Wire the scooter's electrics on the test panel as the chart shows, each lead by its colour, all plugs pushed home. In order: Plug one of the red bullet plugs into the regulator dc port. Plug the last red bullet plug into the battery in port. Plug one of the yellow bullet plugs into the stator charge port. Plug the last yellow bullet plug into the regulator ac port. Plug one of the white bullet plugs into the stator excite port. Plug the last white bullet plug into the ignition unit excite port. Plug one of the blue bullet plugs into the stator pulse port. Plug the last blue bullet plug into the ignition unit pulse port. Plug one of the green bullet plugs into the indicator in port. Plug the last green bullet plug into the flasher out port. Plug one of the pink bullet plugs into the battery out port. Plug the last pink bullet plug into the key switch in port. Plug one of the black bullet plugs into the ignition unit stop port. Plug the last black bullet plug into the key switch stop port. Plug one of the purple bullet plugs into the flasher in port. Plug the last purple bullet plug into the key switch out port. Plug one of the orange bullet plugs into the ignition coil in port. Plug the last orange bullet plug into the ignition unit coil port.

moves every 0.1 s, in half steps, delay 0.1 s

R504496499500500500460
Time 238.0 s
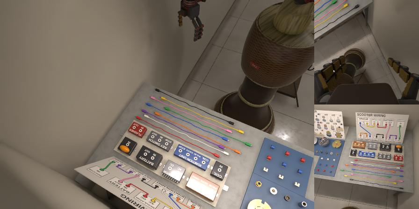C558 R522701485500600500443500582132e596557481

R506492491500502500460
R510486478498504500460
R518472452498508500500
R529458426496514501500
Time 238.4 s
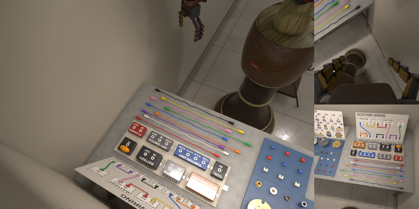C558 R523700482500600499445500583131e597557480

R538448406494518499460
R540444397493518497460
R537444393493518497460
R537444393493518495460
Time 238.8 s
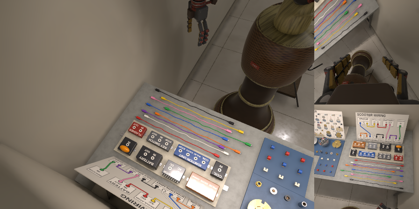C558 R529691465499600497454502589105e607551474

R538444395491518496460
R538442395491516494460
R540442395493516493460
R537442393493518493460
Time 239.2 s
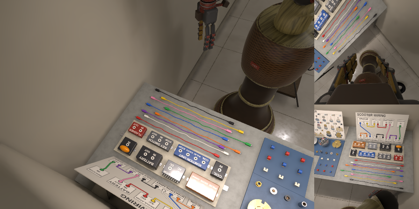C558 R536680444501600493466507594068e616547469

R537444393494518491461
R537442393494518491500
R537446393494518491500
R539450393494518491500
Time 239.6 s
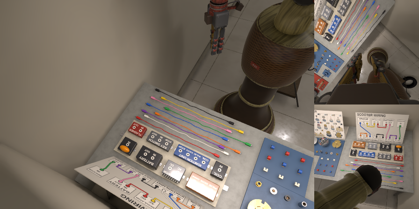C558 R544669422505599490478511597032e622545465

R541458391496518489500
R541468389496520489500
R540478385497522486500
R540482385497524486500
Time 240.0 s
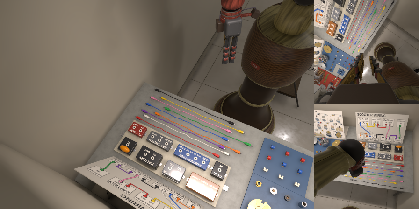C558 R553660396510599487494514599020e623544460

R540482385499524486500
R540482387500524488500
R542482387502526487500
R542482387502528487500
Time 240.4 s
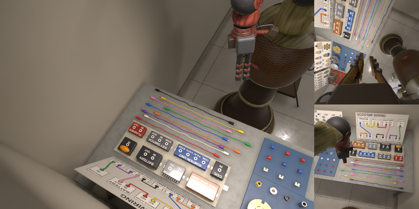C558 R562657372516598486512512599020e620546450

R542482385501528486500
R540482385503528485500
R539482389503528485500
R537484393506530487500
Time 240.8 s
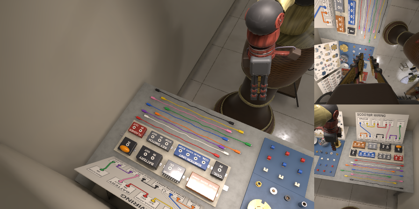C558 R570654348523596486532506595020e617551437

R532486411504526489500
R523488437502518491500
R513492469499510496500
R505494493
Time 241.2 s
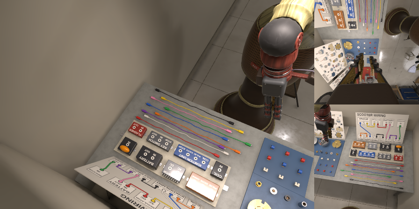C558 R576652331527595486547500588020e615556426

hold
hold
hold
R500498500
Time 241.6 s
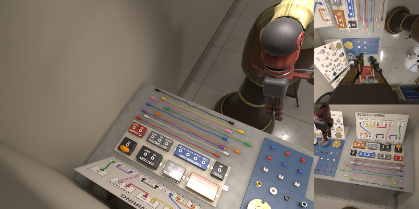C558 R576651331527595485548500588020e615557425

hold
R501494504
hold
hold
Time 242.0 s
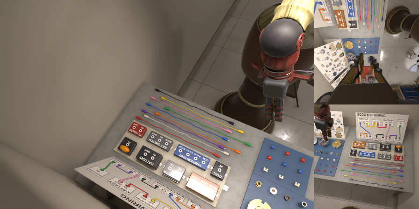C558 R576651330527595485548500588020e615557425

R501496504
hold
hold
B504496500
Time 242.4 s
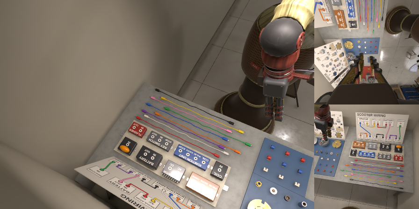C558 R576651330527595485548500588020e615557425

B511490500
R497496505500500498500 B519484500
R491498506 B525478500
B530474500
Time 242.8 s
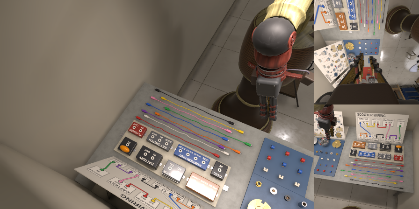C558 R572651331527595485547500588020e609557426

B533471501
B535469500
B534469500
B532471500
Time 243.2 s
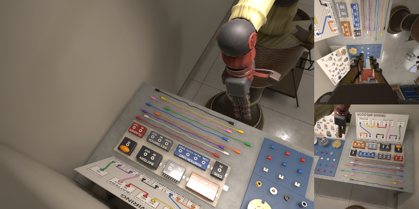C558 R551651333527595485548500588020e592557428

B529475500
B524480500
B517486500
B509492500
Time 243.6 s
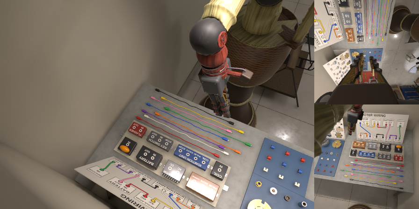C558 R537651335528595485547500588020e577557429

hold
hold
hold
hold
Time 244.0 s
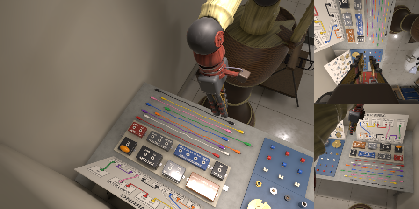C558 R536651335527595485547500588020e574556430

hold
hold
hold
hold
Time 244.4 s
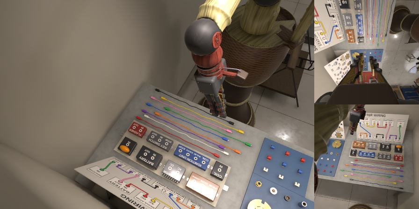C558 R535652335528595485547500588020e573557430

hold
hold
hold
R499502504
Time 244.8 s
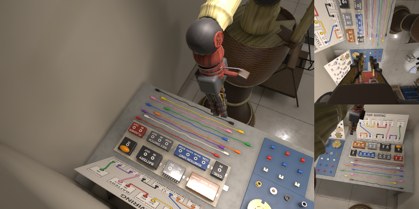C558 R536651335527595485547500588020e573557430

R501508504e492520489
R501516504e494530489
R503522504e494538491
R501528504e494542491
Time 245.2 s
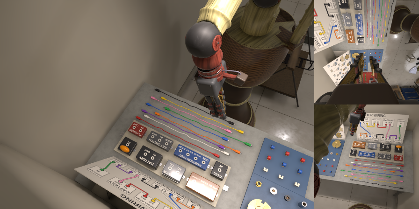C558 R535654335527595485547500588020e573559430

R501536504e494548489
R501544504e492552489
R501550504e492554487
R501548504e492554489
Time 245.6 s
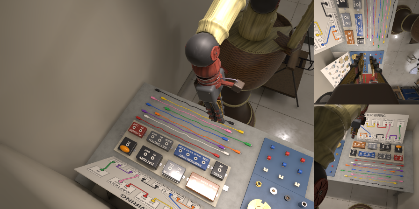C558 R535662335527595485547500588020e573567430

R501544504e492554489
R501540504e494552491
R501540504e494552491
R501540504e494552491
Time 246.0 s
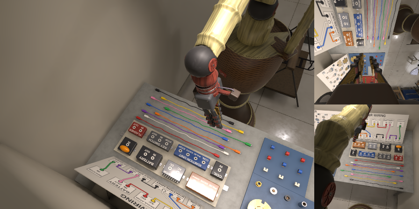C558 R535672335527595485547500588020e573576429

R501540504e494552489
R501538504e494550491
R501540504e494550489
R501540504e494550489
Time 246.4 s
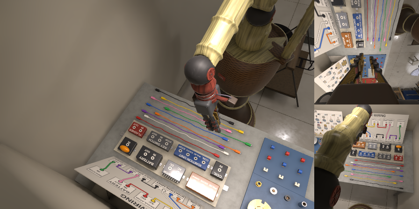C558 R535681335527595485547500588020e573585429

R501538504e494550489
R501536504e494550491
R503536504e494550491
R503538504e494550491
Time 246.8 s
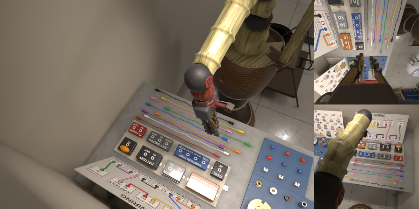C558 R535691335527595485547500588020e573594429

R500538502e494550491
R500538502e494550489
R501536504e494548491
R501536504e494548491
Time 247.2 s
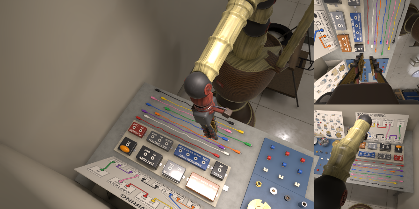C558 R535699335527595485547500588020e573602429

R501536504e494548491
R501538504e494548491
R501536504e494548491
R500536502e494548491
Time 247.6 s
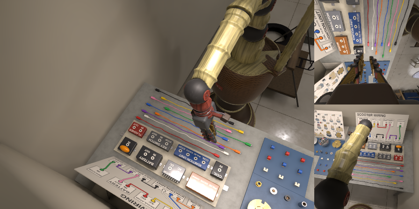C558 R535708335527595485547500588020e573611429

R500534502e494548491
R501538504e494548491
R501538504e494548491
R501536504e494548491
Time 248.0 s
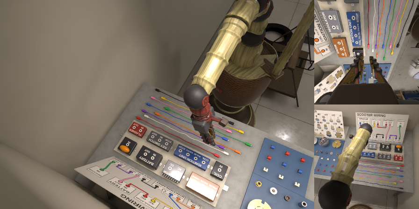C558 R535716335527595485547500588020e573619429

R500534502e494548491
R500538502e494548491
R501536504e494548491
R501536504e494548491
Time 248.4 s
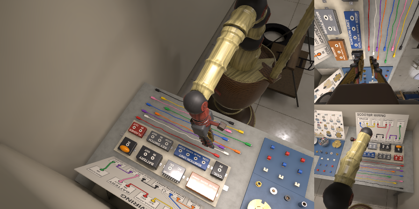C558 R535724335527595485547500588020e573627429

R501536504e494548491
R500538502e494548491
R500536502e494548491
R500532502e495546493
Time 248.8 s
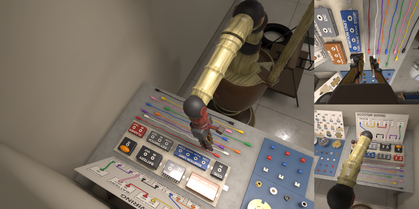C558 R535732335527595485547500588020e573636429

R501528504e497544492
R501520504e497540494
R501512504e495530495
hold
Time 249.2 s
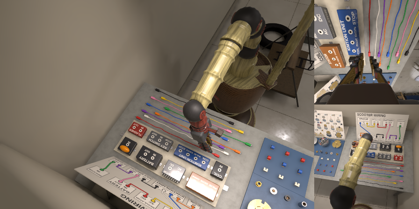C558 R535738335527595485547500588020e573644429

hold
hold
hold
R502500502
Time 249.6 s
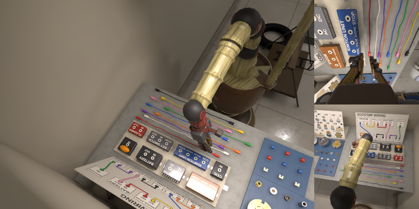C558 R535739335527595485547500588020e573645430

hold
R499504504
R495512507
R492528510500502500500
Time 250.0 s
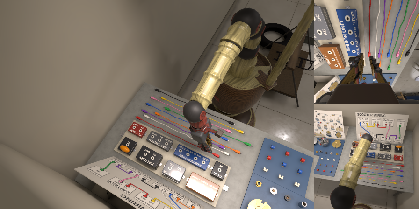C558 R535740335527595485547500588020e573645429

R486542513
R486542513
R490532510
R495516507
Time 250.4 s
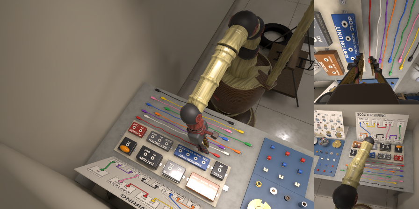C558 R533748337527595485548500588020e571647429

hold
hold
hold
R500496502500502500500
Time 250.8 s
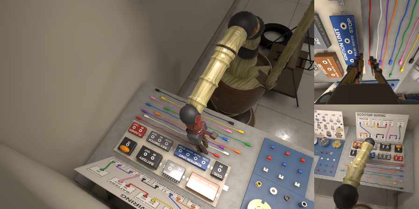C558 R532749337527595485548500588020e570647428

R502498502
R512504500
R524510498
R538514495
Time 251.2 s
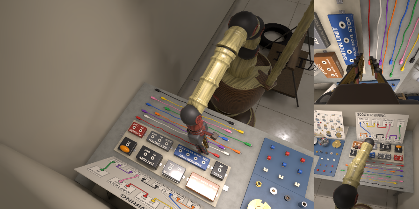C558 R534751337527595485549500587020e571647428

R546518494
R546522494
R538522495
R524520496
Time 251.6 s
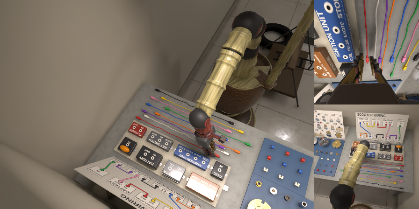C558 R542755335527595485549500587020e574647427

R512520500
R504516501
R502510502
R502502502
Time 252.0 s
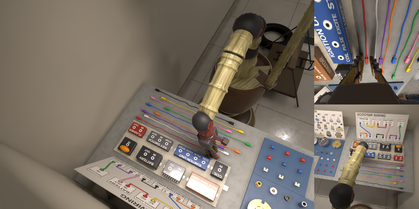C558 R545759334527595485549500587020e575648426

hold
R502498502500500500480
hold
hold
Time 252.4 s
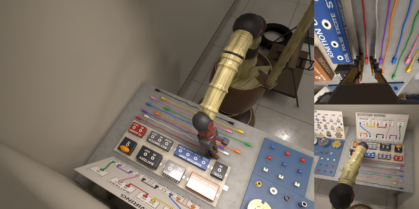C558 R545760334527595485549500587020e575648426

hold
hold
hold
hold
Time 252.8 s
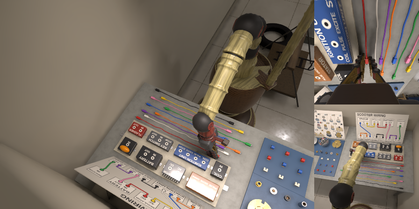C558 R545760334527595485549500587011e575648426

hold
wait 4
R501496506
hold
hold
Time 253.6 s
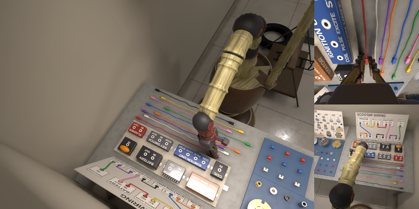C558 R545760334527595485549500587011e575648426

hold
R498484502496500503500
R497470505492500503500
R493448507487498506500
R487434508480494512500
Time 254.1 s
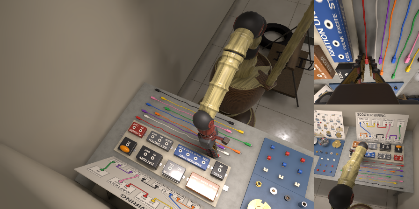C558 R545757334526595483549502587011e576646428

R478428512471486520500
R472434515464480525500
R469442518459474532500
R466450516458472538500
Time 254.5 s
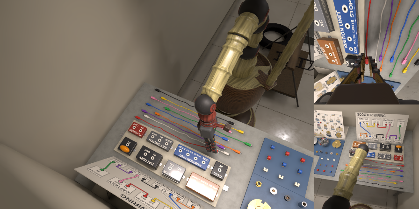C558 R541745336517593467539525589011e582638440

R468454516461468542500
R468458516465466543500
R467464518470466546500
R463474521473468550500
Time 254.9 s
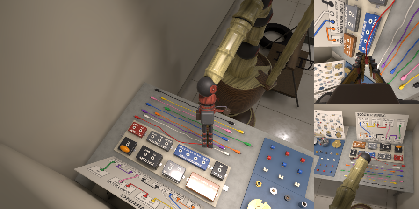C558 R535736339504584446513553584011e589634455

R458484524475470551500
R452492527478472555500
R451496529480472557500
R452496529482474558500
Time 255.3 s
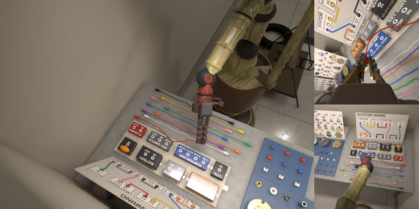C558 R525732343489569429469566569011e593636464

R456496526487476559500
R458498524489478561500
R458498524491478563500
R458498524494480564500
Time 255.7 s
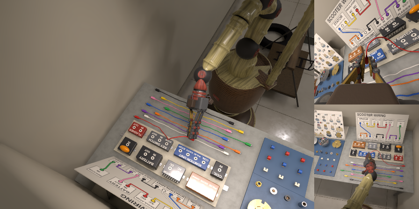C558 R516732348477554419434552554011e598649471

R460496524495482564500
R463496519497486562500e510560512
R464496503498488553500e488530492
R464500480500490543500e471514473
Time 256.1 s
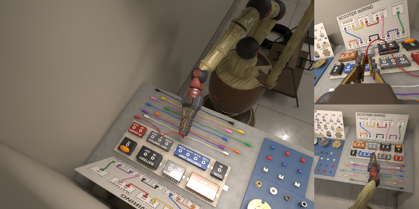C558 R507732353467539414411519542011e602665476

R464504450501492526500
R468502427498494513500
R470504416499494504500
R472504416
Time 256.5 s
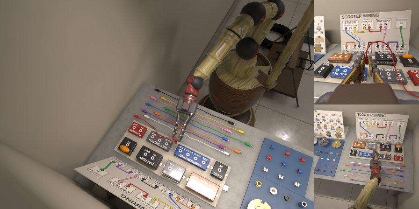C558 R499734343465532412407500537011e594668469

R472502416498496500500
R475502419498496500500
R480502437
R488498457498498500500
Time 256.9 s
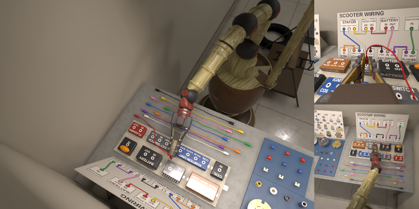C558 R494736328467532411406500535011e583672456

R494492481
hold
R502494502
hold
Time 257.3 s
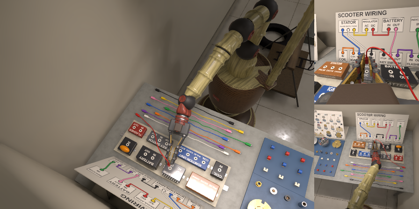C558 R491736320468531410406500533011e580674452

hold
hold
R502506502
R503518504
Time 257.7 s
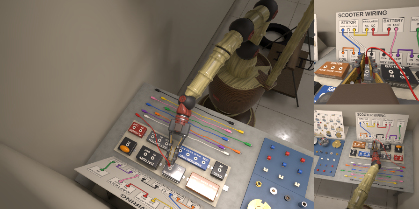C558 R492736320468531410406500533011e580674452

R505532505
R505534505500498502500
R505532503
R500524502
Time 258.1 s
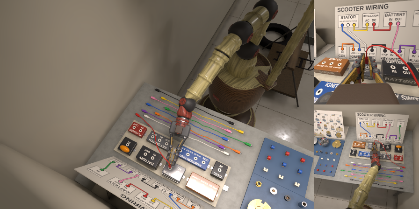C558 R492742320469531410406500533011e580678452

R500518502
R501516504
R503518504
R503522504
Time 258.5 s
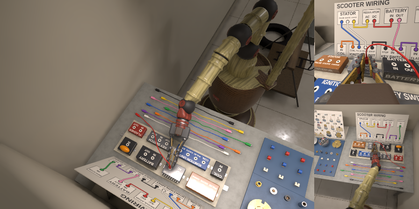C558 R492747320469530410405499533011e579681451

R501526504
R501526504
R501526504
hold
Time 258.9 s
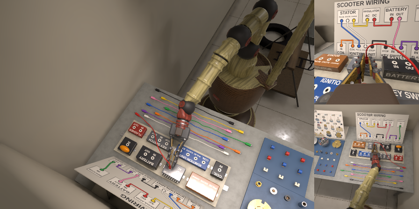C558 R492748320469529410405499532011e579683451

hold
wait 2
R503504504
R503492504
R503490504
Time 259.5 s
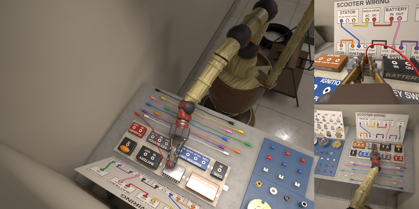C558 R492748320469530410405499533011e579683451

hold
hold
hold
R501494504
hold
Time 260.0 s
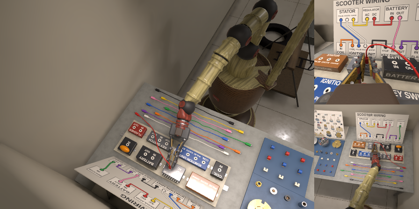C558 R492748320469531410405499533011e579682451

hold
hold
R501496504
hold
hold
hold
R500496502500500500510
R500496502500500500509
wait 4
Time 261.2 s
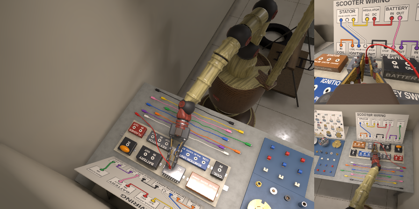C558 R492748320469532410405499533016e579682451

hold
R504492509
R508486519
R515478540500502500500
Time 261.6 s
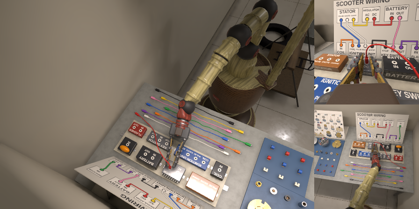C558 R492748320469532410405499533020e579682451

R522470563502502502500
R530460588507502503500
R535452603509502504500
R536452607511502506500
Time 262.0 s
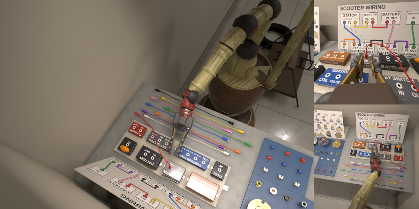C558 R497742334467533412406497534020e586676460

R529456604516500507500
R510466588522496510500
R484480570533492514500
R465492553542486519500
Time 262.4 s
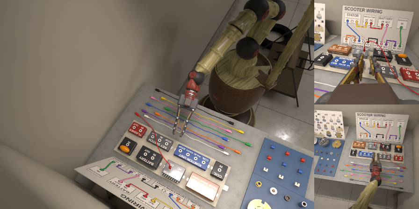C558 R502734354465541416406486533020e598665473

R453498543548482520500
R447500542550478519500
R445498543550476517500
R445498543550476515500
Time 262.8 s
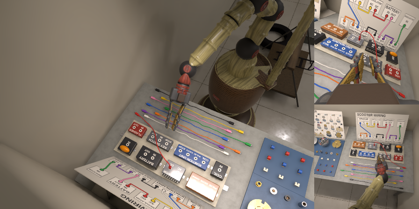C558 R492734363468562428407465512020e592650470

R447498542550478515500
R448500540552478515500
R450500540554480515500
R452498537553480513500
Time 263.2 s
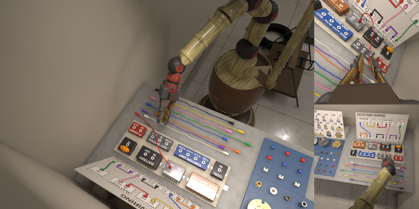C558 R483735370471578445411457487020e583642464

R454498537553478511500
R454504537552478507500
R456514535554478504500
R456528535553476502500
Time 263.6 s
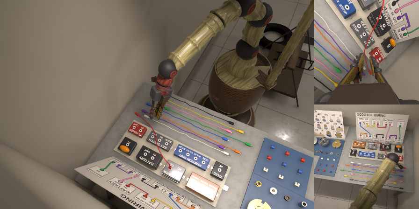C558 R472736378471593476419463455020e574642457

R457540534553474498500
R458548536550474495500
R461550534548474493500
R468542526540478495500
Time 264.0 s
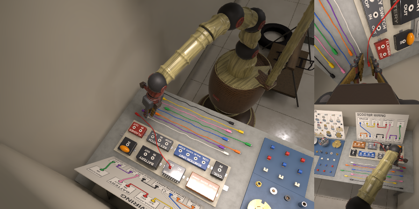C558 R463744384475597505429485431020e562649446

R479528518528484497500
R488512512516490497500
hold
hold
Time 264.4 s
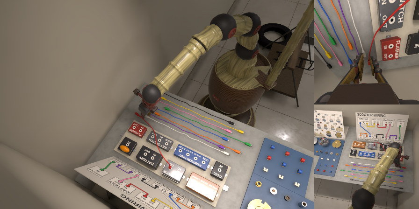C558 R459750387476595519436499423020e555656438

hold
hold
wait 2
R500500502
hold
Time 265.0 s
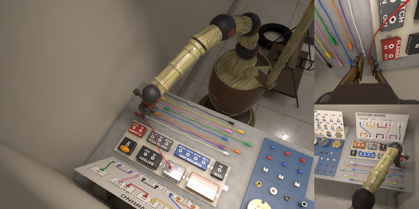C558 R459750387477595519436500423020e554656438

hold
hold
R499496504
R493500507
R484506511
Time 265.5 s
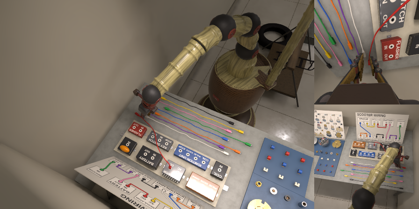C558 R459750387477595519436500423020e554657438

R471516518
R461520521500502500500
R461522521
R467520518
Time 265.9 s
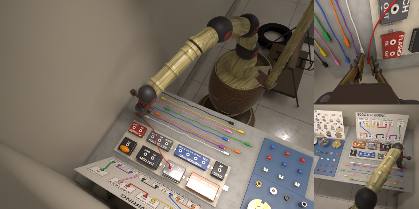C558 R453754390477595520436500423020e550659438

R480518514
R489518508
R497514505
R501514504
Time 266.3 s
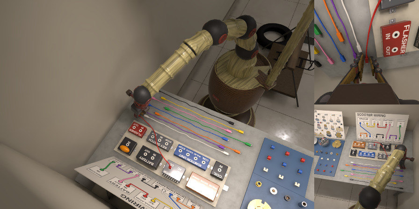C558 R448758392477595520436500423020e547662438

hold
R501510504500500500480
hold
hold
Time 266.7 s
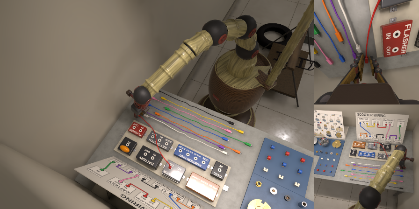C558 R448759392477595520436500423020e546663437

hold
hold
hold
hold
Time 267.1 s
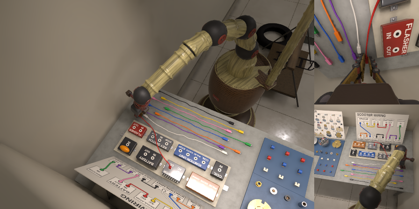C558 R448759393477595520436500423011e546663437

R505502503500500500500
hold
hold
R504492501494500499500
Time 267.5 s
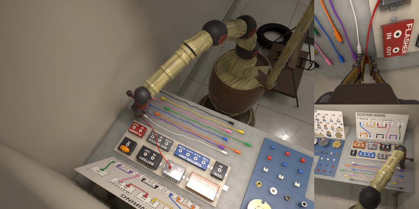C558 R448759393476595520436500423011e546663438

R506478501488502502500
R508454499477504506500
R511436496467506508500
R511432494455508508500
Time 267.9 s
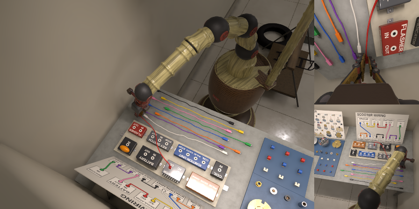C558 R449756392474596513435492424011e550659441

R513442492447512510500
R513452492443518509500
R515456491440522507500
R513458492442524503500
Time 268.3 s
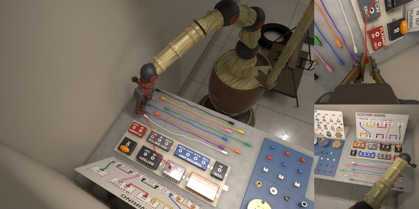C558 R451744390468593482430464438011e560648454

R513460494441526499500
R513458494442528496500
R513460494444532494500
R513458494448534491500
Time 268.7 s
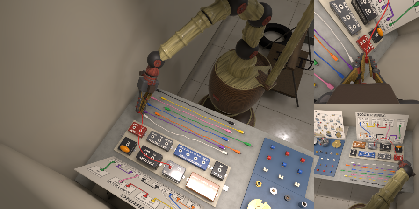C558 R454736388461579453422444471010e569644463

R515462493449536489500
R513462494449536487500
R515464493449536487500
R517464493450534485500
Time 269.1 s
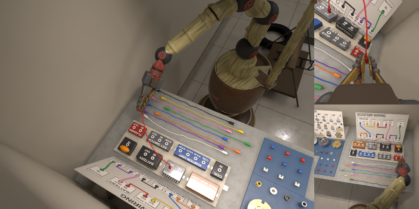C558 R456729387452562438416448512010e578646469

R526470489452530482500
R551482476456520482500
R577492466458512481500
R600500455462504481500
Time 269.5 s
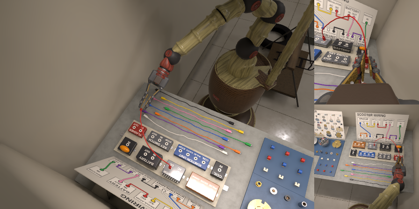C558 R462724384445546430416468544010e587650472

R609506450464498480500
R597512443468494481500
R574512438475494484500
R534512429484492489500
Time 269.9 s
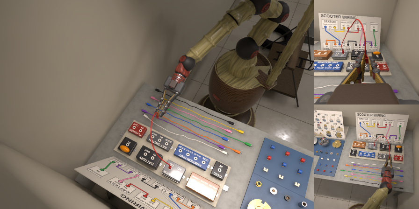C558 R483725373449534421414492551010e599658477

R496512423493492493500
R471516420497492496500
R463514419498494500500
R461512420498496502500
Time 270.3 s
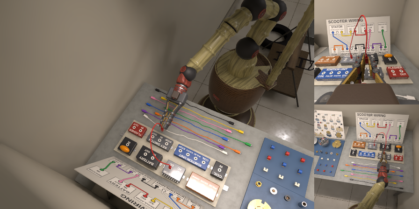C558 R485728357456531416412501547010e592661470

R461510420498496502500
R461510422500496502500
R462510428500496500500
R471506444
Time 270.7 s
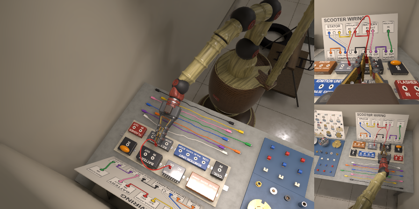C558 R477732340458531415410500544010e580667459

R481504465498498502500
R491498485
hold
R498494502500500500500
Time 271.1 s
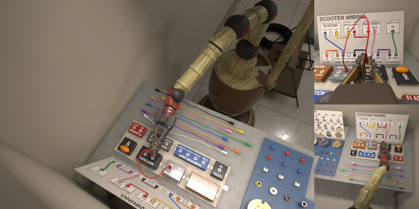C558 R472734331459530414410500543010e574670453

hold
hold
hold
hold
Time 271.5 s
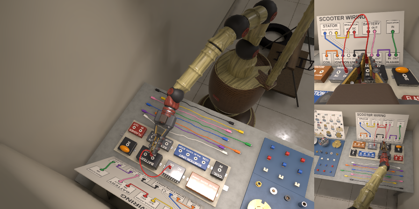C558 R472733331459531414410500543010e574670453

R501506504498500498500
R499516504497502496500
R499530504497502494500e486514490
R498532502497502494500e484516489
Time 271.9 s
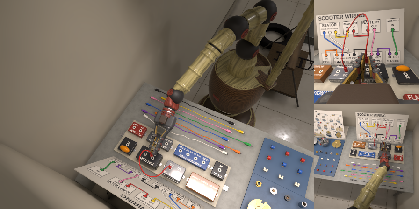C558 R472735331459530414410502543010e573671453

R500532502e486518488
R501524504
R503514504
R503512504
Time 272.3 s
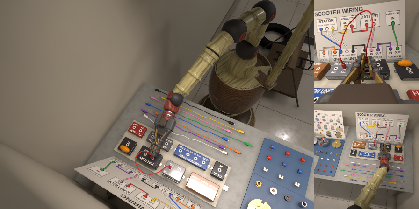C558 R472742331459530414410504544010e572674451

R500520502
R500526502
R500526502
R501528504
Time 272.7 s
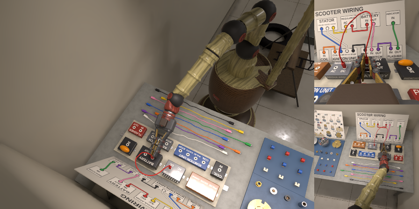C558 R472744331459528413410504543010e571676451

hold
hold
R500518502
hold
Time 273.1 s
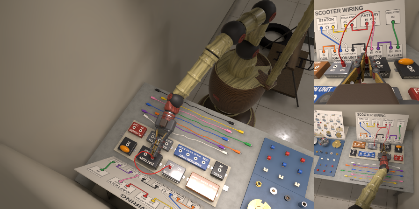C558 R472745331459528413410504543011e571677451

hold
hold
R500504502
R500492502
R500490502
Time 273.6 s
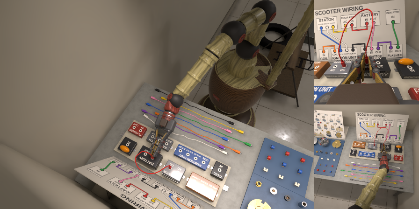C558 R472745331459529413410505543011e571677451

R500490502
hold
hold
R500490502498500500510
hold
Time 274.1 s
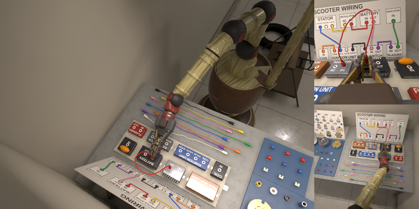C558 R472745331460531414410505544011e571675451

hold
hold
hold
hold
hold
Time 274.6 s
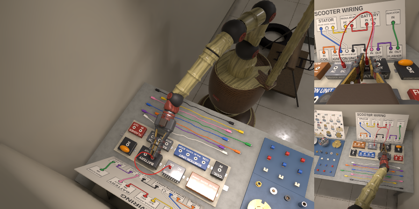C558 R472743331460530414410505544018e572675451

hold
R503498508
R507494517500502500500
R517484536500502498500
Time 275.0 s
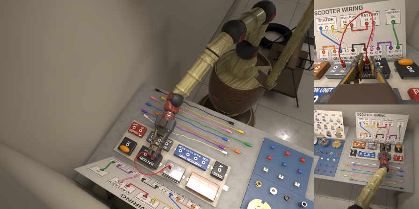C558 R472744331460530414410505544021e572675451

R527470560499504496500
R538460583501506492500
R547454599502508487500
R551452602501510482500
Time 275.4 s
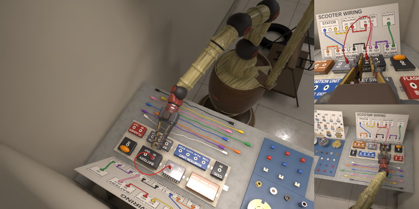C558 R477739342458531415412507546021e579669459

R553458598502510477500
R557468577503510471500
R562480548503510461500
R567490524503510451500
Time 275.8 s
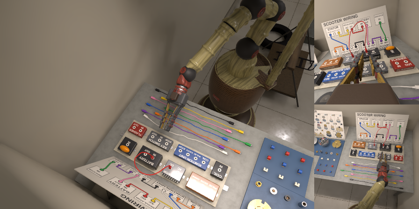C558 R488731361457538418417520553021e593657471

R569498512506510444500
R572498505508512444500
R574500505510514443500
R576498504510516443500
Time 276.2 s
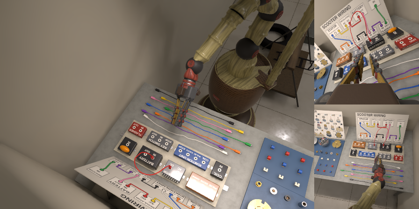C558 R502730364467554423434545560021e597641473

R576500504512518445500
R576500504515520446500
R576500506517520446500
R576500506519522448500
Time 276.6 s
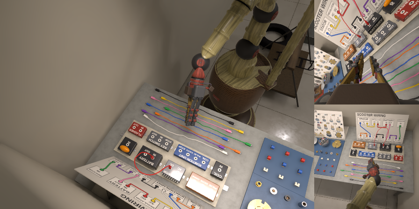C558 R515730365479568430459559570021e598629473

R577500508523524449500
R578498506525524451500
R579498508526526455500
R579504508529526456500
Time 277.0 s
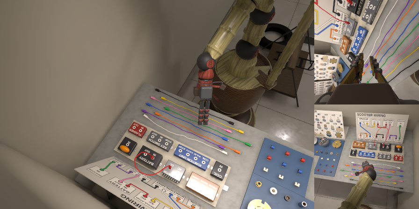C558 R533731366497583444496556583021e599626472

R579512508531528460500
R578528506534526463500
R579546508532526466500
R579560508533526470500
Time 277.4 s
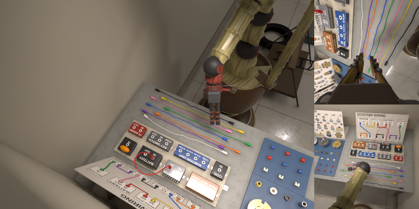C558 R547733367510591459523538590021e598625468

R575566509534524473500
R564556506531520480500
R546540506522514486500
R525518505511508492500
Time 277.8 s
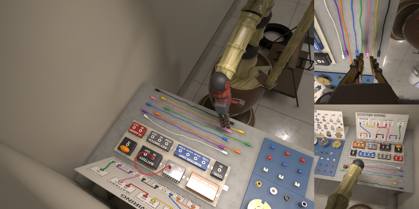C558 R562746368523595479544509589021e594628458

R511504506
R503498504
R500498502500500500500
hold
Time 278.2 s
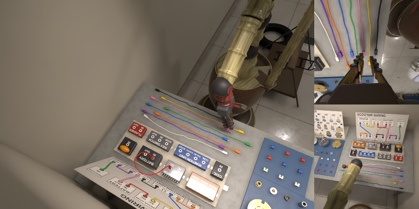C558 R567750368527595484549500587021e593628456

hold
R510500500
R522506498
R536514495
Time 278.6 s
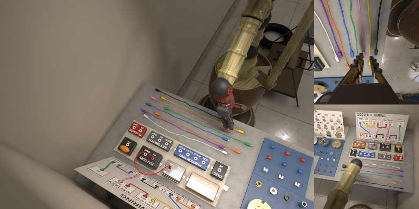C558 R568750368527595485549500587021e593628456

R543520492
R545522492
R539522493
R526520495
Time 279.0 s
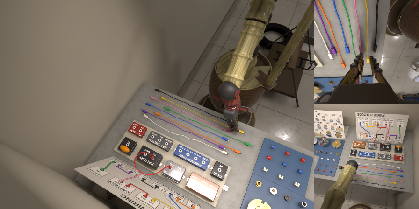C558 R575754366527595485549500587021e595629454

R514520499
R506516501
R504512501
hold
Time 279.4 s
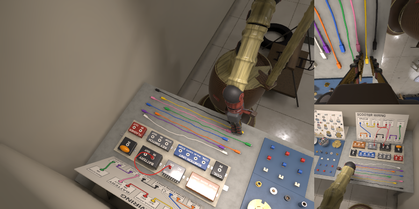C558 R579759365527595485549500587021e595630452

hold
R501500504500500500480
hold
hold
hold
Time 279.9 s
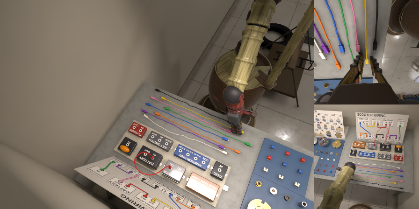C558 R580760365527595485549500587021e595630451

hold
R501498504
hold
hold
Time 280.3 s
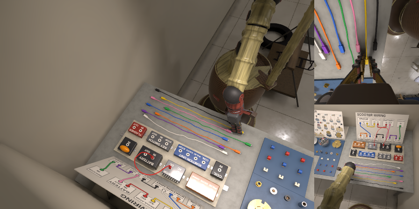C558 R580760365527595485549500587011e595630451

hold
hold
R500486502498500502500
R498472500495500507500
R493450495491498516500
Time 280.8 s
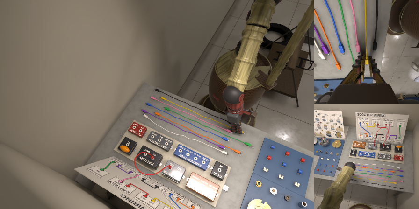C558 R580760365527595485549500587011e595630452

R491436494486496525500
R483434487483492538500
R478440482478490547500
R475448476475486551500
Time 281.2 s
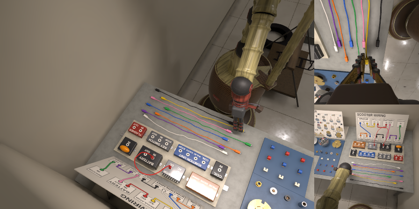C558 R577749363511597476545516588011e601626463

R473452474476480555500
R471454475478476557500
R473456473482476558500
R470460471486474557500
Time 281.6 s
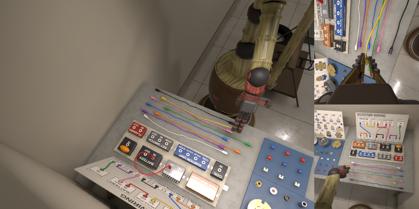C558 R572739358479589460522544587011e607625473

R468468467488472557500
R460478461492470554500
R457488455494468556500
R454494451498466555500
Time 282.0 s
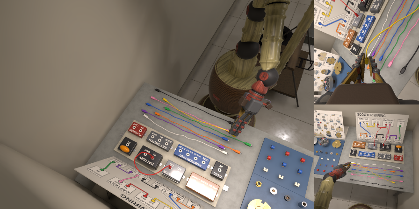C558 R565733351456573447486552584011e608627475

R455498453500464555500
R455496455502466557500
R456498459505468558500
R460498459507470560500
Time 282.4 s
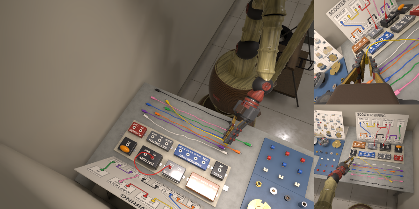C558 R557733342447557437453542577011e607634469

R460498461509474557500
R456498457509480549500
R451500452507488539500
R443504443505496526500
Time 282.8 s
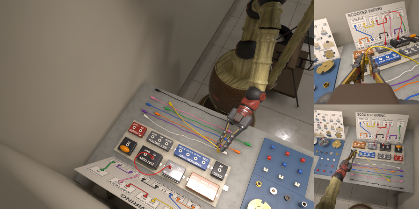C558 R549733333441538429427513567011e604641460

R436506439502502512500
R431508435501504504500
R431508435500506500500
R434508437
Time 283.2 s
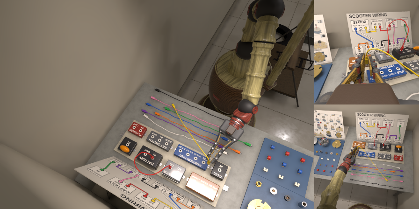C558 R535735318437532429425500566011e599647446

R436504441498504500500
R451504454
R466502470500502502500
R483498487500502502500
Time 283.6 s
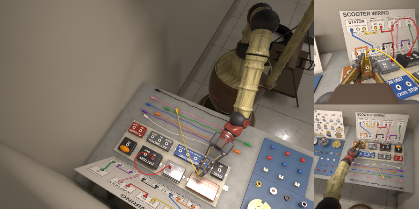C558 R523737305436532430427501568011e593652434

hold
hold
hold
hold
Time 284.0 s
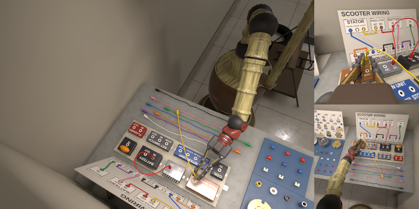C558 R521737303435531431427500569011e592653432

hold
R499494504
R499494504
hold
hold
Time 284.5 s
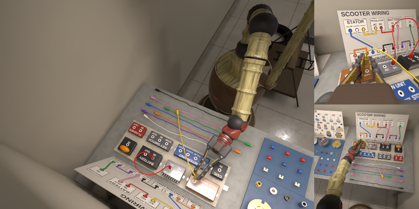C558 R521737303435531431427500569011e592653432

R500506502
R501516504
R501528504
R501530504
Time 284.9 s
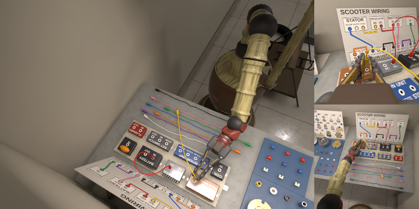C558 R521739303435531431427500569011e592654432

R503528504
R503522504
R501516504
R501516504
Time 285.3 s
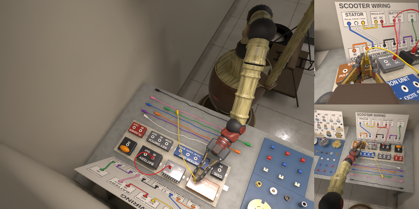C558 R521745303435531431427500569011e592657429

R501516504
R501520504502500500500
R500524502
R500524502
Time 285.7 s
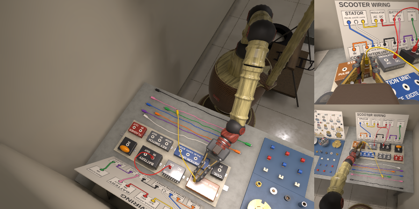C558 R521747304434530431427500569011e591659428

hold
R499518504
hold
hold
R499502504
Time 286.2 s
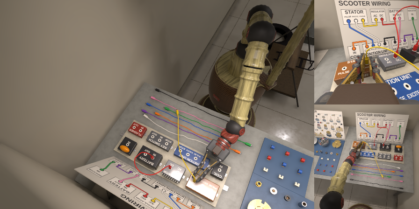C558 R521748303434530431427500569011e591660427

R499492504
R501490504
R501490506
hold
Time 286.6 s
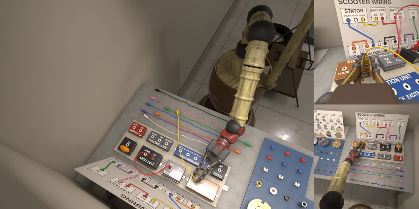C558 R521748303435532431427500569011e591659428

hold
R501494504500500500500
hold
hold
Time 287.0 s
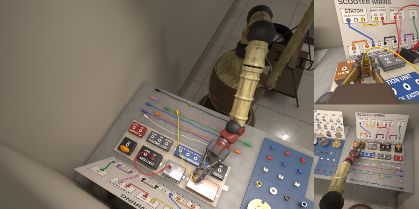C558 R521748303435532431427500568011e591659428

hold
R501494504500500500510
R501494504500500500509
hold
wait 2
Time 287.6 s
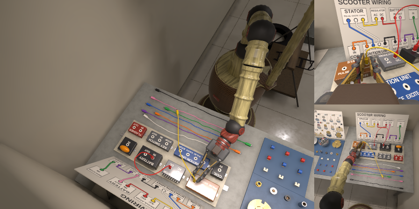C558 R521748303435532431427500568018e591659429

hold
R503494506
R508488513
R521480525500498502500
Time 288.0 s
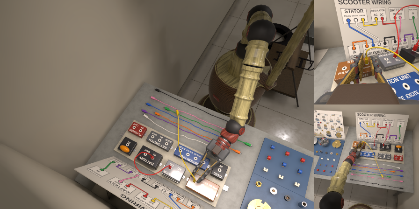C558 R521748304435532431427500568020e591659429

R539472544502496502500
R558466562506496499500
R571456576508496499500
R574452584512494498500
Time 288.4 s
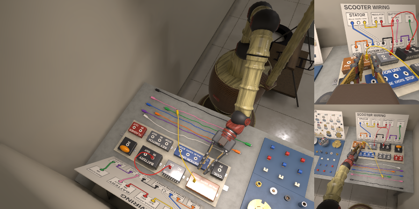C558 R528743311437533430425498567020e595653437

R570456585514494497500
R550462582521496494500
R516476574531500492500
R481486564541504490500
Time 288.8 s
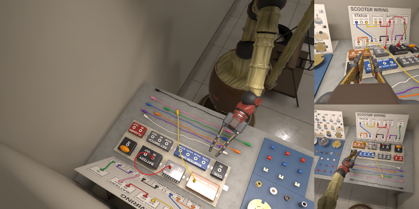C558 R543734330440543432423492563020e602642456

R461496556543506488500
R454498547543506488500
R454500547540504487500
R454500547540504485500
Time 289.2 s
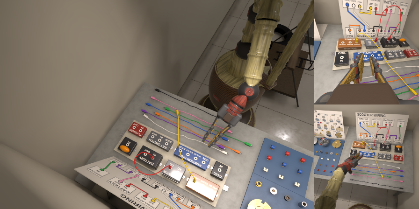C558 R535733341442564449423479561020e601631459

R454498547540504485500
R450500550541502480500
R447500554542500476500
R439500558544500472500
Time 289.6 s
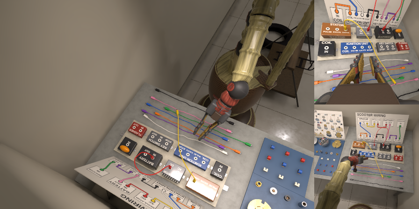C558 R526734349449580468422473556020e597627456

R438500562545500467500
R438502562544500461500
R438506562541502460500
R438518562535502459500
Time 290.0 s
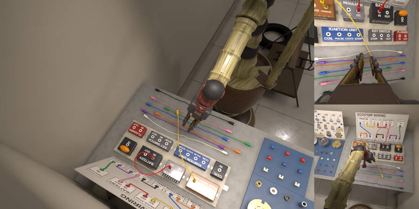C558 R512734363473596498415477546020e587630448

R440536560531502460500
R444550559528502462500
R447560554526504463500
R458552546519504468500
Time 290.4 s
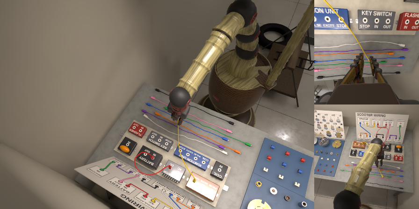C558 R500743374500598519411491544020e569640437

R470538534512504477500
R484516521508502488500
R496504511
hold
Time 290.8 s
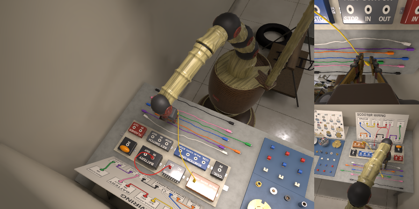C558 R495750380515595527411501545020e556649431

hold
R501498504498498500500
R504502513496488501500
R511506526492476501500
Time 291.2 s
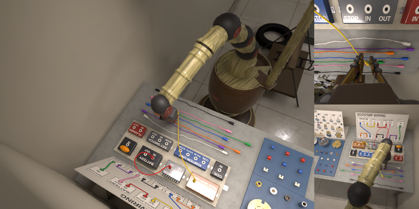C558 R495750380514595527410501544020e556650431

R520512543488462502500
R527516556486450503500
R529518560486444503500
R527520556488446502500
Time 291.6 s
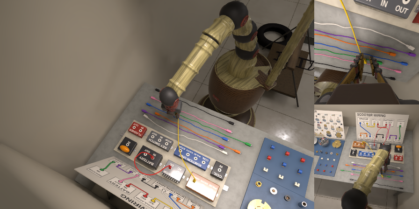C558 R499754389505597522401502516020e563642438

R518522543492462503500
R510522531496480503500
R505520515
R501514508
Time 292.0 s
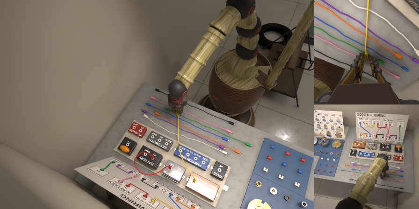C558 R502759397499598518400500493020e569637445

R501506494500500500500
R503500485500496500500
R504500475
R503500473
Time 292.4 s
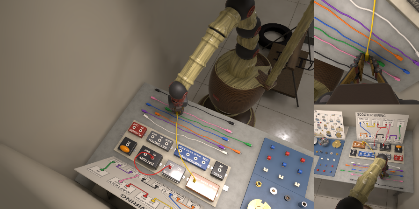C558 R502760395499598518400500491020e569637444

R503500483
R501500496500500500500
hold
hold
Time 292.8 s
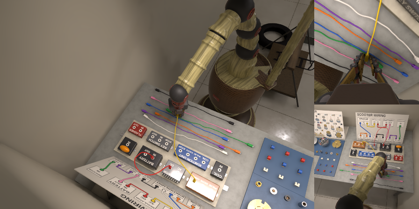C558 R503760392498598519400500490020e568638442

R500500502500500500490
R500502502500500500490
R500502502500502500490
hold
hold
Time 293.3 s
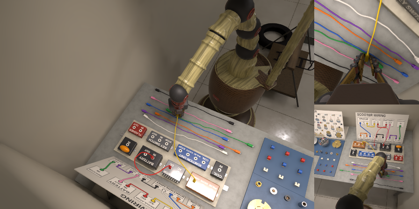C558 R503760392499598519400501490018e568638442

R500502502500500502492
R500502502500500502494
R500502502500500500494
R498502502500502500494
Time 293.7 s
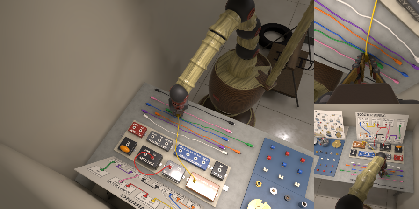C558 R503760392498598518400500490012e568638442

hold
hold
R500490502496502503500
R500476500491502504500
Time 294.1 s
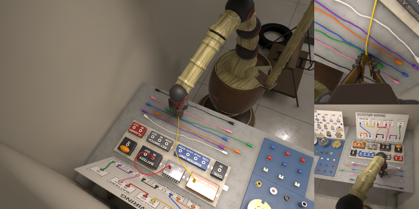C558 R503760392499598518400501490011e568639442

R501452496479504508500
R503434493469504510500
R504430489456508514500
R503440485448512516500
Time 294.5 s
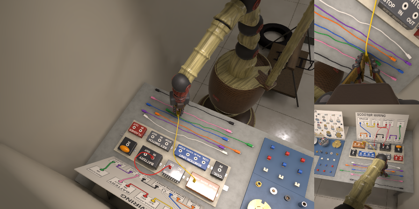C558 R503751390493600502400493494011e574633450

R503446483442514517500
R503450483440514515500
R503454485443516512500
R504456487447516510500
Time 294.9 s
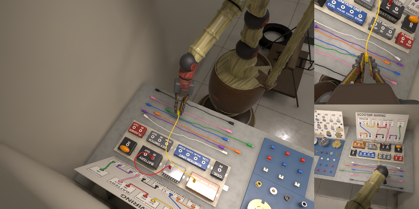C558 R504740386481591464402483508011e588626466

R502458487451516509500
R502460487452516507500
R502460487454518506500
R506464479454518504500
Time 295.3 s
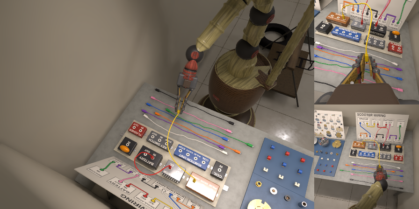C558 R504732383471573439405483526011e597625474

R512468465452516505500
R520480441456510502500
R529494413459502499500
R531508393467496498500
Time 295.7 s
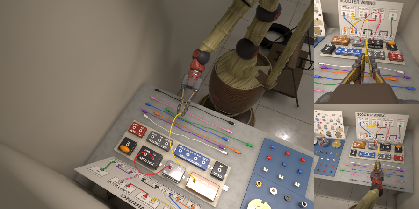C558 R508727374463551423408492539011e602630478

R524514386473492497500
R508512391481490497500
R492512400489492498500
R479512406494494499500
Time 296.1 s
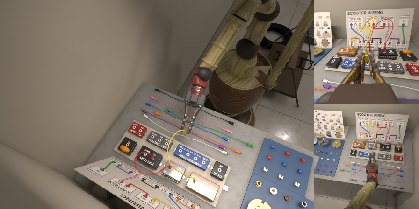C558 R511731351468539414406500535011e594639469

R477512407496494501500
R475512407498494500500
R475512407498494500500
R475510409498494500500
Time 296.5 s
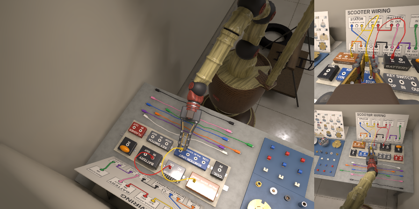C558 R505734332471539412405500532011e584644456

R476510413
R481508428498496500500
R487504450
R495500472
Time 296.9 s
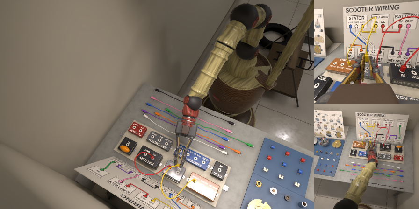C558 R501737315474538411404500529011e576650444

R498498490
hold
hold
hold
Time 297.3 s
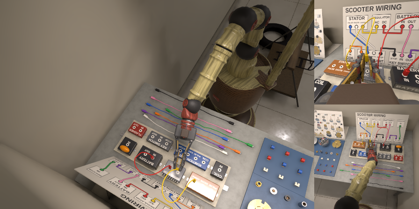C558 R500737313474538411404500528011e574652441

hold
R504492509
R509486525
R516474552502500502500
R523464579505502503500
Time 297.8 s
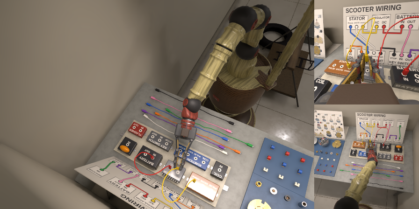C558 R501736315474538411404500528011e575651443

R529454602507502503500
R533452614509502504500
R529454613511500506500
R521458604515500505500e558466571
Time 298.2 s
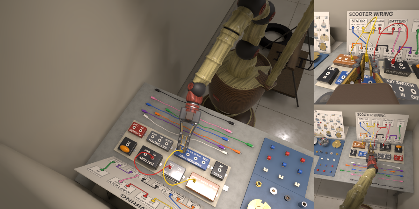C558 R505730331472540413405498530011e585642457

R493470583526494509500
R464480559537490514500
R442492537541486515500
R433500524543484514500
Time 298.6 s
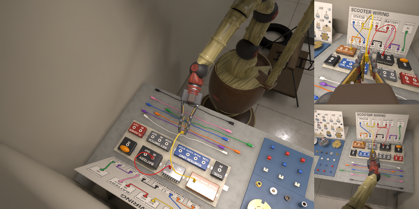C558 R506722351471552419404485525011e592634467

R433500521543480514500
R429496521543478514500
R429496523545478512500
R425498524549476511500
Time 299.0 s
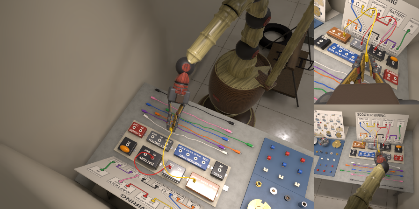C558 R492723355475571434404471505011e583630461

R421500525551474511500
R421500525550470509500
R423502524550470507500
R427506524547468503500
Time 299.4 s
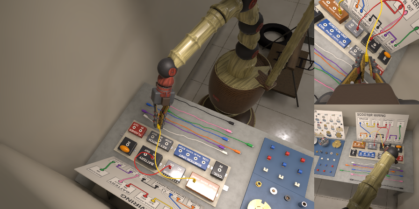C558 R477723359480588458409468476011e570635452

R431518523545470500500
R435540522540470497500
R440560519536472495500
R442572519531474494500
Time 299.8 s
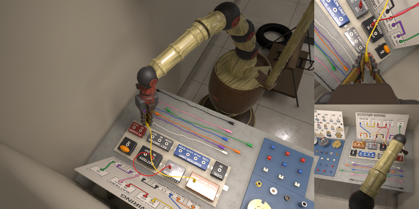C558 R463727364486598484417480448011e554647440

R448574518529476493500
R456570516523480494500
R470562512515484495500
R485548509508492499500
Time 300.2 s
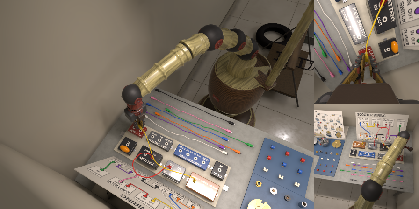C558 R452743367493600502427497432011e540664429

R495532505504496499500
R501518504
R500510502
hold
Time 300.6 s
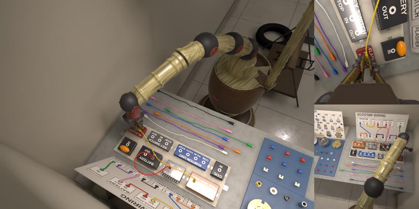C558 R450751367494600506430501429011e537669427

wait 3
R503496504
hold
R503496504
R503496504
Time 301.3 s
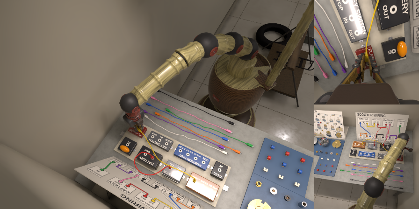C558 R450751367494600506430500429011e537669427

hold
hold
R501498504
R501500504500500500510
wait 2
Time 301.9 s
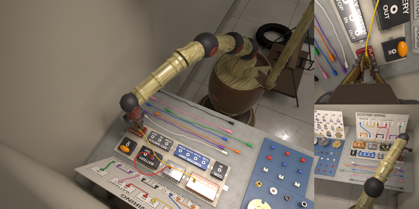C558 R450752367494600506430500429011e537669427

hold
hold
hold
hold
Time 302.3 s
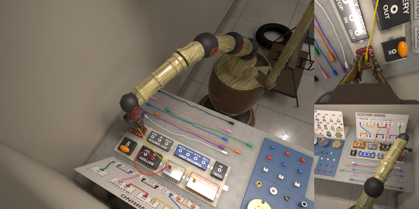C558 R450752367494600506430501429021e537669427

hold
R504496501503504504500
R506494499507506507500
R509492494512510510500
R509492494515512514500
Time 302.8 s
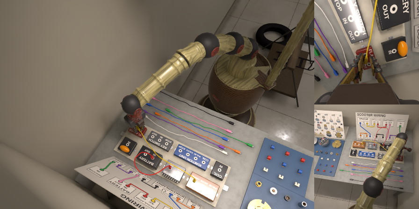C558 R450751367492599509428501431021e538669426

R509494494517514515500
R511496494517512515500
R508498497512510512500
R506498499507506507500
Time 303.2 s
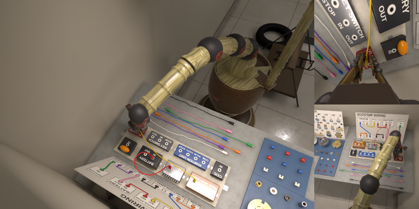C558 R452751365483596522422500438021e541670421

hold
hold
hold
R501500504500500500479
hold
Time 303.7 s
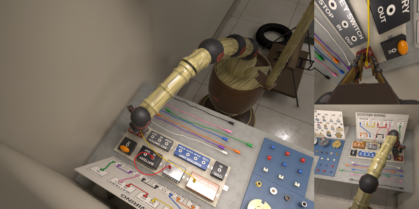C558 R452751365482595524420500440021e542671419

hold
hold
hold
hold
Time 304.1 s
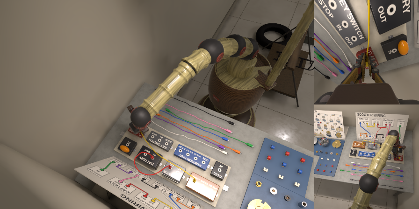C558 R452751365482595525420501440006e541671419

hold
hold
hold
hold
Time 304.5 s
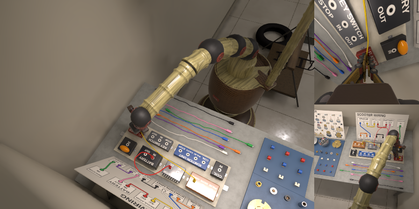C558 R452751365482595525420500440002e541671419

R503498504500500500516
R503496504
hold
hold
hold
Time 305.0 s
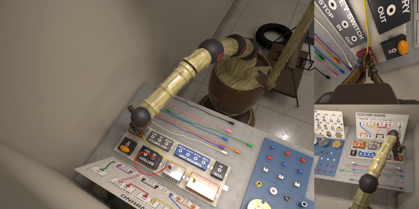C558 R452751365482595525420500440002e542671419

R500496502
hold
hold
hold
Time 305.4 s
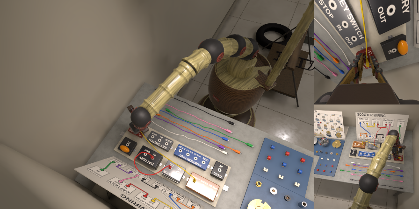C558 R452751365482595525420500440022e542671419

hold
R497496507500496500500
R494496511500492500500
R491496516498488500500
R489496518498488500500
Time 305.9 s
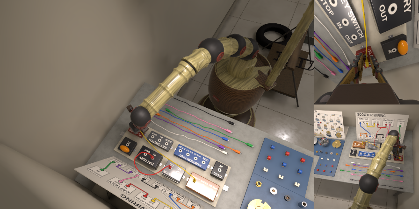C558 R452751365481595524423501437022e542670420

R491498516500492500500
R494500511500496500500
hold
hold
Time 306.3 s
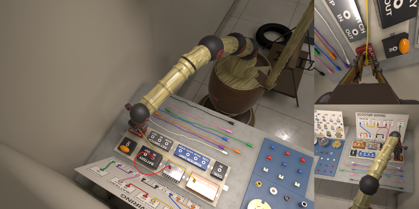C558 R450751368480595523426500433022e542669422

R501500504
hold
R501500504500500500478
hold
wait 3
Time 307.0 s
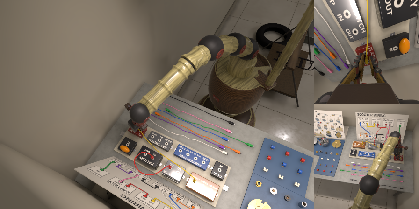C558 R450751368480595523426500433014e541669422

hold
hold
hold
hold
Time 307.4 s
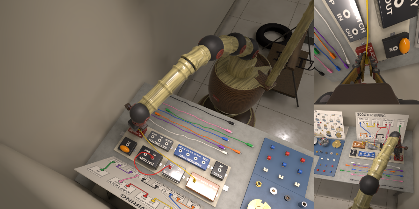C558 R450751368480595523426500433011e541669422

hold
R502488502494500501500
R504474501488502502500
R508452501476504504500
R514438499467506506500
R518440499455508508500
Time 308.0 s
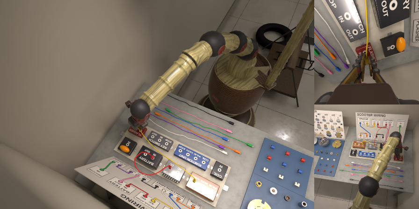C558 R450747367478596516425494434011e544663426

R520452498448512507500
R520468496444516506500
R519474494442518503500
R521478494441520501500
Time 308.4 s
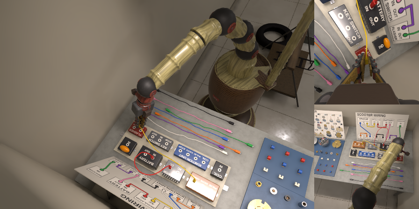C558 R454738366473595485421469447011e554648440

R522476498441522499500
R524476498442526496500
R522474498444528494500
R520476498446530492500
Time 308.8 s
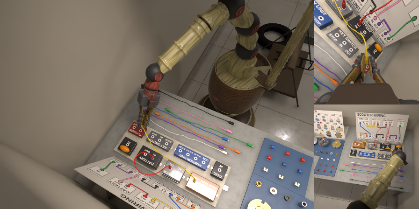C558 R459734365468582452415453476011e563639452

R520476498448530491500
R518476499449532489500
R522478498451534487500
R530482499452530484500
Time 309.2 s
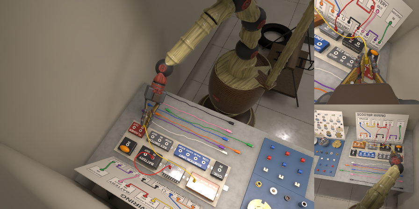C558 R463729364460563433411457512011e570637459

R546486496456524484500
R570490493463514485500
R598498490469506487500
R616504489475498488500
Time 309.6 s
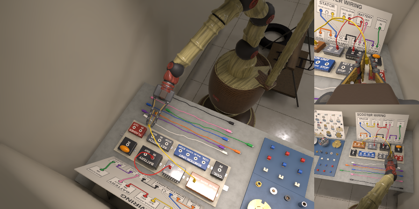C558 R472727363454546424411475538011e580641464

R623504485477494488500
R625506483479492486500
R619508482479490486500
R595508472481490487500
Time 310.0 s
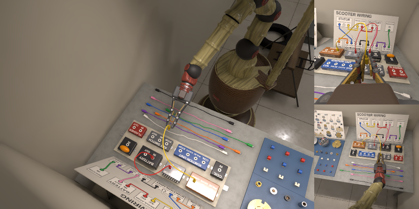C558 R497728360459536416409489540011e593643470

R565508457486490488500
R525510436493490493500
R496512421497492496500
R478514415500492498500
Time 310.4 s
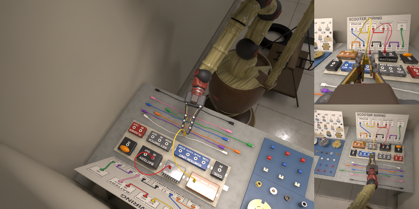C558 R511731351466531411406500535011e594645469

R476510415500494500500
R475508417498494500500
R477508417
R475512419498496500500
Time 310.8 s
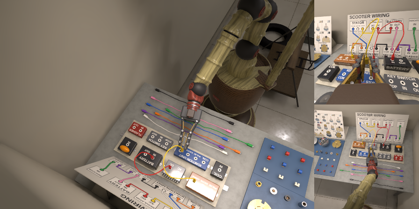C558 R506734333471531409405500531011e584650457

R476510423500496502500
R481506442
R487500462
R495496485498500500500
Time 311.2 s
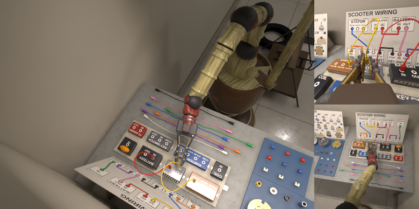C558 R502737317473531409404500528011e577655446

hold
hold
hold
hold
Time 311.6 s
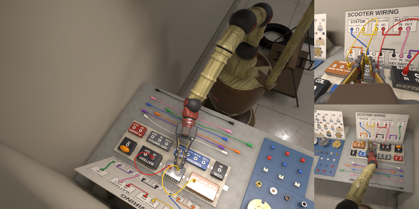C558 R501737315473530409404500528011e576657444

hold
R498496502
hold
hold
R500496502
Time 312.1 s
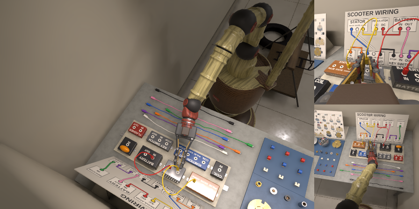C558 R501737315473530409404500528011e576657444

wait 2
R500506502
R501516504500500498500
R503528504
R501532504498500498500
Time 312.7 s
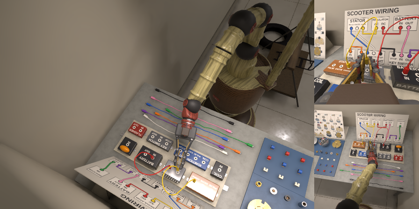C558 R501739315473531409404500528011e575657443

R502530502
R500522502
R501516504
R501512504
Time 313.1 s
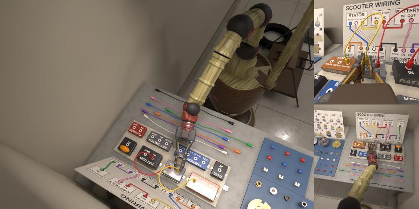C558 R501746315474530408404502528011e573661441

R503518504
R503522504
R501524504
R501526504
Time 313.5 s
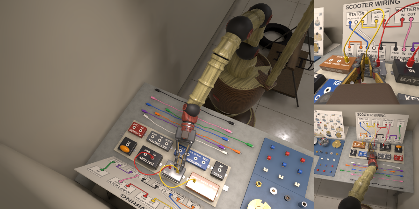C558 R501747315473528408404501528011e573663441

hold
hold
hold
hold
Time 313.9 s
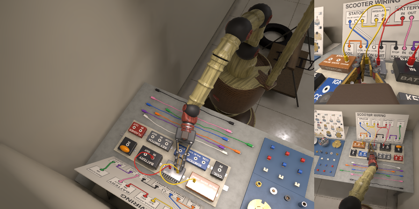C558 R501749315474528408404501528011e572664440

hold
hold
R503502504
R503492504
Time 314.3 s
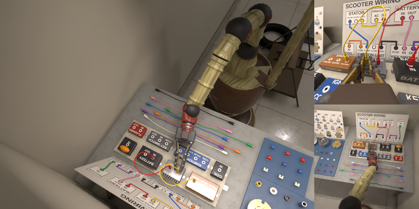C558 R501749315474528408404501528011e572664440

R503490504
hold
hold
R503490506500500500510
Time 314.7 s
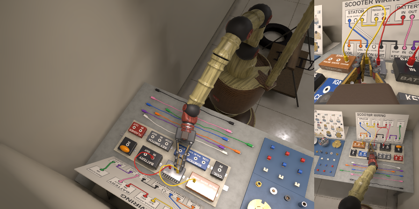C558 R501748315473530408404501528011e573662441

R503490506500500500509
hold
hold
R501490504
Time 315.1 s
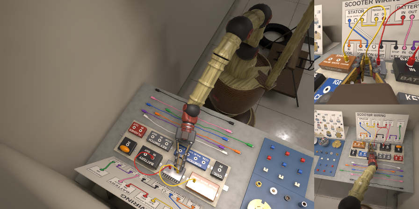C558 R501748315473530409404501528014e573662441

hold
R501498506
R505494515
R511482539500502498500
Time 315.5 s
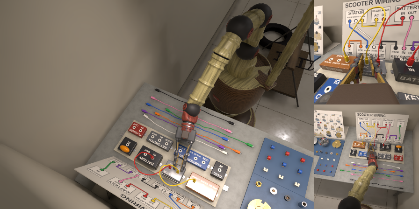C558 R501748315473530408404501528020e573662441

R518470564501504496500
R526460589501506492500
R532452606502508487500
R533452612503510483500
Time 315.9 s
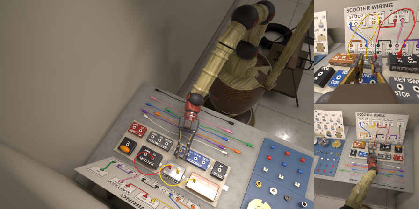C558 R505742329472532410405505532020e579656450

R533454604505510481500
R531466580507512472500
R529478546509512462500
R528490517512514453500
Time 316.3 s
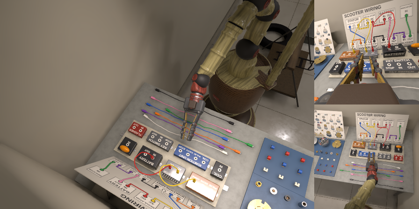C558 R512734348470539413410519539020e591645465

R528498499515514446500
R529498493517516446500
R527498493517518448500
R525498493516520452500
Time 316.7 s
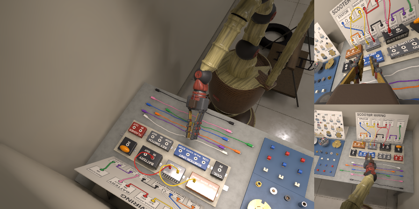C558 R518734348479557421427544552020e592634465

R526498495516520454500
R525498493516520454500
R525498493518522456500
R525498493521524458500
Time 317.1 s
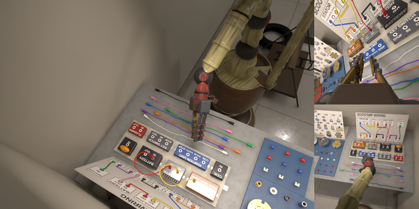C558 R523734346489571430452557566020e590628461

R527498493523528457500
R529498493525530457500
R528498495525532457500
R528498495527532458500
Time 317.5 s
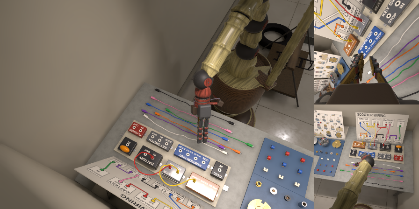C558 R528735345500583445484555582020e587628456

R530502495529534460500
R529508493532534464500
R531524492532534466500
R531540492533534468500
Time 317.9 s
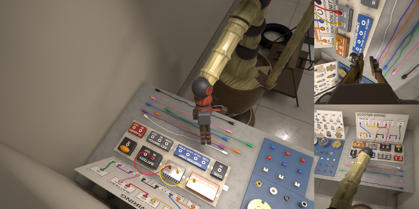C558 R534736343510591460513539591020e584631449

R533552494533536470500
R531552494532534474500
R524542496527528481500
R518528497518518487500
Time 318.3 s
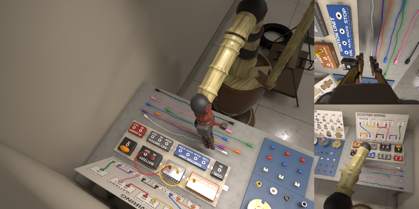C558 R540747341524595480544508589020e578637437

R510512500509510492500
hold
hold
hold
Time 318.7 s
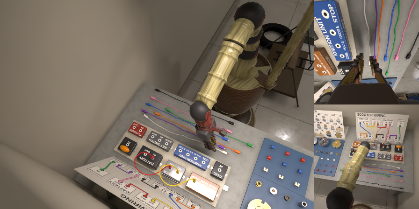C558 R542750341527595484550500587020e576640432

R512502498500500500497
R525506493
R543512488
R554514486
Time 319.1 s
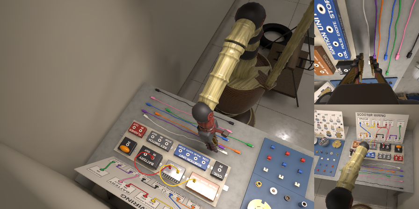C558 R545751339527595484550500586020e577640431

R562518483
R558518483500498500500
R543520488500496500500
R527522493498496500500
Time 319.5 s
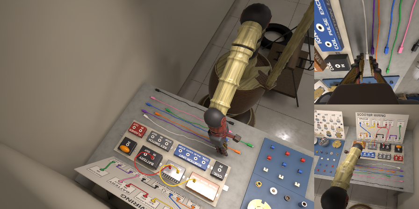C558 R557756336527595485549500587017e581640429

R514518497498496498500
R506512501
R491504508500502500500
R482500515500506500500
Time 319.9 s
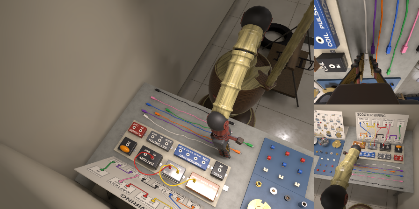C558 R560760335528595485547500588017e581641427

R475498519
R477498518
R484498513
hold
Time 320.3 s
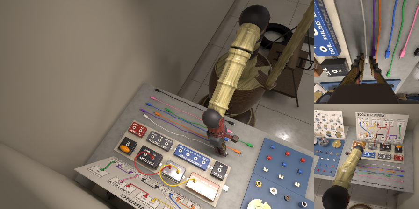C558 R555760337527595484550500587017e580641428

hold
hold
R502500502500500500483
hold
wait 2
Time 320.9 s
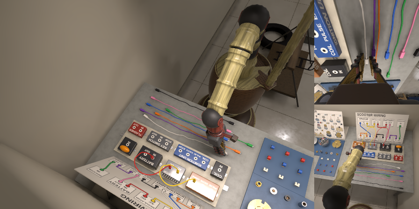C558 R555760338527595484550500587017e579641428

hold
hold
hold
hold
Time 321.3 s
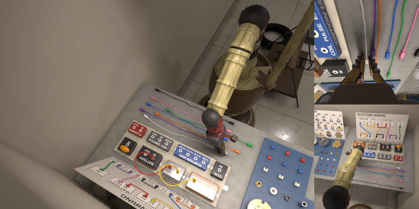C558 R555760337527595484550500587011e579641428

R501488504499500504500
R501474504498498509500
R503452504493498516500
R502436502488496525500
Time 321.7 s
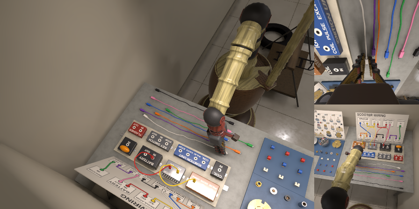C558 R555757338524596483549503587011e581640430

R502432502484490535500
R503440504482486546500
R503450504481482552500
R504452501480478555500
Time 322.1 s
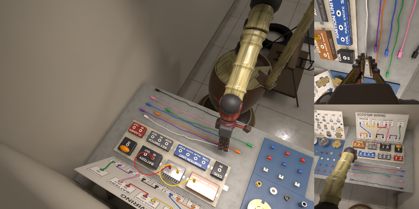C558 R555745338499596473539525589011e591632441

R504454501482476554500
R504456501483474554500
R506460501487474553500
R506466501489472551500
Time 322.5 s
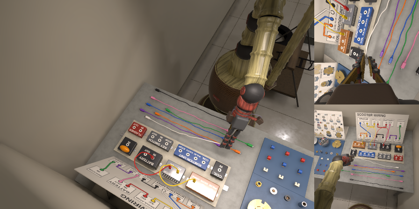C558 R556737338470586458509546588011e600627454

R509476502493470550500
R511486504493468550500
R514492501495464550500
R515496503497462549500
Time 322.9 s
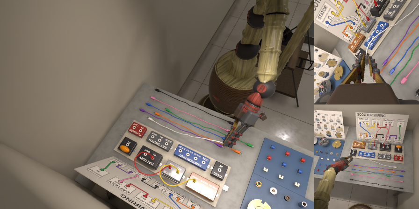C558 R557733338454572447478548585011e605626461

R515498503499462549500
R515498503499462549500
R513496502502464553500
R513496502504466554500
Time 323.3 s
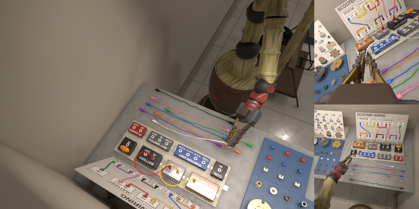C558 R560733338448551432439533572011e606630465

R509496496503472552500
R502498491502478546500
R483500475502486534500
R463502456502494520500
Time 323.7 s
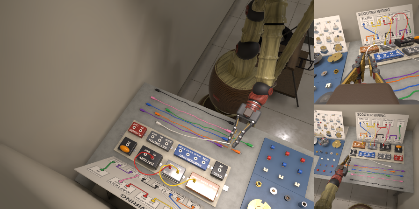C558 R562733336446535423420506559011e607634463

R446502441502502510500
R441502436501506504500
R439502434500506500500
R439500434498506500500
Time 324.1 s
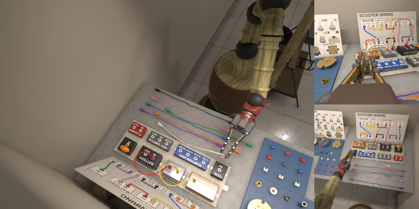C558 R551735323443532424420500560011e604638451

R439500434498506500500
R439502434
R439502434500504498500
R441502436500504498500
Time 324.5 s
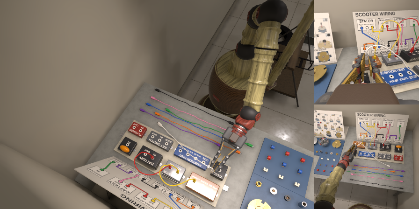C558 R540736311441532426422500563011e599643438

R454498447498504500500
R469496465
R483494485
hold
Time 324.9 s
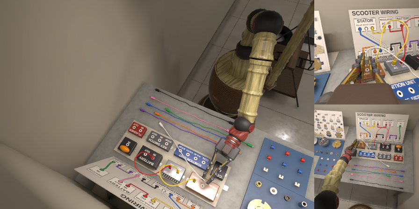C558 R530737299439532427423500564011e594648428

hold
hold
hold
R502506502
R502518502
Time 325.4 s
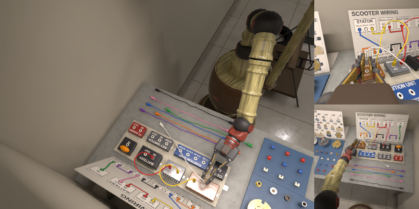C558 R529737299439531427423500564011e594649428

R502530502
R502532502498502500500
R503528504
R501522504
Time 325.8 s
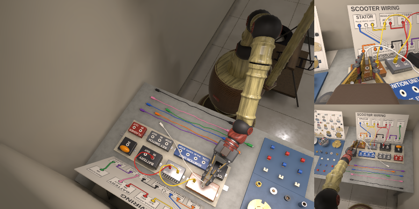C558 R530742298439531428424500565011e593651425

R501518504
R501514504
R501516504
R501522504
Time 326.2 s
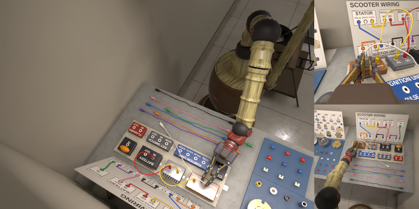C558 R530746298438530427424501565011e593654423

R501526504
R500526502
hold
R501516504
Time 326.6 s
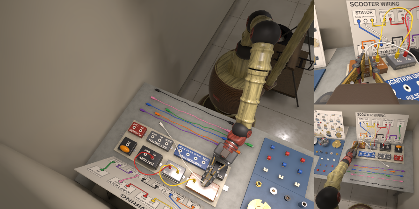C558 R530748299438529427424501565011e592655421

hold
hold
R501504504
R501492504
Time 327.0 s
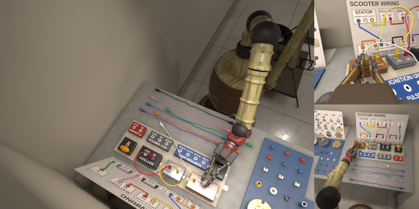C558 R530748298438529427424501565011e592656421

R501490504
hold
hold
hold
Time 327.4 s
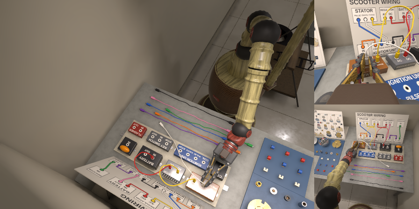C558 R530748298438531428424501565011e593654422

R501490504500500500510
R501490504500500500509
hold
R503492504
hold
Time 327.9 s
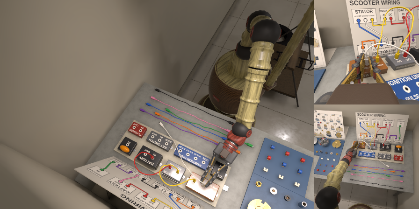C558 R530747298438531428424501565017e593654423

hold
R501498504
R506494511
R514488522500498500500
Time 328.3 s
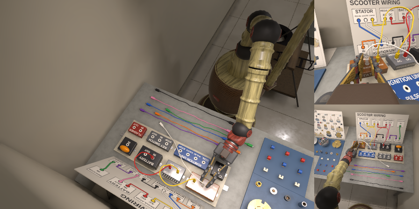C558 R530748298438531428424501565020e593654423

R534476541502496502500
R552466562507494503500
R567454579509492502500
R573450588513492504500
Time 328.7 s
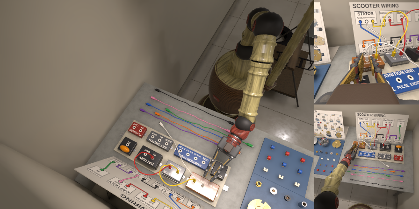C558 R536744306440532427422498563020e596649430

R567452589517492505500
R552460582523492506500
R515474568534492508500
R482486556545492512500
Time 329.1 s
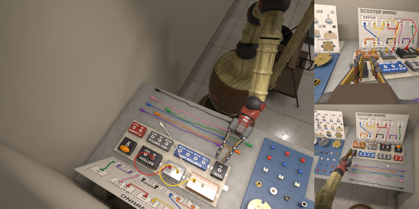C558 R549735324443538427419489558020e603638450

R459494544549492511500
R452498537549492511500
R449498534547492510500
R451498533544492506500
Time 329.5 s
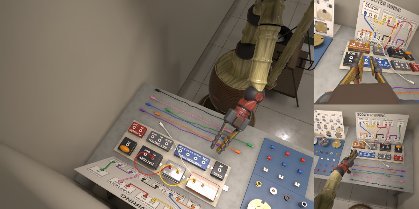C558 R543734333443555439418465545020e602631455

R453498533543490504500
R453498533543490504500
R453498533543488502500
R453498533543486500500
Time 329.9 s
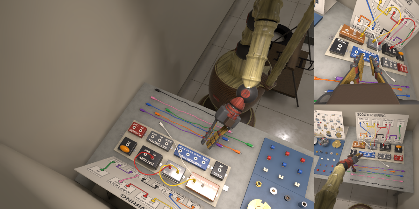C558 R533734339444569454417451526020e599627454

R448498536546484498500
R444498539548482495500
R441498541552480493500
R439498544551478491500
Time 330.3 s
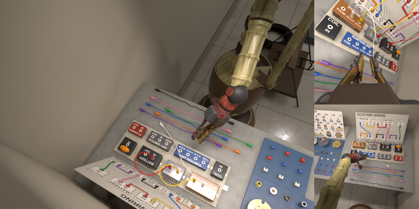C558 R523734346449582472415447500020e595628450

R437500544550476487500
R435506546550474483500
R433524547547472479500
R433540547544472476500
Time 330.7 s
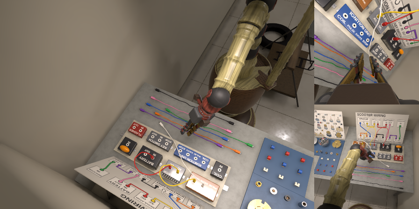C558 R511735354458591492414458472020e586632442

R433552547542474474500
R439554544538476475500
R454546535529480480500
R470528526518486487500
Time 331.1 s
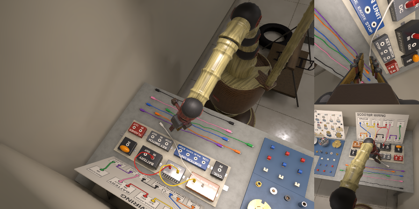C558 R498744362475596515417486446020e571642431

R486510515
hold
hold
R500496502500500500500
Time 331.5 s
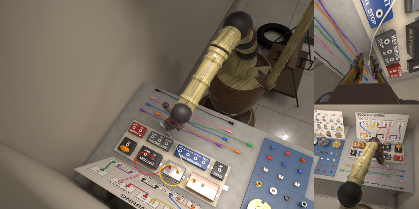C558 R492750366481595524421500439020e566646428

hold
hold
R493502507
R484508515
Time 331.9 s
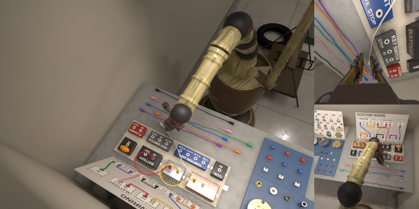C558 R492750366481595524421500439020e566647427

R474514523500502500500
R465518529
R465522529500502500500
R470522526
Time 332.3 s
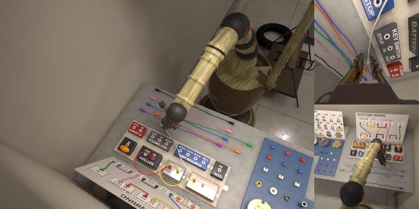C558 R487753370482595525421500439020e563648428

R483522517
R492518512
R498516509
R499510506
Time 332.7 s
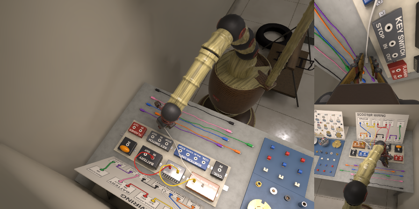C558 R483758373482595525420501440020e560649428

R501504504
hold
R500496502500500500480
hold
hold
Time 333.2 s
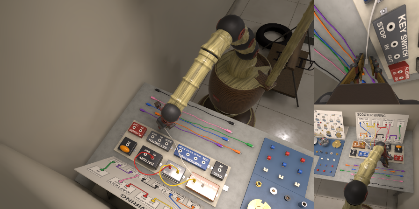C558 R482760374482595525420500440020e559650428

hold
hold
hold
hold
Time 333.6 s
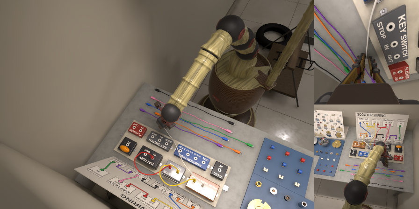C558 R482760374482595525420501440012e559650428

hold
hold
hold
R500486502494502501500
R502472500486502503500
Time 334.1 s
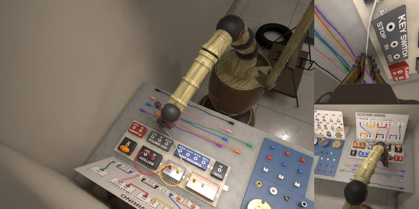C558 R482760374482595525420501440011e559650428

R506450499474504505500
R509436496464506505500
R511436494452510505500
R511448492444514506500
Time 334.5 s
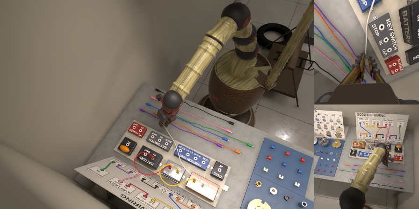C558 R483750373479598506418486444012e564642436

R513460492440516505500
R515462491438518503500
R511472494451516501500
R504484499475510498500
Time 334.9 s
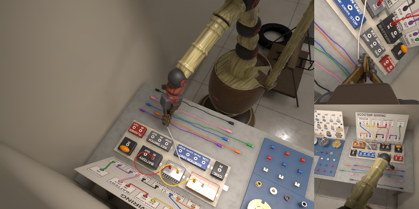C558 R486742370475592469414464464000e574633452

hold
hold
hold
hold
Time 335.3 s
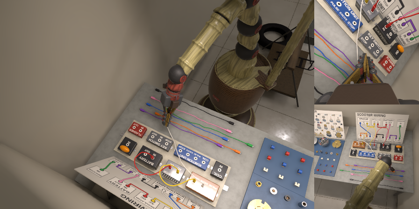C558 R486742370475590465412463469000e576631455

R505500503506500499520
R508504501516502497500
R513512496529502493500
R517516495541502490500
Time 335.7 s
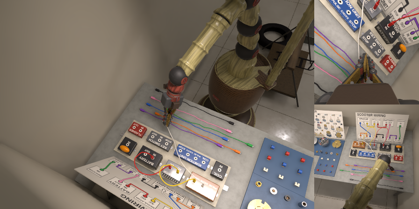C558 R487742370476593471412467467000e575632453

R521520494549500491500
R521518494552498493500
R524518496552496493500
R522516496549496491500
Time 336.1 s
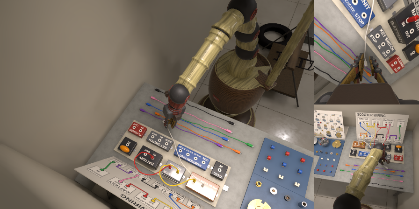C558 R491747368482598504410485458020e570638440

R516512499537496493500
R510508500526496495500
hold
R503498504504500499500
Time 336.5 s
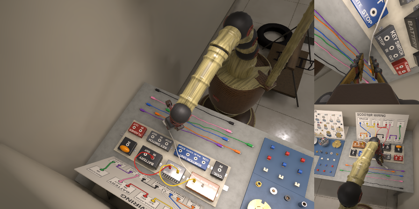C558 R494750367485595527411499454020e566646428

hold
hold
hold
hold
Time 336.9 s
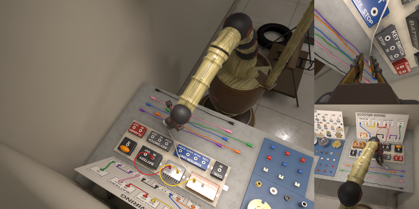C558 R495750367486595527411500454020e565647427

R502496502
R502498502
hold
hold
hold
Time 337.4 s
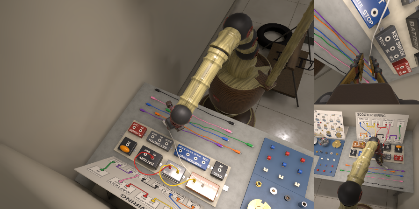C558 R495750367486595527411500454020e565647426

R494500509
R487506519
R477514529500498500500
R470520534
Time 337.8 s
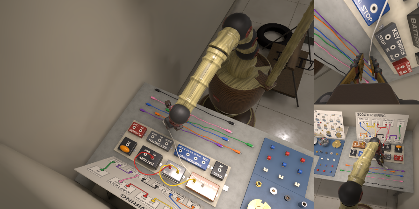C558 R493751369486595527411500454020e565647427

R468522534
R473522529
R484520521
R494518513
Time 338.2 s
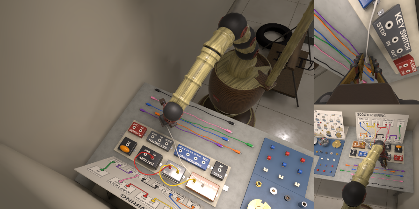C558 R487756375486595527412500453020e561648429

R499514508
R499510506
R499504504
hold
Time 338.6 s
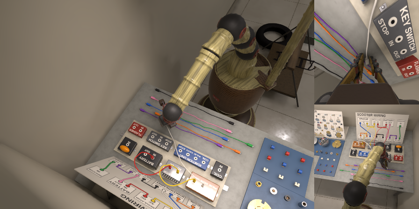C558 R486760376485595527412500453020e560649428

R500498502500500500480
hold
hold
hold
hold
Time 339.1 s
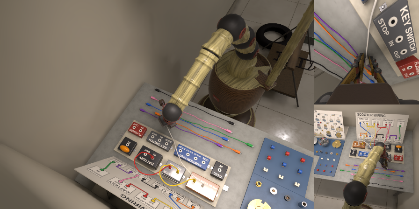C558 R486760376486595527412500453014e560649428

hold
hold
hold
hold
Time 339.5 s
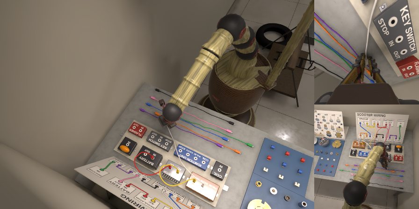C558 R486760376485595527412500453012e560649428

hold
R501496504500500500510
R501496504500500500507
hold
hold
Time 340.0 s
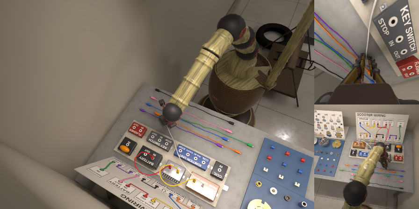C558 R486760376485595528412500453011e560649428

hold
R500498502
hold
hold
R503498504
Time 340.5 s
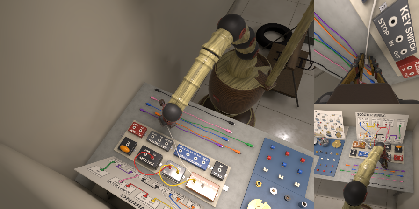C558 R486760376486595528412500453019e560649428

R503500504498500500481
hold
R503500504
hold
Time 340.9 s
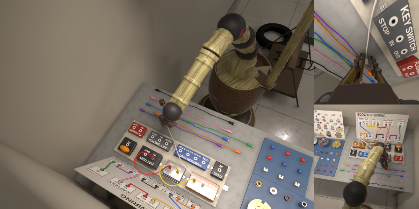C558 R486760377485595527412500453018e560649429

hold
hold
hold
hold
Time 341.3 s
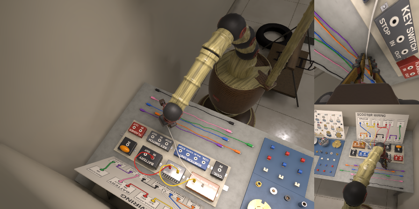C558 R487760377486595527412500453011e560649428

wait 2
R500488502494500501500
R502474500488502502500
R506450497476504504500
R509436496467506506500
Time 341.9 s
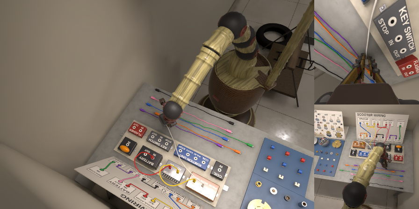C558 R486758376485596524411498454011e561647431

R509436494454508506500
R511448492446512506500
R510458490440514507500
R512462490440516507500
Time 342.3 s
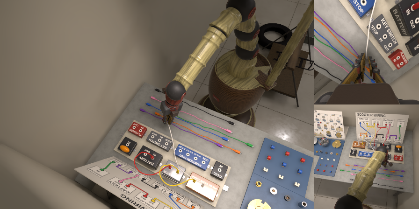C558 R488747375481598496409481462011e570636445

R513464492440518505500
R511464492441520501500
R509468494447520500500
R509470494453518498500
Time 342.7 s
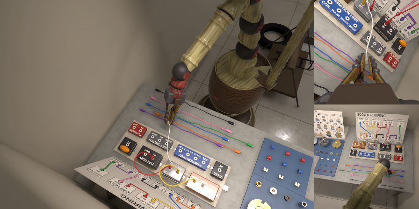C558 R491740372475588459407467485011e580629459

R509472494457518498500
R507470495457520498500
R509470494457522496500
R513470494454522494500
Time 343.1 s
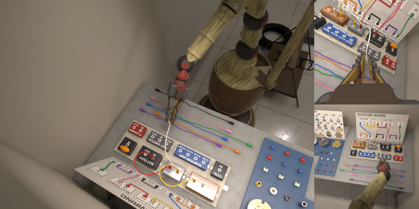C558 R493734370469572438406467509011e585628465

R520470488454522492500
R533476480454520492500
R561488464457512490500
R583502452461502489500
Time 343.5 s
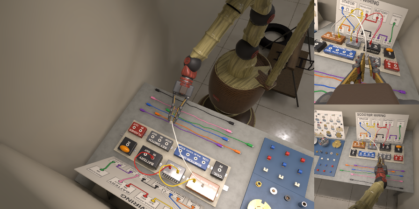C558 R497729368461551423408479532011e591630470

R595508440465494486500
R585516432471490487500
R558522426480490489500
R525526424486492492500
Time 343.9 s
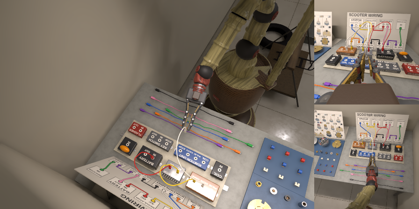C558 R514731356466535413406495535011e594635468

R498530423493492497500
R485526432
R485520450500496500500
R493508471
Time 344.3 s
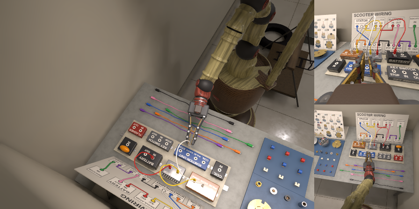C558 R515737340470531410405500531011e585641457

R500500490
Re520550521
Re520548523
R500498502
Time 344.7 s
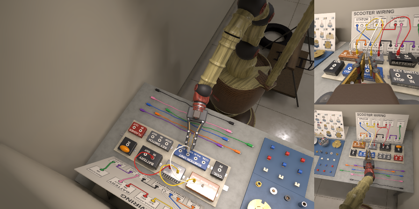C558 R514739336471531409405500530011e583642454

hold
hold
Re521548525
R500500502
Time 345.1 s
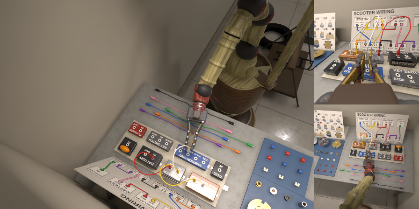C558 R514739336471531409405500530011e583642454

R500510502
R498522502
R498530502498500498500
R498532502
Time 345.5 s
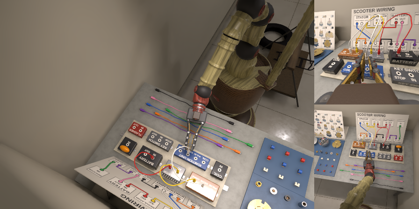C558 R514742336472531409405500530011e582644452

R501526504
R501518504
R503516504
R501518504
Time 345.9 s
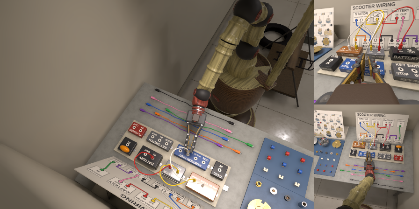C558 R514748336472530409405501530011e579647450

R501522504
R501524504
R500526502504500499500
R500524502
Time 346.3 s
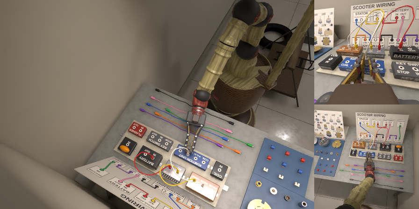C558 R514750337472529409405501530011e578648448

hold
hold
R500506502
R500494502
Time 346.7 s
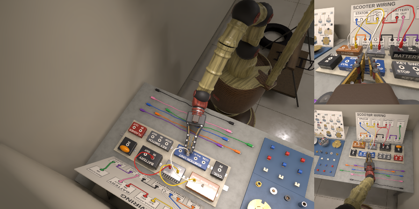C558 R514750336472528408404500530011e577649448

R502492502
hold
hold
R501492504500500500510
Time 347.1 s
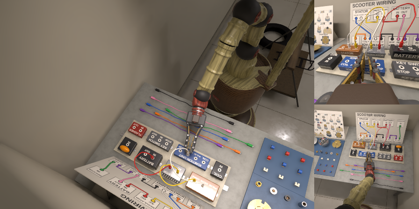C558 R514750336472531409405500530011e578648449

R501492504500500500509
hold
hold
hold
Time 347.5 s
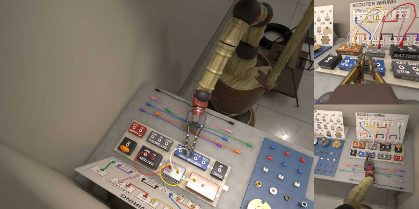C558 R514750336472531409405500530012e579647449

hold
hold
hold
R503496508
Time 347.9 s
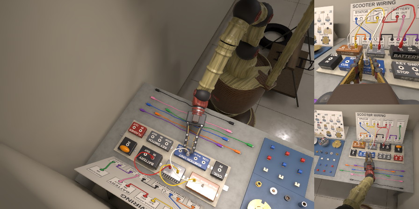C558 R514749336472531409405500530020e579647449

R505492515
R510484531501504492500
R517472546503508481500
R523464549508510468500
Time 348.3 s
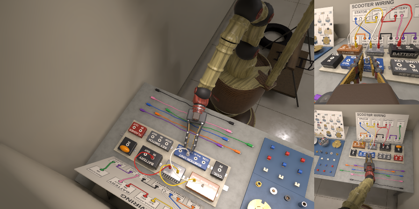C558 R515748340471532410405504532020e580646451

R526468542512512455500
R523476528515516448500
R524484518517518446500
R526488511517520446500
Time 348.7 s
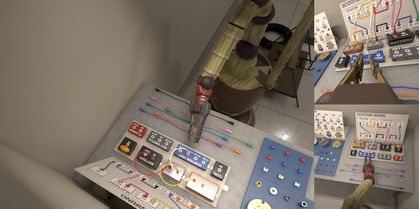C558 R520743348474546415412526540020e588637460

R526488511517520450500
R524488510516520454500
R520488511515520459500
R518490511515520461500
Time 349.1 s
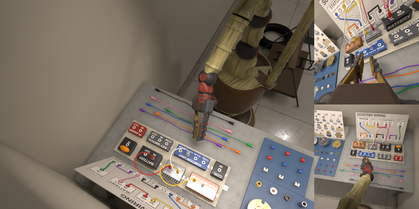C558 R526740350483564425435549557020e590629462

R520490511515520463500
R520490511518520464500
R522490510518522464500
R524490510521526461500
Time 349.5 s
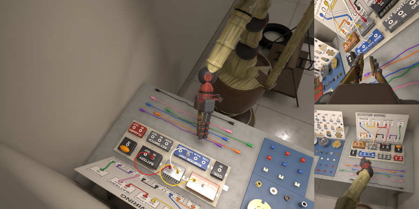C558 R529739352491576435458556571020e591626462

R525488512525530457500
R525486514527532458500
R527486515527534458500
R529492515529534460500
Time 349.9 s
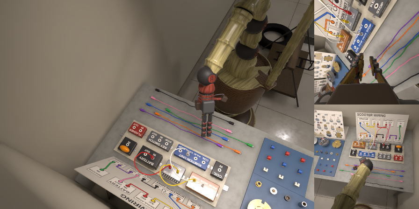C558 R534737354502586450490550586020e591626460

R527500513532534462500
R527520513532536466500
R529538513533536468500
R531550513533536470500
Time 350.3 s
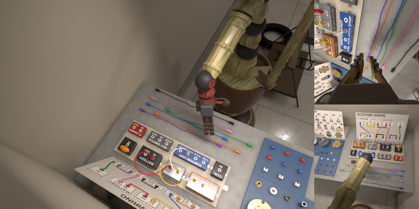C558 R540739356515593467524529593020e588628455

R529552513533534471500
R523540512527526479500
R514526510518518487500
R507508507509510494500
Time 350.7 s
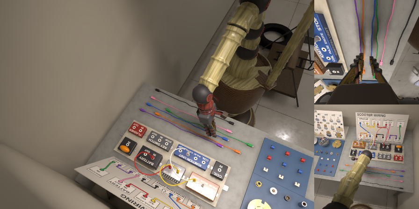C558 R545749358526595483546503589020e582632445

R505502505
hold
hold
R510502500
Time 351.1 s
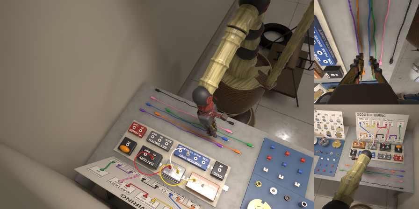C558 R546750359527595485549500587020e581633443

R520506498
R536514495
R546518494
R548522493
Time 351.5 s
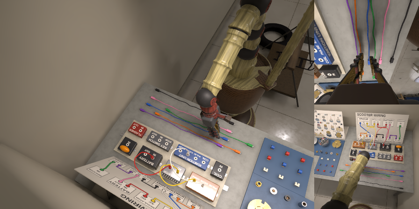C558 R549752358527595485549500587020e582633443

R542520494
R528520497
R514518499
R504516501
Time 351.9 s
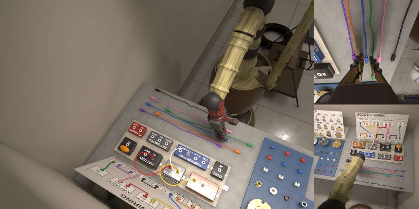C558 R558757356527595485549500587020e584633441

R502510502
R502504502
hold
hold
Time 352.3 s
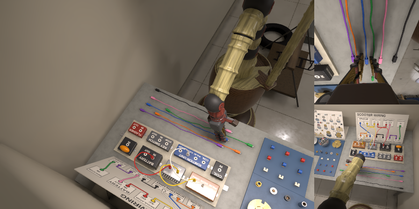C558 R558760356526595485549500587020e584634440

R502502502500502500480
hold
R503500504500500498500
hold
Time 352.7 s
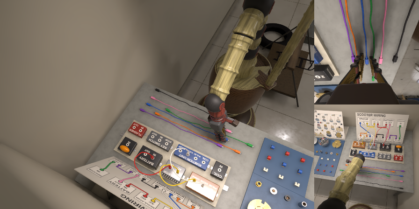C558 R558760356526595484550501587017e584634440

hold
hold
hold
hold
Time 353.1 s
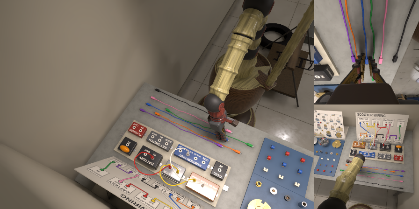C558 R558760356527595484549500587011e584634440

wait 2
R502488502499500504500
R502474500498498509500
R501450496493496518500
R499436494489494526500
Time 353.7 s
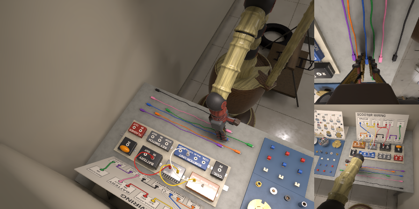C558 R559757355523596483549503587011e585633442

R498434488485490537500
R499442484482484546500
R498448478479480553500
R500452476480478555500
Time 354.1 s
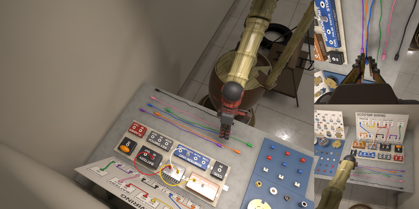C558 R558745352498596473537525589011e595627453

R500454476482474554500
R500456476483472554500
R500462476487472551500
R502468475489474549500
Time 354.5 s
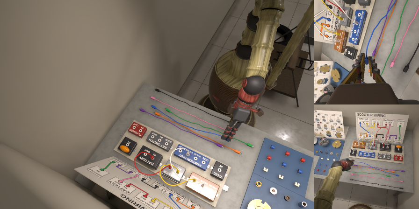C558 R558738347472588460511544589011e603625462

R501478471492472546500
R502486467492468546500
R503492461494466546500
R505496458495462548500
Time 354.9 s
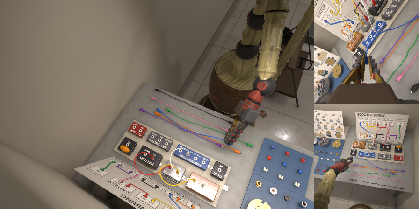C558 R559733340454570446473547584011e605625463

R502498457497460551500
R505498458498460553500
R505496458500462553500
R505496458500466555500
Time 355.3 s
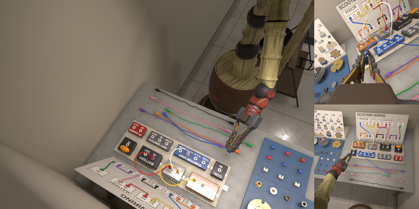C558 R560733331448552432438532571011e605628457

R500498457502470555500
R493500452502476546500
R478500447503486536500
R460502438500494520500
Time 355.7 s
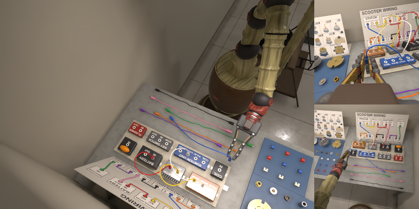C558 R559734321447535423419505558011e605633448

R447506432499500508500
R440506430498504502500
R440506430500506502500
R442506429500506500500
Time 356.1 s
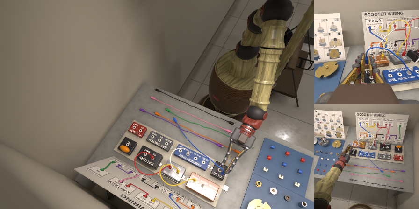C558 R549735306445532423419500558011e601639435

R448504436
R459502455498502500500
R473498474498502500500
R488496492
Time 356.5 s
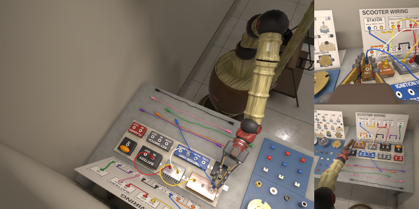C558 R539737294443532424420500560011e596645424

hold
hold
hold
hold
hold
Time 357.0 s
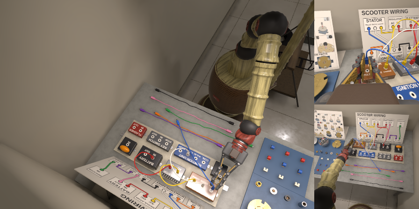C558 R538737293443532424420500560011e595646423

R500494502
hold
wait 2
R501506504
R501516504
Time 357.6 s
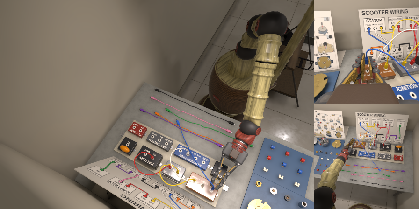C558 R538737293443532424420500560011e595645423

R501528504
R500532502
R501528504
R501522504
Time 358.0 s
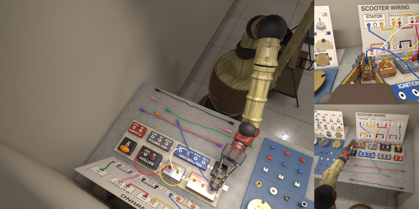C558 R538742293443532425420500561011e595648420

R501516504
R501514504
R501516504
R500522502
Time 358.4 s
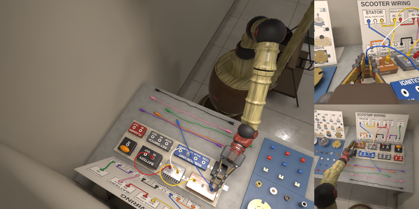C558 R538746293443531424420500560011e594650418

R500524502
R500524502
R500524502
hold
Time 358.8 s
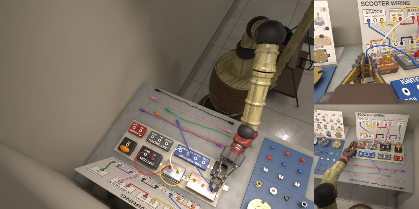C558 R538748293442530424420500561011e594652416

hold
R501502504
R501492504
R501490504
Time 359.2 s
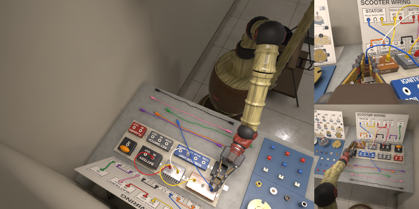C558 R538748293442531424420500561011e594652416

R501490504500500500500
hold
hold
R501490504498500500510
R501490504498500500509
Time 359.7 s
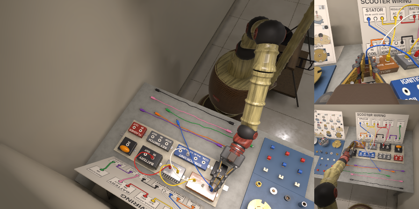C558 R538748293443532425420500561011e594651418

hold
hold
hold
hold
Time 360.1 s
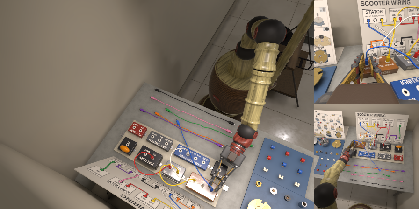C558 R538747294443531424420501561020e594650418

R503498506
R508494513
R524482532502498502500
R543472555504496501500
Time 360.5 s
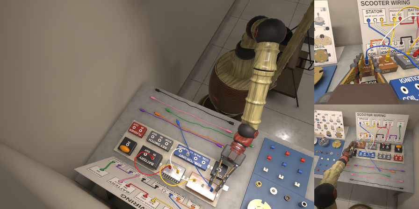C558 R539747295443531424420500560020e595650419

R559460577508494501500
R568454591511492502500
R566452596515492503500
R556458593521492504500
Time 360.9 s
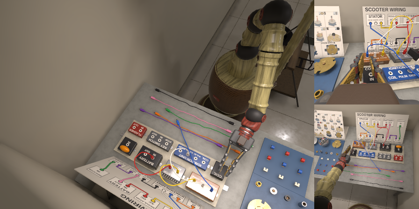C558 R552739311446535423417495556020e600641433

R529466582531494504500
R495480570542496507500
R469490554548496507500
R461498542546494506500
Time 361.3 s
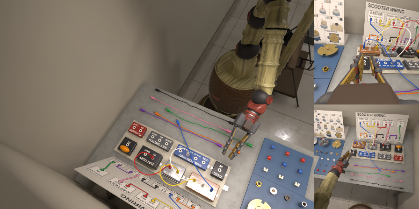C558 R555734327447549431416479550020e604631451

R462500535543494502500
R461500534541496503500
R463498533539494501500
R465498533537494501500
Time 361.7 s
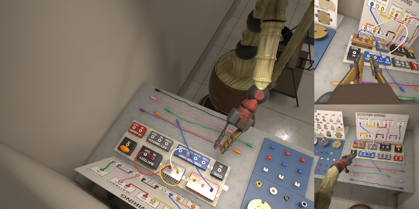C558 R547734333448566446415464538020e602627454

R462498535538492499500
R460500538542490496500
R455498541546488494500
R449498546549486491500
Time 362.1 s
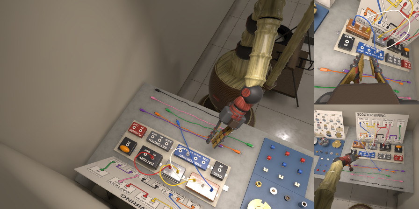C558 R539734340452580463412457521020e600627453

R446498551553484488500
R443500553554482484500
R443504553553482480500
R441518554551482476500
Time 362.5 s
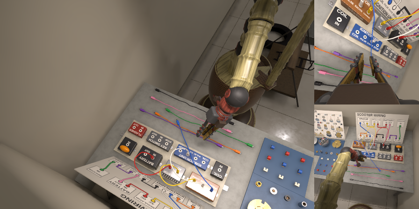C558 R528735350463592490408462494020e594629447

R441534556548482475500
R441552556546482471500
R443562553541482470500
R453554543530486476500
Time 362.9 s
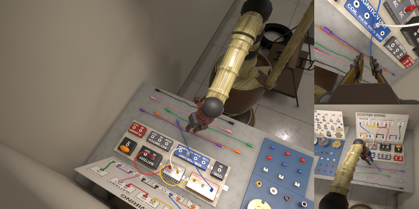C558 R516743360481597517405486473020e582636435

R469536532519492484500
R487514519511496492500
hold
hold
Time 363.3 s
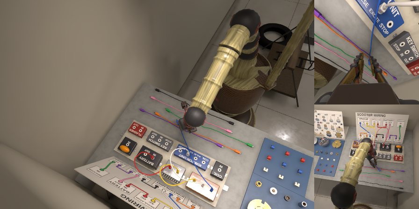C558 R511750366490595529406500466020e572644427

hold
R492504512500500500505
R486512525
R477520541500502500500
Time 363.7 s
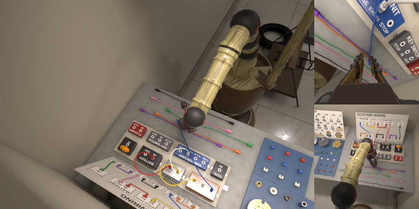C558 R510751367490595529406500466020e572644427

R474526547
R477528543
R485528529
R493522516
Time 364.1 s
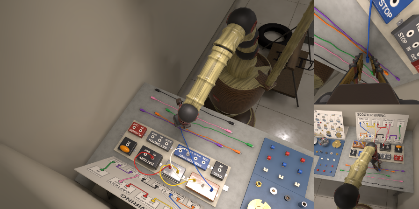C558 R505757375490595529406501467025e569644429

R498516509500500500495
R499506504
R496500503498502500475
hold
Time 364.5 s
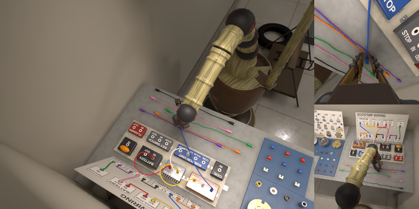C558 R504760376490595529406501467025e568645429

R498502502500500502500
hold
hold
hold
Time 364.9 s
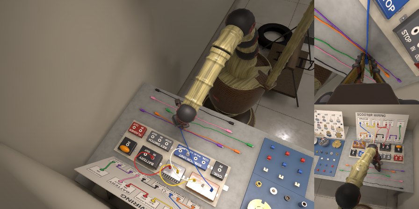C558 R504760376490595529405500467012e568645429

hold
hold
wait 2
R500488500494502501500
R502474500488502502500
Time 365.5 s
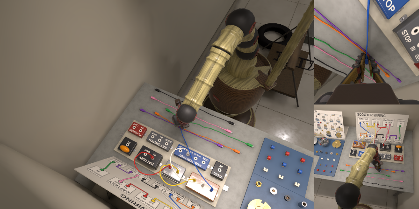C558 R504760376490595529405500467011e568645429

R504452497476504504500
R506436497464506505500
R507434493452510507500
R508444490445512508500
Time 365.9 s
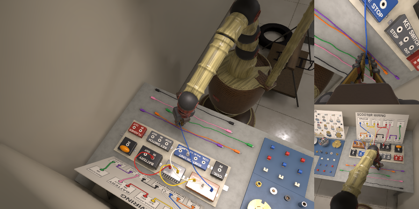C558 R504751374488599511404491472011e572638438

R510456488440514507500
R510458486438516505500
R508460488438516503500
R508460488440516503500
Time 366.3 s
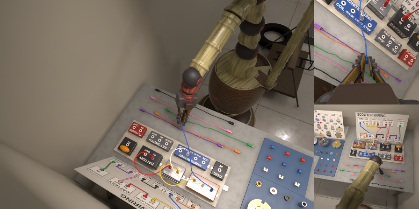C558 R506742371482594472403478488011e583629455

R507466493447516502500
R505470493458514502500
R505472495464514501500
R507472493463514499500
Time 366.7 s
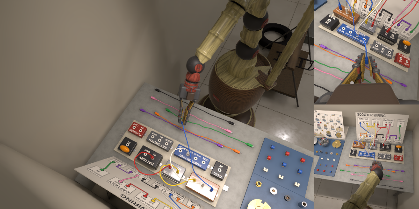C558 R508736369476579444403476507011e590625466

R507472495463514499500
R507472495463516499500
R514474487461516499500
R531480470458512495500
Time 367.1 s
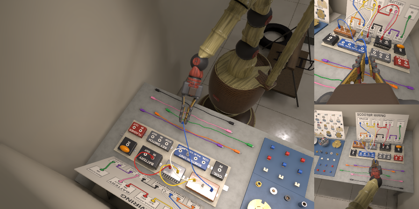C558 R509731368470563428405481523011e595625471

R550488450456508494500
R568500428460500491500
R570512416466494490500
R553520411474492493500
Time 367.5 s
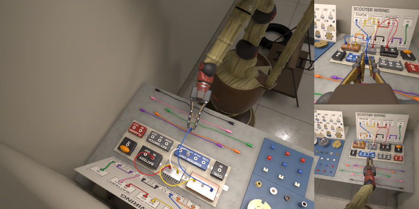C558 R520730356470543415405493531011e596630471

R526528412483492495500
R503528414491492496500
R490526423495492497500
R490520443
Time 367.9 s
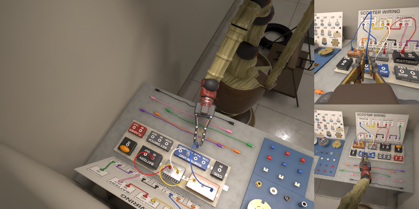C558 R524736338475535410404500526011e589636458

R493510465
R499500486
R502496498
hold
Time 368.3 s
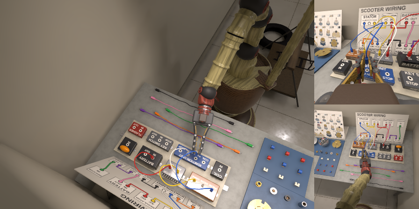C558 R523739331477535409403500525011e584639451

hold
hold
hold
hold
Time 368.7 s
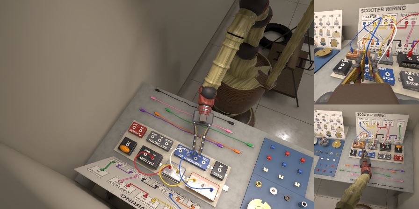C558 R523739331477535409403500525011e584639451

hold
hold
hold
hold
R501506504
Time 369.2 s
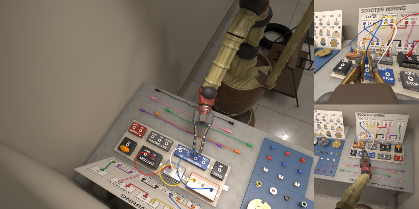C558 R523739331477534409403500525011e584639451

R501516504500500502500
R501528504
R500530502
R501528504
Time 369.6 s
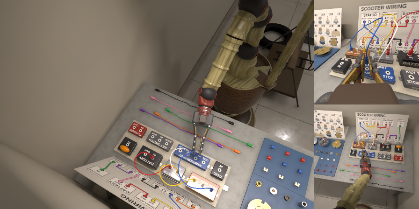C558 R523742331477535409403499525011e583641449

R501522504
R503518504
R503516504
R501516504
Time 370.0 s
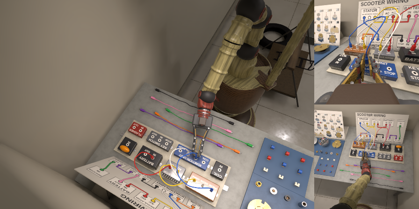C558 R523748331476534409403500525011e580643447

R501522504
R501524504
R501526504
hold
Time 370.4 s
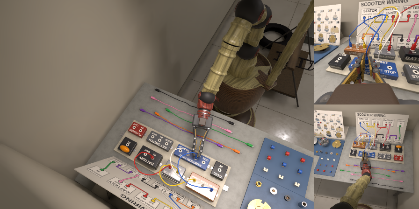C558 R523750331476533408403499525011e579645445

hold
R500504502
R500492502
R501490504
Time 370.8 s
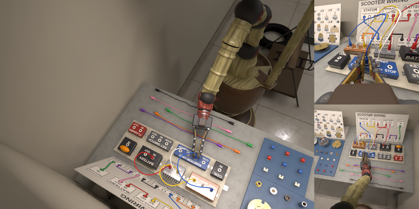C558 R523750331477533408403500525011e579645445

R501490504
hold
hold
R501490504498500500510
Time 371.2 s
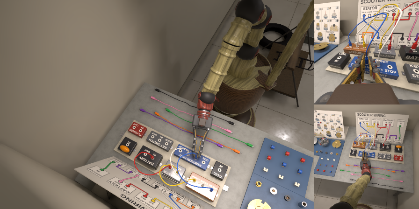C558 R523750331477535409403500525011e580644446

R501490504498500500509
hold
hold
hold
hold
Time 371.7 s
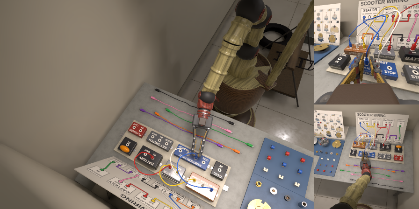C558 R523748331477534409403500525020e580644446

R501498506
R504494513
R508484531505498503500
R510472553514496508500
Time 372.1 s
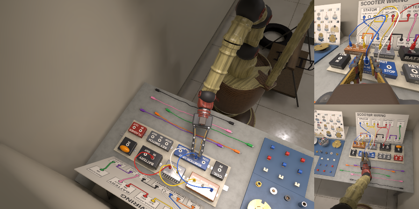C558 R523748333477534409403500525020e581643447

R506464566523494514500
R500466569534488520500
R488476567541484523500
R477480563545480524500
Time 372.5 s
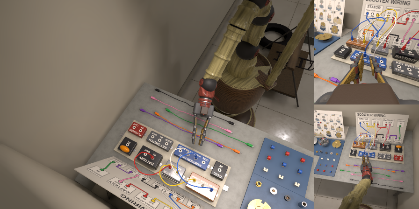C558 R524742346477548415403485517020e588636458

R474486558543480523500
R475486551540482519500
R478488549535484516500
R482488544535484514500
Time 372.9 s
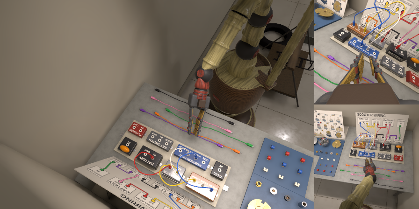C558 R519740357479567429405468497020e591629464

R484490544533486514500
R481490542533486514500
R481490542537486514500
R480488544541486515500
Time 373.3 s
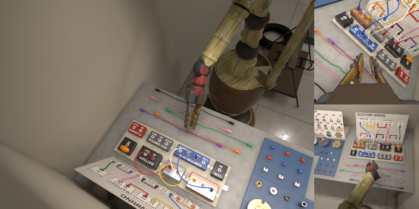C558 R516738365479580443410461479020e592625466

R478488547543484514500
R479488551545482514500
R477492551549480511500
R477500553550480509500
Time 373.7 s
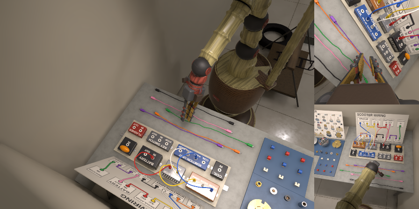C558 R512736374476591466418462457020e593625465

R477518551552478507500
R477534551552476505500
R479546551551476501500
R481550550549478499500
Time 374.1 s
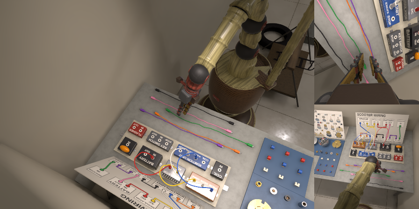C558 R507741384475597496428479434020e588627459

R485544541540480499500
R489530530530484499500
R493516520518492499500
hold
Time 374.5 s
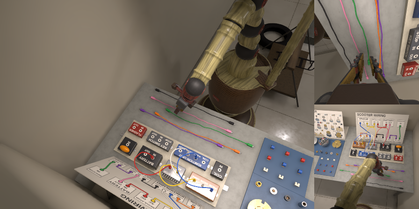C558 R504749392476595518437498422020e581631450

R501500504502500500500
hold
hold
hold
R489504508
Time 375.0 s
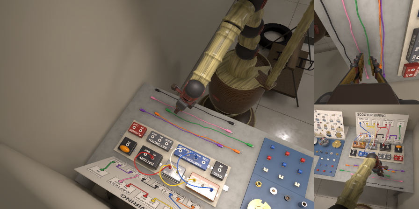C558 R504750392476595519437500422020e580632448

R476512515
R461522519
R453528523
R461530521
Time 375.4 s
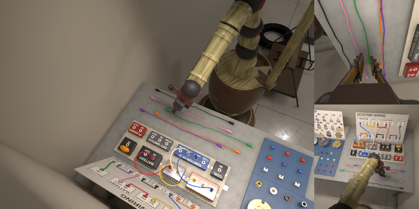C558 R499753394476595519437500422020e577633447

R476528515
R489520508
R495514507
R499506504
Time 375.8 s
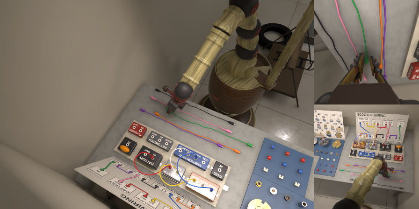C558 R493759397476595519437500422020e572636445

hold
R500500502500500500480
hold
hold
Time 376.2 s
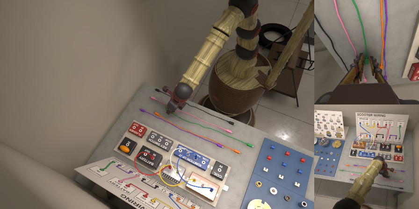C558 R493760397476595519437500422020e571636445

hold
hold
hold
hold
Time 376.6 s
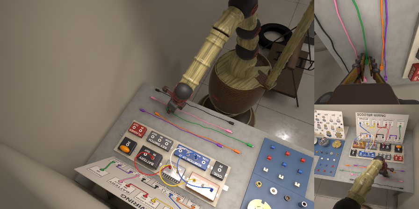C558 R493760397476595520437500422012e571636445

R500498502
hold
hold
R500488502494500501500
R498474500490500500500
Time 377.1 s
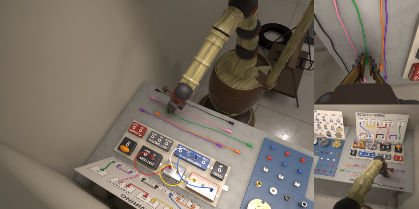C558 R493760397476595520437500422011e571636445

R494450499480502502500
R489436498470504501500
R487436494458508502500
R482448493449512501500
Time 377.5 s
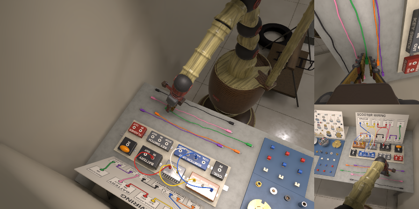C558 R492752396475597507436490424011e576632452

R475456488443516500500
R474460489441520499500
R472462489440522497500
R472462489442524496500
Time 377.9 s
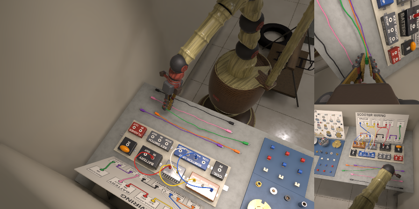C558 R487743394474593474429464440011e581628463

R470466489442526492500
R467468488443528490500
R459478485445532488500
R452486482446536485500
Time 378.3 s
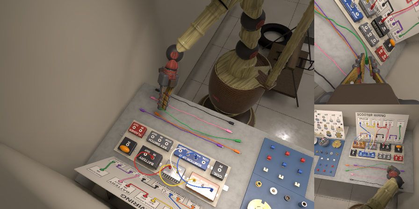C558 R481736391471578444418450472011e581627469

R448494481450538485500e453516490
R446498482452540482500e453518486
R448498483452540480500e450520485
R450500485451540478500e450524483
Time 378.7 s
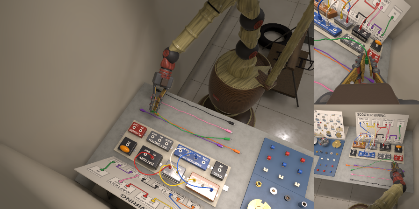C558 R471735387463559429410457511011e573630468

R452498484451536478500e450526481
R454498482451534476500e447530479
R455500476455526478500e445534476
R455500466462518481500e442536470
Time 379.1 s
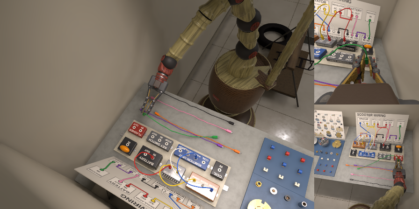C558 R460735383452542423413481545011e565634465

R456504447475508486500e443538464
R455506431487502494500e445540457
R455508421494498499500e449542453
R456508417498494500500e449544453
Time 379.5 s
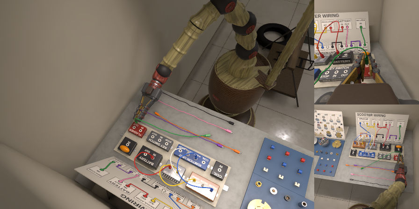C558 R452736375449532420415499553011e555641459

R459506418500494500500e453544452
R462504424500494500500e455544455
R471504440e465538462
R481502461498498500500e473530473
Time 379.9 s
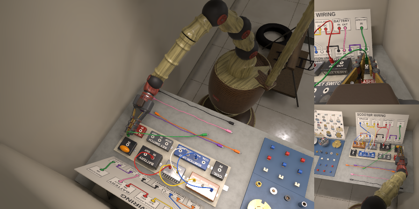C558 R442738358452532418414500550011e546649450

R490498481e483520483
Re488514492
hold
hold
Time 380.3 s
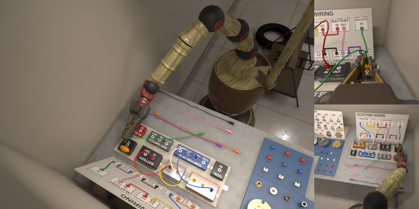C558 R438739351453531417413500549011e543652447

hold
R502498500
hold
hold
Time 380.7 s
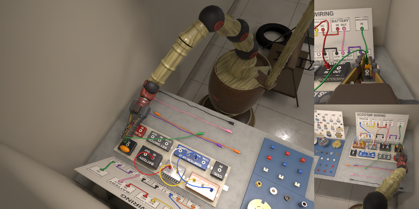C558 R439739351453531417413500549011e543652447

hold
R503506504
R502516502
R502528502
R502532502
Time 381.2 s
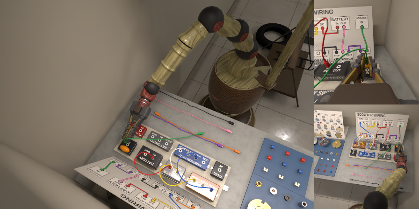C558 R439741351453531417413500549011e543653447

R505530503
R502522502
R502516502
R502516502
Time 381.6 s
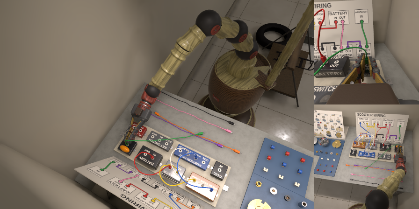C558 R439748351453531417413500549011e540656445

R503520504
R502524502
R502526502
R502528502
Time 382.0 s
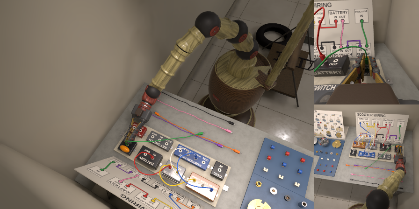C558 R439749351453529417413500549011e539657445

R502528502
hold
hold
hold
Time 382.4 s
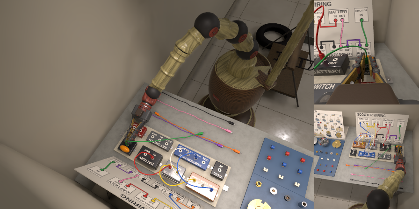C558 R439750351453529416413500549011e538658444

R502504502
R504492501
R504490501
R504490501
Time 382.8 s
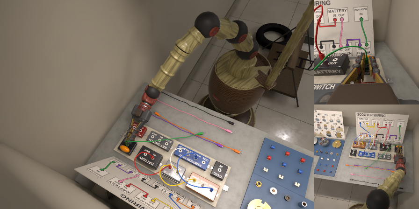C558 R439750351453531417413500549011e539658445

hold
hold
R503494504
hold
R503494504500500500500
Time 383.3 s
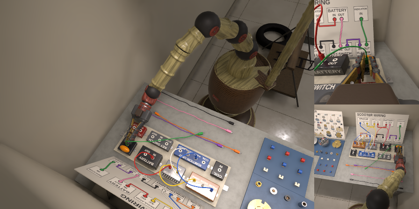C558 R439750351453531417413500549011e540657445

hold
R503494504500500500510
R503494504500500500509
hold
hold
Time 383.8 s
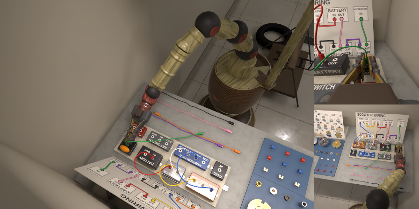C558 R439750351453531418413500550011e540657445

hold
hold
R503496504
R508492511
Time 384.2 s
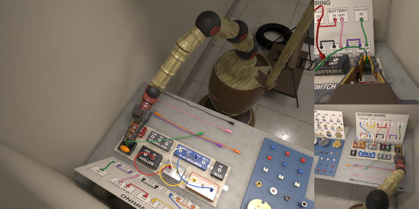C558 R439750351453531418413500549020e540657445

R517484525500500498500
R530472551499502496500
R542462576501506494500
R552452594502508489500
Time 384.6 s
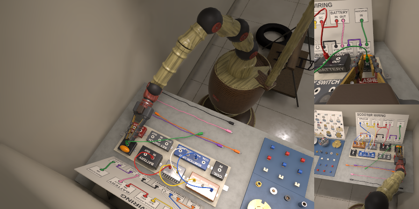C558 R442747356453532418413501550020e543653448

R559452597503508485500
R561456586505508481500
R562468562507506472500
R564478525509504462500
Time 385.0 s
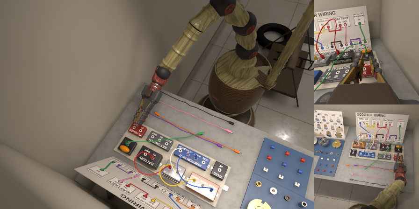C558 R453738375451538421417508555020e557640460

R562490497512504453500
R560496481515504450500
R555496478516504452500
R553496476516504456500
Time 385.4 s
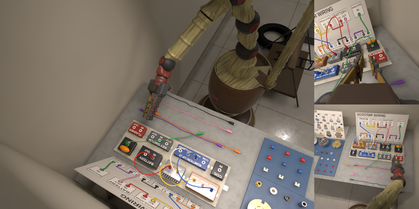C558 R466736377463556426424527559020e567633463

R555496476518506456500
R558496475521508458500
R562496474524510455500
R566496472530512454500
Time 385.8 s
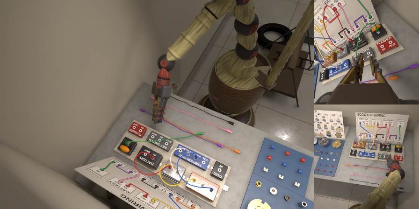C558 R477736372479574436437540567020e570631461

R566496472534512455500
R568498471537514457500
R570500473539514458500
R572506472544514461500
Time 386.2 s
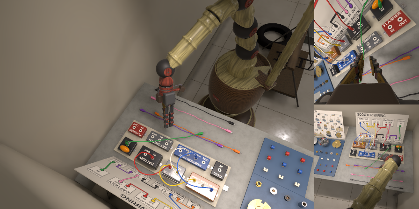C558 R489736367497588452454541579020e569633454

R572522472544514465500
R572540472545514469500
R570554473546512473500
R564556474543508480500
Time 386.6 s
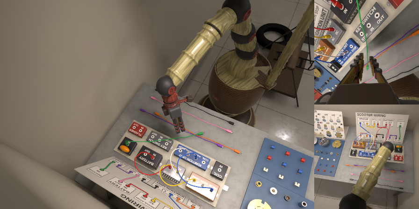C558 R505740360519597483474521594020e564640440

R549546481532506486500
R531528490519504490500
R514508501
R505500503502500498500
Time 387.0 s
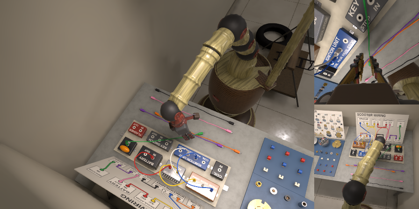C558 R515750355529595505480501598020e560649427

R502496502500500500500
hold
hold
hold
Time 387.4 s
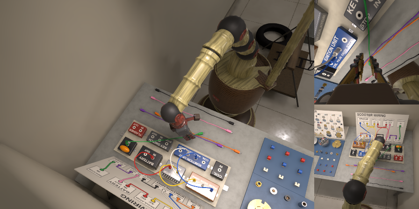C558 R516750355530595506480500598020e560650426

R508500509500500500504
R519506513
R532512519
R540516521
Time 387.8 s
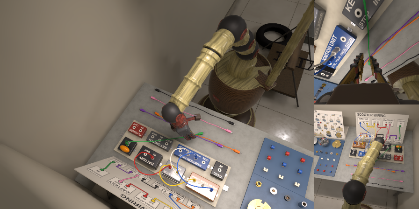C558 R517752356530595506480500598020e561649427

R542520521
R538520519
R525520514
R514518508
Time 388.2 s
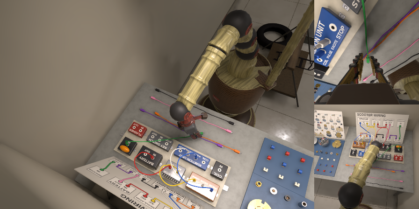C558 R525756360530595506480500598024e565646429

R507516505
R505510503500500500496
R503504506
R501500506500500500476
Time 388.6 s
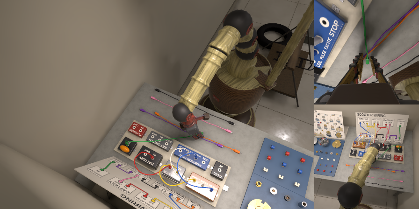C558 R527760361530595506480500598024e566646429

R501500506
R501502506
hold
hold
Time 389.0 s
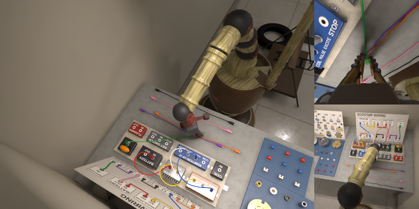C558 R527760361530595506480500598012e566646429

hold
hold
R499488504496500501500
R495476505490500502500
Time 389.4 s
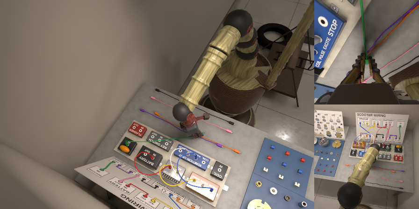C558 R527760361530595506480500598011e566646429

R489454506481500506500
R485438507471500509500
R479434508462496513500
R477444508454492517500
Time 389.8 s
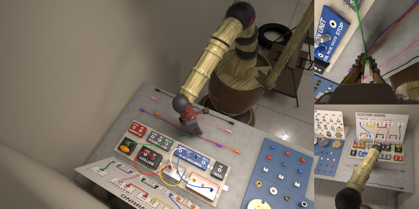C558 R525753362527596495479511597011e569640437

R473456509451488521500
R471460509450484525500
R474462511451480529500
R474462513453478533500
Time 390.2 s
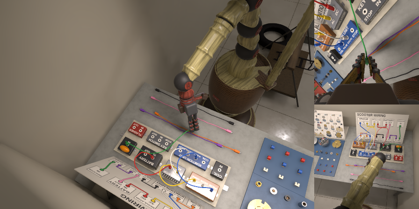C558 R521744363517593468470536589011e577631452

R474464511456476537500
R476466511459476540500
R476468511461476544500
R476466513466478547500
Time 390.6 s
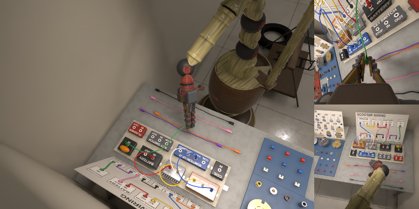C558 R515737365502579438444552564011e584627463

R477466510468478549500
R477468510473480550500e506496513
R466474516476486549500e495498507
R449478524480492546500e486502503
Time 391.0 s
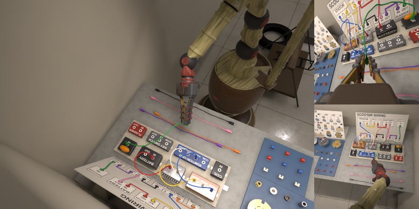C558 R510731366490561421419541543011e587626468

R425490534485502537500e471510497
R404498544491510528500e458514493
R391502550494514523500e448518493
R386504554494514523500e442520496
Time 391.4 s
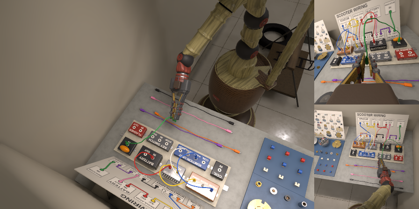C558 R496729372475547416411523539011e583628468

R384504554496516523500e440522495
R386504554496516523500e436522495
R389504549498514523500
R395508540498512521500
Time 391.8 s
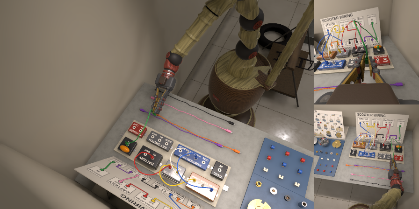C558 R472730383461540417412510547011e571631468

R410512510499508516500
R427520481500504510500
R446524451501498506500
R462526438500496502500
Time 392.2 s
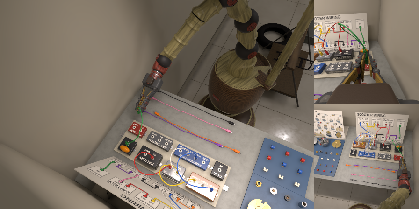C558 R452733386452534419414501551011e558638466

R476520445
R485512464500498500500
R497502482
hold
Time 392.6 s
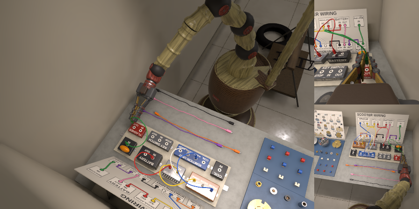C558 R446738376454534418413500549011e550643460

R502496500
hold
hold
hold
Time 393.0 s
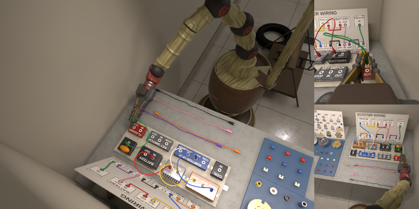C558 R446739375454534418413500549011e550644460

hold
R504496499
hold
hold
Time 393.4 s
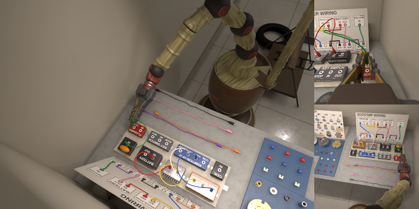C558 R446739375454534418413500549011e550644459

hold
hold
R502506502
R503518504498500498500
R503528504
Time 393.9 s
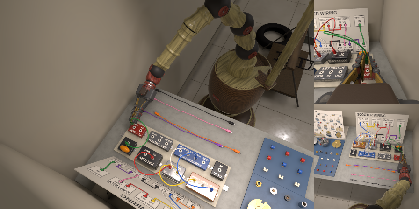C558 R446739375454534418413500549011e550644459

R501532504
R500528502
R502520502
R504516501
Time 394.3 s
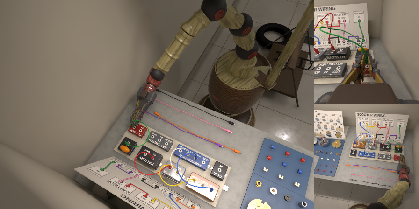C558 R446746375454534418413501549011e546647458

R504516501
R502518502
R502522502
R502524502
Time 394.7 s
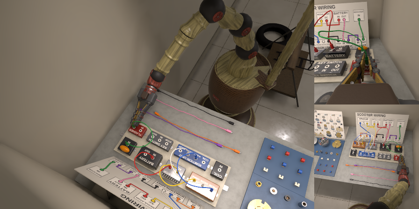C558 R446748375454533417413501549011e544649458

R502526502
hold
hold
hold
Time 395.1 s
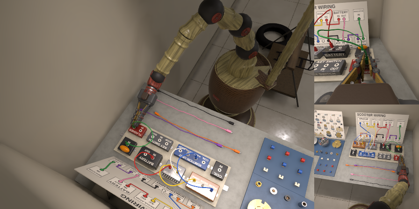C558 R446750375454532417413501549011e543650457

R502504502
R502492502
R504490501504502497500
hold
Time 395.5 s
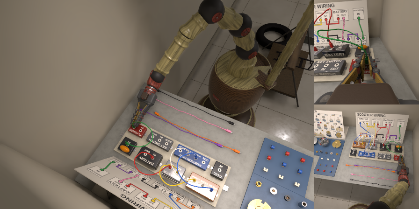C558 R446750375454534418413501549011e544650457

hold
hold
R503494504500500500500
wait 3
R502494502500500500510
R504494501500500500509
hold
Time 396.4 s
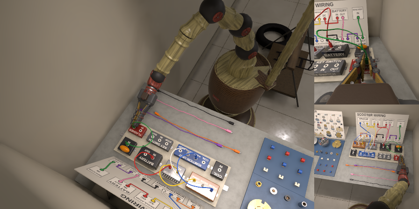C558 R446750375453535419413501550011e545649457

hold
hold
R500498502
R501498504
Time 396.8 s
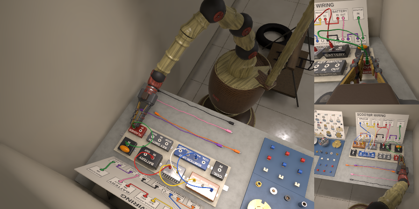C558 R446749375453534419413501550020e545648458

R506492511
R515482524502498502500
R526470540512496508500
R534464551523490512500
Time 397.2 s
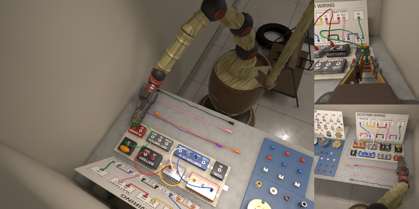C558 R448747378454535419413500549020e547647459

R540466552533484516500
R539474546540478519500
R535480538542472521500
R537484534542470521500
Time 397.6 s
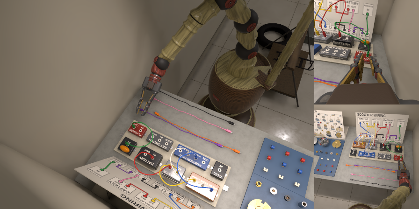C558 R455742387457546422410481539020e557639465

R535484534542468519500
R537484536542468519500
R537486536544468518500
R535486534546470518500
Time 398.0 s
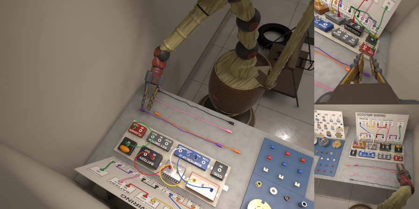C558 R462739394465562430409461511020e566633468

R534486532548472516500
R530488531548474516500
R530488531550474515500
R530488529549474513500
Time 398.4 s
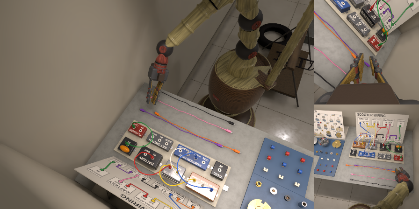C558 R469737402469580449416451475020e574629470

R528488529551474511500
R526496530550474507500
R526510530550474505500
R526526530549472503500
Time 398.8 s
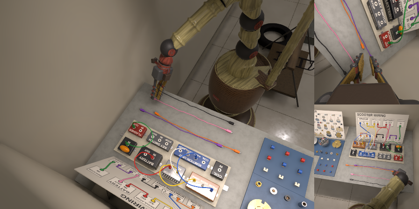C558 R474736407469590470426457448020e580627469

R526538530549472501500
R525542528549472499500
R525544528548472497500
R523538524544474496500
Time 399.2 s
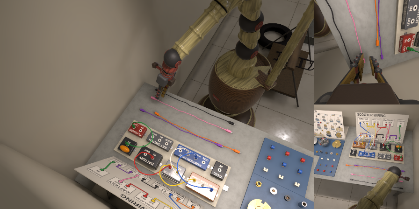C558 R480744413472596499441482421020e579628464

R518528519532480496500
R510516512520488496500
hold
hold
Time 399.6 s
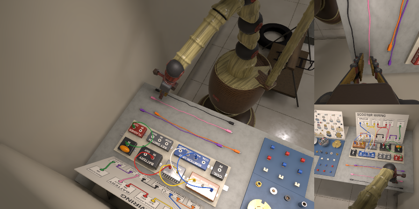C558 R483749416473595514451499413020e575630459

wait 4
R501498504
hold
hold
hold
R491502504
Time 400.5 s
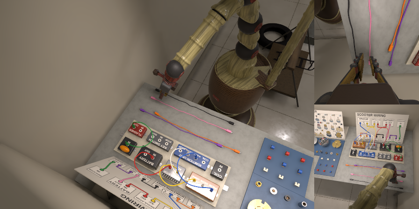C558 R483750417473595515451500413020e575631459

R481508508
R467516510
R459520512
R459522512500502500500
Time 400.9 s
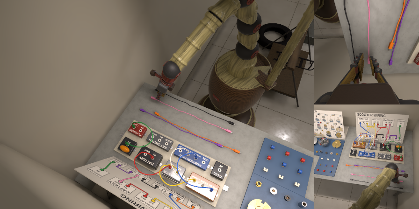C558 R478752418473595515451500413020e572632458

R465522510
R479520508
R489518506
R497514505
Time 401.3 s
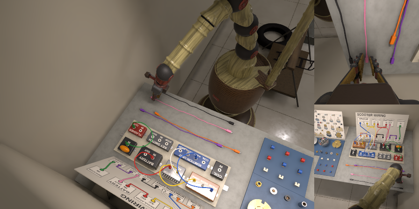C558 R471758419474595515450500413020e565635455

R499512504
hold
hold
hold
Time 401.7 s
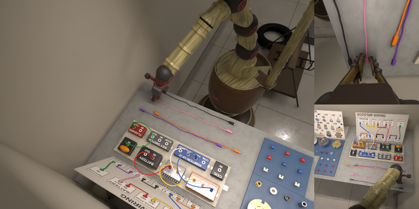C558 R471760420474595515450500413020e564636455

R500498502500500502480
hold
hold
hold
hold
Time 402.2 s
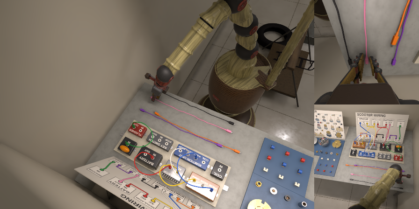C558 R471760420473595516450500413020e564636455

hold
hold
hold
hold
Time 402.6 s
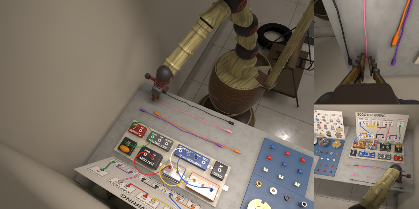C558 R471760420473595516450500413011e564636455

hold
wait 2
R502486500496500501500
R502472498492500501500
R503450493483500505500
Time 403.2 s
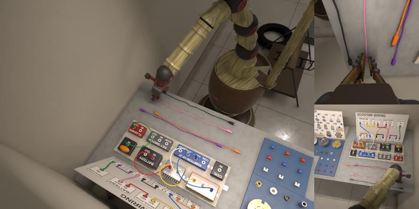C558 R471760419473595515450499413011e564636455

R504436489473502507500
R506430479461506509500
R505436471451508509500
R505444462445512508500
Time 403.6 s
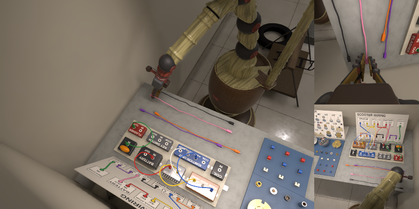C558 R471750417469595502450486415011e573631462

R505446460442518507500
R507448460440522503500
R507450462441524499500
R505454462442526494500
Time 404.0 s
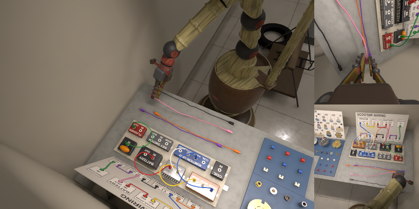C558 R473738408462586466442450436011e582627470

R506460456443528490500
R509474448445530486500
R512484441446530483500
R513494439448532481500e487508486
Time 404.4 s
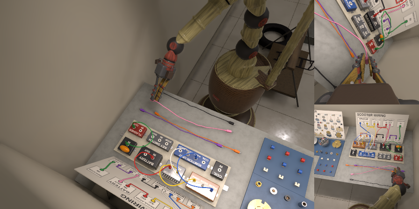C558 R474730401458573446431436467011e586626473

R513496439449532479500e483510483
R511498439451530475500e478510480
R512498441450528473500
R512500443450526471500
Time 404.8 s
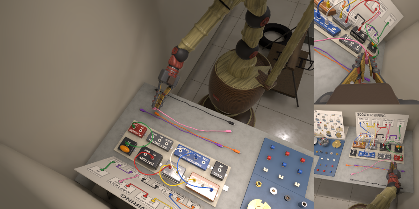C558 R476729386453555431418444511011e584628470

R513500447449524469500
R511498447449522467500
R509498448451518466500
R502500445460514469500
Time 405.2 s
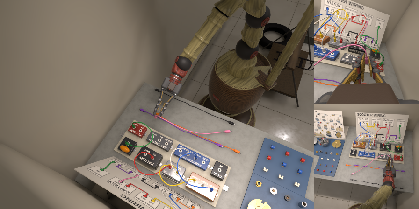C558 R478730375451541423413473541011e580631466

R491502441469508475500
R477502431481502485500
R466506425491498494500
R461506420498496498500
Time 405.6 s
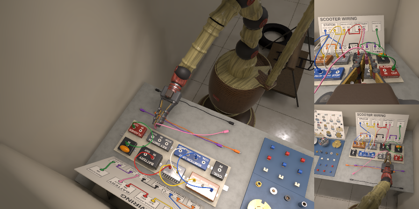C558 R476730362452532418414499550011e572635459

R459506420500494500500
R459504422500494502500
R462504428
R471502444498498502500
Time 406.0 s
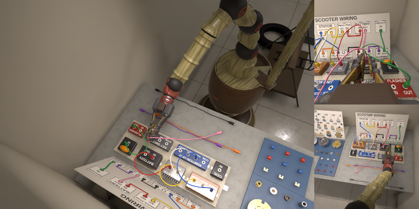C558 R468732345456531416412501547011e563642449

R483500464
R492498487
R498494498
hold
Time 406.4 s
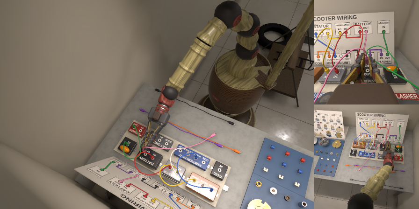C558 R463734336456530416411500546011e559646444

hold
hold
hold
hold
R501506504
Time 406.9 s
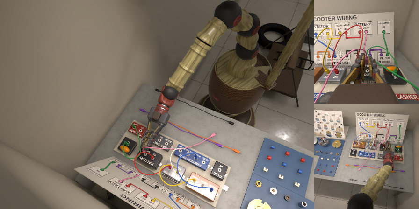C558 R463733336456530416411500546011e559646444

R501518504
R501530504
R500532502
R500528502
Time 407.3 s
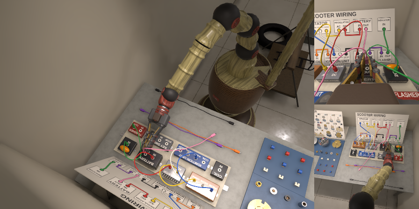C558 R463737336456531416411500546011e557647443

R501522504
R501516504
R501514504500500498500
R503520504
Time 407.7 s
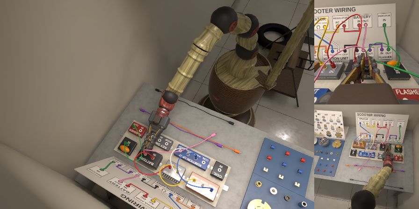C558 R463743336456530415411500546011e555650441

R503524504
R503528504
R502528502
hold
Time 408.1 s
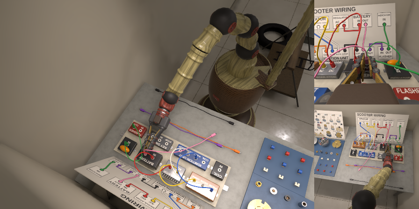C558 R463745336456529415411500546011e554652441

hold
hold
R502506502
R502494502
R503492504
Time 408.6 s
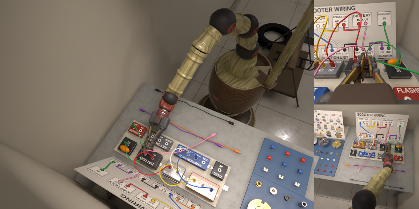C558 R463745336456529415411501546011e553652440

R503492504
hold
hold
R503492504498500500510
R503492504498500500509
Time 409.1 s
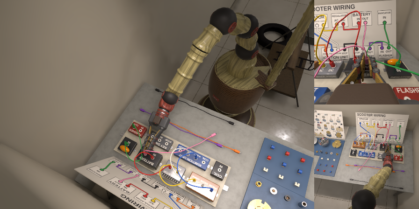C558 R463745336456531416411501546011e554651441

hold
R503492504500498500500
hold
hold
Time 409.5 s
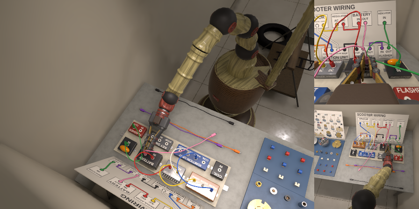C558 R463745336456531415411501546013e555651441

hold
hold
R501494506
R507490515
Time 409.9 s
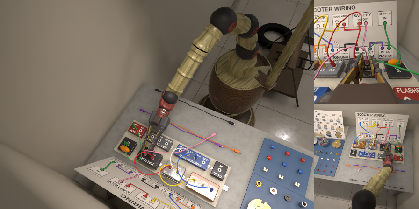C558 R463744336457531415411501546020e554651441

R516482534500502500500
R529474560502504498500
R541462582503506493500
R550454597504506491500
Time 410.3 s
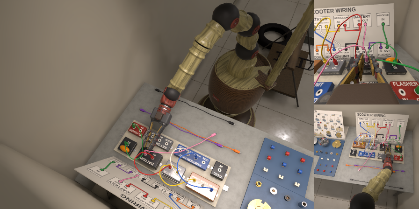C558 R466742342456531416412501547020e558647445

R555452598506506487500
R557456591507506482500
R557468565512506475500
R558480530516502467500
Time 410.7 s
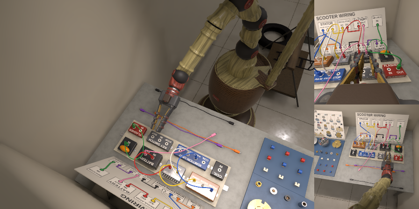C558 R476734359455537419414505551020e573635459

R555490502519500460500
R549498491519502462500
R543498488518502464500
R544498486518502466500
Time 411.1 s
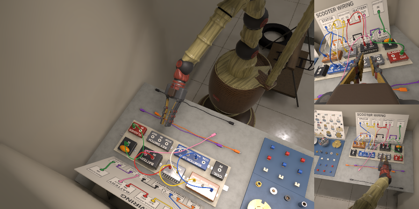C558 R488731365465557426419521554020e582629464

R542498486521502468500
R544498486522502467500
R546498485524504467500
R554498484530506464500
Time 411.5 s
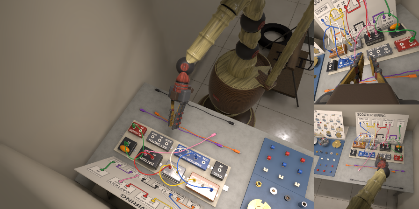C558 R496731362477571434425530559020e583627462

R561500481536508461500
R565498480539510460500
R565502480544510461500
R565504480546510465500
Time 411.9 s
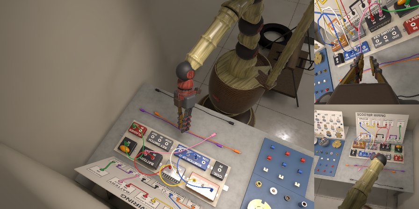C558 R509731357497589455438533571020e581629456

R565514480547508469500
R565534480546508473500
R564556482544508476500
R562568483543506480500
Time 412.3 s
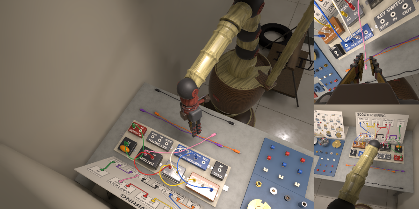C558 R521734354513597482448522582020e575635441

R554566484538504483500
R543550488528502489500
R526530495517502495500
R512510500
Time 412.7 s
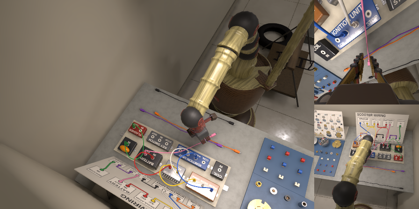C558 R533749349526596511453502588020e570646424

R505502503502500498500
R501496504500500498500
hold
R503498504
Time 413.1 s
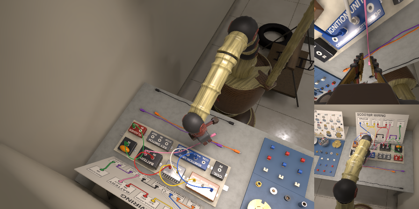C558 R535750349528595515453500589020e570648422

R512502510
R522506520
R534512530
R542518539
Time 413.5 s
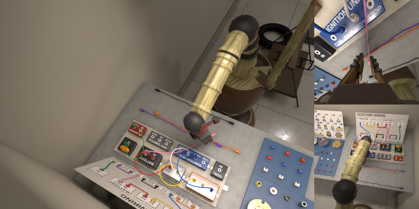C558 R537751351528595514454500589020e571646423

R544518539
R539518536
R529520525500498500500
R517520515
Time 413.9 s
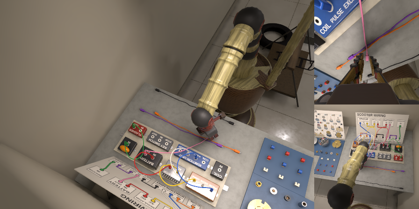C558 R544755357527595514454500589020e575642428

R507516507500498500500
R501512504
R494504501
R489500498500502500500
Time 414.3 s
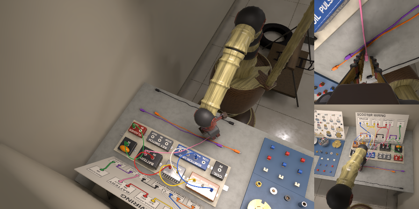C558 R547760359527595515452500588020e576642428

R485500495
R484500493
hold
hold
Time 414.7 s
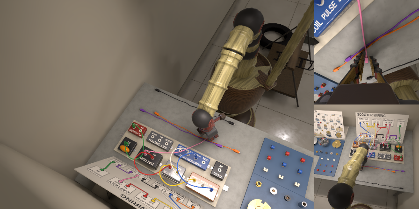C558 R545760358528595514453500588020e574643426

hold
R496500501
R494500499500500500480
R494502499
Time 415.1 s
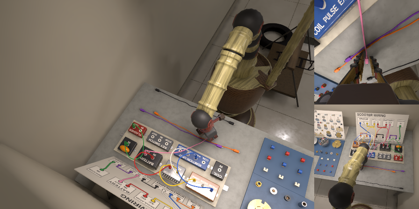C558 R544760358528595514453500588020e574644426

hold
R498502502
hold
hold
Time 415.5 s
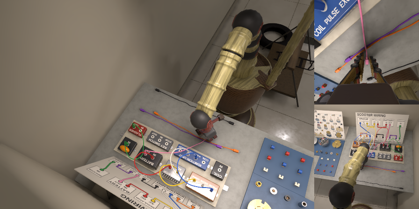C558 R544760357528595514453501588015e573644426

hold
hold
hold
R499490504496500503500
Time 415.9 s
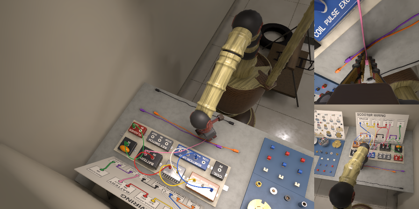C558 R543760357528595514453501588011e573644426

R497476505491500506500
R493454505481500508500
R491436506474498511500
R485434505462496515500
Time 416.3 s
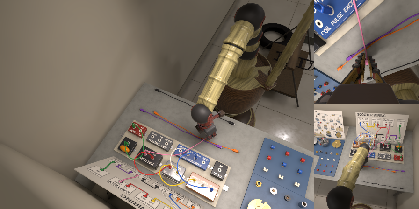C558 R542755357524597506453507588011e576640431

R480442504453494519500
R478454504449490522500
R478458504448486526500
R478460504449484530500
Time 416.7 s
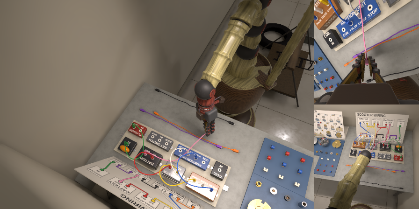C558 R538744358512596475446527579011e584630448

R478460504449484534500
R481464506455484533500
R483466505461484532500
R482470503465484533500
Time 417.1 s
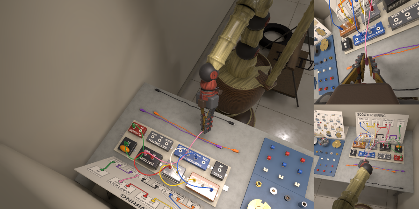C558 R534737358496583444430538561011e593625464

R483472505469486532500
R485472507471488532500
R483472507472490534500
R477474508472490538500
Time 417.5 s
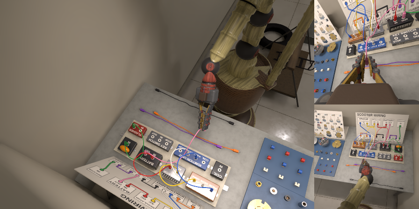C558 R531732359486567427417532546011e598625471

R462478513474494537500
R433486521478502535500
R408494529483508532500
R390502534487514529500
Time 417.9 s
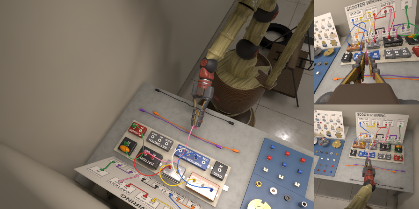C558 R521729362473549417410518540011e600630475

R383504536489516526500
R382506534491516526500
R390510522492514524500
R410516496493510518500
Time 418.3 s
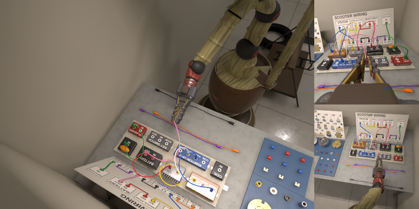C558 R497731368457537417412505547011e593637471

R429522470496506511500
R448526449
R463524442498498502500
R477516451
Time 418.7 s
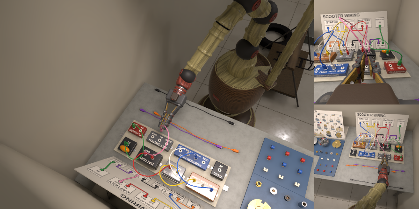C558 R483736361452532418414500550011e581644464

R487510472
R496500489
hold
hold
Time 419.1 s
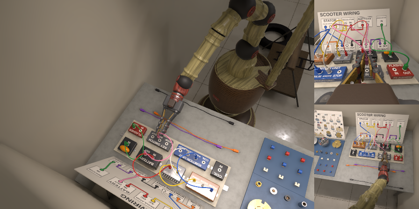C558 R480739356453531417413500549011e576647459

hold
hold
hold
hold
hold
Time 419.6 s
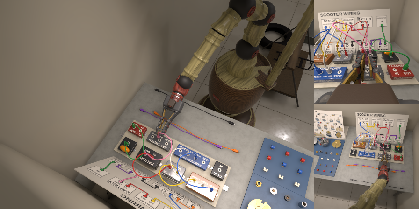C558 R480739355453531417413500549011e576647459

R500506502
R501516504
R503526504
R503528504498500502500
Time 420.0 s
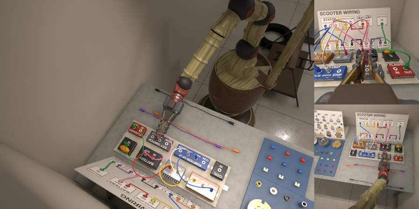C558 R480741355453531417413500549011e575648458

R502526502
R500520502
R501514504
R501514504
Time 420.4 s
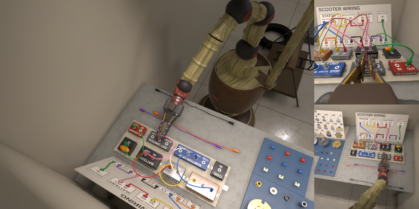C558 R480747355453531417413499549011e573651456

R501518504
R501522504
R501526504
R501526504504500497500
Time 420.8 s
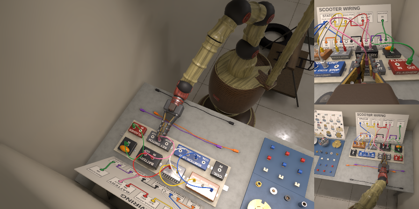C558 R480748356453529417413499549011e571652455

R500524502
hold
hold
R500504502
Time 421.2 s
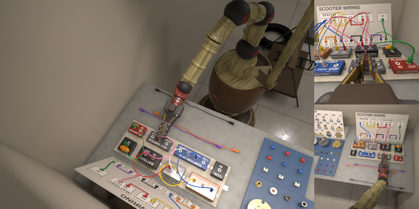C558 R480749356453529416413499549011e571653455

R500492502
R500490502
R503490504
hold
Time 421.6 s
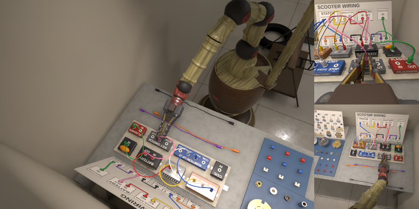C558 R480749355453531417413500549011e572652456

hold
R503494504
hold
hold
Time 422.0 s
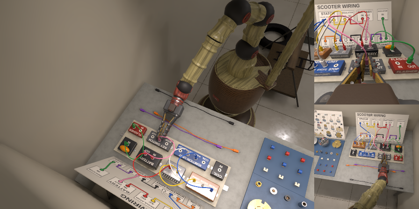C558 R480749355453531417413499549011e572652456

hold
R503494504500500500510
R503494504500500500509
hold
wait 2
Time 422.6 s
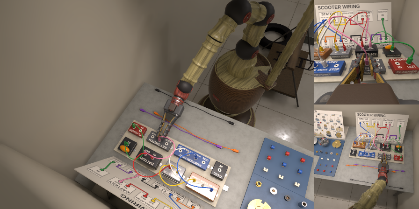C558 R481748356453531417413499549018e572652456

R498500502
R501496506
R506490513
R517482523504498499500
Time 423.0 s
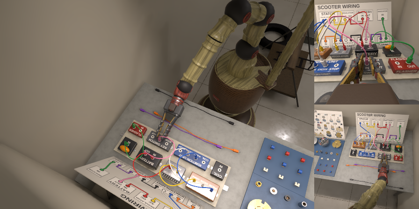C558 R480749356453531417413499549020e572652456

R532472539512496500500
R553466543524492498500
R582468536534484498500
R602474522540476497500
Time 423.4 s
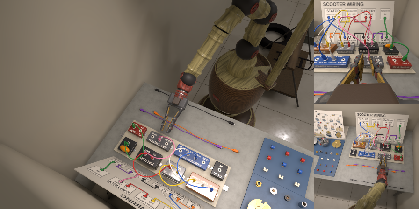C558 R489743363457540419411494545020e580646462

R608482515542470496500
R607486509542468496500
R603490507540468497500
R599492506538468497500
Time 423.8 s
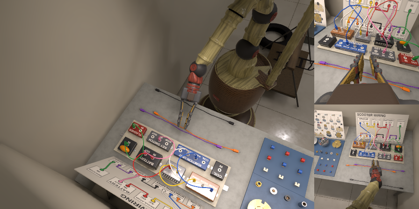C558 R511740366472563427404485524020e592633468

R592492505536470499500
R589492506535472502500
R589490506535472504500
R593490507540470505500
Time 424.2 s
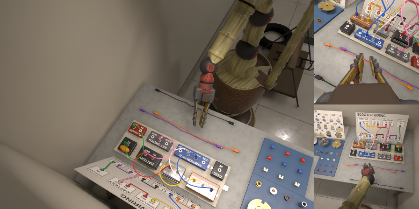C558 R529739367484579441402481500020e598625471

R597490509542466507500
R595488509545464510500
R593488509545464510500
R591490508543464510500
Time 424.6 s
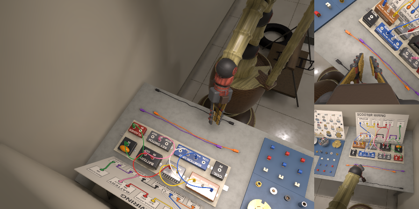C558 R548737368489593464407478472020e603623473

R589498508541462511500
R587510508541462511500
R585522507539462511500
R585536507539460511500
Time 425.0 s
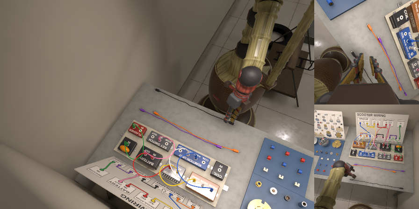C558 R566738370487598488419483444020e604624468

R583542507537460512500
R581544508535460512500
R572540507532464510500
R554528506524472508500
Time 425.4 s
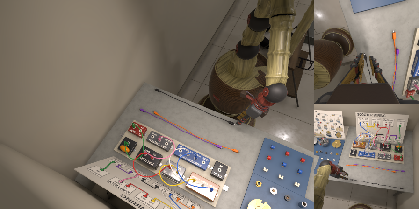C558 R583747370478597509440493421020e606626456

R534516506515482503500
R513504506506492501500
hold
R500498502
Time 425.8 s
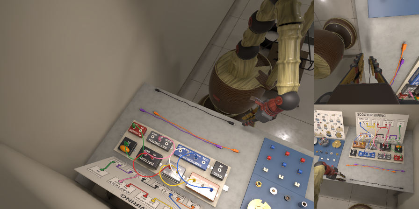C558 R589750371473595516449500414020e608628449

hold
hold
R498496502498506498500
R495496505494516499500
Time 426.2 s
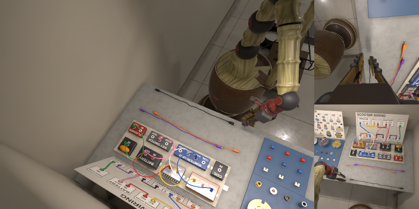C558 R589750371473595516449500414020e608628449

R489496506489532498500
R485496509487544498500
R483494509486552499500
R483494509486554499500
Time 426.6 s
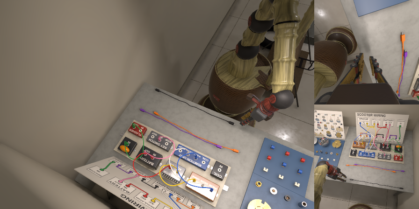C558 R586750372478597515429495429020e607628450

R483494509485556497500
R483494509487556496500
R483494509487556496500
R483494509489556496500
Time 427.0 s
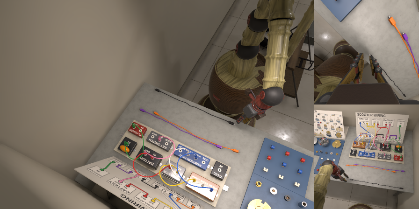C558 R583750373486598512407492463020e605627453

R481494510489556496500
R481494510491556496500
R483494509491556496500
R483494509493556495500
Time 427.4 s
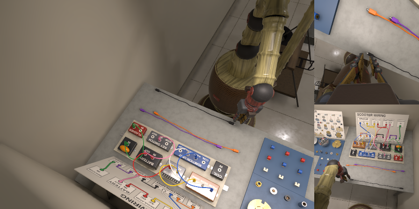C558 R579749374494599509400494503020e603626456

R483492509493556495500
R481492508493556495500
R481494510495556495500
R483494509495556493500
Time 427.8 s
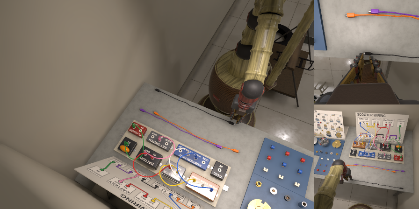C558 R575748376501600505409498542020e602626458

R483494509497556492500
R481494510497556492500
R481494508499556492500
R483494507498558490500
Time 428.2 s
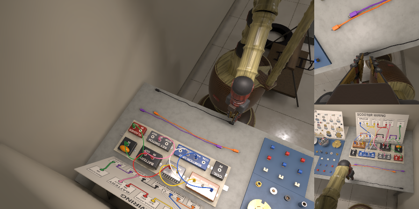C558 R571748377508600501434505575020e600626460

R483494509498558490500
R481494510500556490500
R481494510502554489500
R481494508502556489500
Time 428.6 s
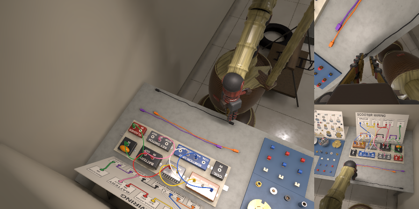C558 R568747378515599496469508595020e598626462

R483496509502556487500
R481498510502556487500
R477504510504556487500
R476506511504554487500
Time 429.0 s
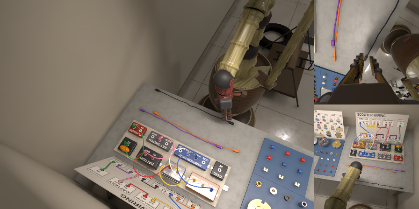C558 R564747379521597491510508599020e597626462

R477510510504552487500
R479510510504548487500
R483508509504538491500
R489504508503524493500
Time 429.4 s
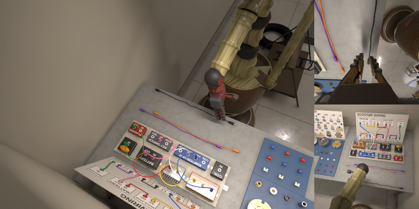C558 R559750381526595485544502590020e594626462

R497500505502512498500
hold
hold
hold
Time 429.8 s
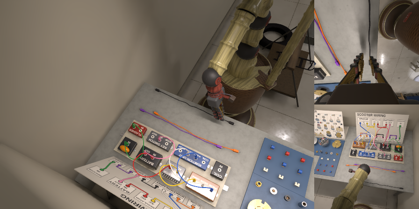C558 R558750381526595484552500586020e593627462

R508502501
R520508498
R536514495
R543518492
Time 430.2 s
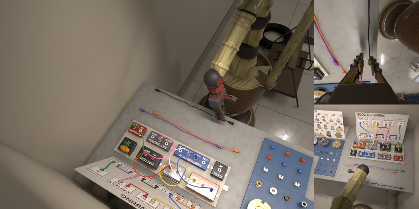C558 R561752381526595484552500586020e593627461

R543520492
R537522493e499498484
R526520495
R514518499
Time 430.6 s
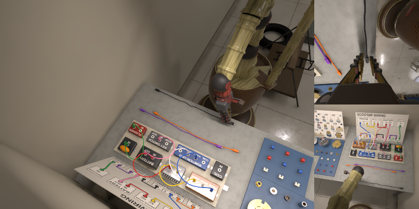C558 R569757379526595484551500586020e594627460

R506516501
R502510502
R500504502
hold
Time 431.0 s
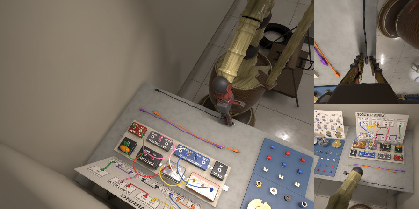C558 R570760378526595484551500586020e594627458

hold
R500500502500500500480
hold
hold
hold
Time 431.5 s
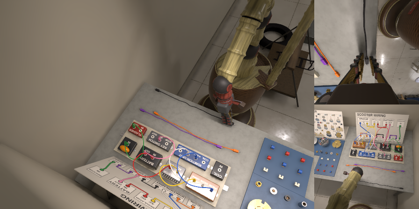C558 R570760378526595484551501586020e594627458

hold
hold
hold
hold
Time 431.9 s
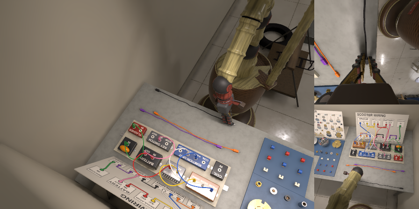C558 R570760378526595484551501586012e594627458

hold
hold
R501488504498500500500
R496474503494500501500
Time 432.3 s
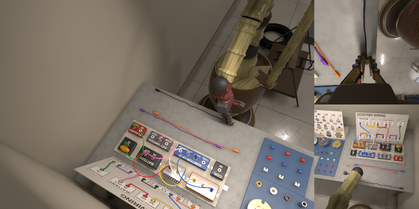C558 R570760378526595484551501586011e594627458

R489452498489498506500
R482436493481494510500
R471432487471488518500
R460440483464484525500
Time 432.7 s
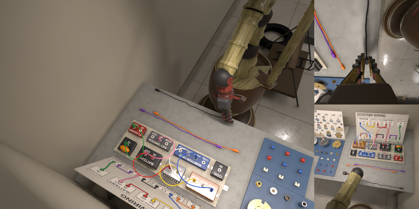C558 R567751377522594475549512587011e597625465

R452448480461478532500
R452456480460472536500
R452458480461470540500
R456462482465468541500
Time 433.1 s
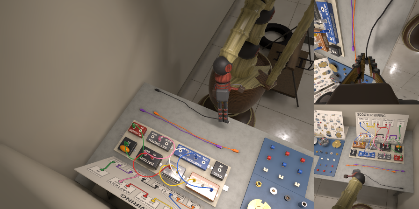C558 R558741372508587452527544585011e604623475

R454466482469468544500
R450474481472470548500
R441484478475472549500
R436492475477472551500
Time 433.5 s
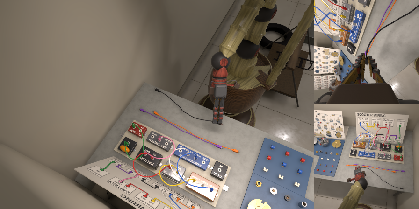C558 R548735368495576435491565576011e607625480

R434494473479472553500
R434496473482474554500
R434496475484476558500
R437498477487476559500
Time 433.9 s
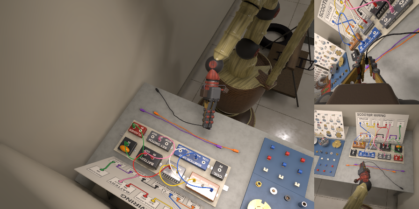C558 R534735362484562423454564561011e605631478

R439498479488478559500
R439496479491480561500
R443496478493482560500
R445496478495482562500
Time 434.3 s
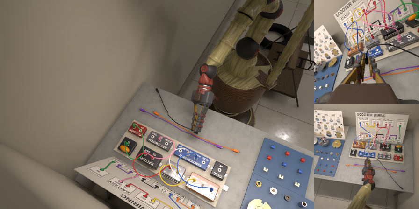C558 R521735357474548416422541548011e603645477

R447498475497484560500
R448500473498486555500e473554476
R456506461497490541500e458530461
R462514450499494527500e450518450
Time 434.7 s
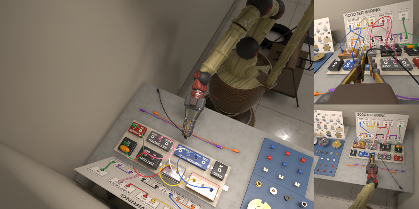C558 R510735351467534412408507537011e600659474

R475516452498496513500e455516455
R487510464
R497502482
hold
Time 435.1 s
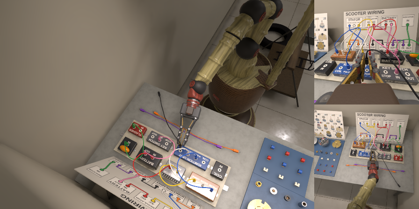C558 R505739342467531411406500535011e592662466

R502494502500498500500
R500496502
hold
hold
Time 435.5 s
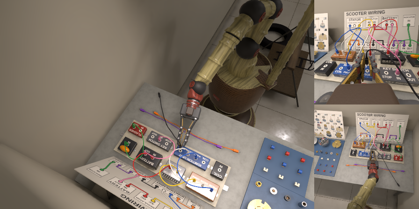C558 R505738341467531411406500534011e592662466

hold
R503506504
R501518504
R500528502
R500532502
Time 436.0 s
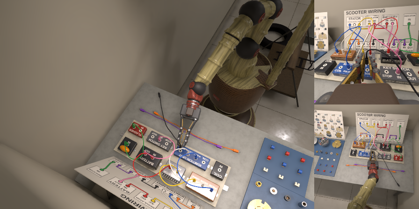C558 R505741341467531411406500534011e591663465

R500528502
R501522504
R501516504
R501514504
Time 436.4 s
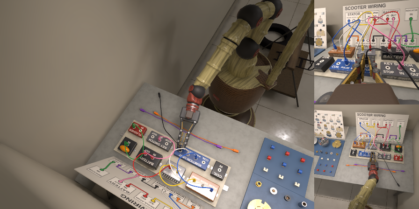C558 R505747341468531411406500534011e590666464

R501520504
R501526504
R501528504
R500528502
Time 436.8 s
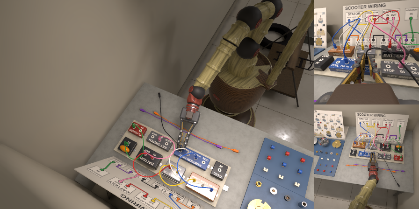C558 R505748341467530410406500534011e589668463

R500520502
hold
hold
R500506502
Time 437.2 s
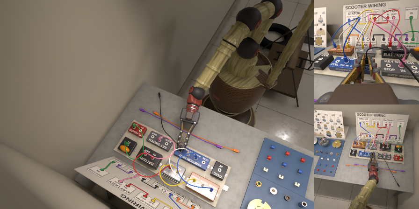C558 R505750341467529410406500534011e588669463

R500494502
R501492504504502499500
R501492504
R501492504
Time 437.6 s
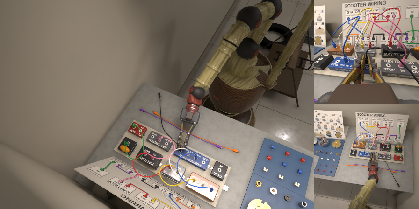C558 R505749341467531411406500535011e589668463

hold
hold
R501492504500500500510
R501492504500500500509
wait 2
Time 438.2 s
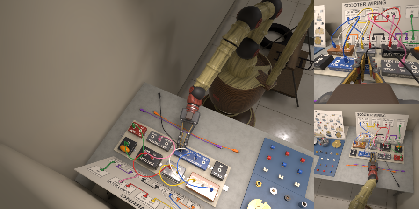C558 R505749341467532411406500535011e589667463

hold
hold
R501498506
R505494515
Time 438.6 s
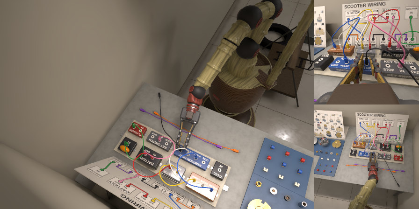C558 R505749342467531411406500535020e590667463

R510482535506500501500
R513470559517500503500
R505462572529496503500
R492468579541494501500
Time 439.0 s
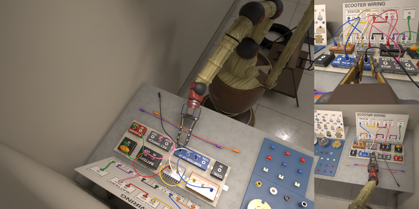C558 R507747346467534412406498535020e593663468

R477476575547494500500
R472482570547494500500
R472486566544494498500
R471488564542494496500
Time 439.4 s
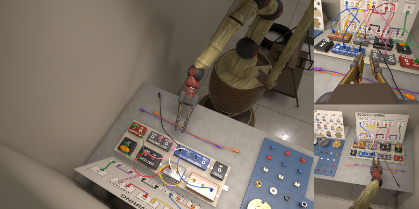C558 R505741361469556423405488530020e593644470

R473488562542494496500
R474488560542494496500
R475488562544496498500
R472488566548494497500
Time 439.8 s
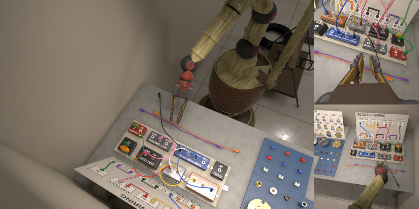C558 R498739375474578444404482520020e589631468

R470486571554494496500
R467488575558492493500
R465494576559490491500
R465512578559488487500
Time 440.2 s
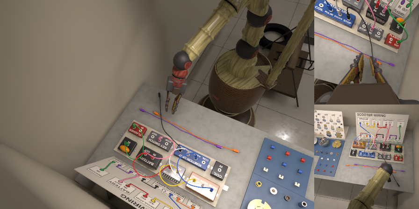C558 R493737387477592469403479510020e584629464

R467532577558488485500
R471550574558486483500
R472556568552484482500
R479546553540486485500
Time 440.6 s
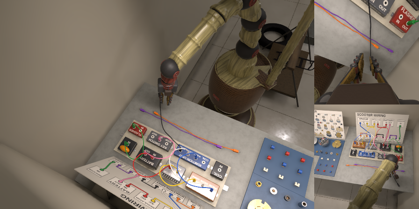C558 R486743403488599511401489492020e571634454

R486530537526492489500
R496512521513496496500
hold
hold
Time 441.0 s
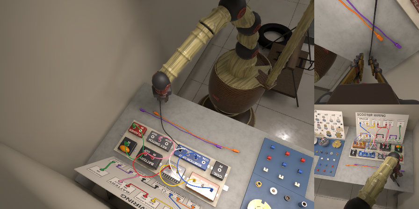C558 R482750411495595530401500484020e562640448

hold
R496504511
R492510522
R488516535500502500500
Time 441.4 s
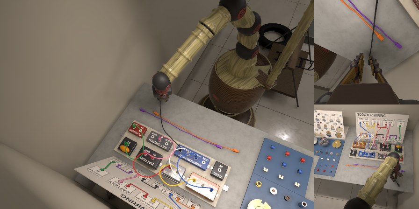C558 R482750412495595530401500484020e562640448

R483518542500504500500
R482522544500504500500
R485522539500504500500
R493522528
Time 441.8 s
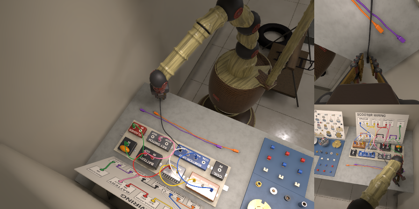C558 R479755419496595530401500486020e560641450

R499520514
R501516508
R501510504
R501504504
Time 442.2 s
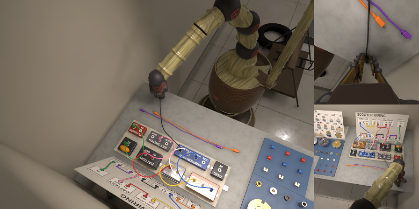C558 R478760423496595531401500487020e558642450

R500502502500500500480
hold
hold
hold
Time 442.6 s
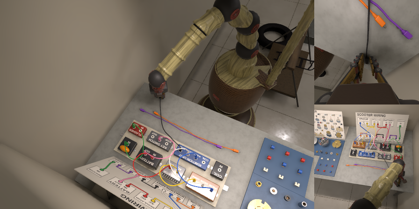C558 R478760423496595531401500487020e557642450

hold
hold
hold
hold
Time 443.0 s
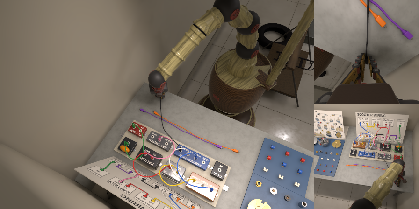C558 R478760423497595531401501487012e557642450

hold
hold
R500490500494500503500
R500476498489502506500
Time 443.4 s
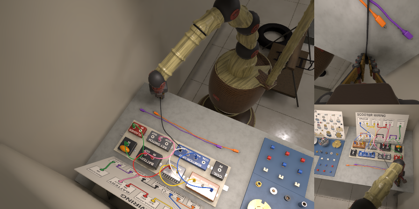C558 R478760423497595531401501487011e557642450

R503454493480504512500
R504436489470504516500
R507436484459506520500
R507446480451510521500
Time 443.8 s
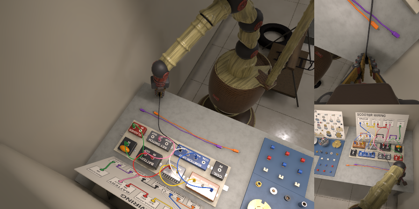C558 R478751421488598515401490490011e565637456

R507458480447514524500
R504462477445514522500
R506464477443516521500
R506464479443518521500
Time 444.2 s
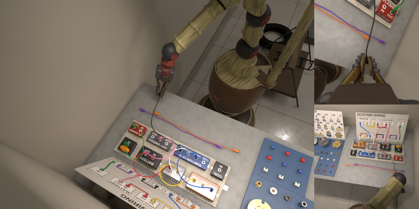C558 R479743416473594481404473506011e580629468

R507464480446518518500
R505464483450516515500
R505466481449518511500
R505466481447522512500
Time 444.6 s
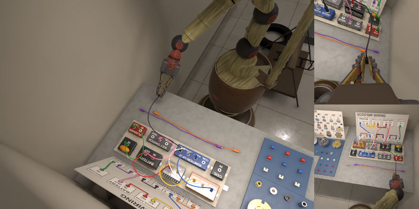C558 R480736412458578453409469529011e592628476

R508464476447524510500
R513464469448522507500
R517474450454516504500
R527486424462506503500
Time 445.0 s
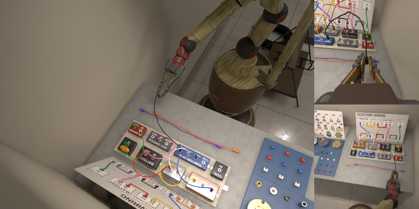C558 R482730406446555436418479553011e602636480

R536498400470496501500
R544504386473488499500
R545508382475484496500
R543508382477484496500
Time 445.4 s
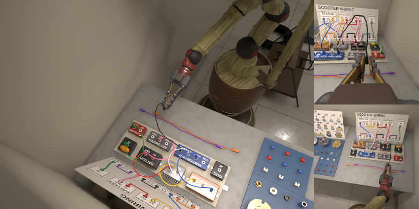C558 R489730385448541425416491554011e604645480

R532512388479486496500
R514518398485488497500
R492526410489492498500
R475528421494494499500
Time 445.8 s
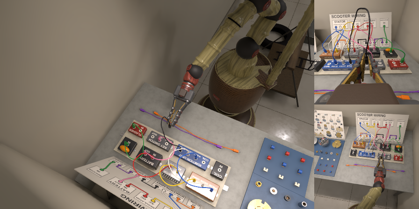C558 R494734363455533417412499547011e597652474

R474526438498494500500
R480516457
R491508475
R498500490
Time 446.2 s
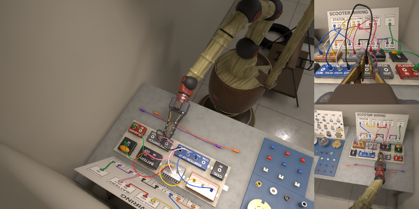C558 R489739351458532415410500545011e587658465

hold
hold
hold
hold
R500506502498500498500
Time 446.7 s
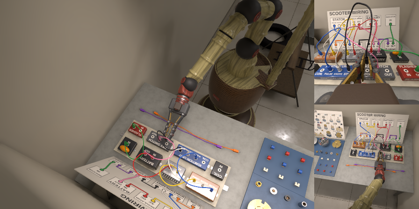C558 R489739350458532415410500544011e586658464

R501516504
R501528504498500498500
R501528504498502498500
R503528504
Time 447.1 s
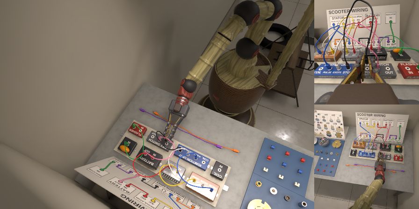C558 R489743350458532415410501544011e585660463

R503520504
R501516504
R501516504
R500518502
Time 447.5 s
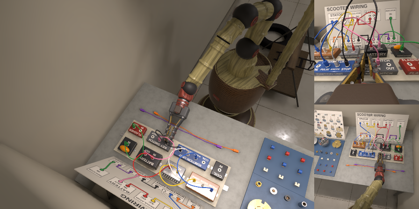C558 R489748351458531415411502545011e584663462

R501524504
R500526502
R500526502504500497500
R500520502
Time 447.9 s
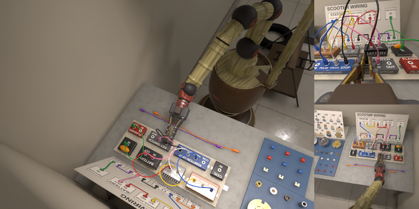C558 R489750351458530414411502545011e582665461

hold
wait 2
R500504502
R500492502
R501490504
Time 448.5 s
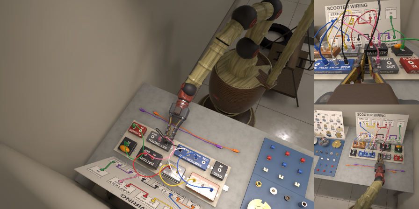C558 R489750351458530414411502545011e582665461

hold
hold
R501490504
R501490504500500500510
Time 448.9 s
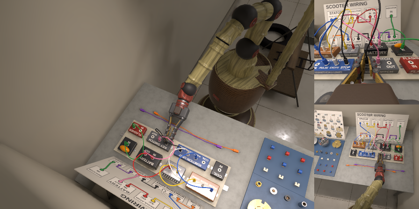C558 R489750351458532415411502545011e583664462

R501490504500500500509
hold
hold
hold
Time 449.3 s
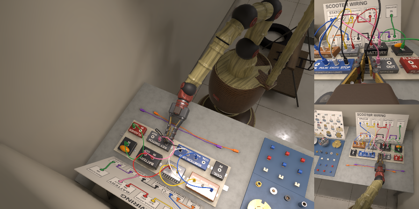C558 R489750351458533415411502545011e583663462

hold
hold
hold
R503498506
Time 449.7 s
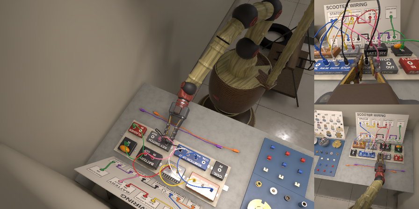C558 R489749351458532415411502545020e583663462

R507492515
R513484528505500505500
R518472543514496510500
R516466552525492514500
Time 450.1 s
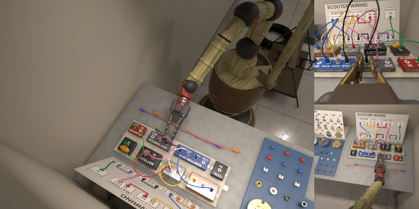C558 R491747354458533416411499545020e585662464

R503468552536486520500
R490476547545482522500
R479482540547480522500
R474484537547478522500
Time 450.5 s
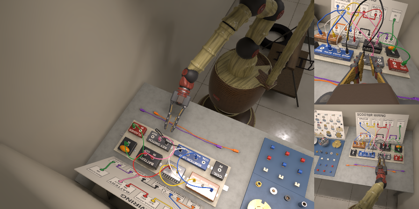C558 R492742363460546421409479535020e590652469

R474486537546474520500
R477484539546472518500
R475486539546472516500
R475486539546472516500
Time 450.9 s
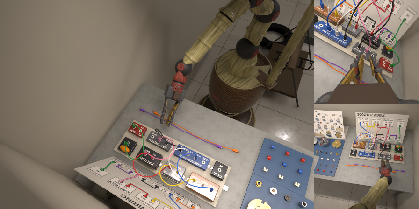C558 R486739371465566434410457505020e586640467

R476486537546474516500
R478486537548474516500
R478488535549474513500
R476488535551476511500
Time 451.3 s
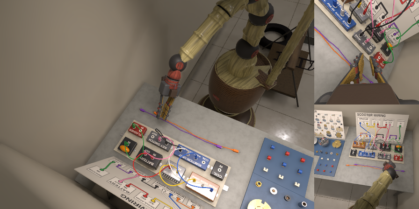C558 R481737378468581451417451473020e582633464

R476488535550476509500
R478496535548474509500
R480508534550472505500
R480524534549472503500
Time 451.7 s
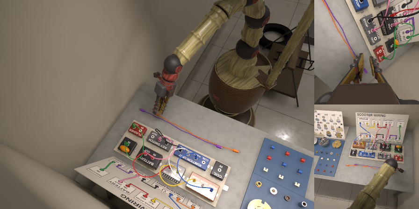C558 R477736384468591472427458447020e578632460

R478538535549472501500
R480548534548472497500
R481548532546472496500
R485540527540476495500
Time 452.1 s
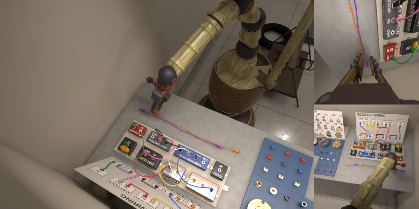C558 R472744392472596501442484420020e570637452

R489528520528482495500
R494514513516490497500
R498504509
hold
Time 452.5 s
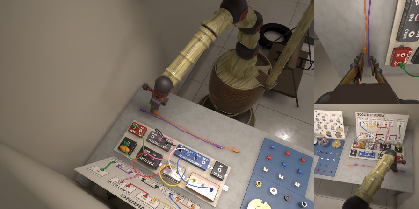C558 R470750395473595515451500413020e564641446

hold
hold
R491502506
R479508510500498500500
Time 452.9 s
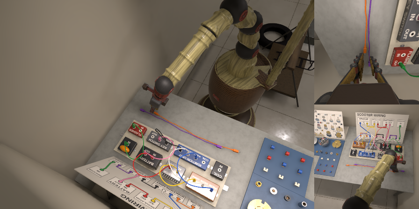C558 R470750395473595515451500413020e564642446

R462516515
R453520519500498500500
R451520519
R455520519500498502500
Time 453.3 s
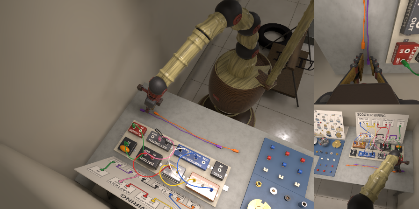C558 R463753397473595515452500412020e559644445

R470520514
R483520509
R495516505
R499512504
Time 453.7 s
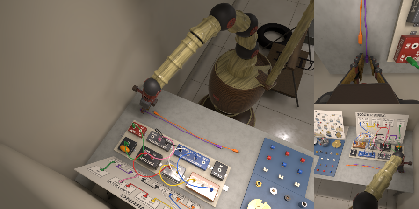C558 R456758399473595515453500412020e554648444

R500506502
hold
R500500502500500500480
hold
hold
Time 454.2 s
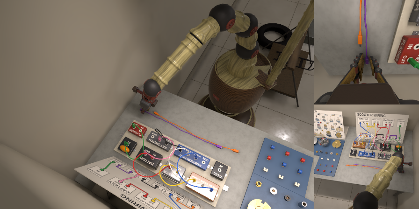C558 R456760400473595515453500412020e553649443

hold
hold
hold
hold
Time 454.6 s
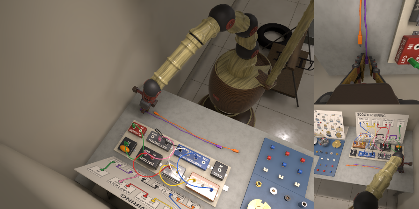C558 R456760400473595515453500412012e553649443

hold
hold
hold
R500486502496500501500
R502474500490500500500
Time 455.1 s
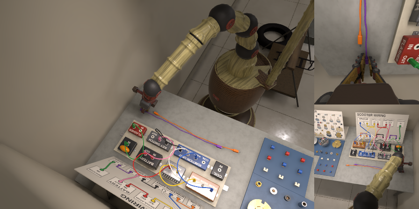C558 R456760400473595515453500412011e553649443

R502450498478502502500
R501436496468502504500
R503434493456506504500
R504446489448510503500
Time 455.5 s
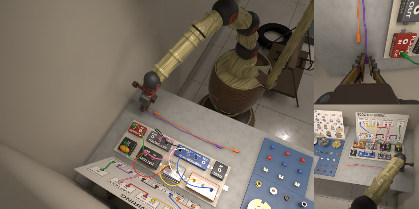C558 R456754399472596506452491413012e557644449

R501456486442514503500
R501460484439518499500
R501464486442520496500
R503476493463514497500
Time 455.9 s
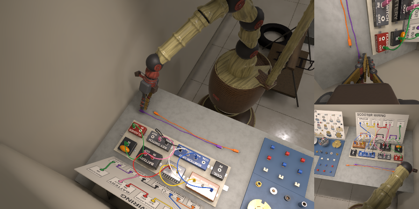C558 R457743395468590469445456429000e564637460

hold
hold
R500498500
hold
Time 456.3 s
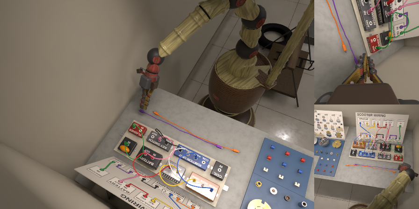C558 R457740394467584457440446440000e566637463

R502496502500500500520
R507500503506500501500
R511504502512498500500
R516512501526496499500
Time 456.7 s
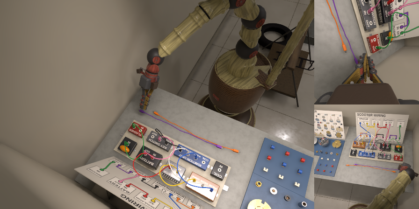C558 R457740395467585458440447440000e566637463

R522518500540494499500
R526522499551492499500
R529524503555488498500
R527522503554486496500
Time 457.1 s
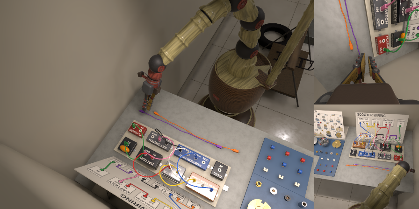C558 R461744394470593479443464426014e565637457

R527520503552486497500
R521514504540488497500
R515508503528492497500
R507502505516496497500
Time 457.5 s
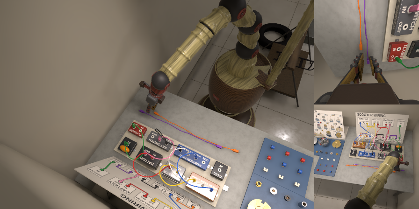C558 R466749394472596509450493414020e563641447

hold
R503498504
hold
hold
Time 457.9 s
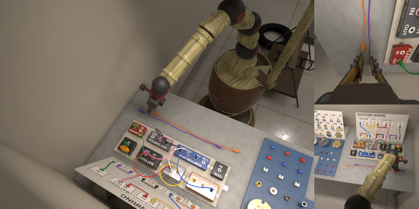C558 R467750395473595515452500413020e562642445

R492500503
R483506505
R469516510
R462520513
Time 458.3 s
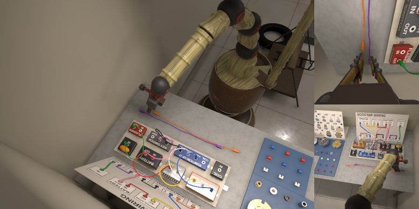C558 R466750395473595515451500413020e560643444

R458522514
R462522513
R475522509
R487518506
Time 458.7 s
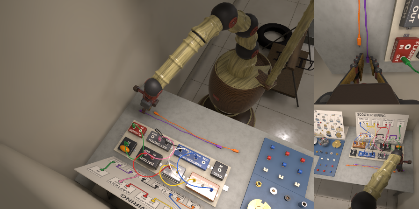C558 R457756397473595515451500413020e554647443

R495514505
R499512504
hold
R501502504
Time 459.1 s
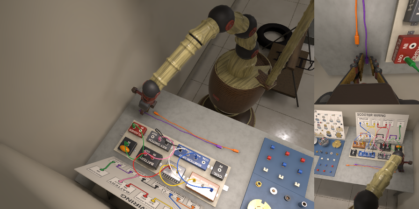C558 R455759398473595515451500413020e552649442

R500498502500500500480
hold
hold
hold
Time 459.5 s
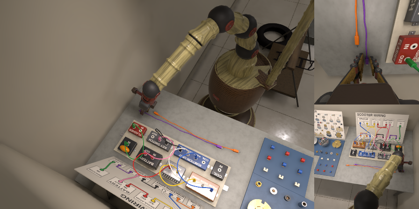C558 R455760398473595515451500413020e552649442

hold
hold
hold
hold
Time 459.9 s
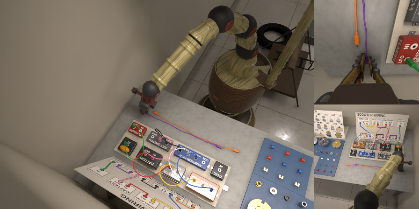C558 R455760398473595515451500413011e552649442

hold
hold
R500486502496500501500
R500472502490500502500
R502450500480500504500
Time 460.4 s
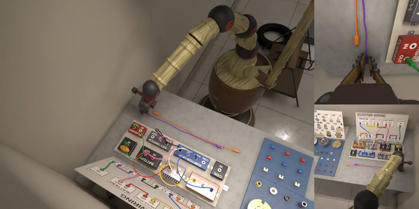C558 R455759397473595514451499413011e552649443

R504438497470502503500
R502436491456506504500
R502446489446510504500
R504454487441514501500
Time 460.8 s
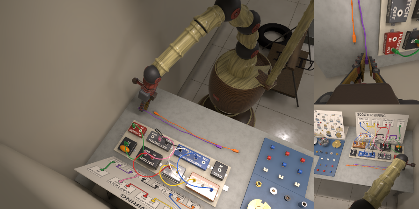C558 R456748396470595492449477417011e558642451

R503458485439518499500
R503460485438520495500
R504462487438524493500
R504462487441526488500
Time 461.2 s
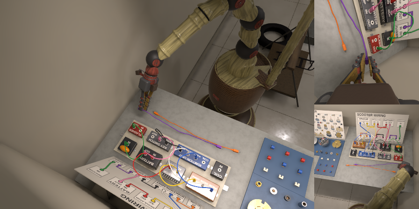C558 R456740393468585457439447441011e565637461

R503468485443528486500
R505478481446532482500
R506488479447534479500
R508494478451536476500
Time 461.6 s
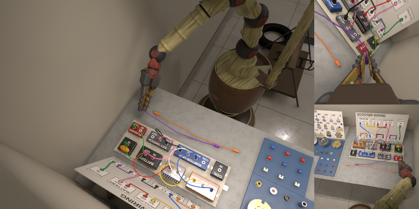C558 R457735389465567435424439478011e567637467

R508496478453536476500
R508498478454536472500
R506498479454534470500
R507498480453532468500
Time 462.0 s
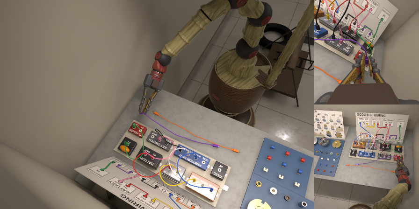C558 R458734385458551425413454517011e569640467

R507498480453530468500
R505498481453526468500
R502500477458520469500
R492508465467512476500
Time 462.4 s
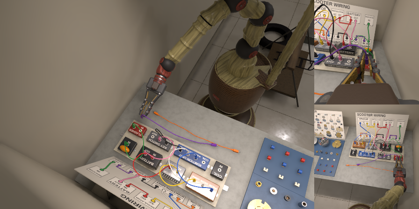C558 R459735381453538420412481543011e569644466

R481514455479506486500
R480514457491502494500
R484510468498498498500
R493502485
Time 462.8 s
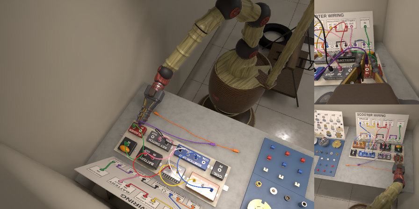C558 R456738371453531417413500550011e562649462

hold
hold
hold
hold
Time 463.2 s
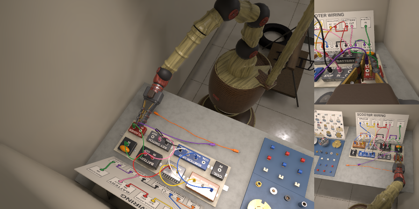C558 R455738370453531417413500549011e561650461

R500506502
R502516502
R502528502
R502532502
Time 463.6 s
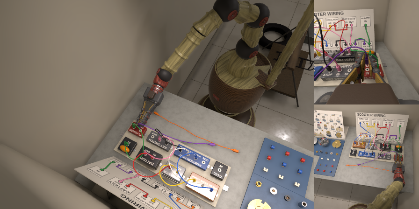C558 R455740370454531417413500549011e560651460

R500528502
R500520502
R503516504500502498500
R503516504
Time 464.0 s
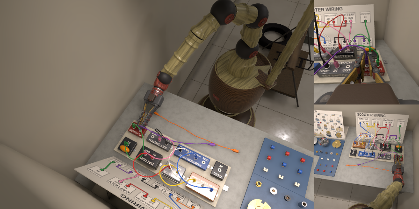C558 R455746370454531417413500549011e557654459

R503518504500500500500
R503522504
R502524502
R502524502
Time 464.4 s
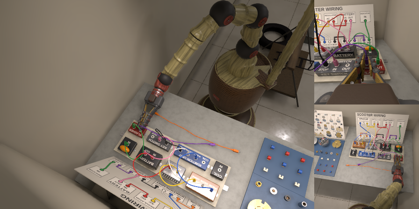C558 R455749370453529417413500549011e556656459

hold
R502516502
hold
hold
R502502502
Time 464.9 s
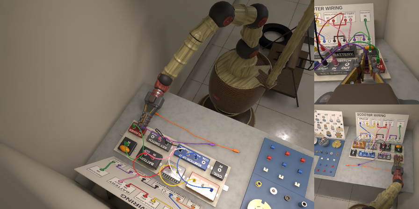C558 R455750370453529417413500549011e555656458

R502492502
R502490502
hold
hold
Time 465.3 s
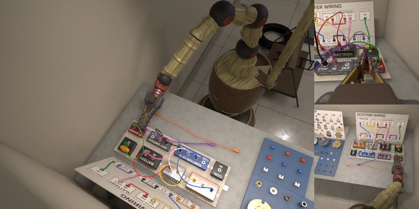C558 R455749370453531417413500549011e556655459

R503490504500500500510
R503490504500500500509
hold
hold
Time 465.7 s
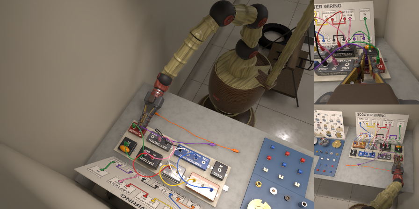C558 R455749370453532418413500549011e557655459

hold
hold
hold
hold
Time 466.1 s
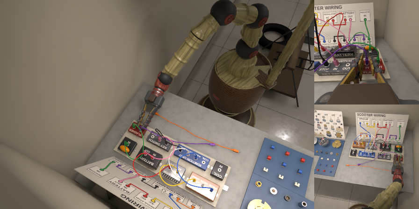C558 R455748371453531417413500549020e557654459

R503496506
R508490513
R517482523499502494500
R529474535501506482500
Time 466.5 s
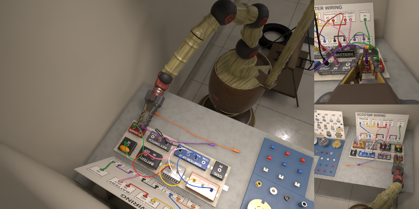C558 R456748372453531417413500549020e558654460

R542468529504508467500
R553470511508506454500
R559478487508506446500
R564484472512506443500
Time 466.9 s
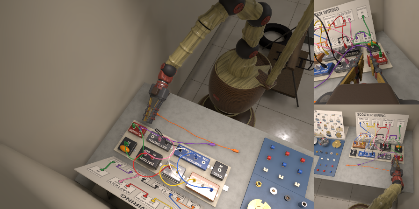C558 R465742376459545421418520554020e565645463

R567488465514506445500
R567486465515506446500
R567488465517508446500
R565486466519510450500
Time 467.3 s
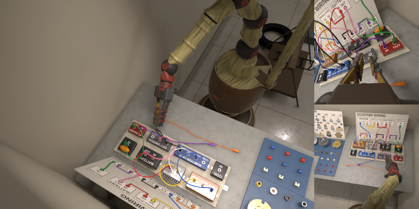C558 R478740369476565427433544561020e570636461

R565488466524512451500
R569486465526514453500
R571486465530516452500
R573486464532518455500
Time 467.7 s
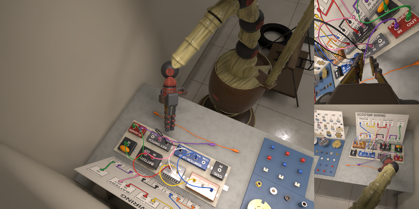C558 R492738362494581441456551574020e571633457

R573488464537520457500
R573492464539520460500
R573500464540520464500
R573520464541518468500
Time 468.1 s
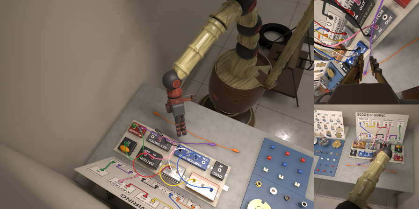C558 R507736354513592463481539590020e570634448

R573540464542518472500
R571554465542516476500
R565552468540514483500
R549540479530510488500
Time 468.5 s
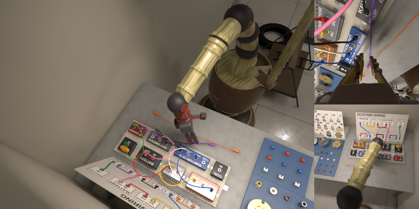C558 R521745346527596489498512599020e566642433

R530522488517506493500
R514506497508502497500
hold
hold
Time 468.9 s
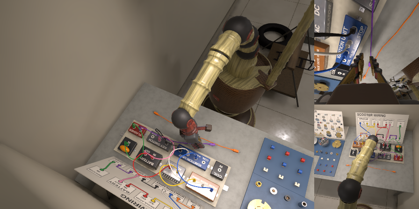C558 R526750344530595500502499600020e565648424

R500498502
R503500504498502498500
R513502506500504500500
R525506512500506500500
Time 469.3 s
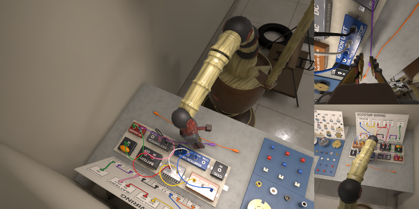C558 R527750344531595499503500600020e565649424

R541514515500510500500
R550520517498512500500
R552520517500514500500
R545520514500512500500
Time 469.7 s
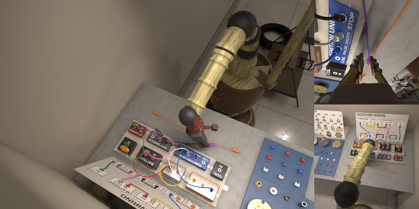C558 R535754346530595497510500599020e569645426

R528522509
R515520505
R507516503
R505512503
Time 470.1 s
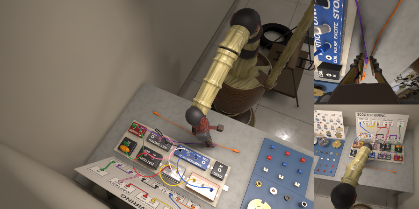C558 R541759348530595496514500599020e572644428

hold
hold
hold
R503502504500500498480
hold
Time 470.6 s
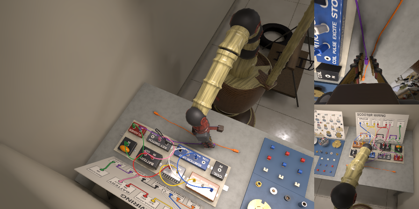C558 R541760347530595495514500599020e572644427

hold
R503502504502500500500
hold
hold
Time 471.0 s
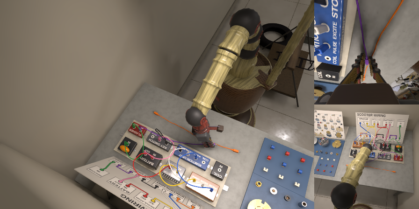C558 R541760347530595495514501599013e572644427

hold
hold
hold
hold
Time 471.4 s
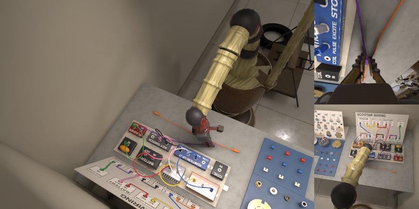C558 R541760347530595495514500599011e572644427

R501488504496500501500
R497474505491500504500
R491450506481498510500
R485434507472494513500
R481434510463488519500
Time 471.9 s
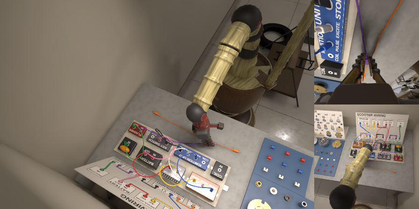C558 R540756347528595489514507599011e574640432

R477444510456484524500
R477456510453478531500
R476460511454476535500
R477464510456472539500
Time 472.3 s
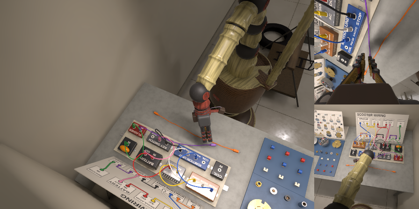C558 R536745349515592464499537593007e582631448

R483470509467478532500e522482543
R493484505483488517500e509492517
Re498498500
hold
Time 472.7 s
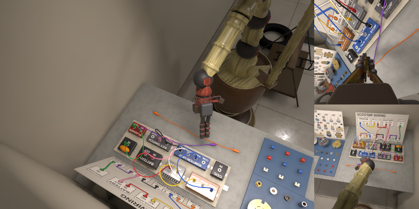C558 R532739350503583444477555580000e588627457

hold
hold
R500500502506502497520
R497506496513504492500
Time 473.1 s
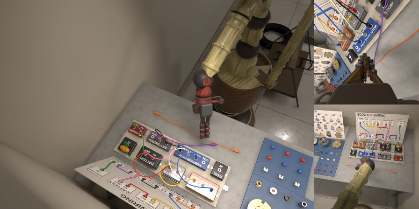C558 R532740350504583444477555580000e588628457

R496514491525506483500
R494520487538510475500
R493524485546512471500
R491526485550514473500
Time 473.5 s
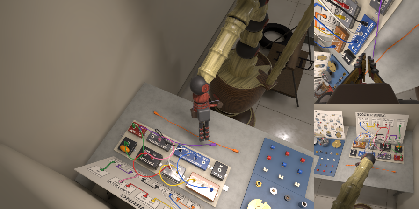C558 R531742348511590458485543589009e582630449

R492526487550514475500
R494522487547512477500
R496516491535508481500
R497508496522506488500
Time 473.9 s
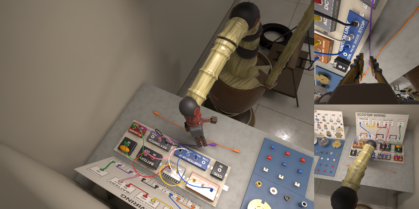C558 R530748345526596490500511599020e570642430

R500500500509504494500
hold
R503498504500500500500
hold
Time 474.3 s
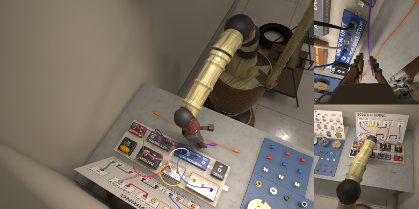C558 R529750344531595499503500600020e566647424

hold
R509502502
R520506507
R537514512
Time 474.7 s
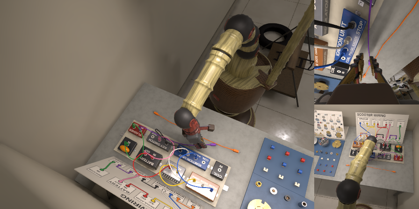C558 R530750344531595499503500600020e566647424

R545518514
R547522514
R541522513500502500500
R528522509
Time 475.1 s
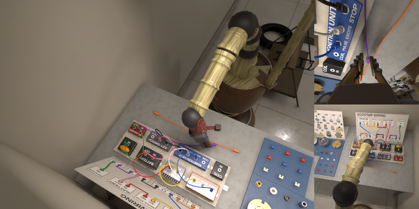C558 R538755346531595499503500600020e570645426

R515520505
R507516503
R503510504
R503504504
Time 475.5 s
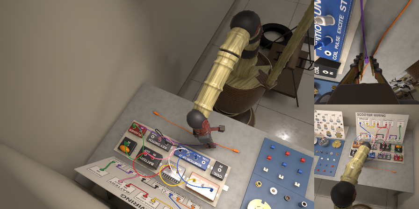C558 R542760346531595499504500600020e572645425

hold
hold
R503502504500500500480
hold
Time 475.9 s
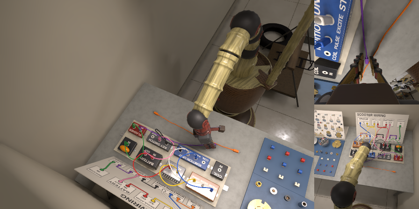C558 R542760346530595498504500600020e572645425

hold
hold
hold
R501500506
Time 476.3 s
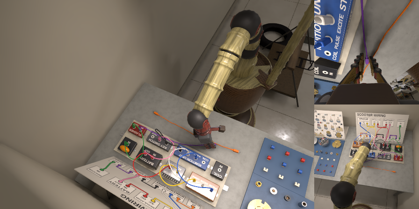C558 R542760346530595498504501600015e572644426

hold
hold
hold
hold
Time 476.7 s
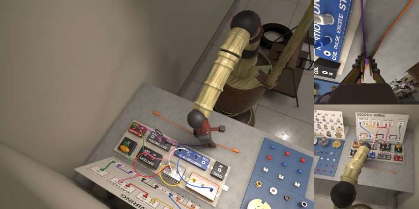C558 R542760346530595498504501600011e572644426

R499488504498498500500
R495476505492498503500
R491452506481498508500
R485436509472496511500
R481432510461490519500
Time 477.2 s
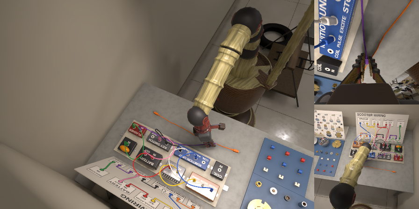C558 R541756347528596493502506600011e574641430

R477444510456484524500
R476454511452478529500
R476460511451474531500
R476462511454472537500
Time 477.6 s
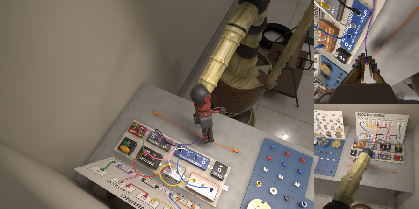C558 R537746348517594470492531595011e582632446

R478464512457472541500
R480466512461472542500
R480468512464472545500
R479468510466472547500
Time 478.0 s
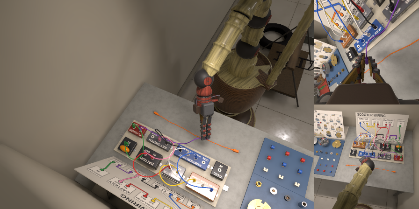C558 R532738350501580441459555573011e589627459

R480468512468474549500
R482470511471474552500
R480470512474476556500
R468474516477482553500
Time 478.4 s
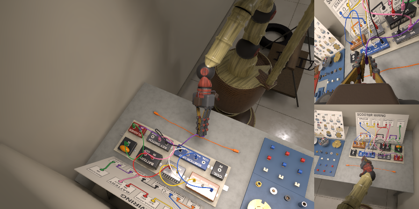C558 R528732352490563423429550550011e595630468

R452480525480490548500
R426490540485500541500
R402498553490508536500
R387502561494514532500
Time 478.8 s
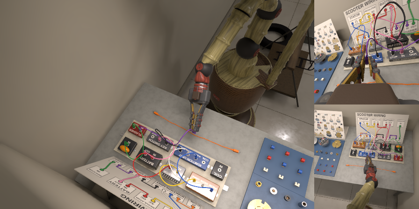C558 R518729357477547415412528539011e598638473

R382506564495516529500
R383506562497516529500
R387506557497516529500
R400510531498512525500
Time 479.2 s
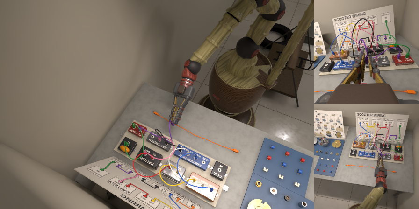C558 R497730367463538415412514545011e594646473

R418518499499508518500
R436526463500502510500
R453528444
R469522445500498502500
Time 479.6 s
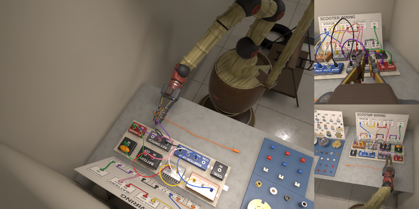C558 R476735370452531418414500550011e584654468

R483512460500498500500
R494502481
R501498494
hold
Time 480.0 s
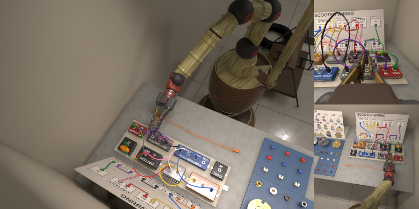C558 R471739361453531417413500549011e577658463

hold
hold
hold
R502506502
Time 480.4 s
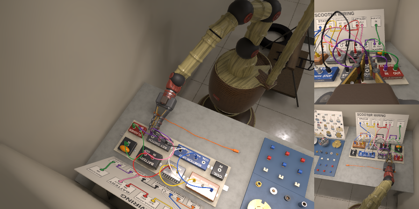C558 R471739361453531417413500549011e577658463

R502516502
R502526502
R500530502
R501528504
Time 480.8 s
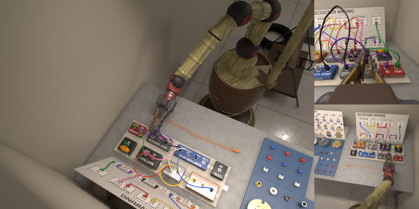C558 R471743360453531417413500549011e576660462

R501522504
R501516504
R502514502
R502518502
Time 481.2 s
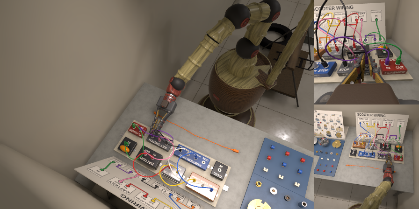C558 R471748361453531417413500549011e574662461

R502522502
R502526502
R502526502
hold
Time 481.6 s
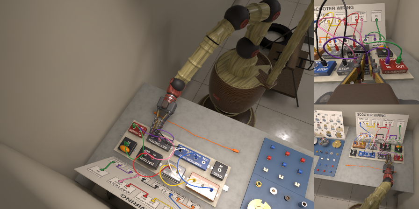C558 R471749361453529417413500549011e574664461

hold
hold
R502504502e502504502
R502492502
R503490504
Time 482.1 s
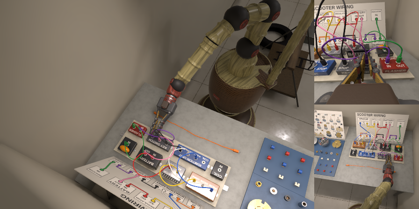C558 R471750361453529417413500549011e574665461

hold
R503490504
hold
hold
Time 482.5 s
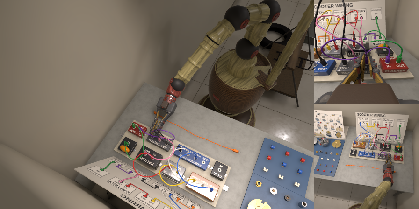C558 R471750361453531417413500549011e575664461

R503496504
hold
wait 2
R500496502500500500500
hold
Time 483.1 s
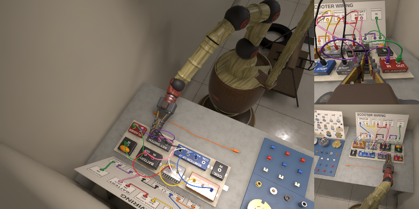C558 R471750361453531417413500549011e575665461

hold
hold
R500496502500500500510
R500496502500500500509
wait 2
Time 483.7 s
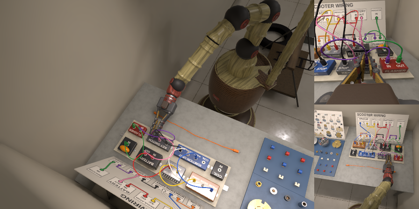C558 R471750361453531417413500549011e575664461

hold
hold
R503496506
R506490511
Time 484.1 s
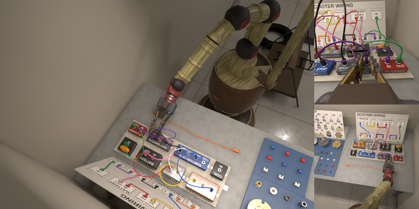C558 R471750361453531417413500549020e575664461

R514484520499502496500
R525474534497504486500
R534466539499508474500
R546468528501510459500
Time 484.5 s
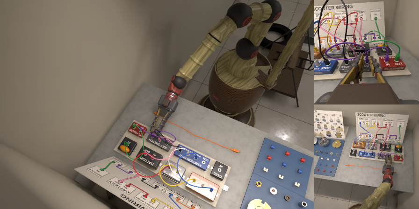C558 R474747364453532418414503550020e578661464

R556474506501508449500
R565482488502508445500
R571486477506510442500
R574486472508510442500
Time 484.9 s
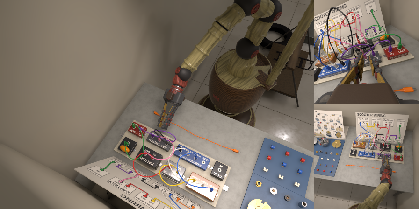C558 R483743367459544420421526555020e583648466

R574486472510512443500
R575488474512514443500
R577488474512514445500
R575488474515516446500
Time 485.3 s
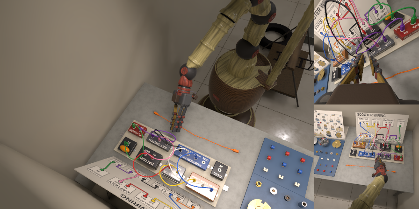C558 R500740361476564427445552565020e584635463

R575488474517518450500
R577486474522520451500
R578486473524520451500
R578486473528522452500
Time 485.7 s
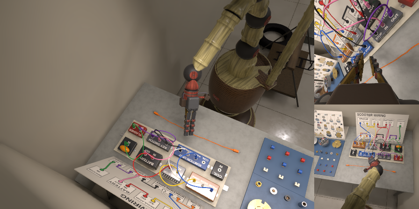C558 R515738355492578438474558577020e585629460

R577488476530524454500
R579492475531526458500
R579502475534528461500
R580520473537526467500
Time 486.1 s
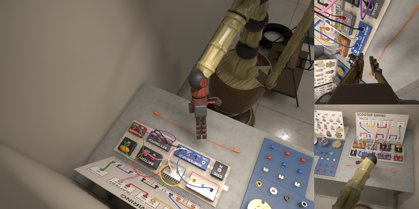C558 R531736350509589455505545589020e585629454

R580540473537526469500
R580552473536524473500
R575552476534524477500
R558538483528518485500
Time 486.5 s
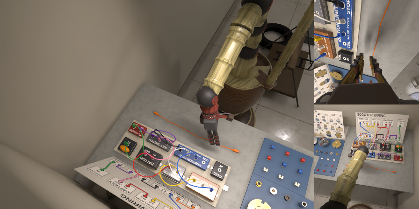C558 R547744344522594476530517594020e583634441

R537524491519512490500
R516508499
R506500501502502498500
hold
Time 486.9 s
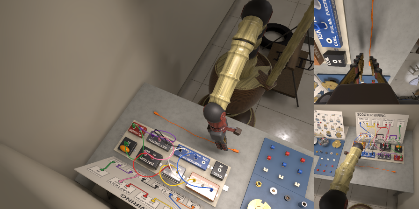C558 R556750341527595488539500592020e582638433

hold
R510502500
R522506500
R536514499
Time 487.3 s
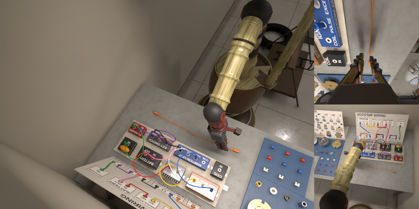C558 R556751341528595488540500592020e582638432

R544518498
R546520498
R542520498
R528520499
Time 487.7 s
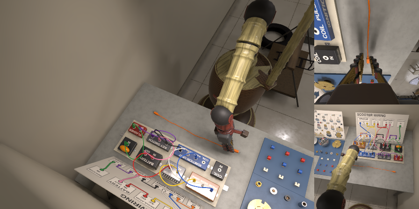C558 R565755340528595488539500592020e585638431

R514520499
R506516501
R504510501
R502504502
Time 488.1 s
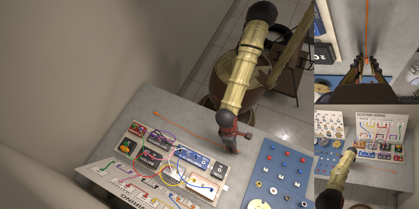C558 R569760339528595488539500592020e586639430

hold
hold
R501500504500500498480
hold
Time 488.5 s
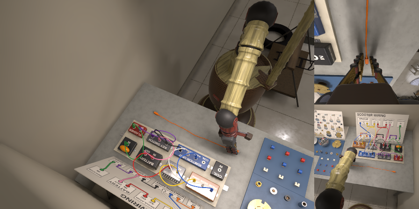C558 R569760339528595488540500592020e586639430

hold
hold
hold
hold
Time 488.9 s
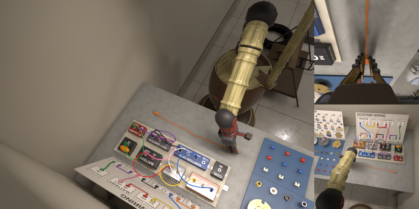C558 R569760339528595487540501592012e585639430

hold
hold
hold
hold
R500488502499500504500
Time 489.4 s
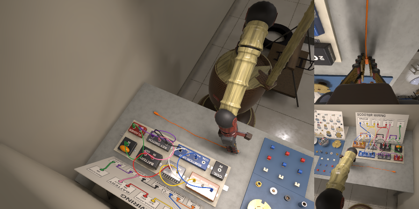C558 R569760339529595487540500592011e585639430

R500476502498500509500
R498452500493498516500
R496438499488496523500
R493434495481492532500
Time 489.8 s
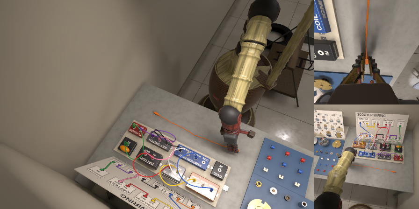C558 R569754339521596484539507592011e588636433

R493444495479488540500
R490450492476484547500
R488454492475482549500
R488456492477478551500
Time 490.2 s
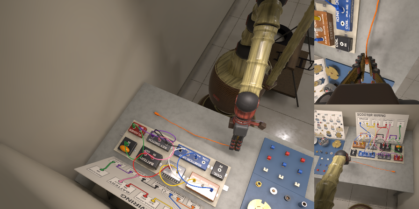C558 R567744337496595470525530592011e597630445

R488458492479476553500
R490460490482474554500
R490464488483474554500
R489474486487472551500
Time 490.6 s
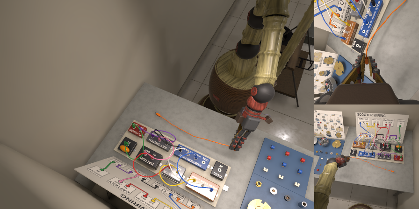C558 R564736335469583454495547588011e603627455

R487484484489470551500
R485494482491468550500
R485496482493466550500
R487496482495464552500
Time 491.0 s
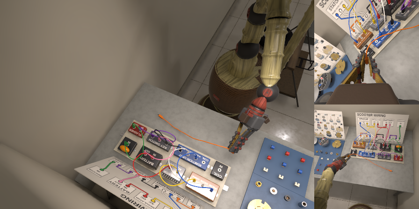C558 R562733331454566440460545580011e605629458

R487496484495466552500
R485498486498468553500
R485498484500472553500
R485500482502476553500
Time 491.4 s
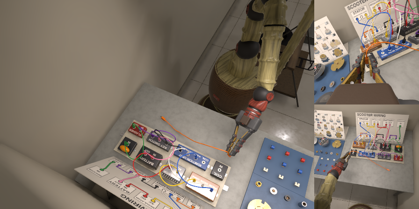C558 R559733328449549429433529568011e606636459

R482502477503480548500
R471508467502488534500
R466514459502494520500
R471514463
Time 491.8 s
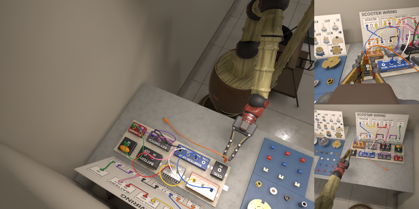C558 R554735321446533422418502558011e604642454

R479510475501502504500
R488500490
R496496499498500500500
hold
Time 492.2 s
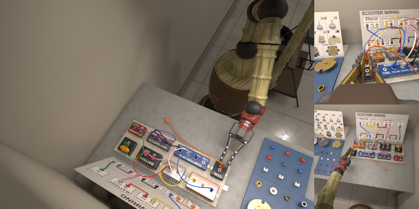C558 R550737316445532423419500558011e602646446

hold
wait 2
R501506504
R503516504
R503528504
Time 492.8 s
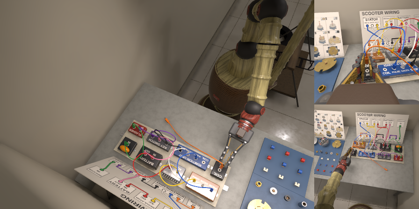C558 R550738316445532422418500558011e602646446

R503532504
R501528504
R501520504
R501516504
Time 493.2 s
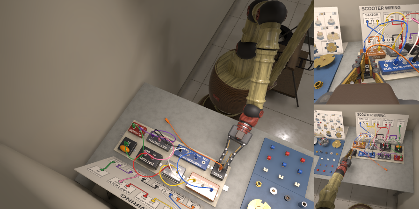C558 R551745316445531422418500558011e602649443

R501514504
R501518504
R501522504
R501524504502500498500
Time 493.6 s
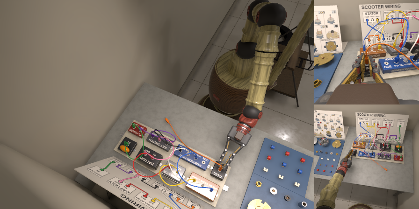C558 R551747316445530422418500558011e601651441

R500526502
hold
R501516504
hold
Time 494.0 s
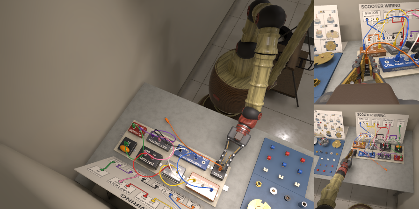C558 R551749316445529422418501558011e601652440

hold
R501502504
R501492504
R501490504
hold
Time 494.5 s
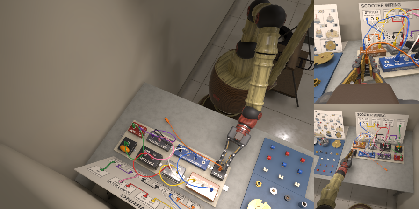C558 R551748316445531422418501558011e601651441

hold
R501490504500502500510
R501490504500502500509
R501490504498500500500
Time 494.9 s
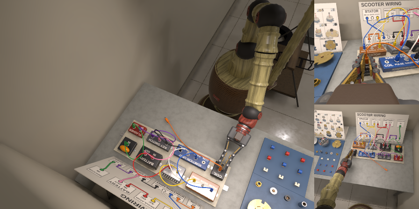C558 R551748316445532423418501558011e601651441

hold
hold
hold
R503500506
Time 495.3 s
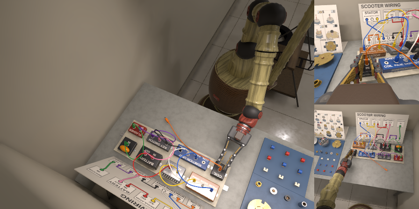C558 R551747316445531422418501558020e602650442

R508494513
R515484528507498503500
R522472541516494507500
R515466550528492511500
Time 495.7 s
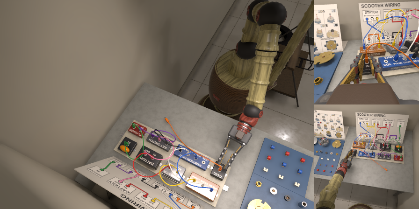C558 R552747318445532423418499558020e602649444

R498468553539492515500
R475476551548492518500
R456486549552490517500
R449488546552490515500
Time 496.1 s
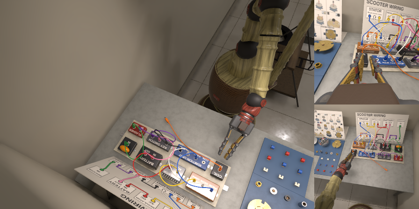C558 R552741329446545429416477550020e603639454

R449490544549490511500
R453488541547490510500
R453490541544490508500
R454490539542490507500
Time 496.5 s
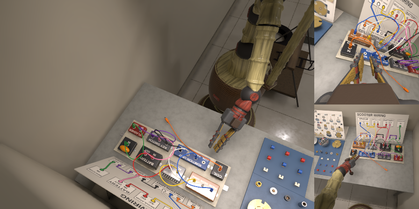C558 R542740337446562444416456531020e601630455

R456492539542488505500
R457490541541488503500
R457490541543486500500
R451488544545484500500
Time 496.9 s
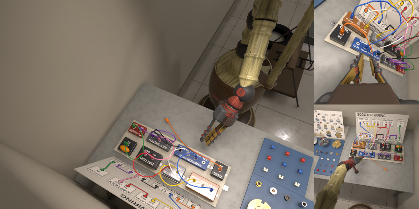C558 R533738345448575459416446510020e598626454

R446488549548480497500
R445488553550478495500
R444488551549478491500
R444494551548476487500
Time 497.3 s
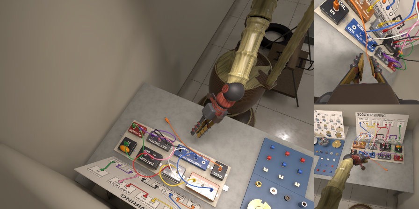C558 R522737354453586479416449481020e594627452

R442504551548476483500
R441522554545474481500
R441538554543474480500
R443550555539476479500
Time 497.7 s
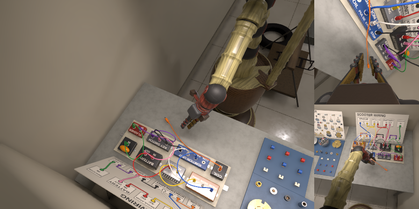C558 R512737363463593499417466455020e585630445

R446552551534478477500
R459540540525482483500
R473526527516488489500
R488508514507494495500
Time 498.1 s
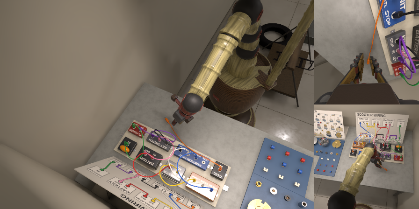C558 R499749373478595520424496435020e573638436

hold
hold
hold
R491506508500506500500
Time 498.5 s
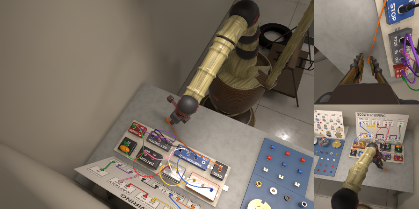C558 R498750375479595522426500433020e571639434

R481514516500514500500
R467524522500522500500
R462528525500524500500
R471530522500518500500
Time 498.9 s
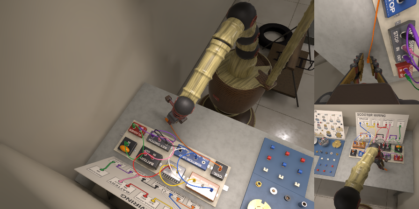C558 R495752377481595524422500438020e568641433

R485528517500510502500
R494518509
R499514506
R499506504
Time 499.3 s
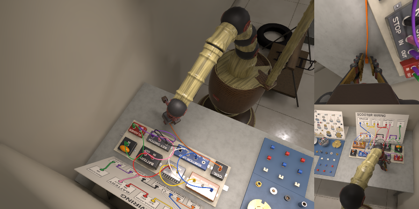C558 R490759380483595526415500447020e564644432

hold
R501500504500500500480
hold
hold
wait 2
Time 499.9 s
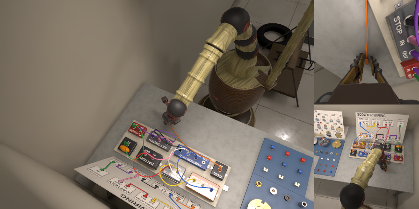C558 R490760380483595526415500447020e563645431

hold
hold
hold
hold
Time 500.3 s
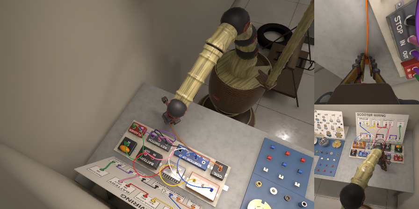C558 R490760380483595526415500447011e563645431

hold
R500488502496502503500
R504476499493502505500
R508452497486504513500
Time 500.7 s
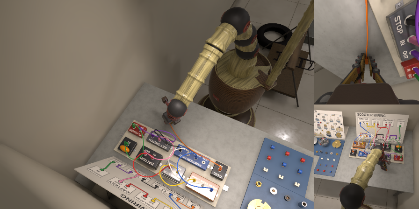C558 R490760380483595526415499447011e564644432

R511436494479506520500
R514434489471512528500
R518444487465518531500
R519456484459524530500
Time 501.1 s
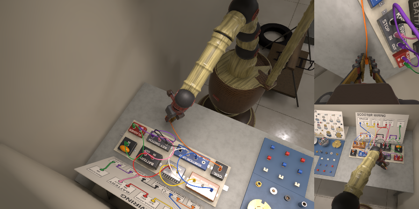C558 R492749378471595514414481453011e573636440

R518460485455526531500
R518466487452528527500
R518466489452530525500
R517468491451532519500
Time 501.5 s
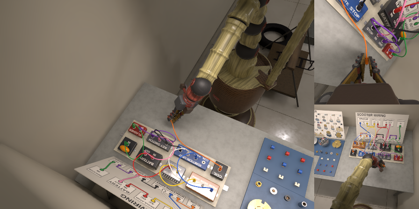C558 R495741375452587492415451479011e585629452

R516468489450530517500
R514470489450528513500
R515472491449528511500
R515474491449526509500
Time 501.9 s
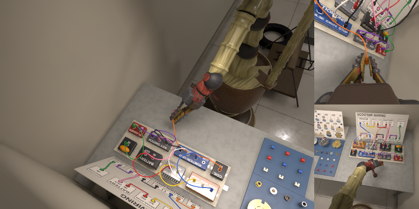C558 R498736372438575475422440516011e593626460

R515474491450526507500
R515474491448524503500
R516474489445522502500
R527478483447518502500
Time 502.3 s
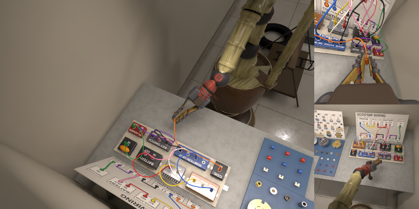C558 R501731370429560463430448550011e598628466

R547484469451510501500
R571492452457502498500
R591500441465494496500
R601502433468488494500
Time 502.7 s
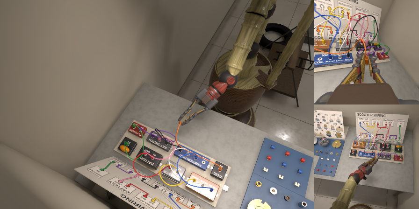C558 R511728363426546451435469570011e603635471

R605504430470484493500
R603506430470484491500
R599506429472484491500
R576510429476486490500
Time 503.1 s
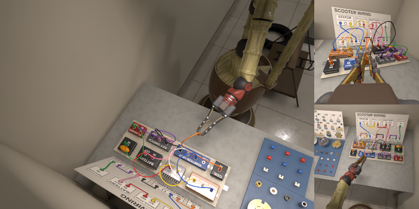C558 R532730349432537436429487569011e605641472

R536516432482490493500
R496522436489496496500
R466528439
R456524449498502500500
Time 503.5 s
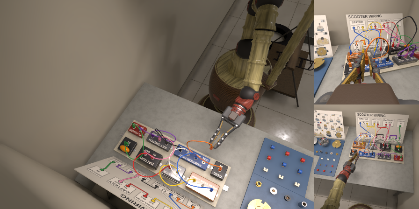C558 R541734334438531428424499565011e604647464

R461516464
R476506482
R489500496
hold
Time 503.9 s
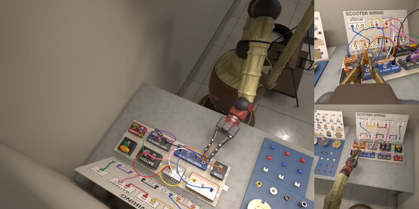C558 R534739325437531428425500566011e600652454

hold
hold
hold
hold
R499494504
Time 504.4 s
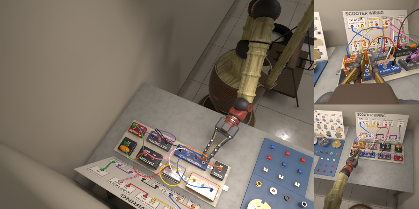C558 R534739325437531428425500566011e600652453

hold
hold
R500496502
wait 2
R500504502500500498500
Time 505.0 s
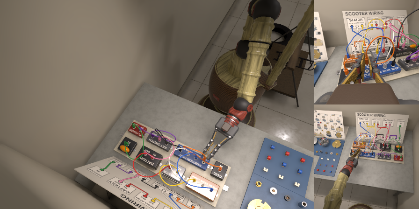C558 R534738325437531428425500566011e600652454

R503516504498500498500
R503528504498502498500
R502532502
R500528502
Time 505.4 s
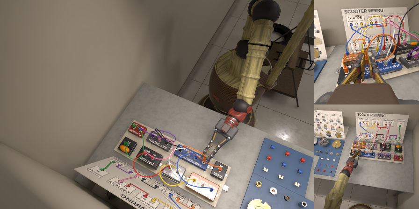C558 R534742325437531429425501566011e600653452

R501522504
R501516504
R501514504
R501518504
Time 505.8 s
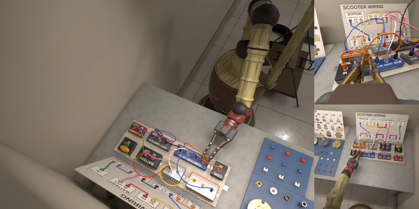C558 R534747325437530429425501567011e599656450

R501522504
R501524504
R501524504
R500524502
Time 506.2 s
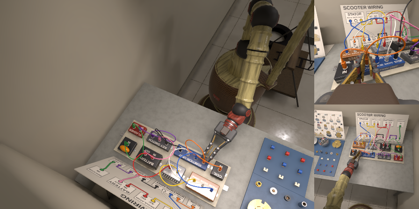C558 R534749325436529428425502567011e599658448

hold
R501516504
hold
R501514504
R501504504
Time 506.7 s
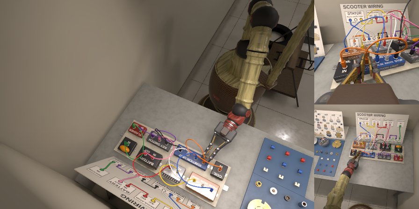C558 R534750325436529428425501567011e599658448

R501492504
R501490504
R501490504
R501490504498500500500
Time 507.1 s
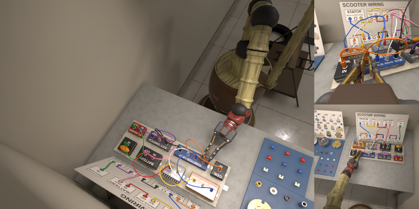C558 R534749325437531429425501567011e599657449

hold
hold
R501496504
hold
R501496504500500500500
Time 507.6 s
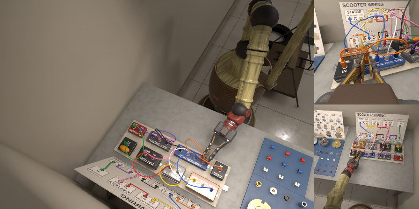C558 R534749325437531429425502566011e599657449

hold
R500496502498500500500
hold
hold
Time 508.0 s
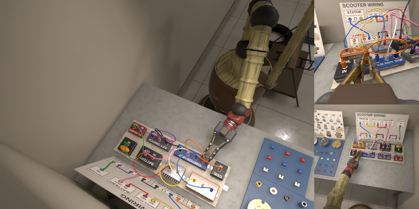C558 R534749325437530428425502566011e599657449

R500496502
R500496502500500500510
R500496502500500500509
hold
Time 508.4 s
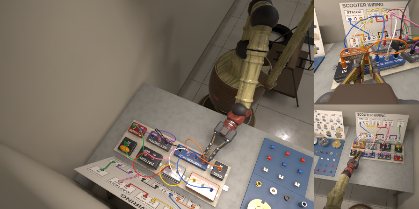C558 R534749325437531429425502567011e599657449

hold
hold
hold
hold
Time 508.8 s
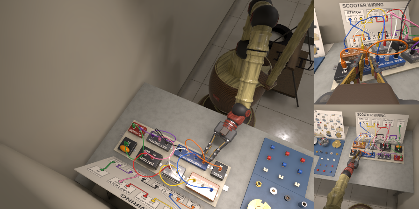C558 R534749325437531429425502567020e599657449

hold
R501496506
R506490511
R513484518
R529472533
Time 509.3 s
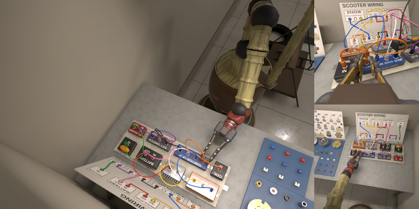C558 R534749326437531429425502567020e599657450

R544464549500500500540
R552448562500500500540
R555436565500500500540
R552426562500500500540
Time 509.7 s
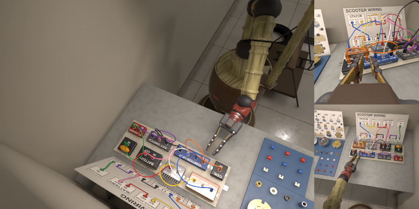C558 R542743335437531428425502566020e604652460

R551420558500502500540
R547418554500502500540
R544422551500500500533
R534440541
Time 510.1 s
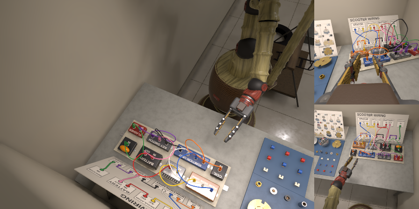C558 R551729345437530428425502566041e608644479

R522458529
R510480512
R503490504
hold
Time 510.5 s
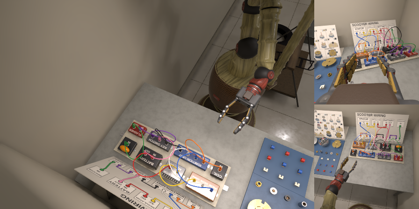C558 R558719353438530428425502566070e609641490

hold
hold
hold
R501496504
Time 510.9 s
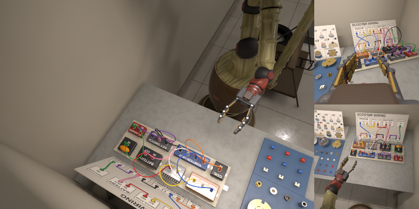C558 R558719352437531428425502566070e609641489

R503496504
hold
hold
hold
hold
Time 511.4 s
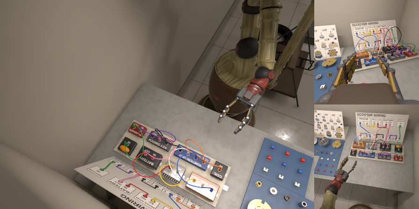C558 R558719353437531428425502566070e609641490

hold
hold
hold
hold
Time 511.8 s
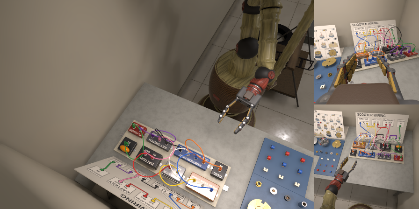C558 R558719353437531428425502566070e609641490

hold
hold
hold
hold
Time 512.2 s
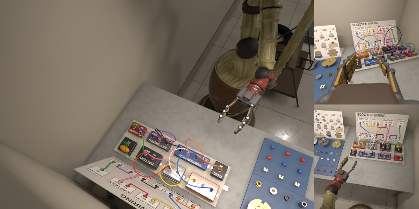C558 R558719353437531428425502566070e609641490

done
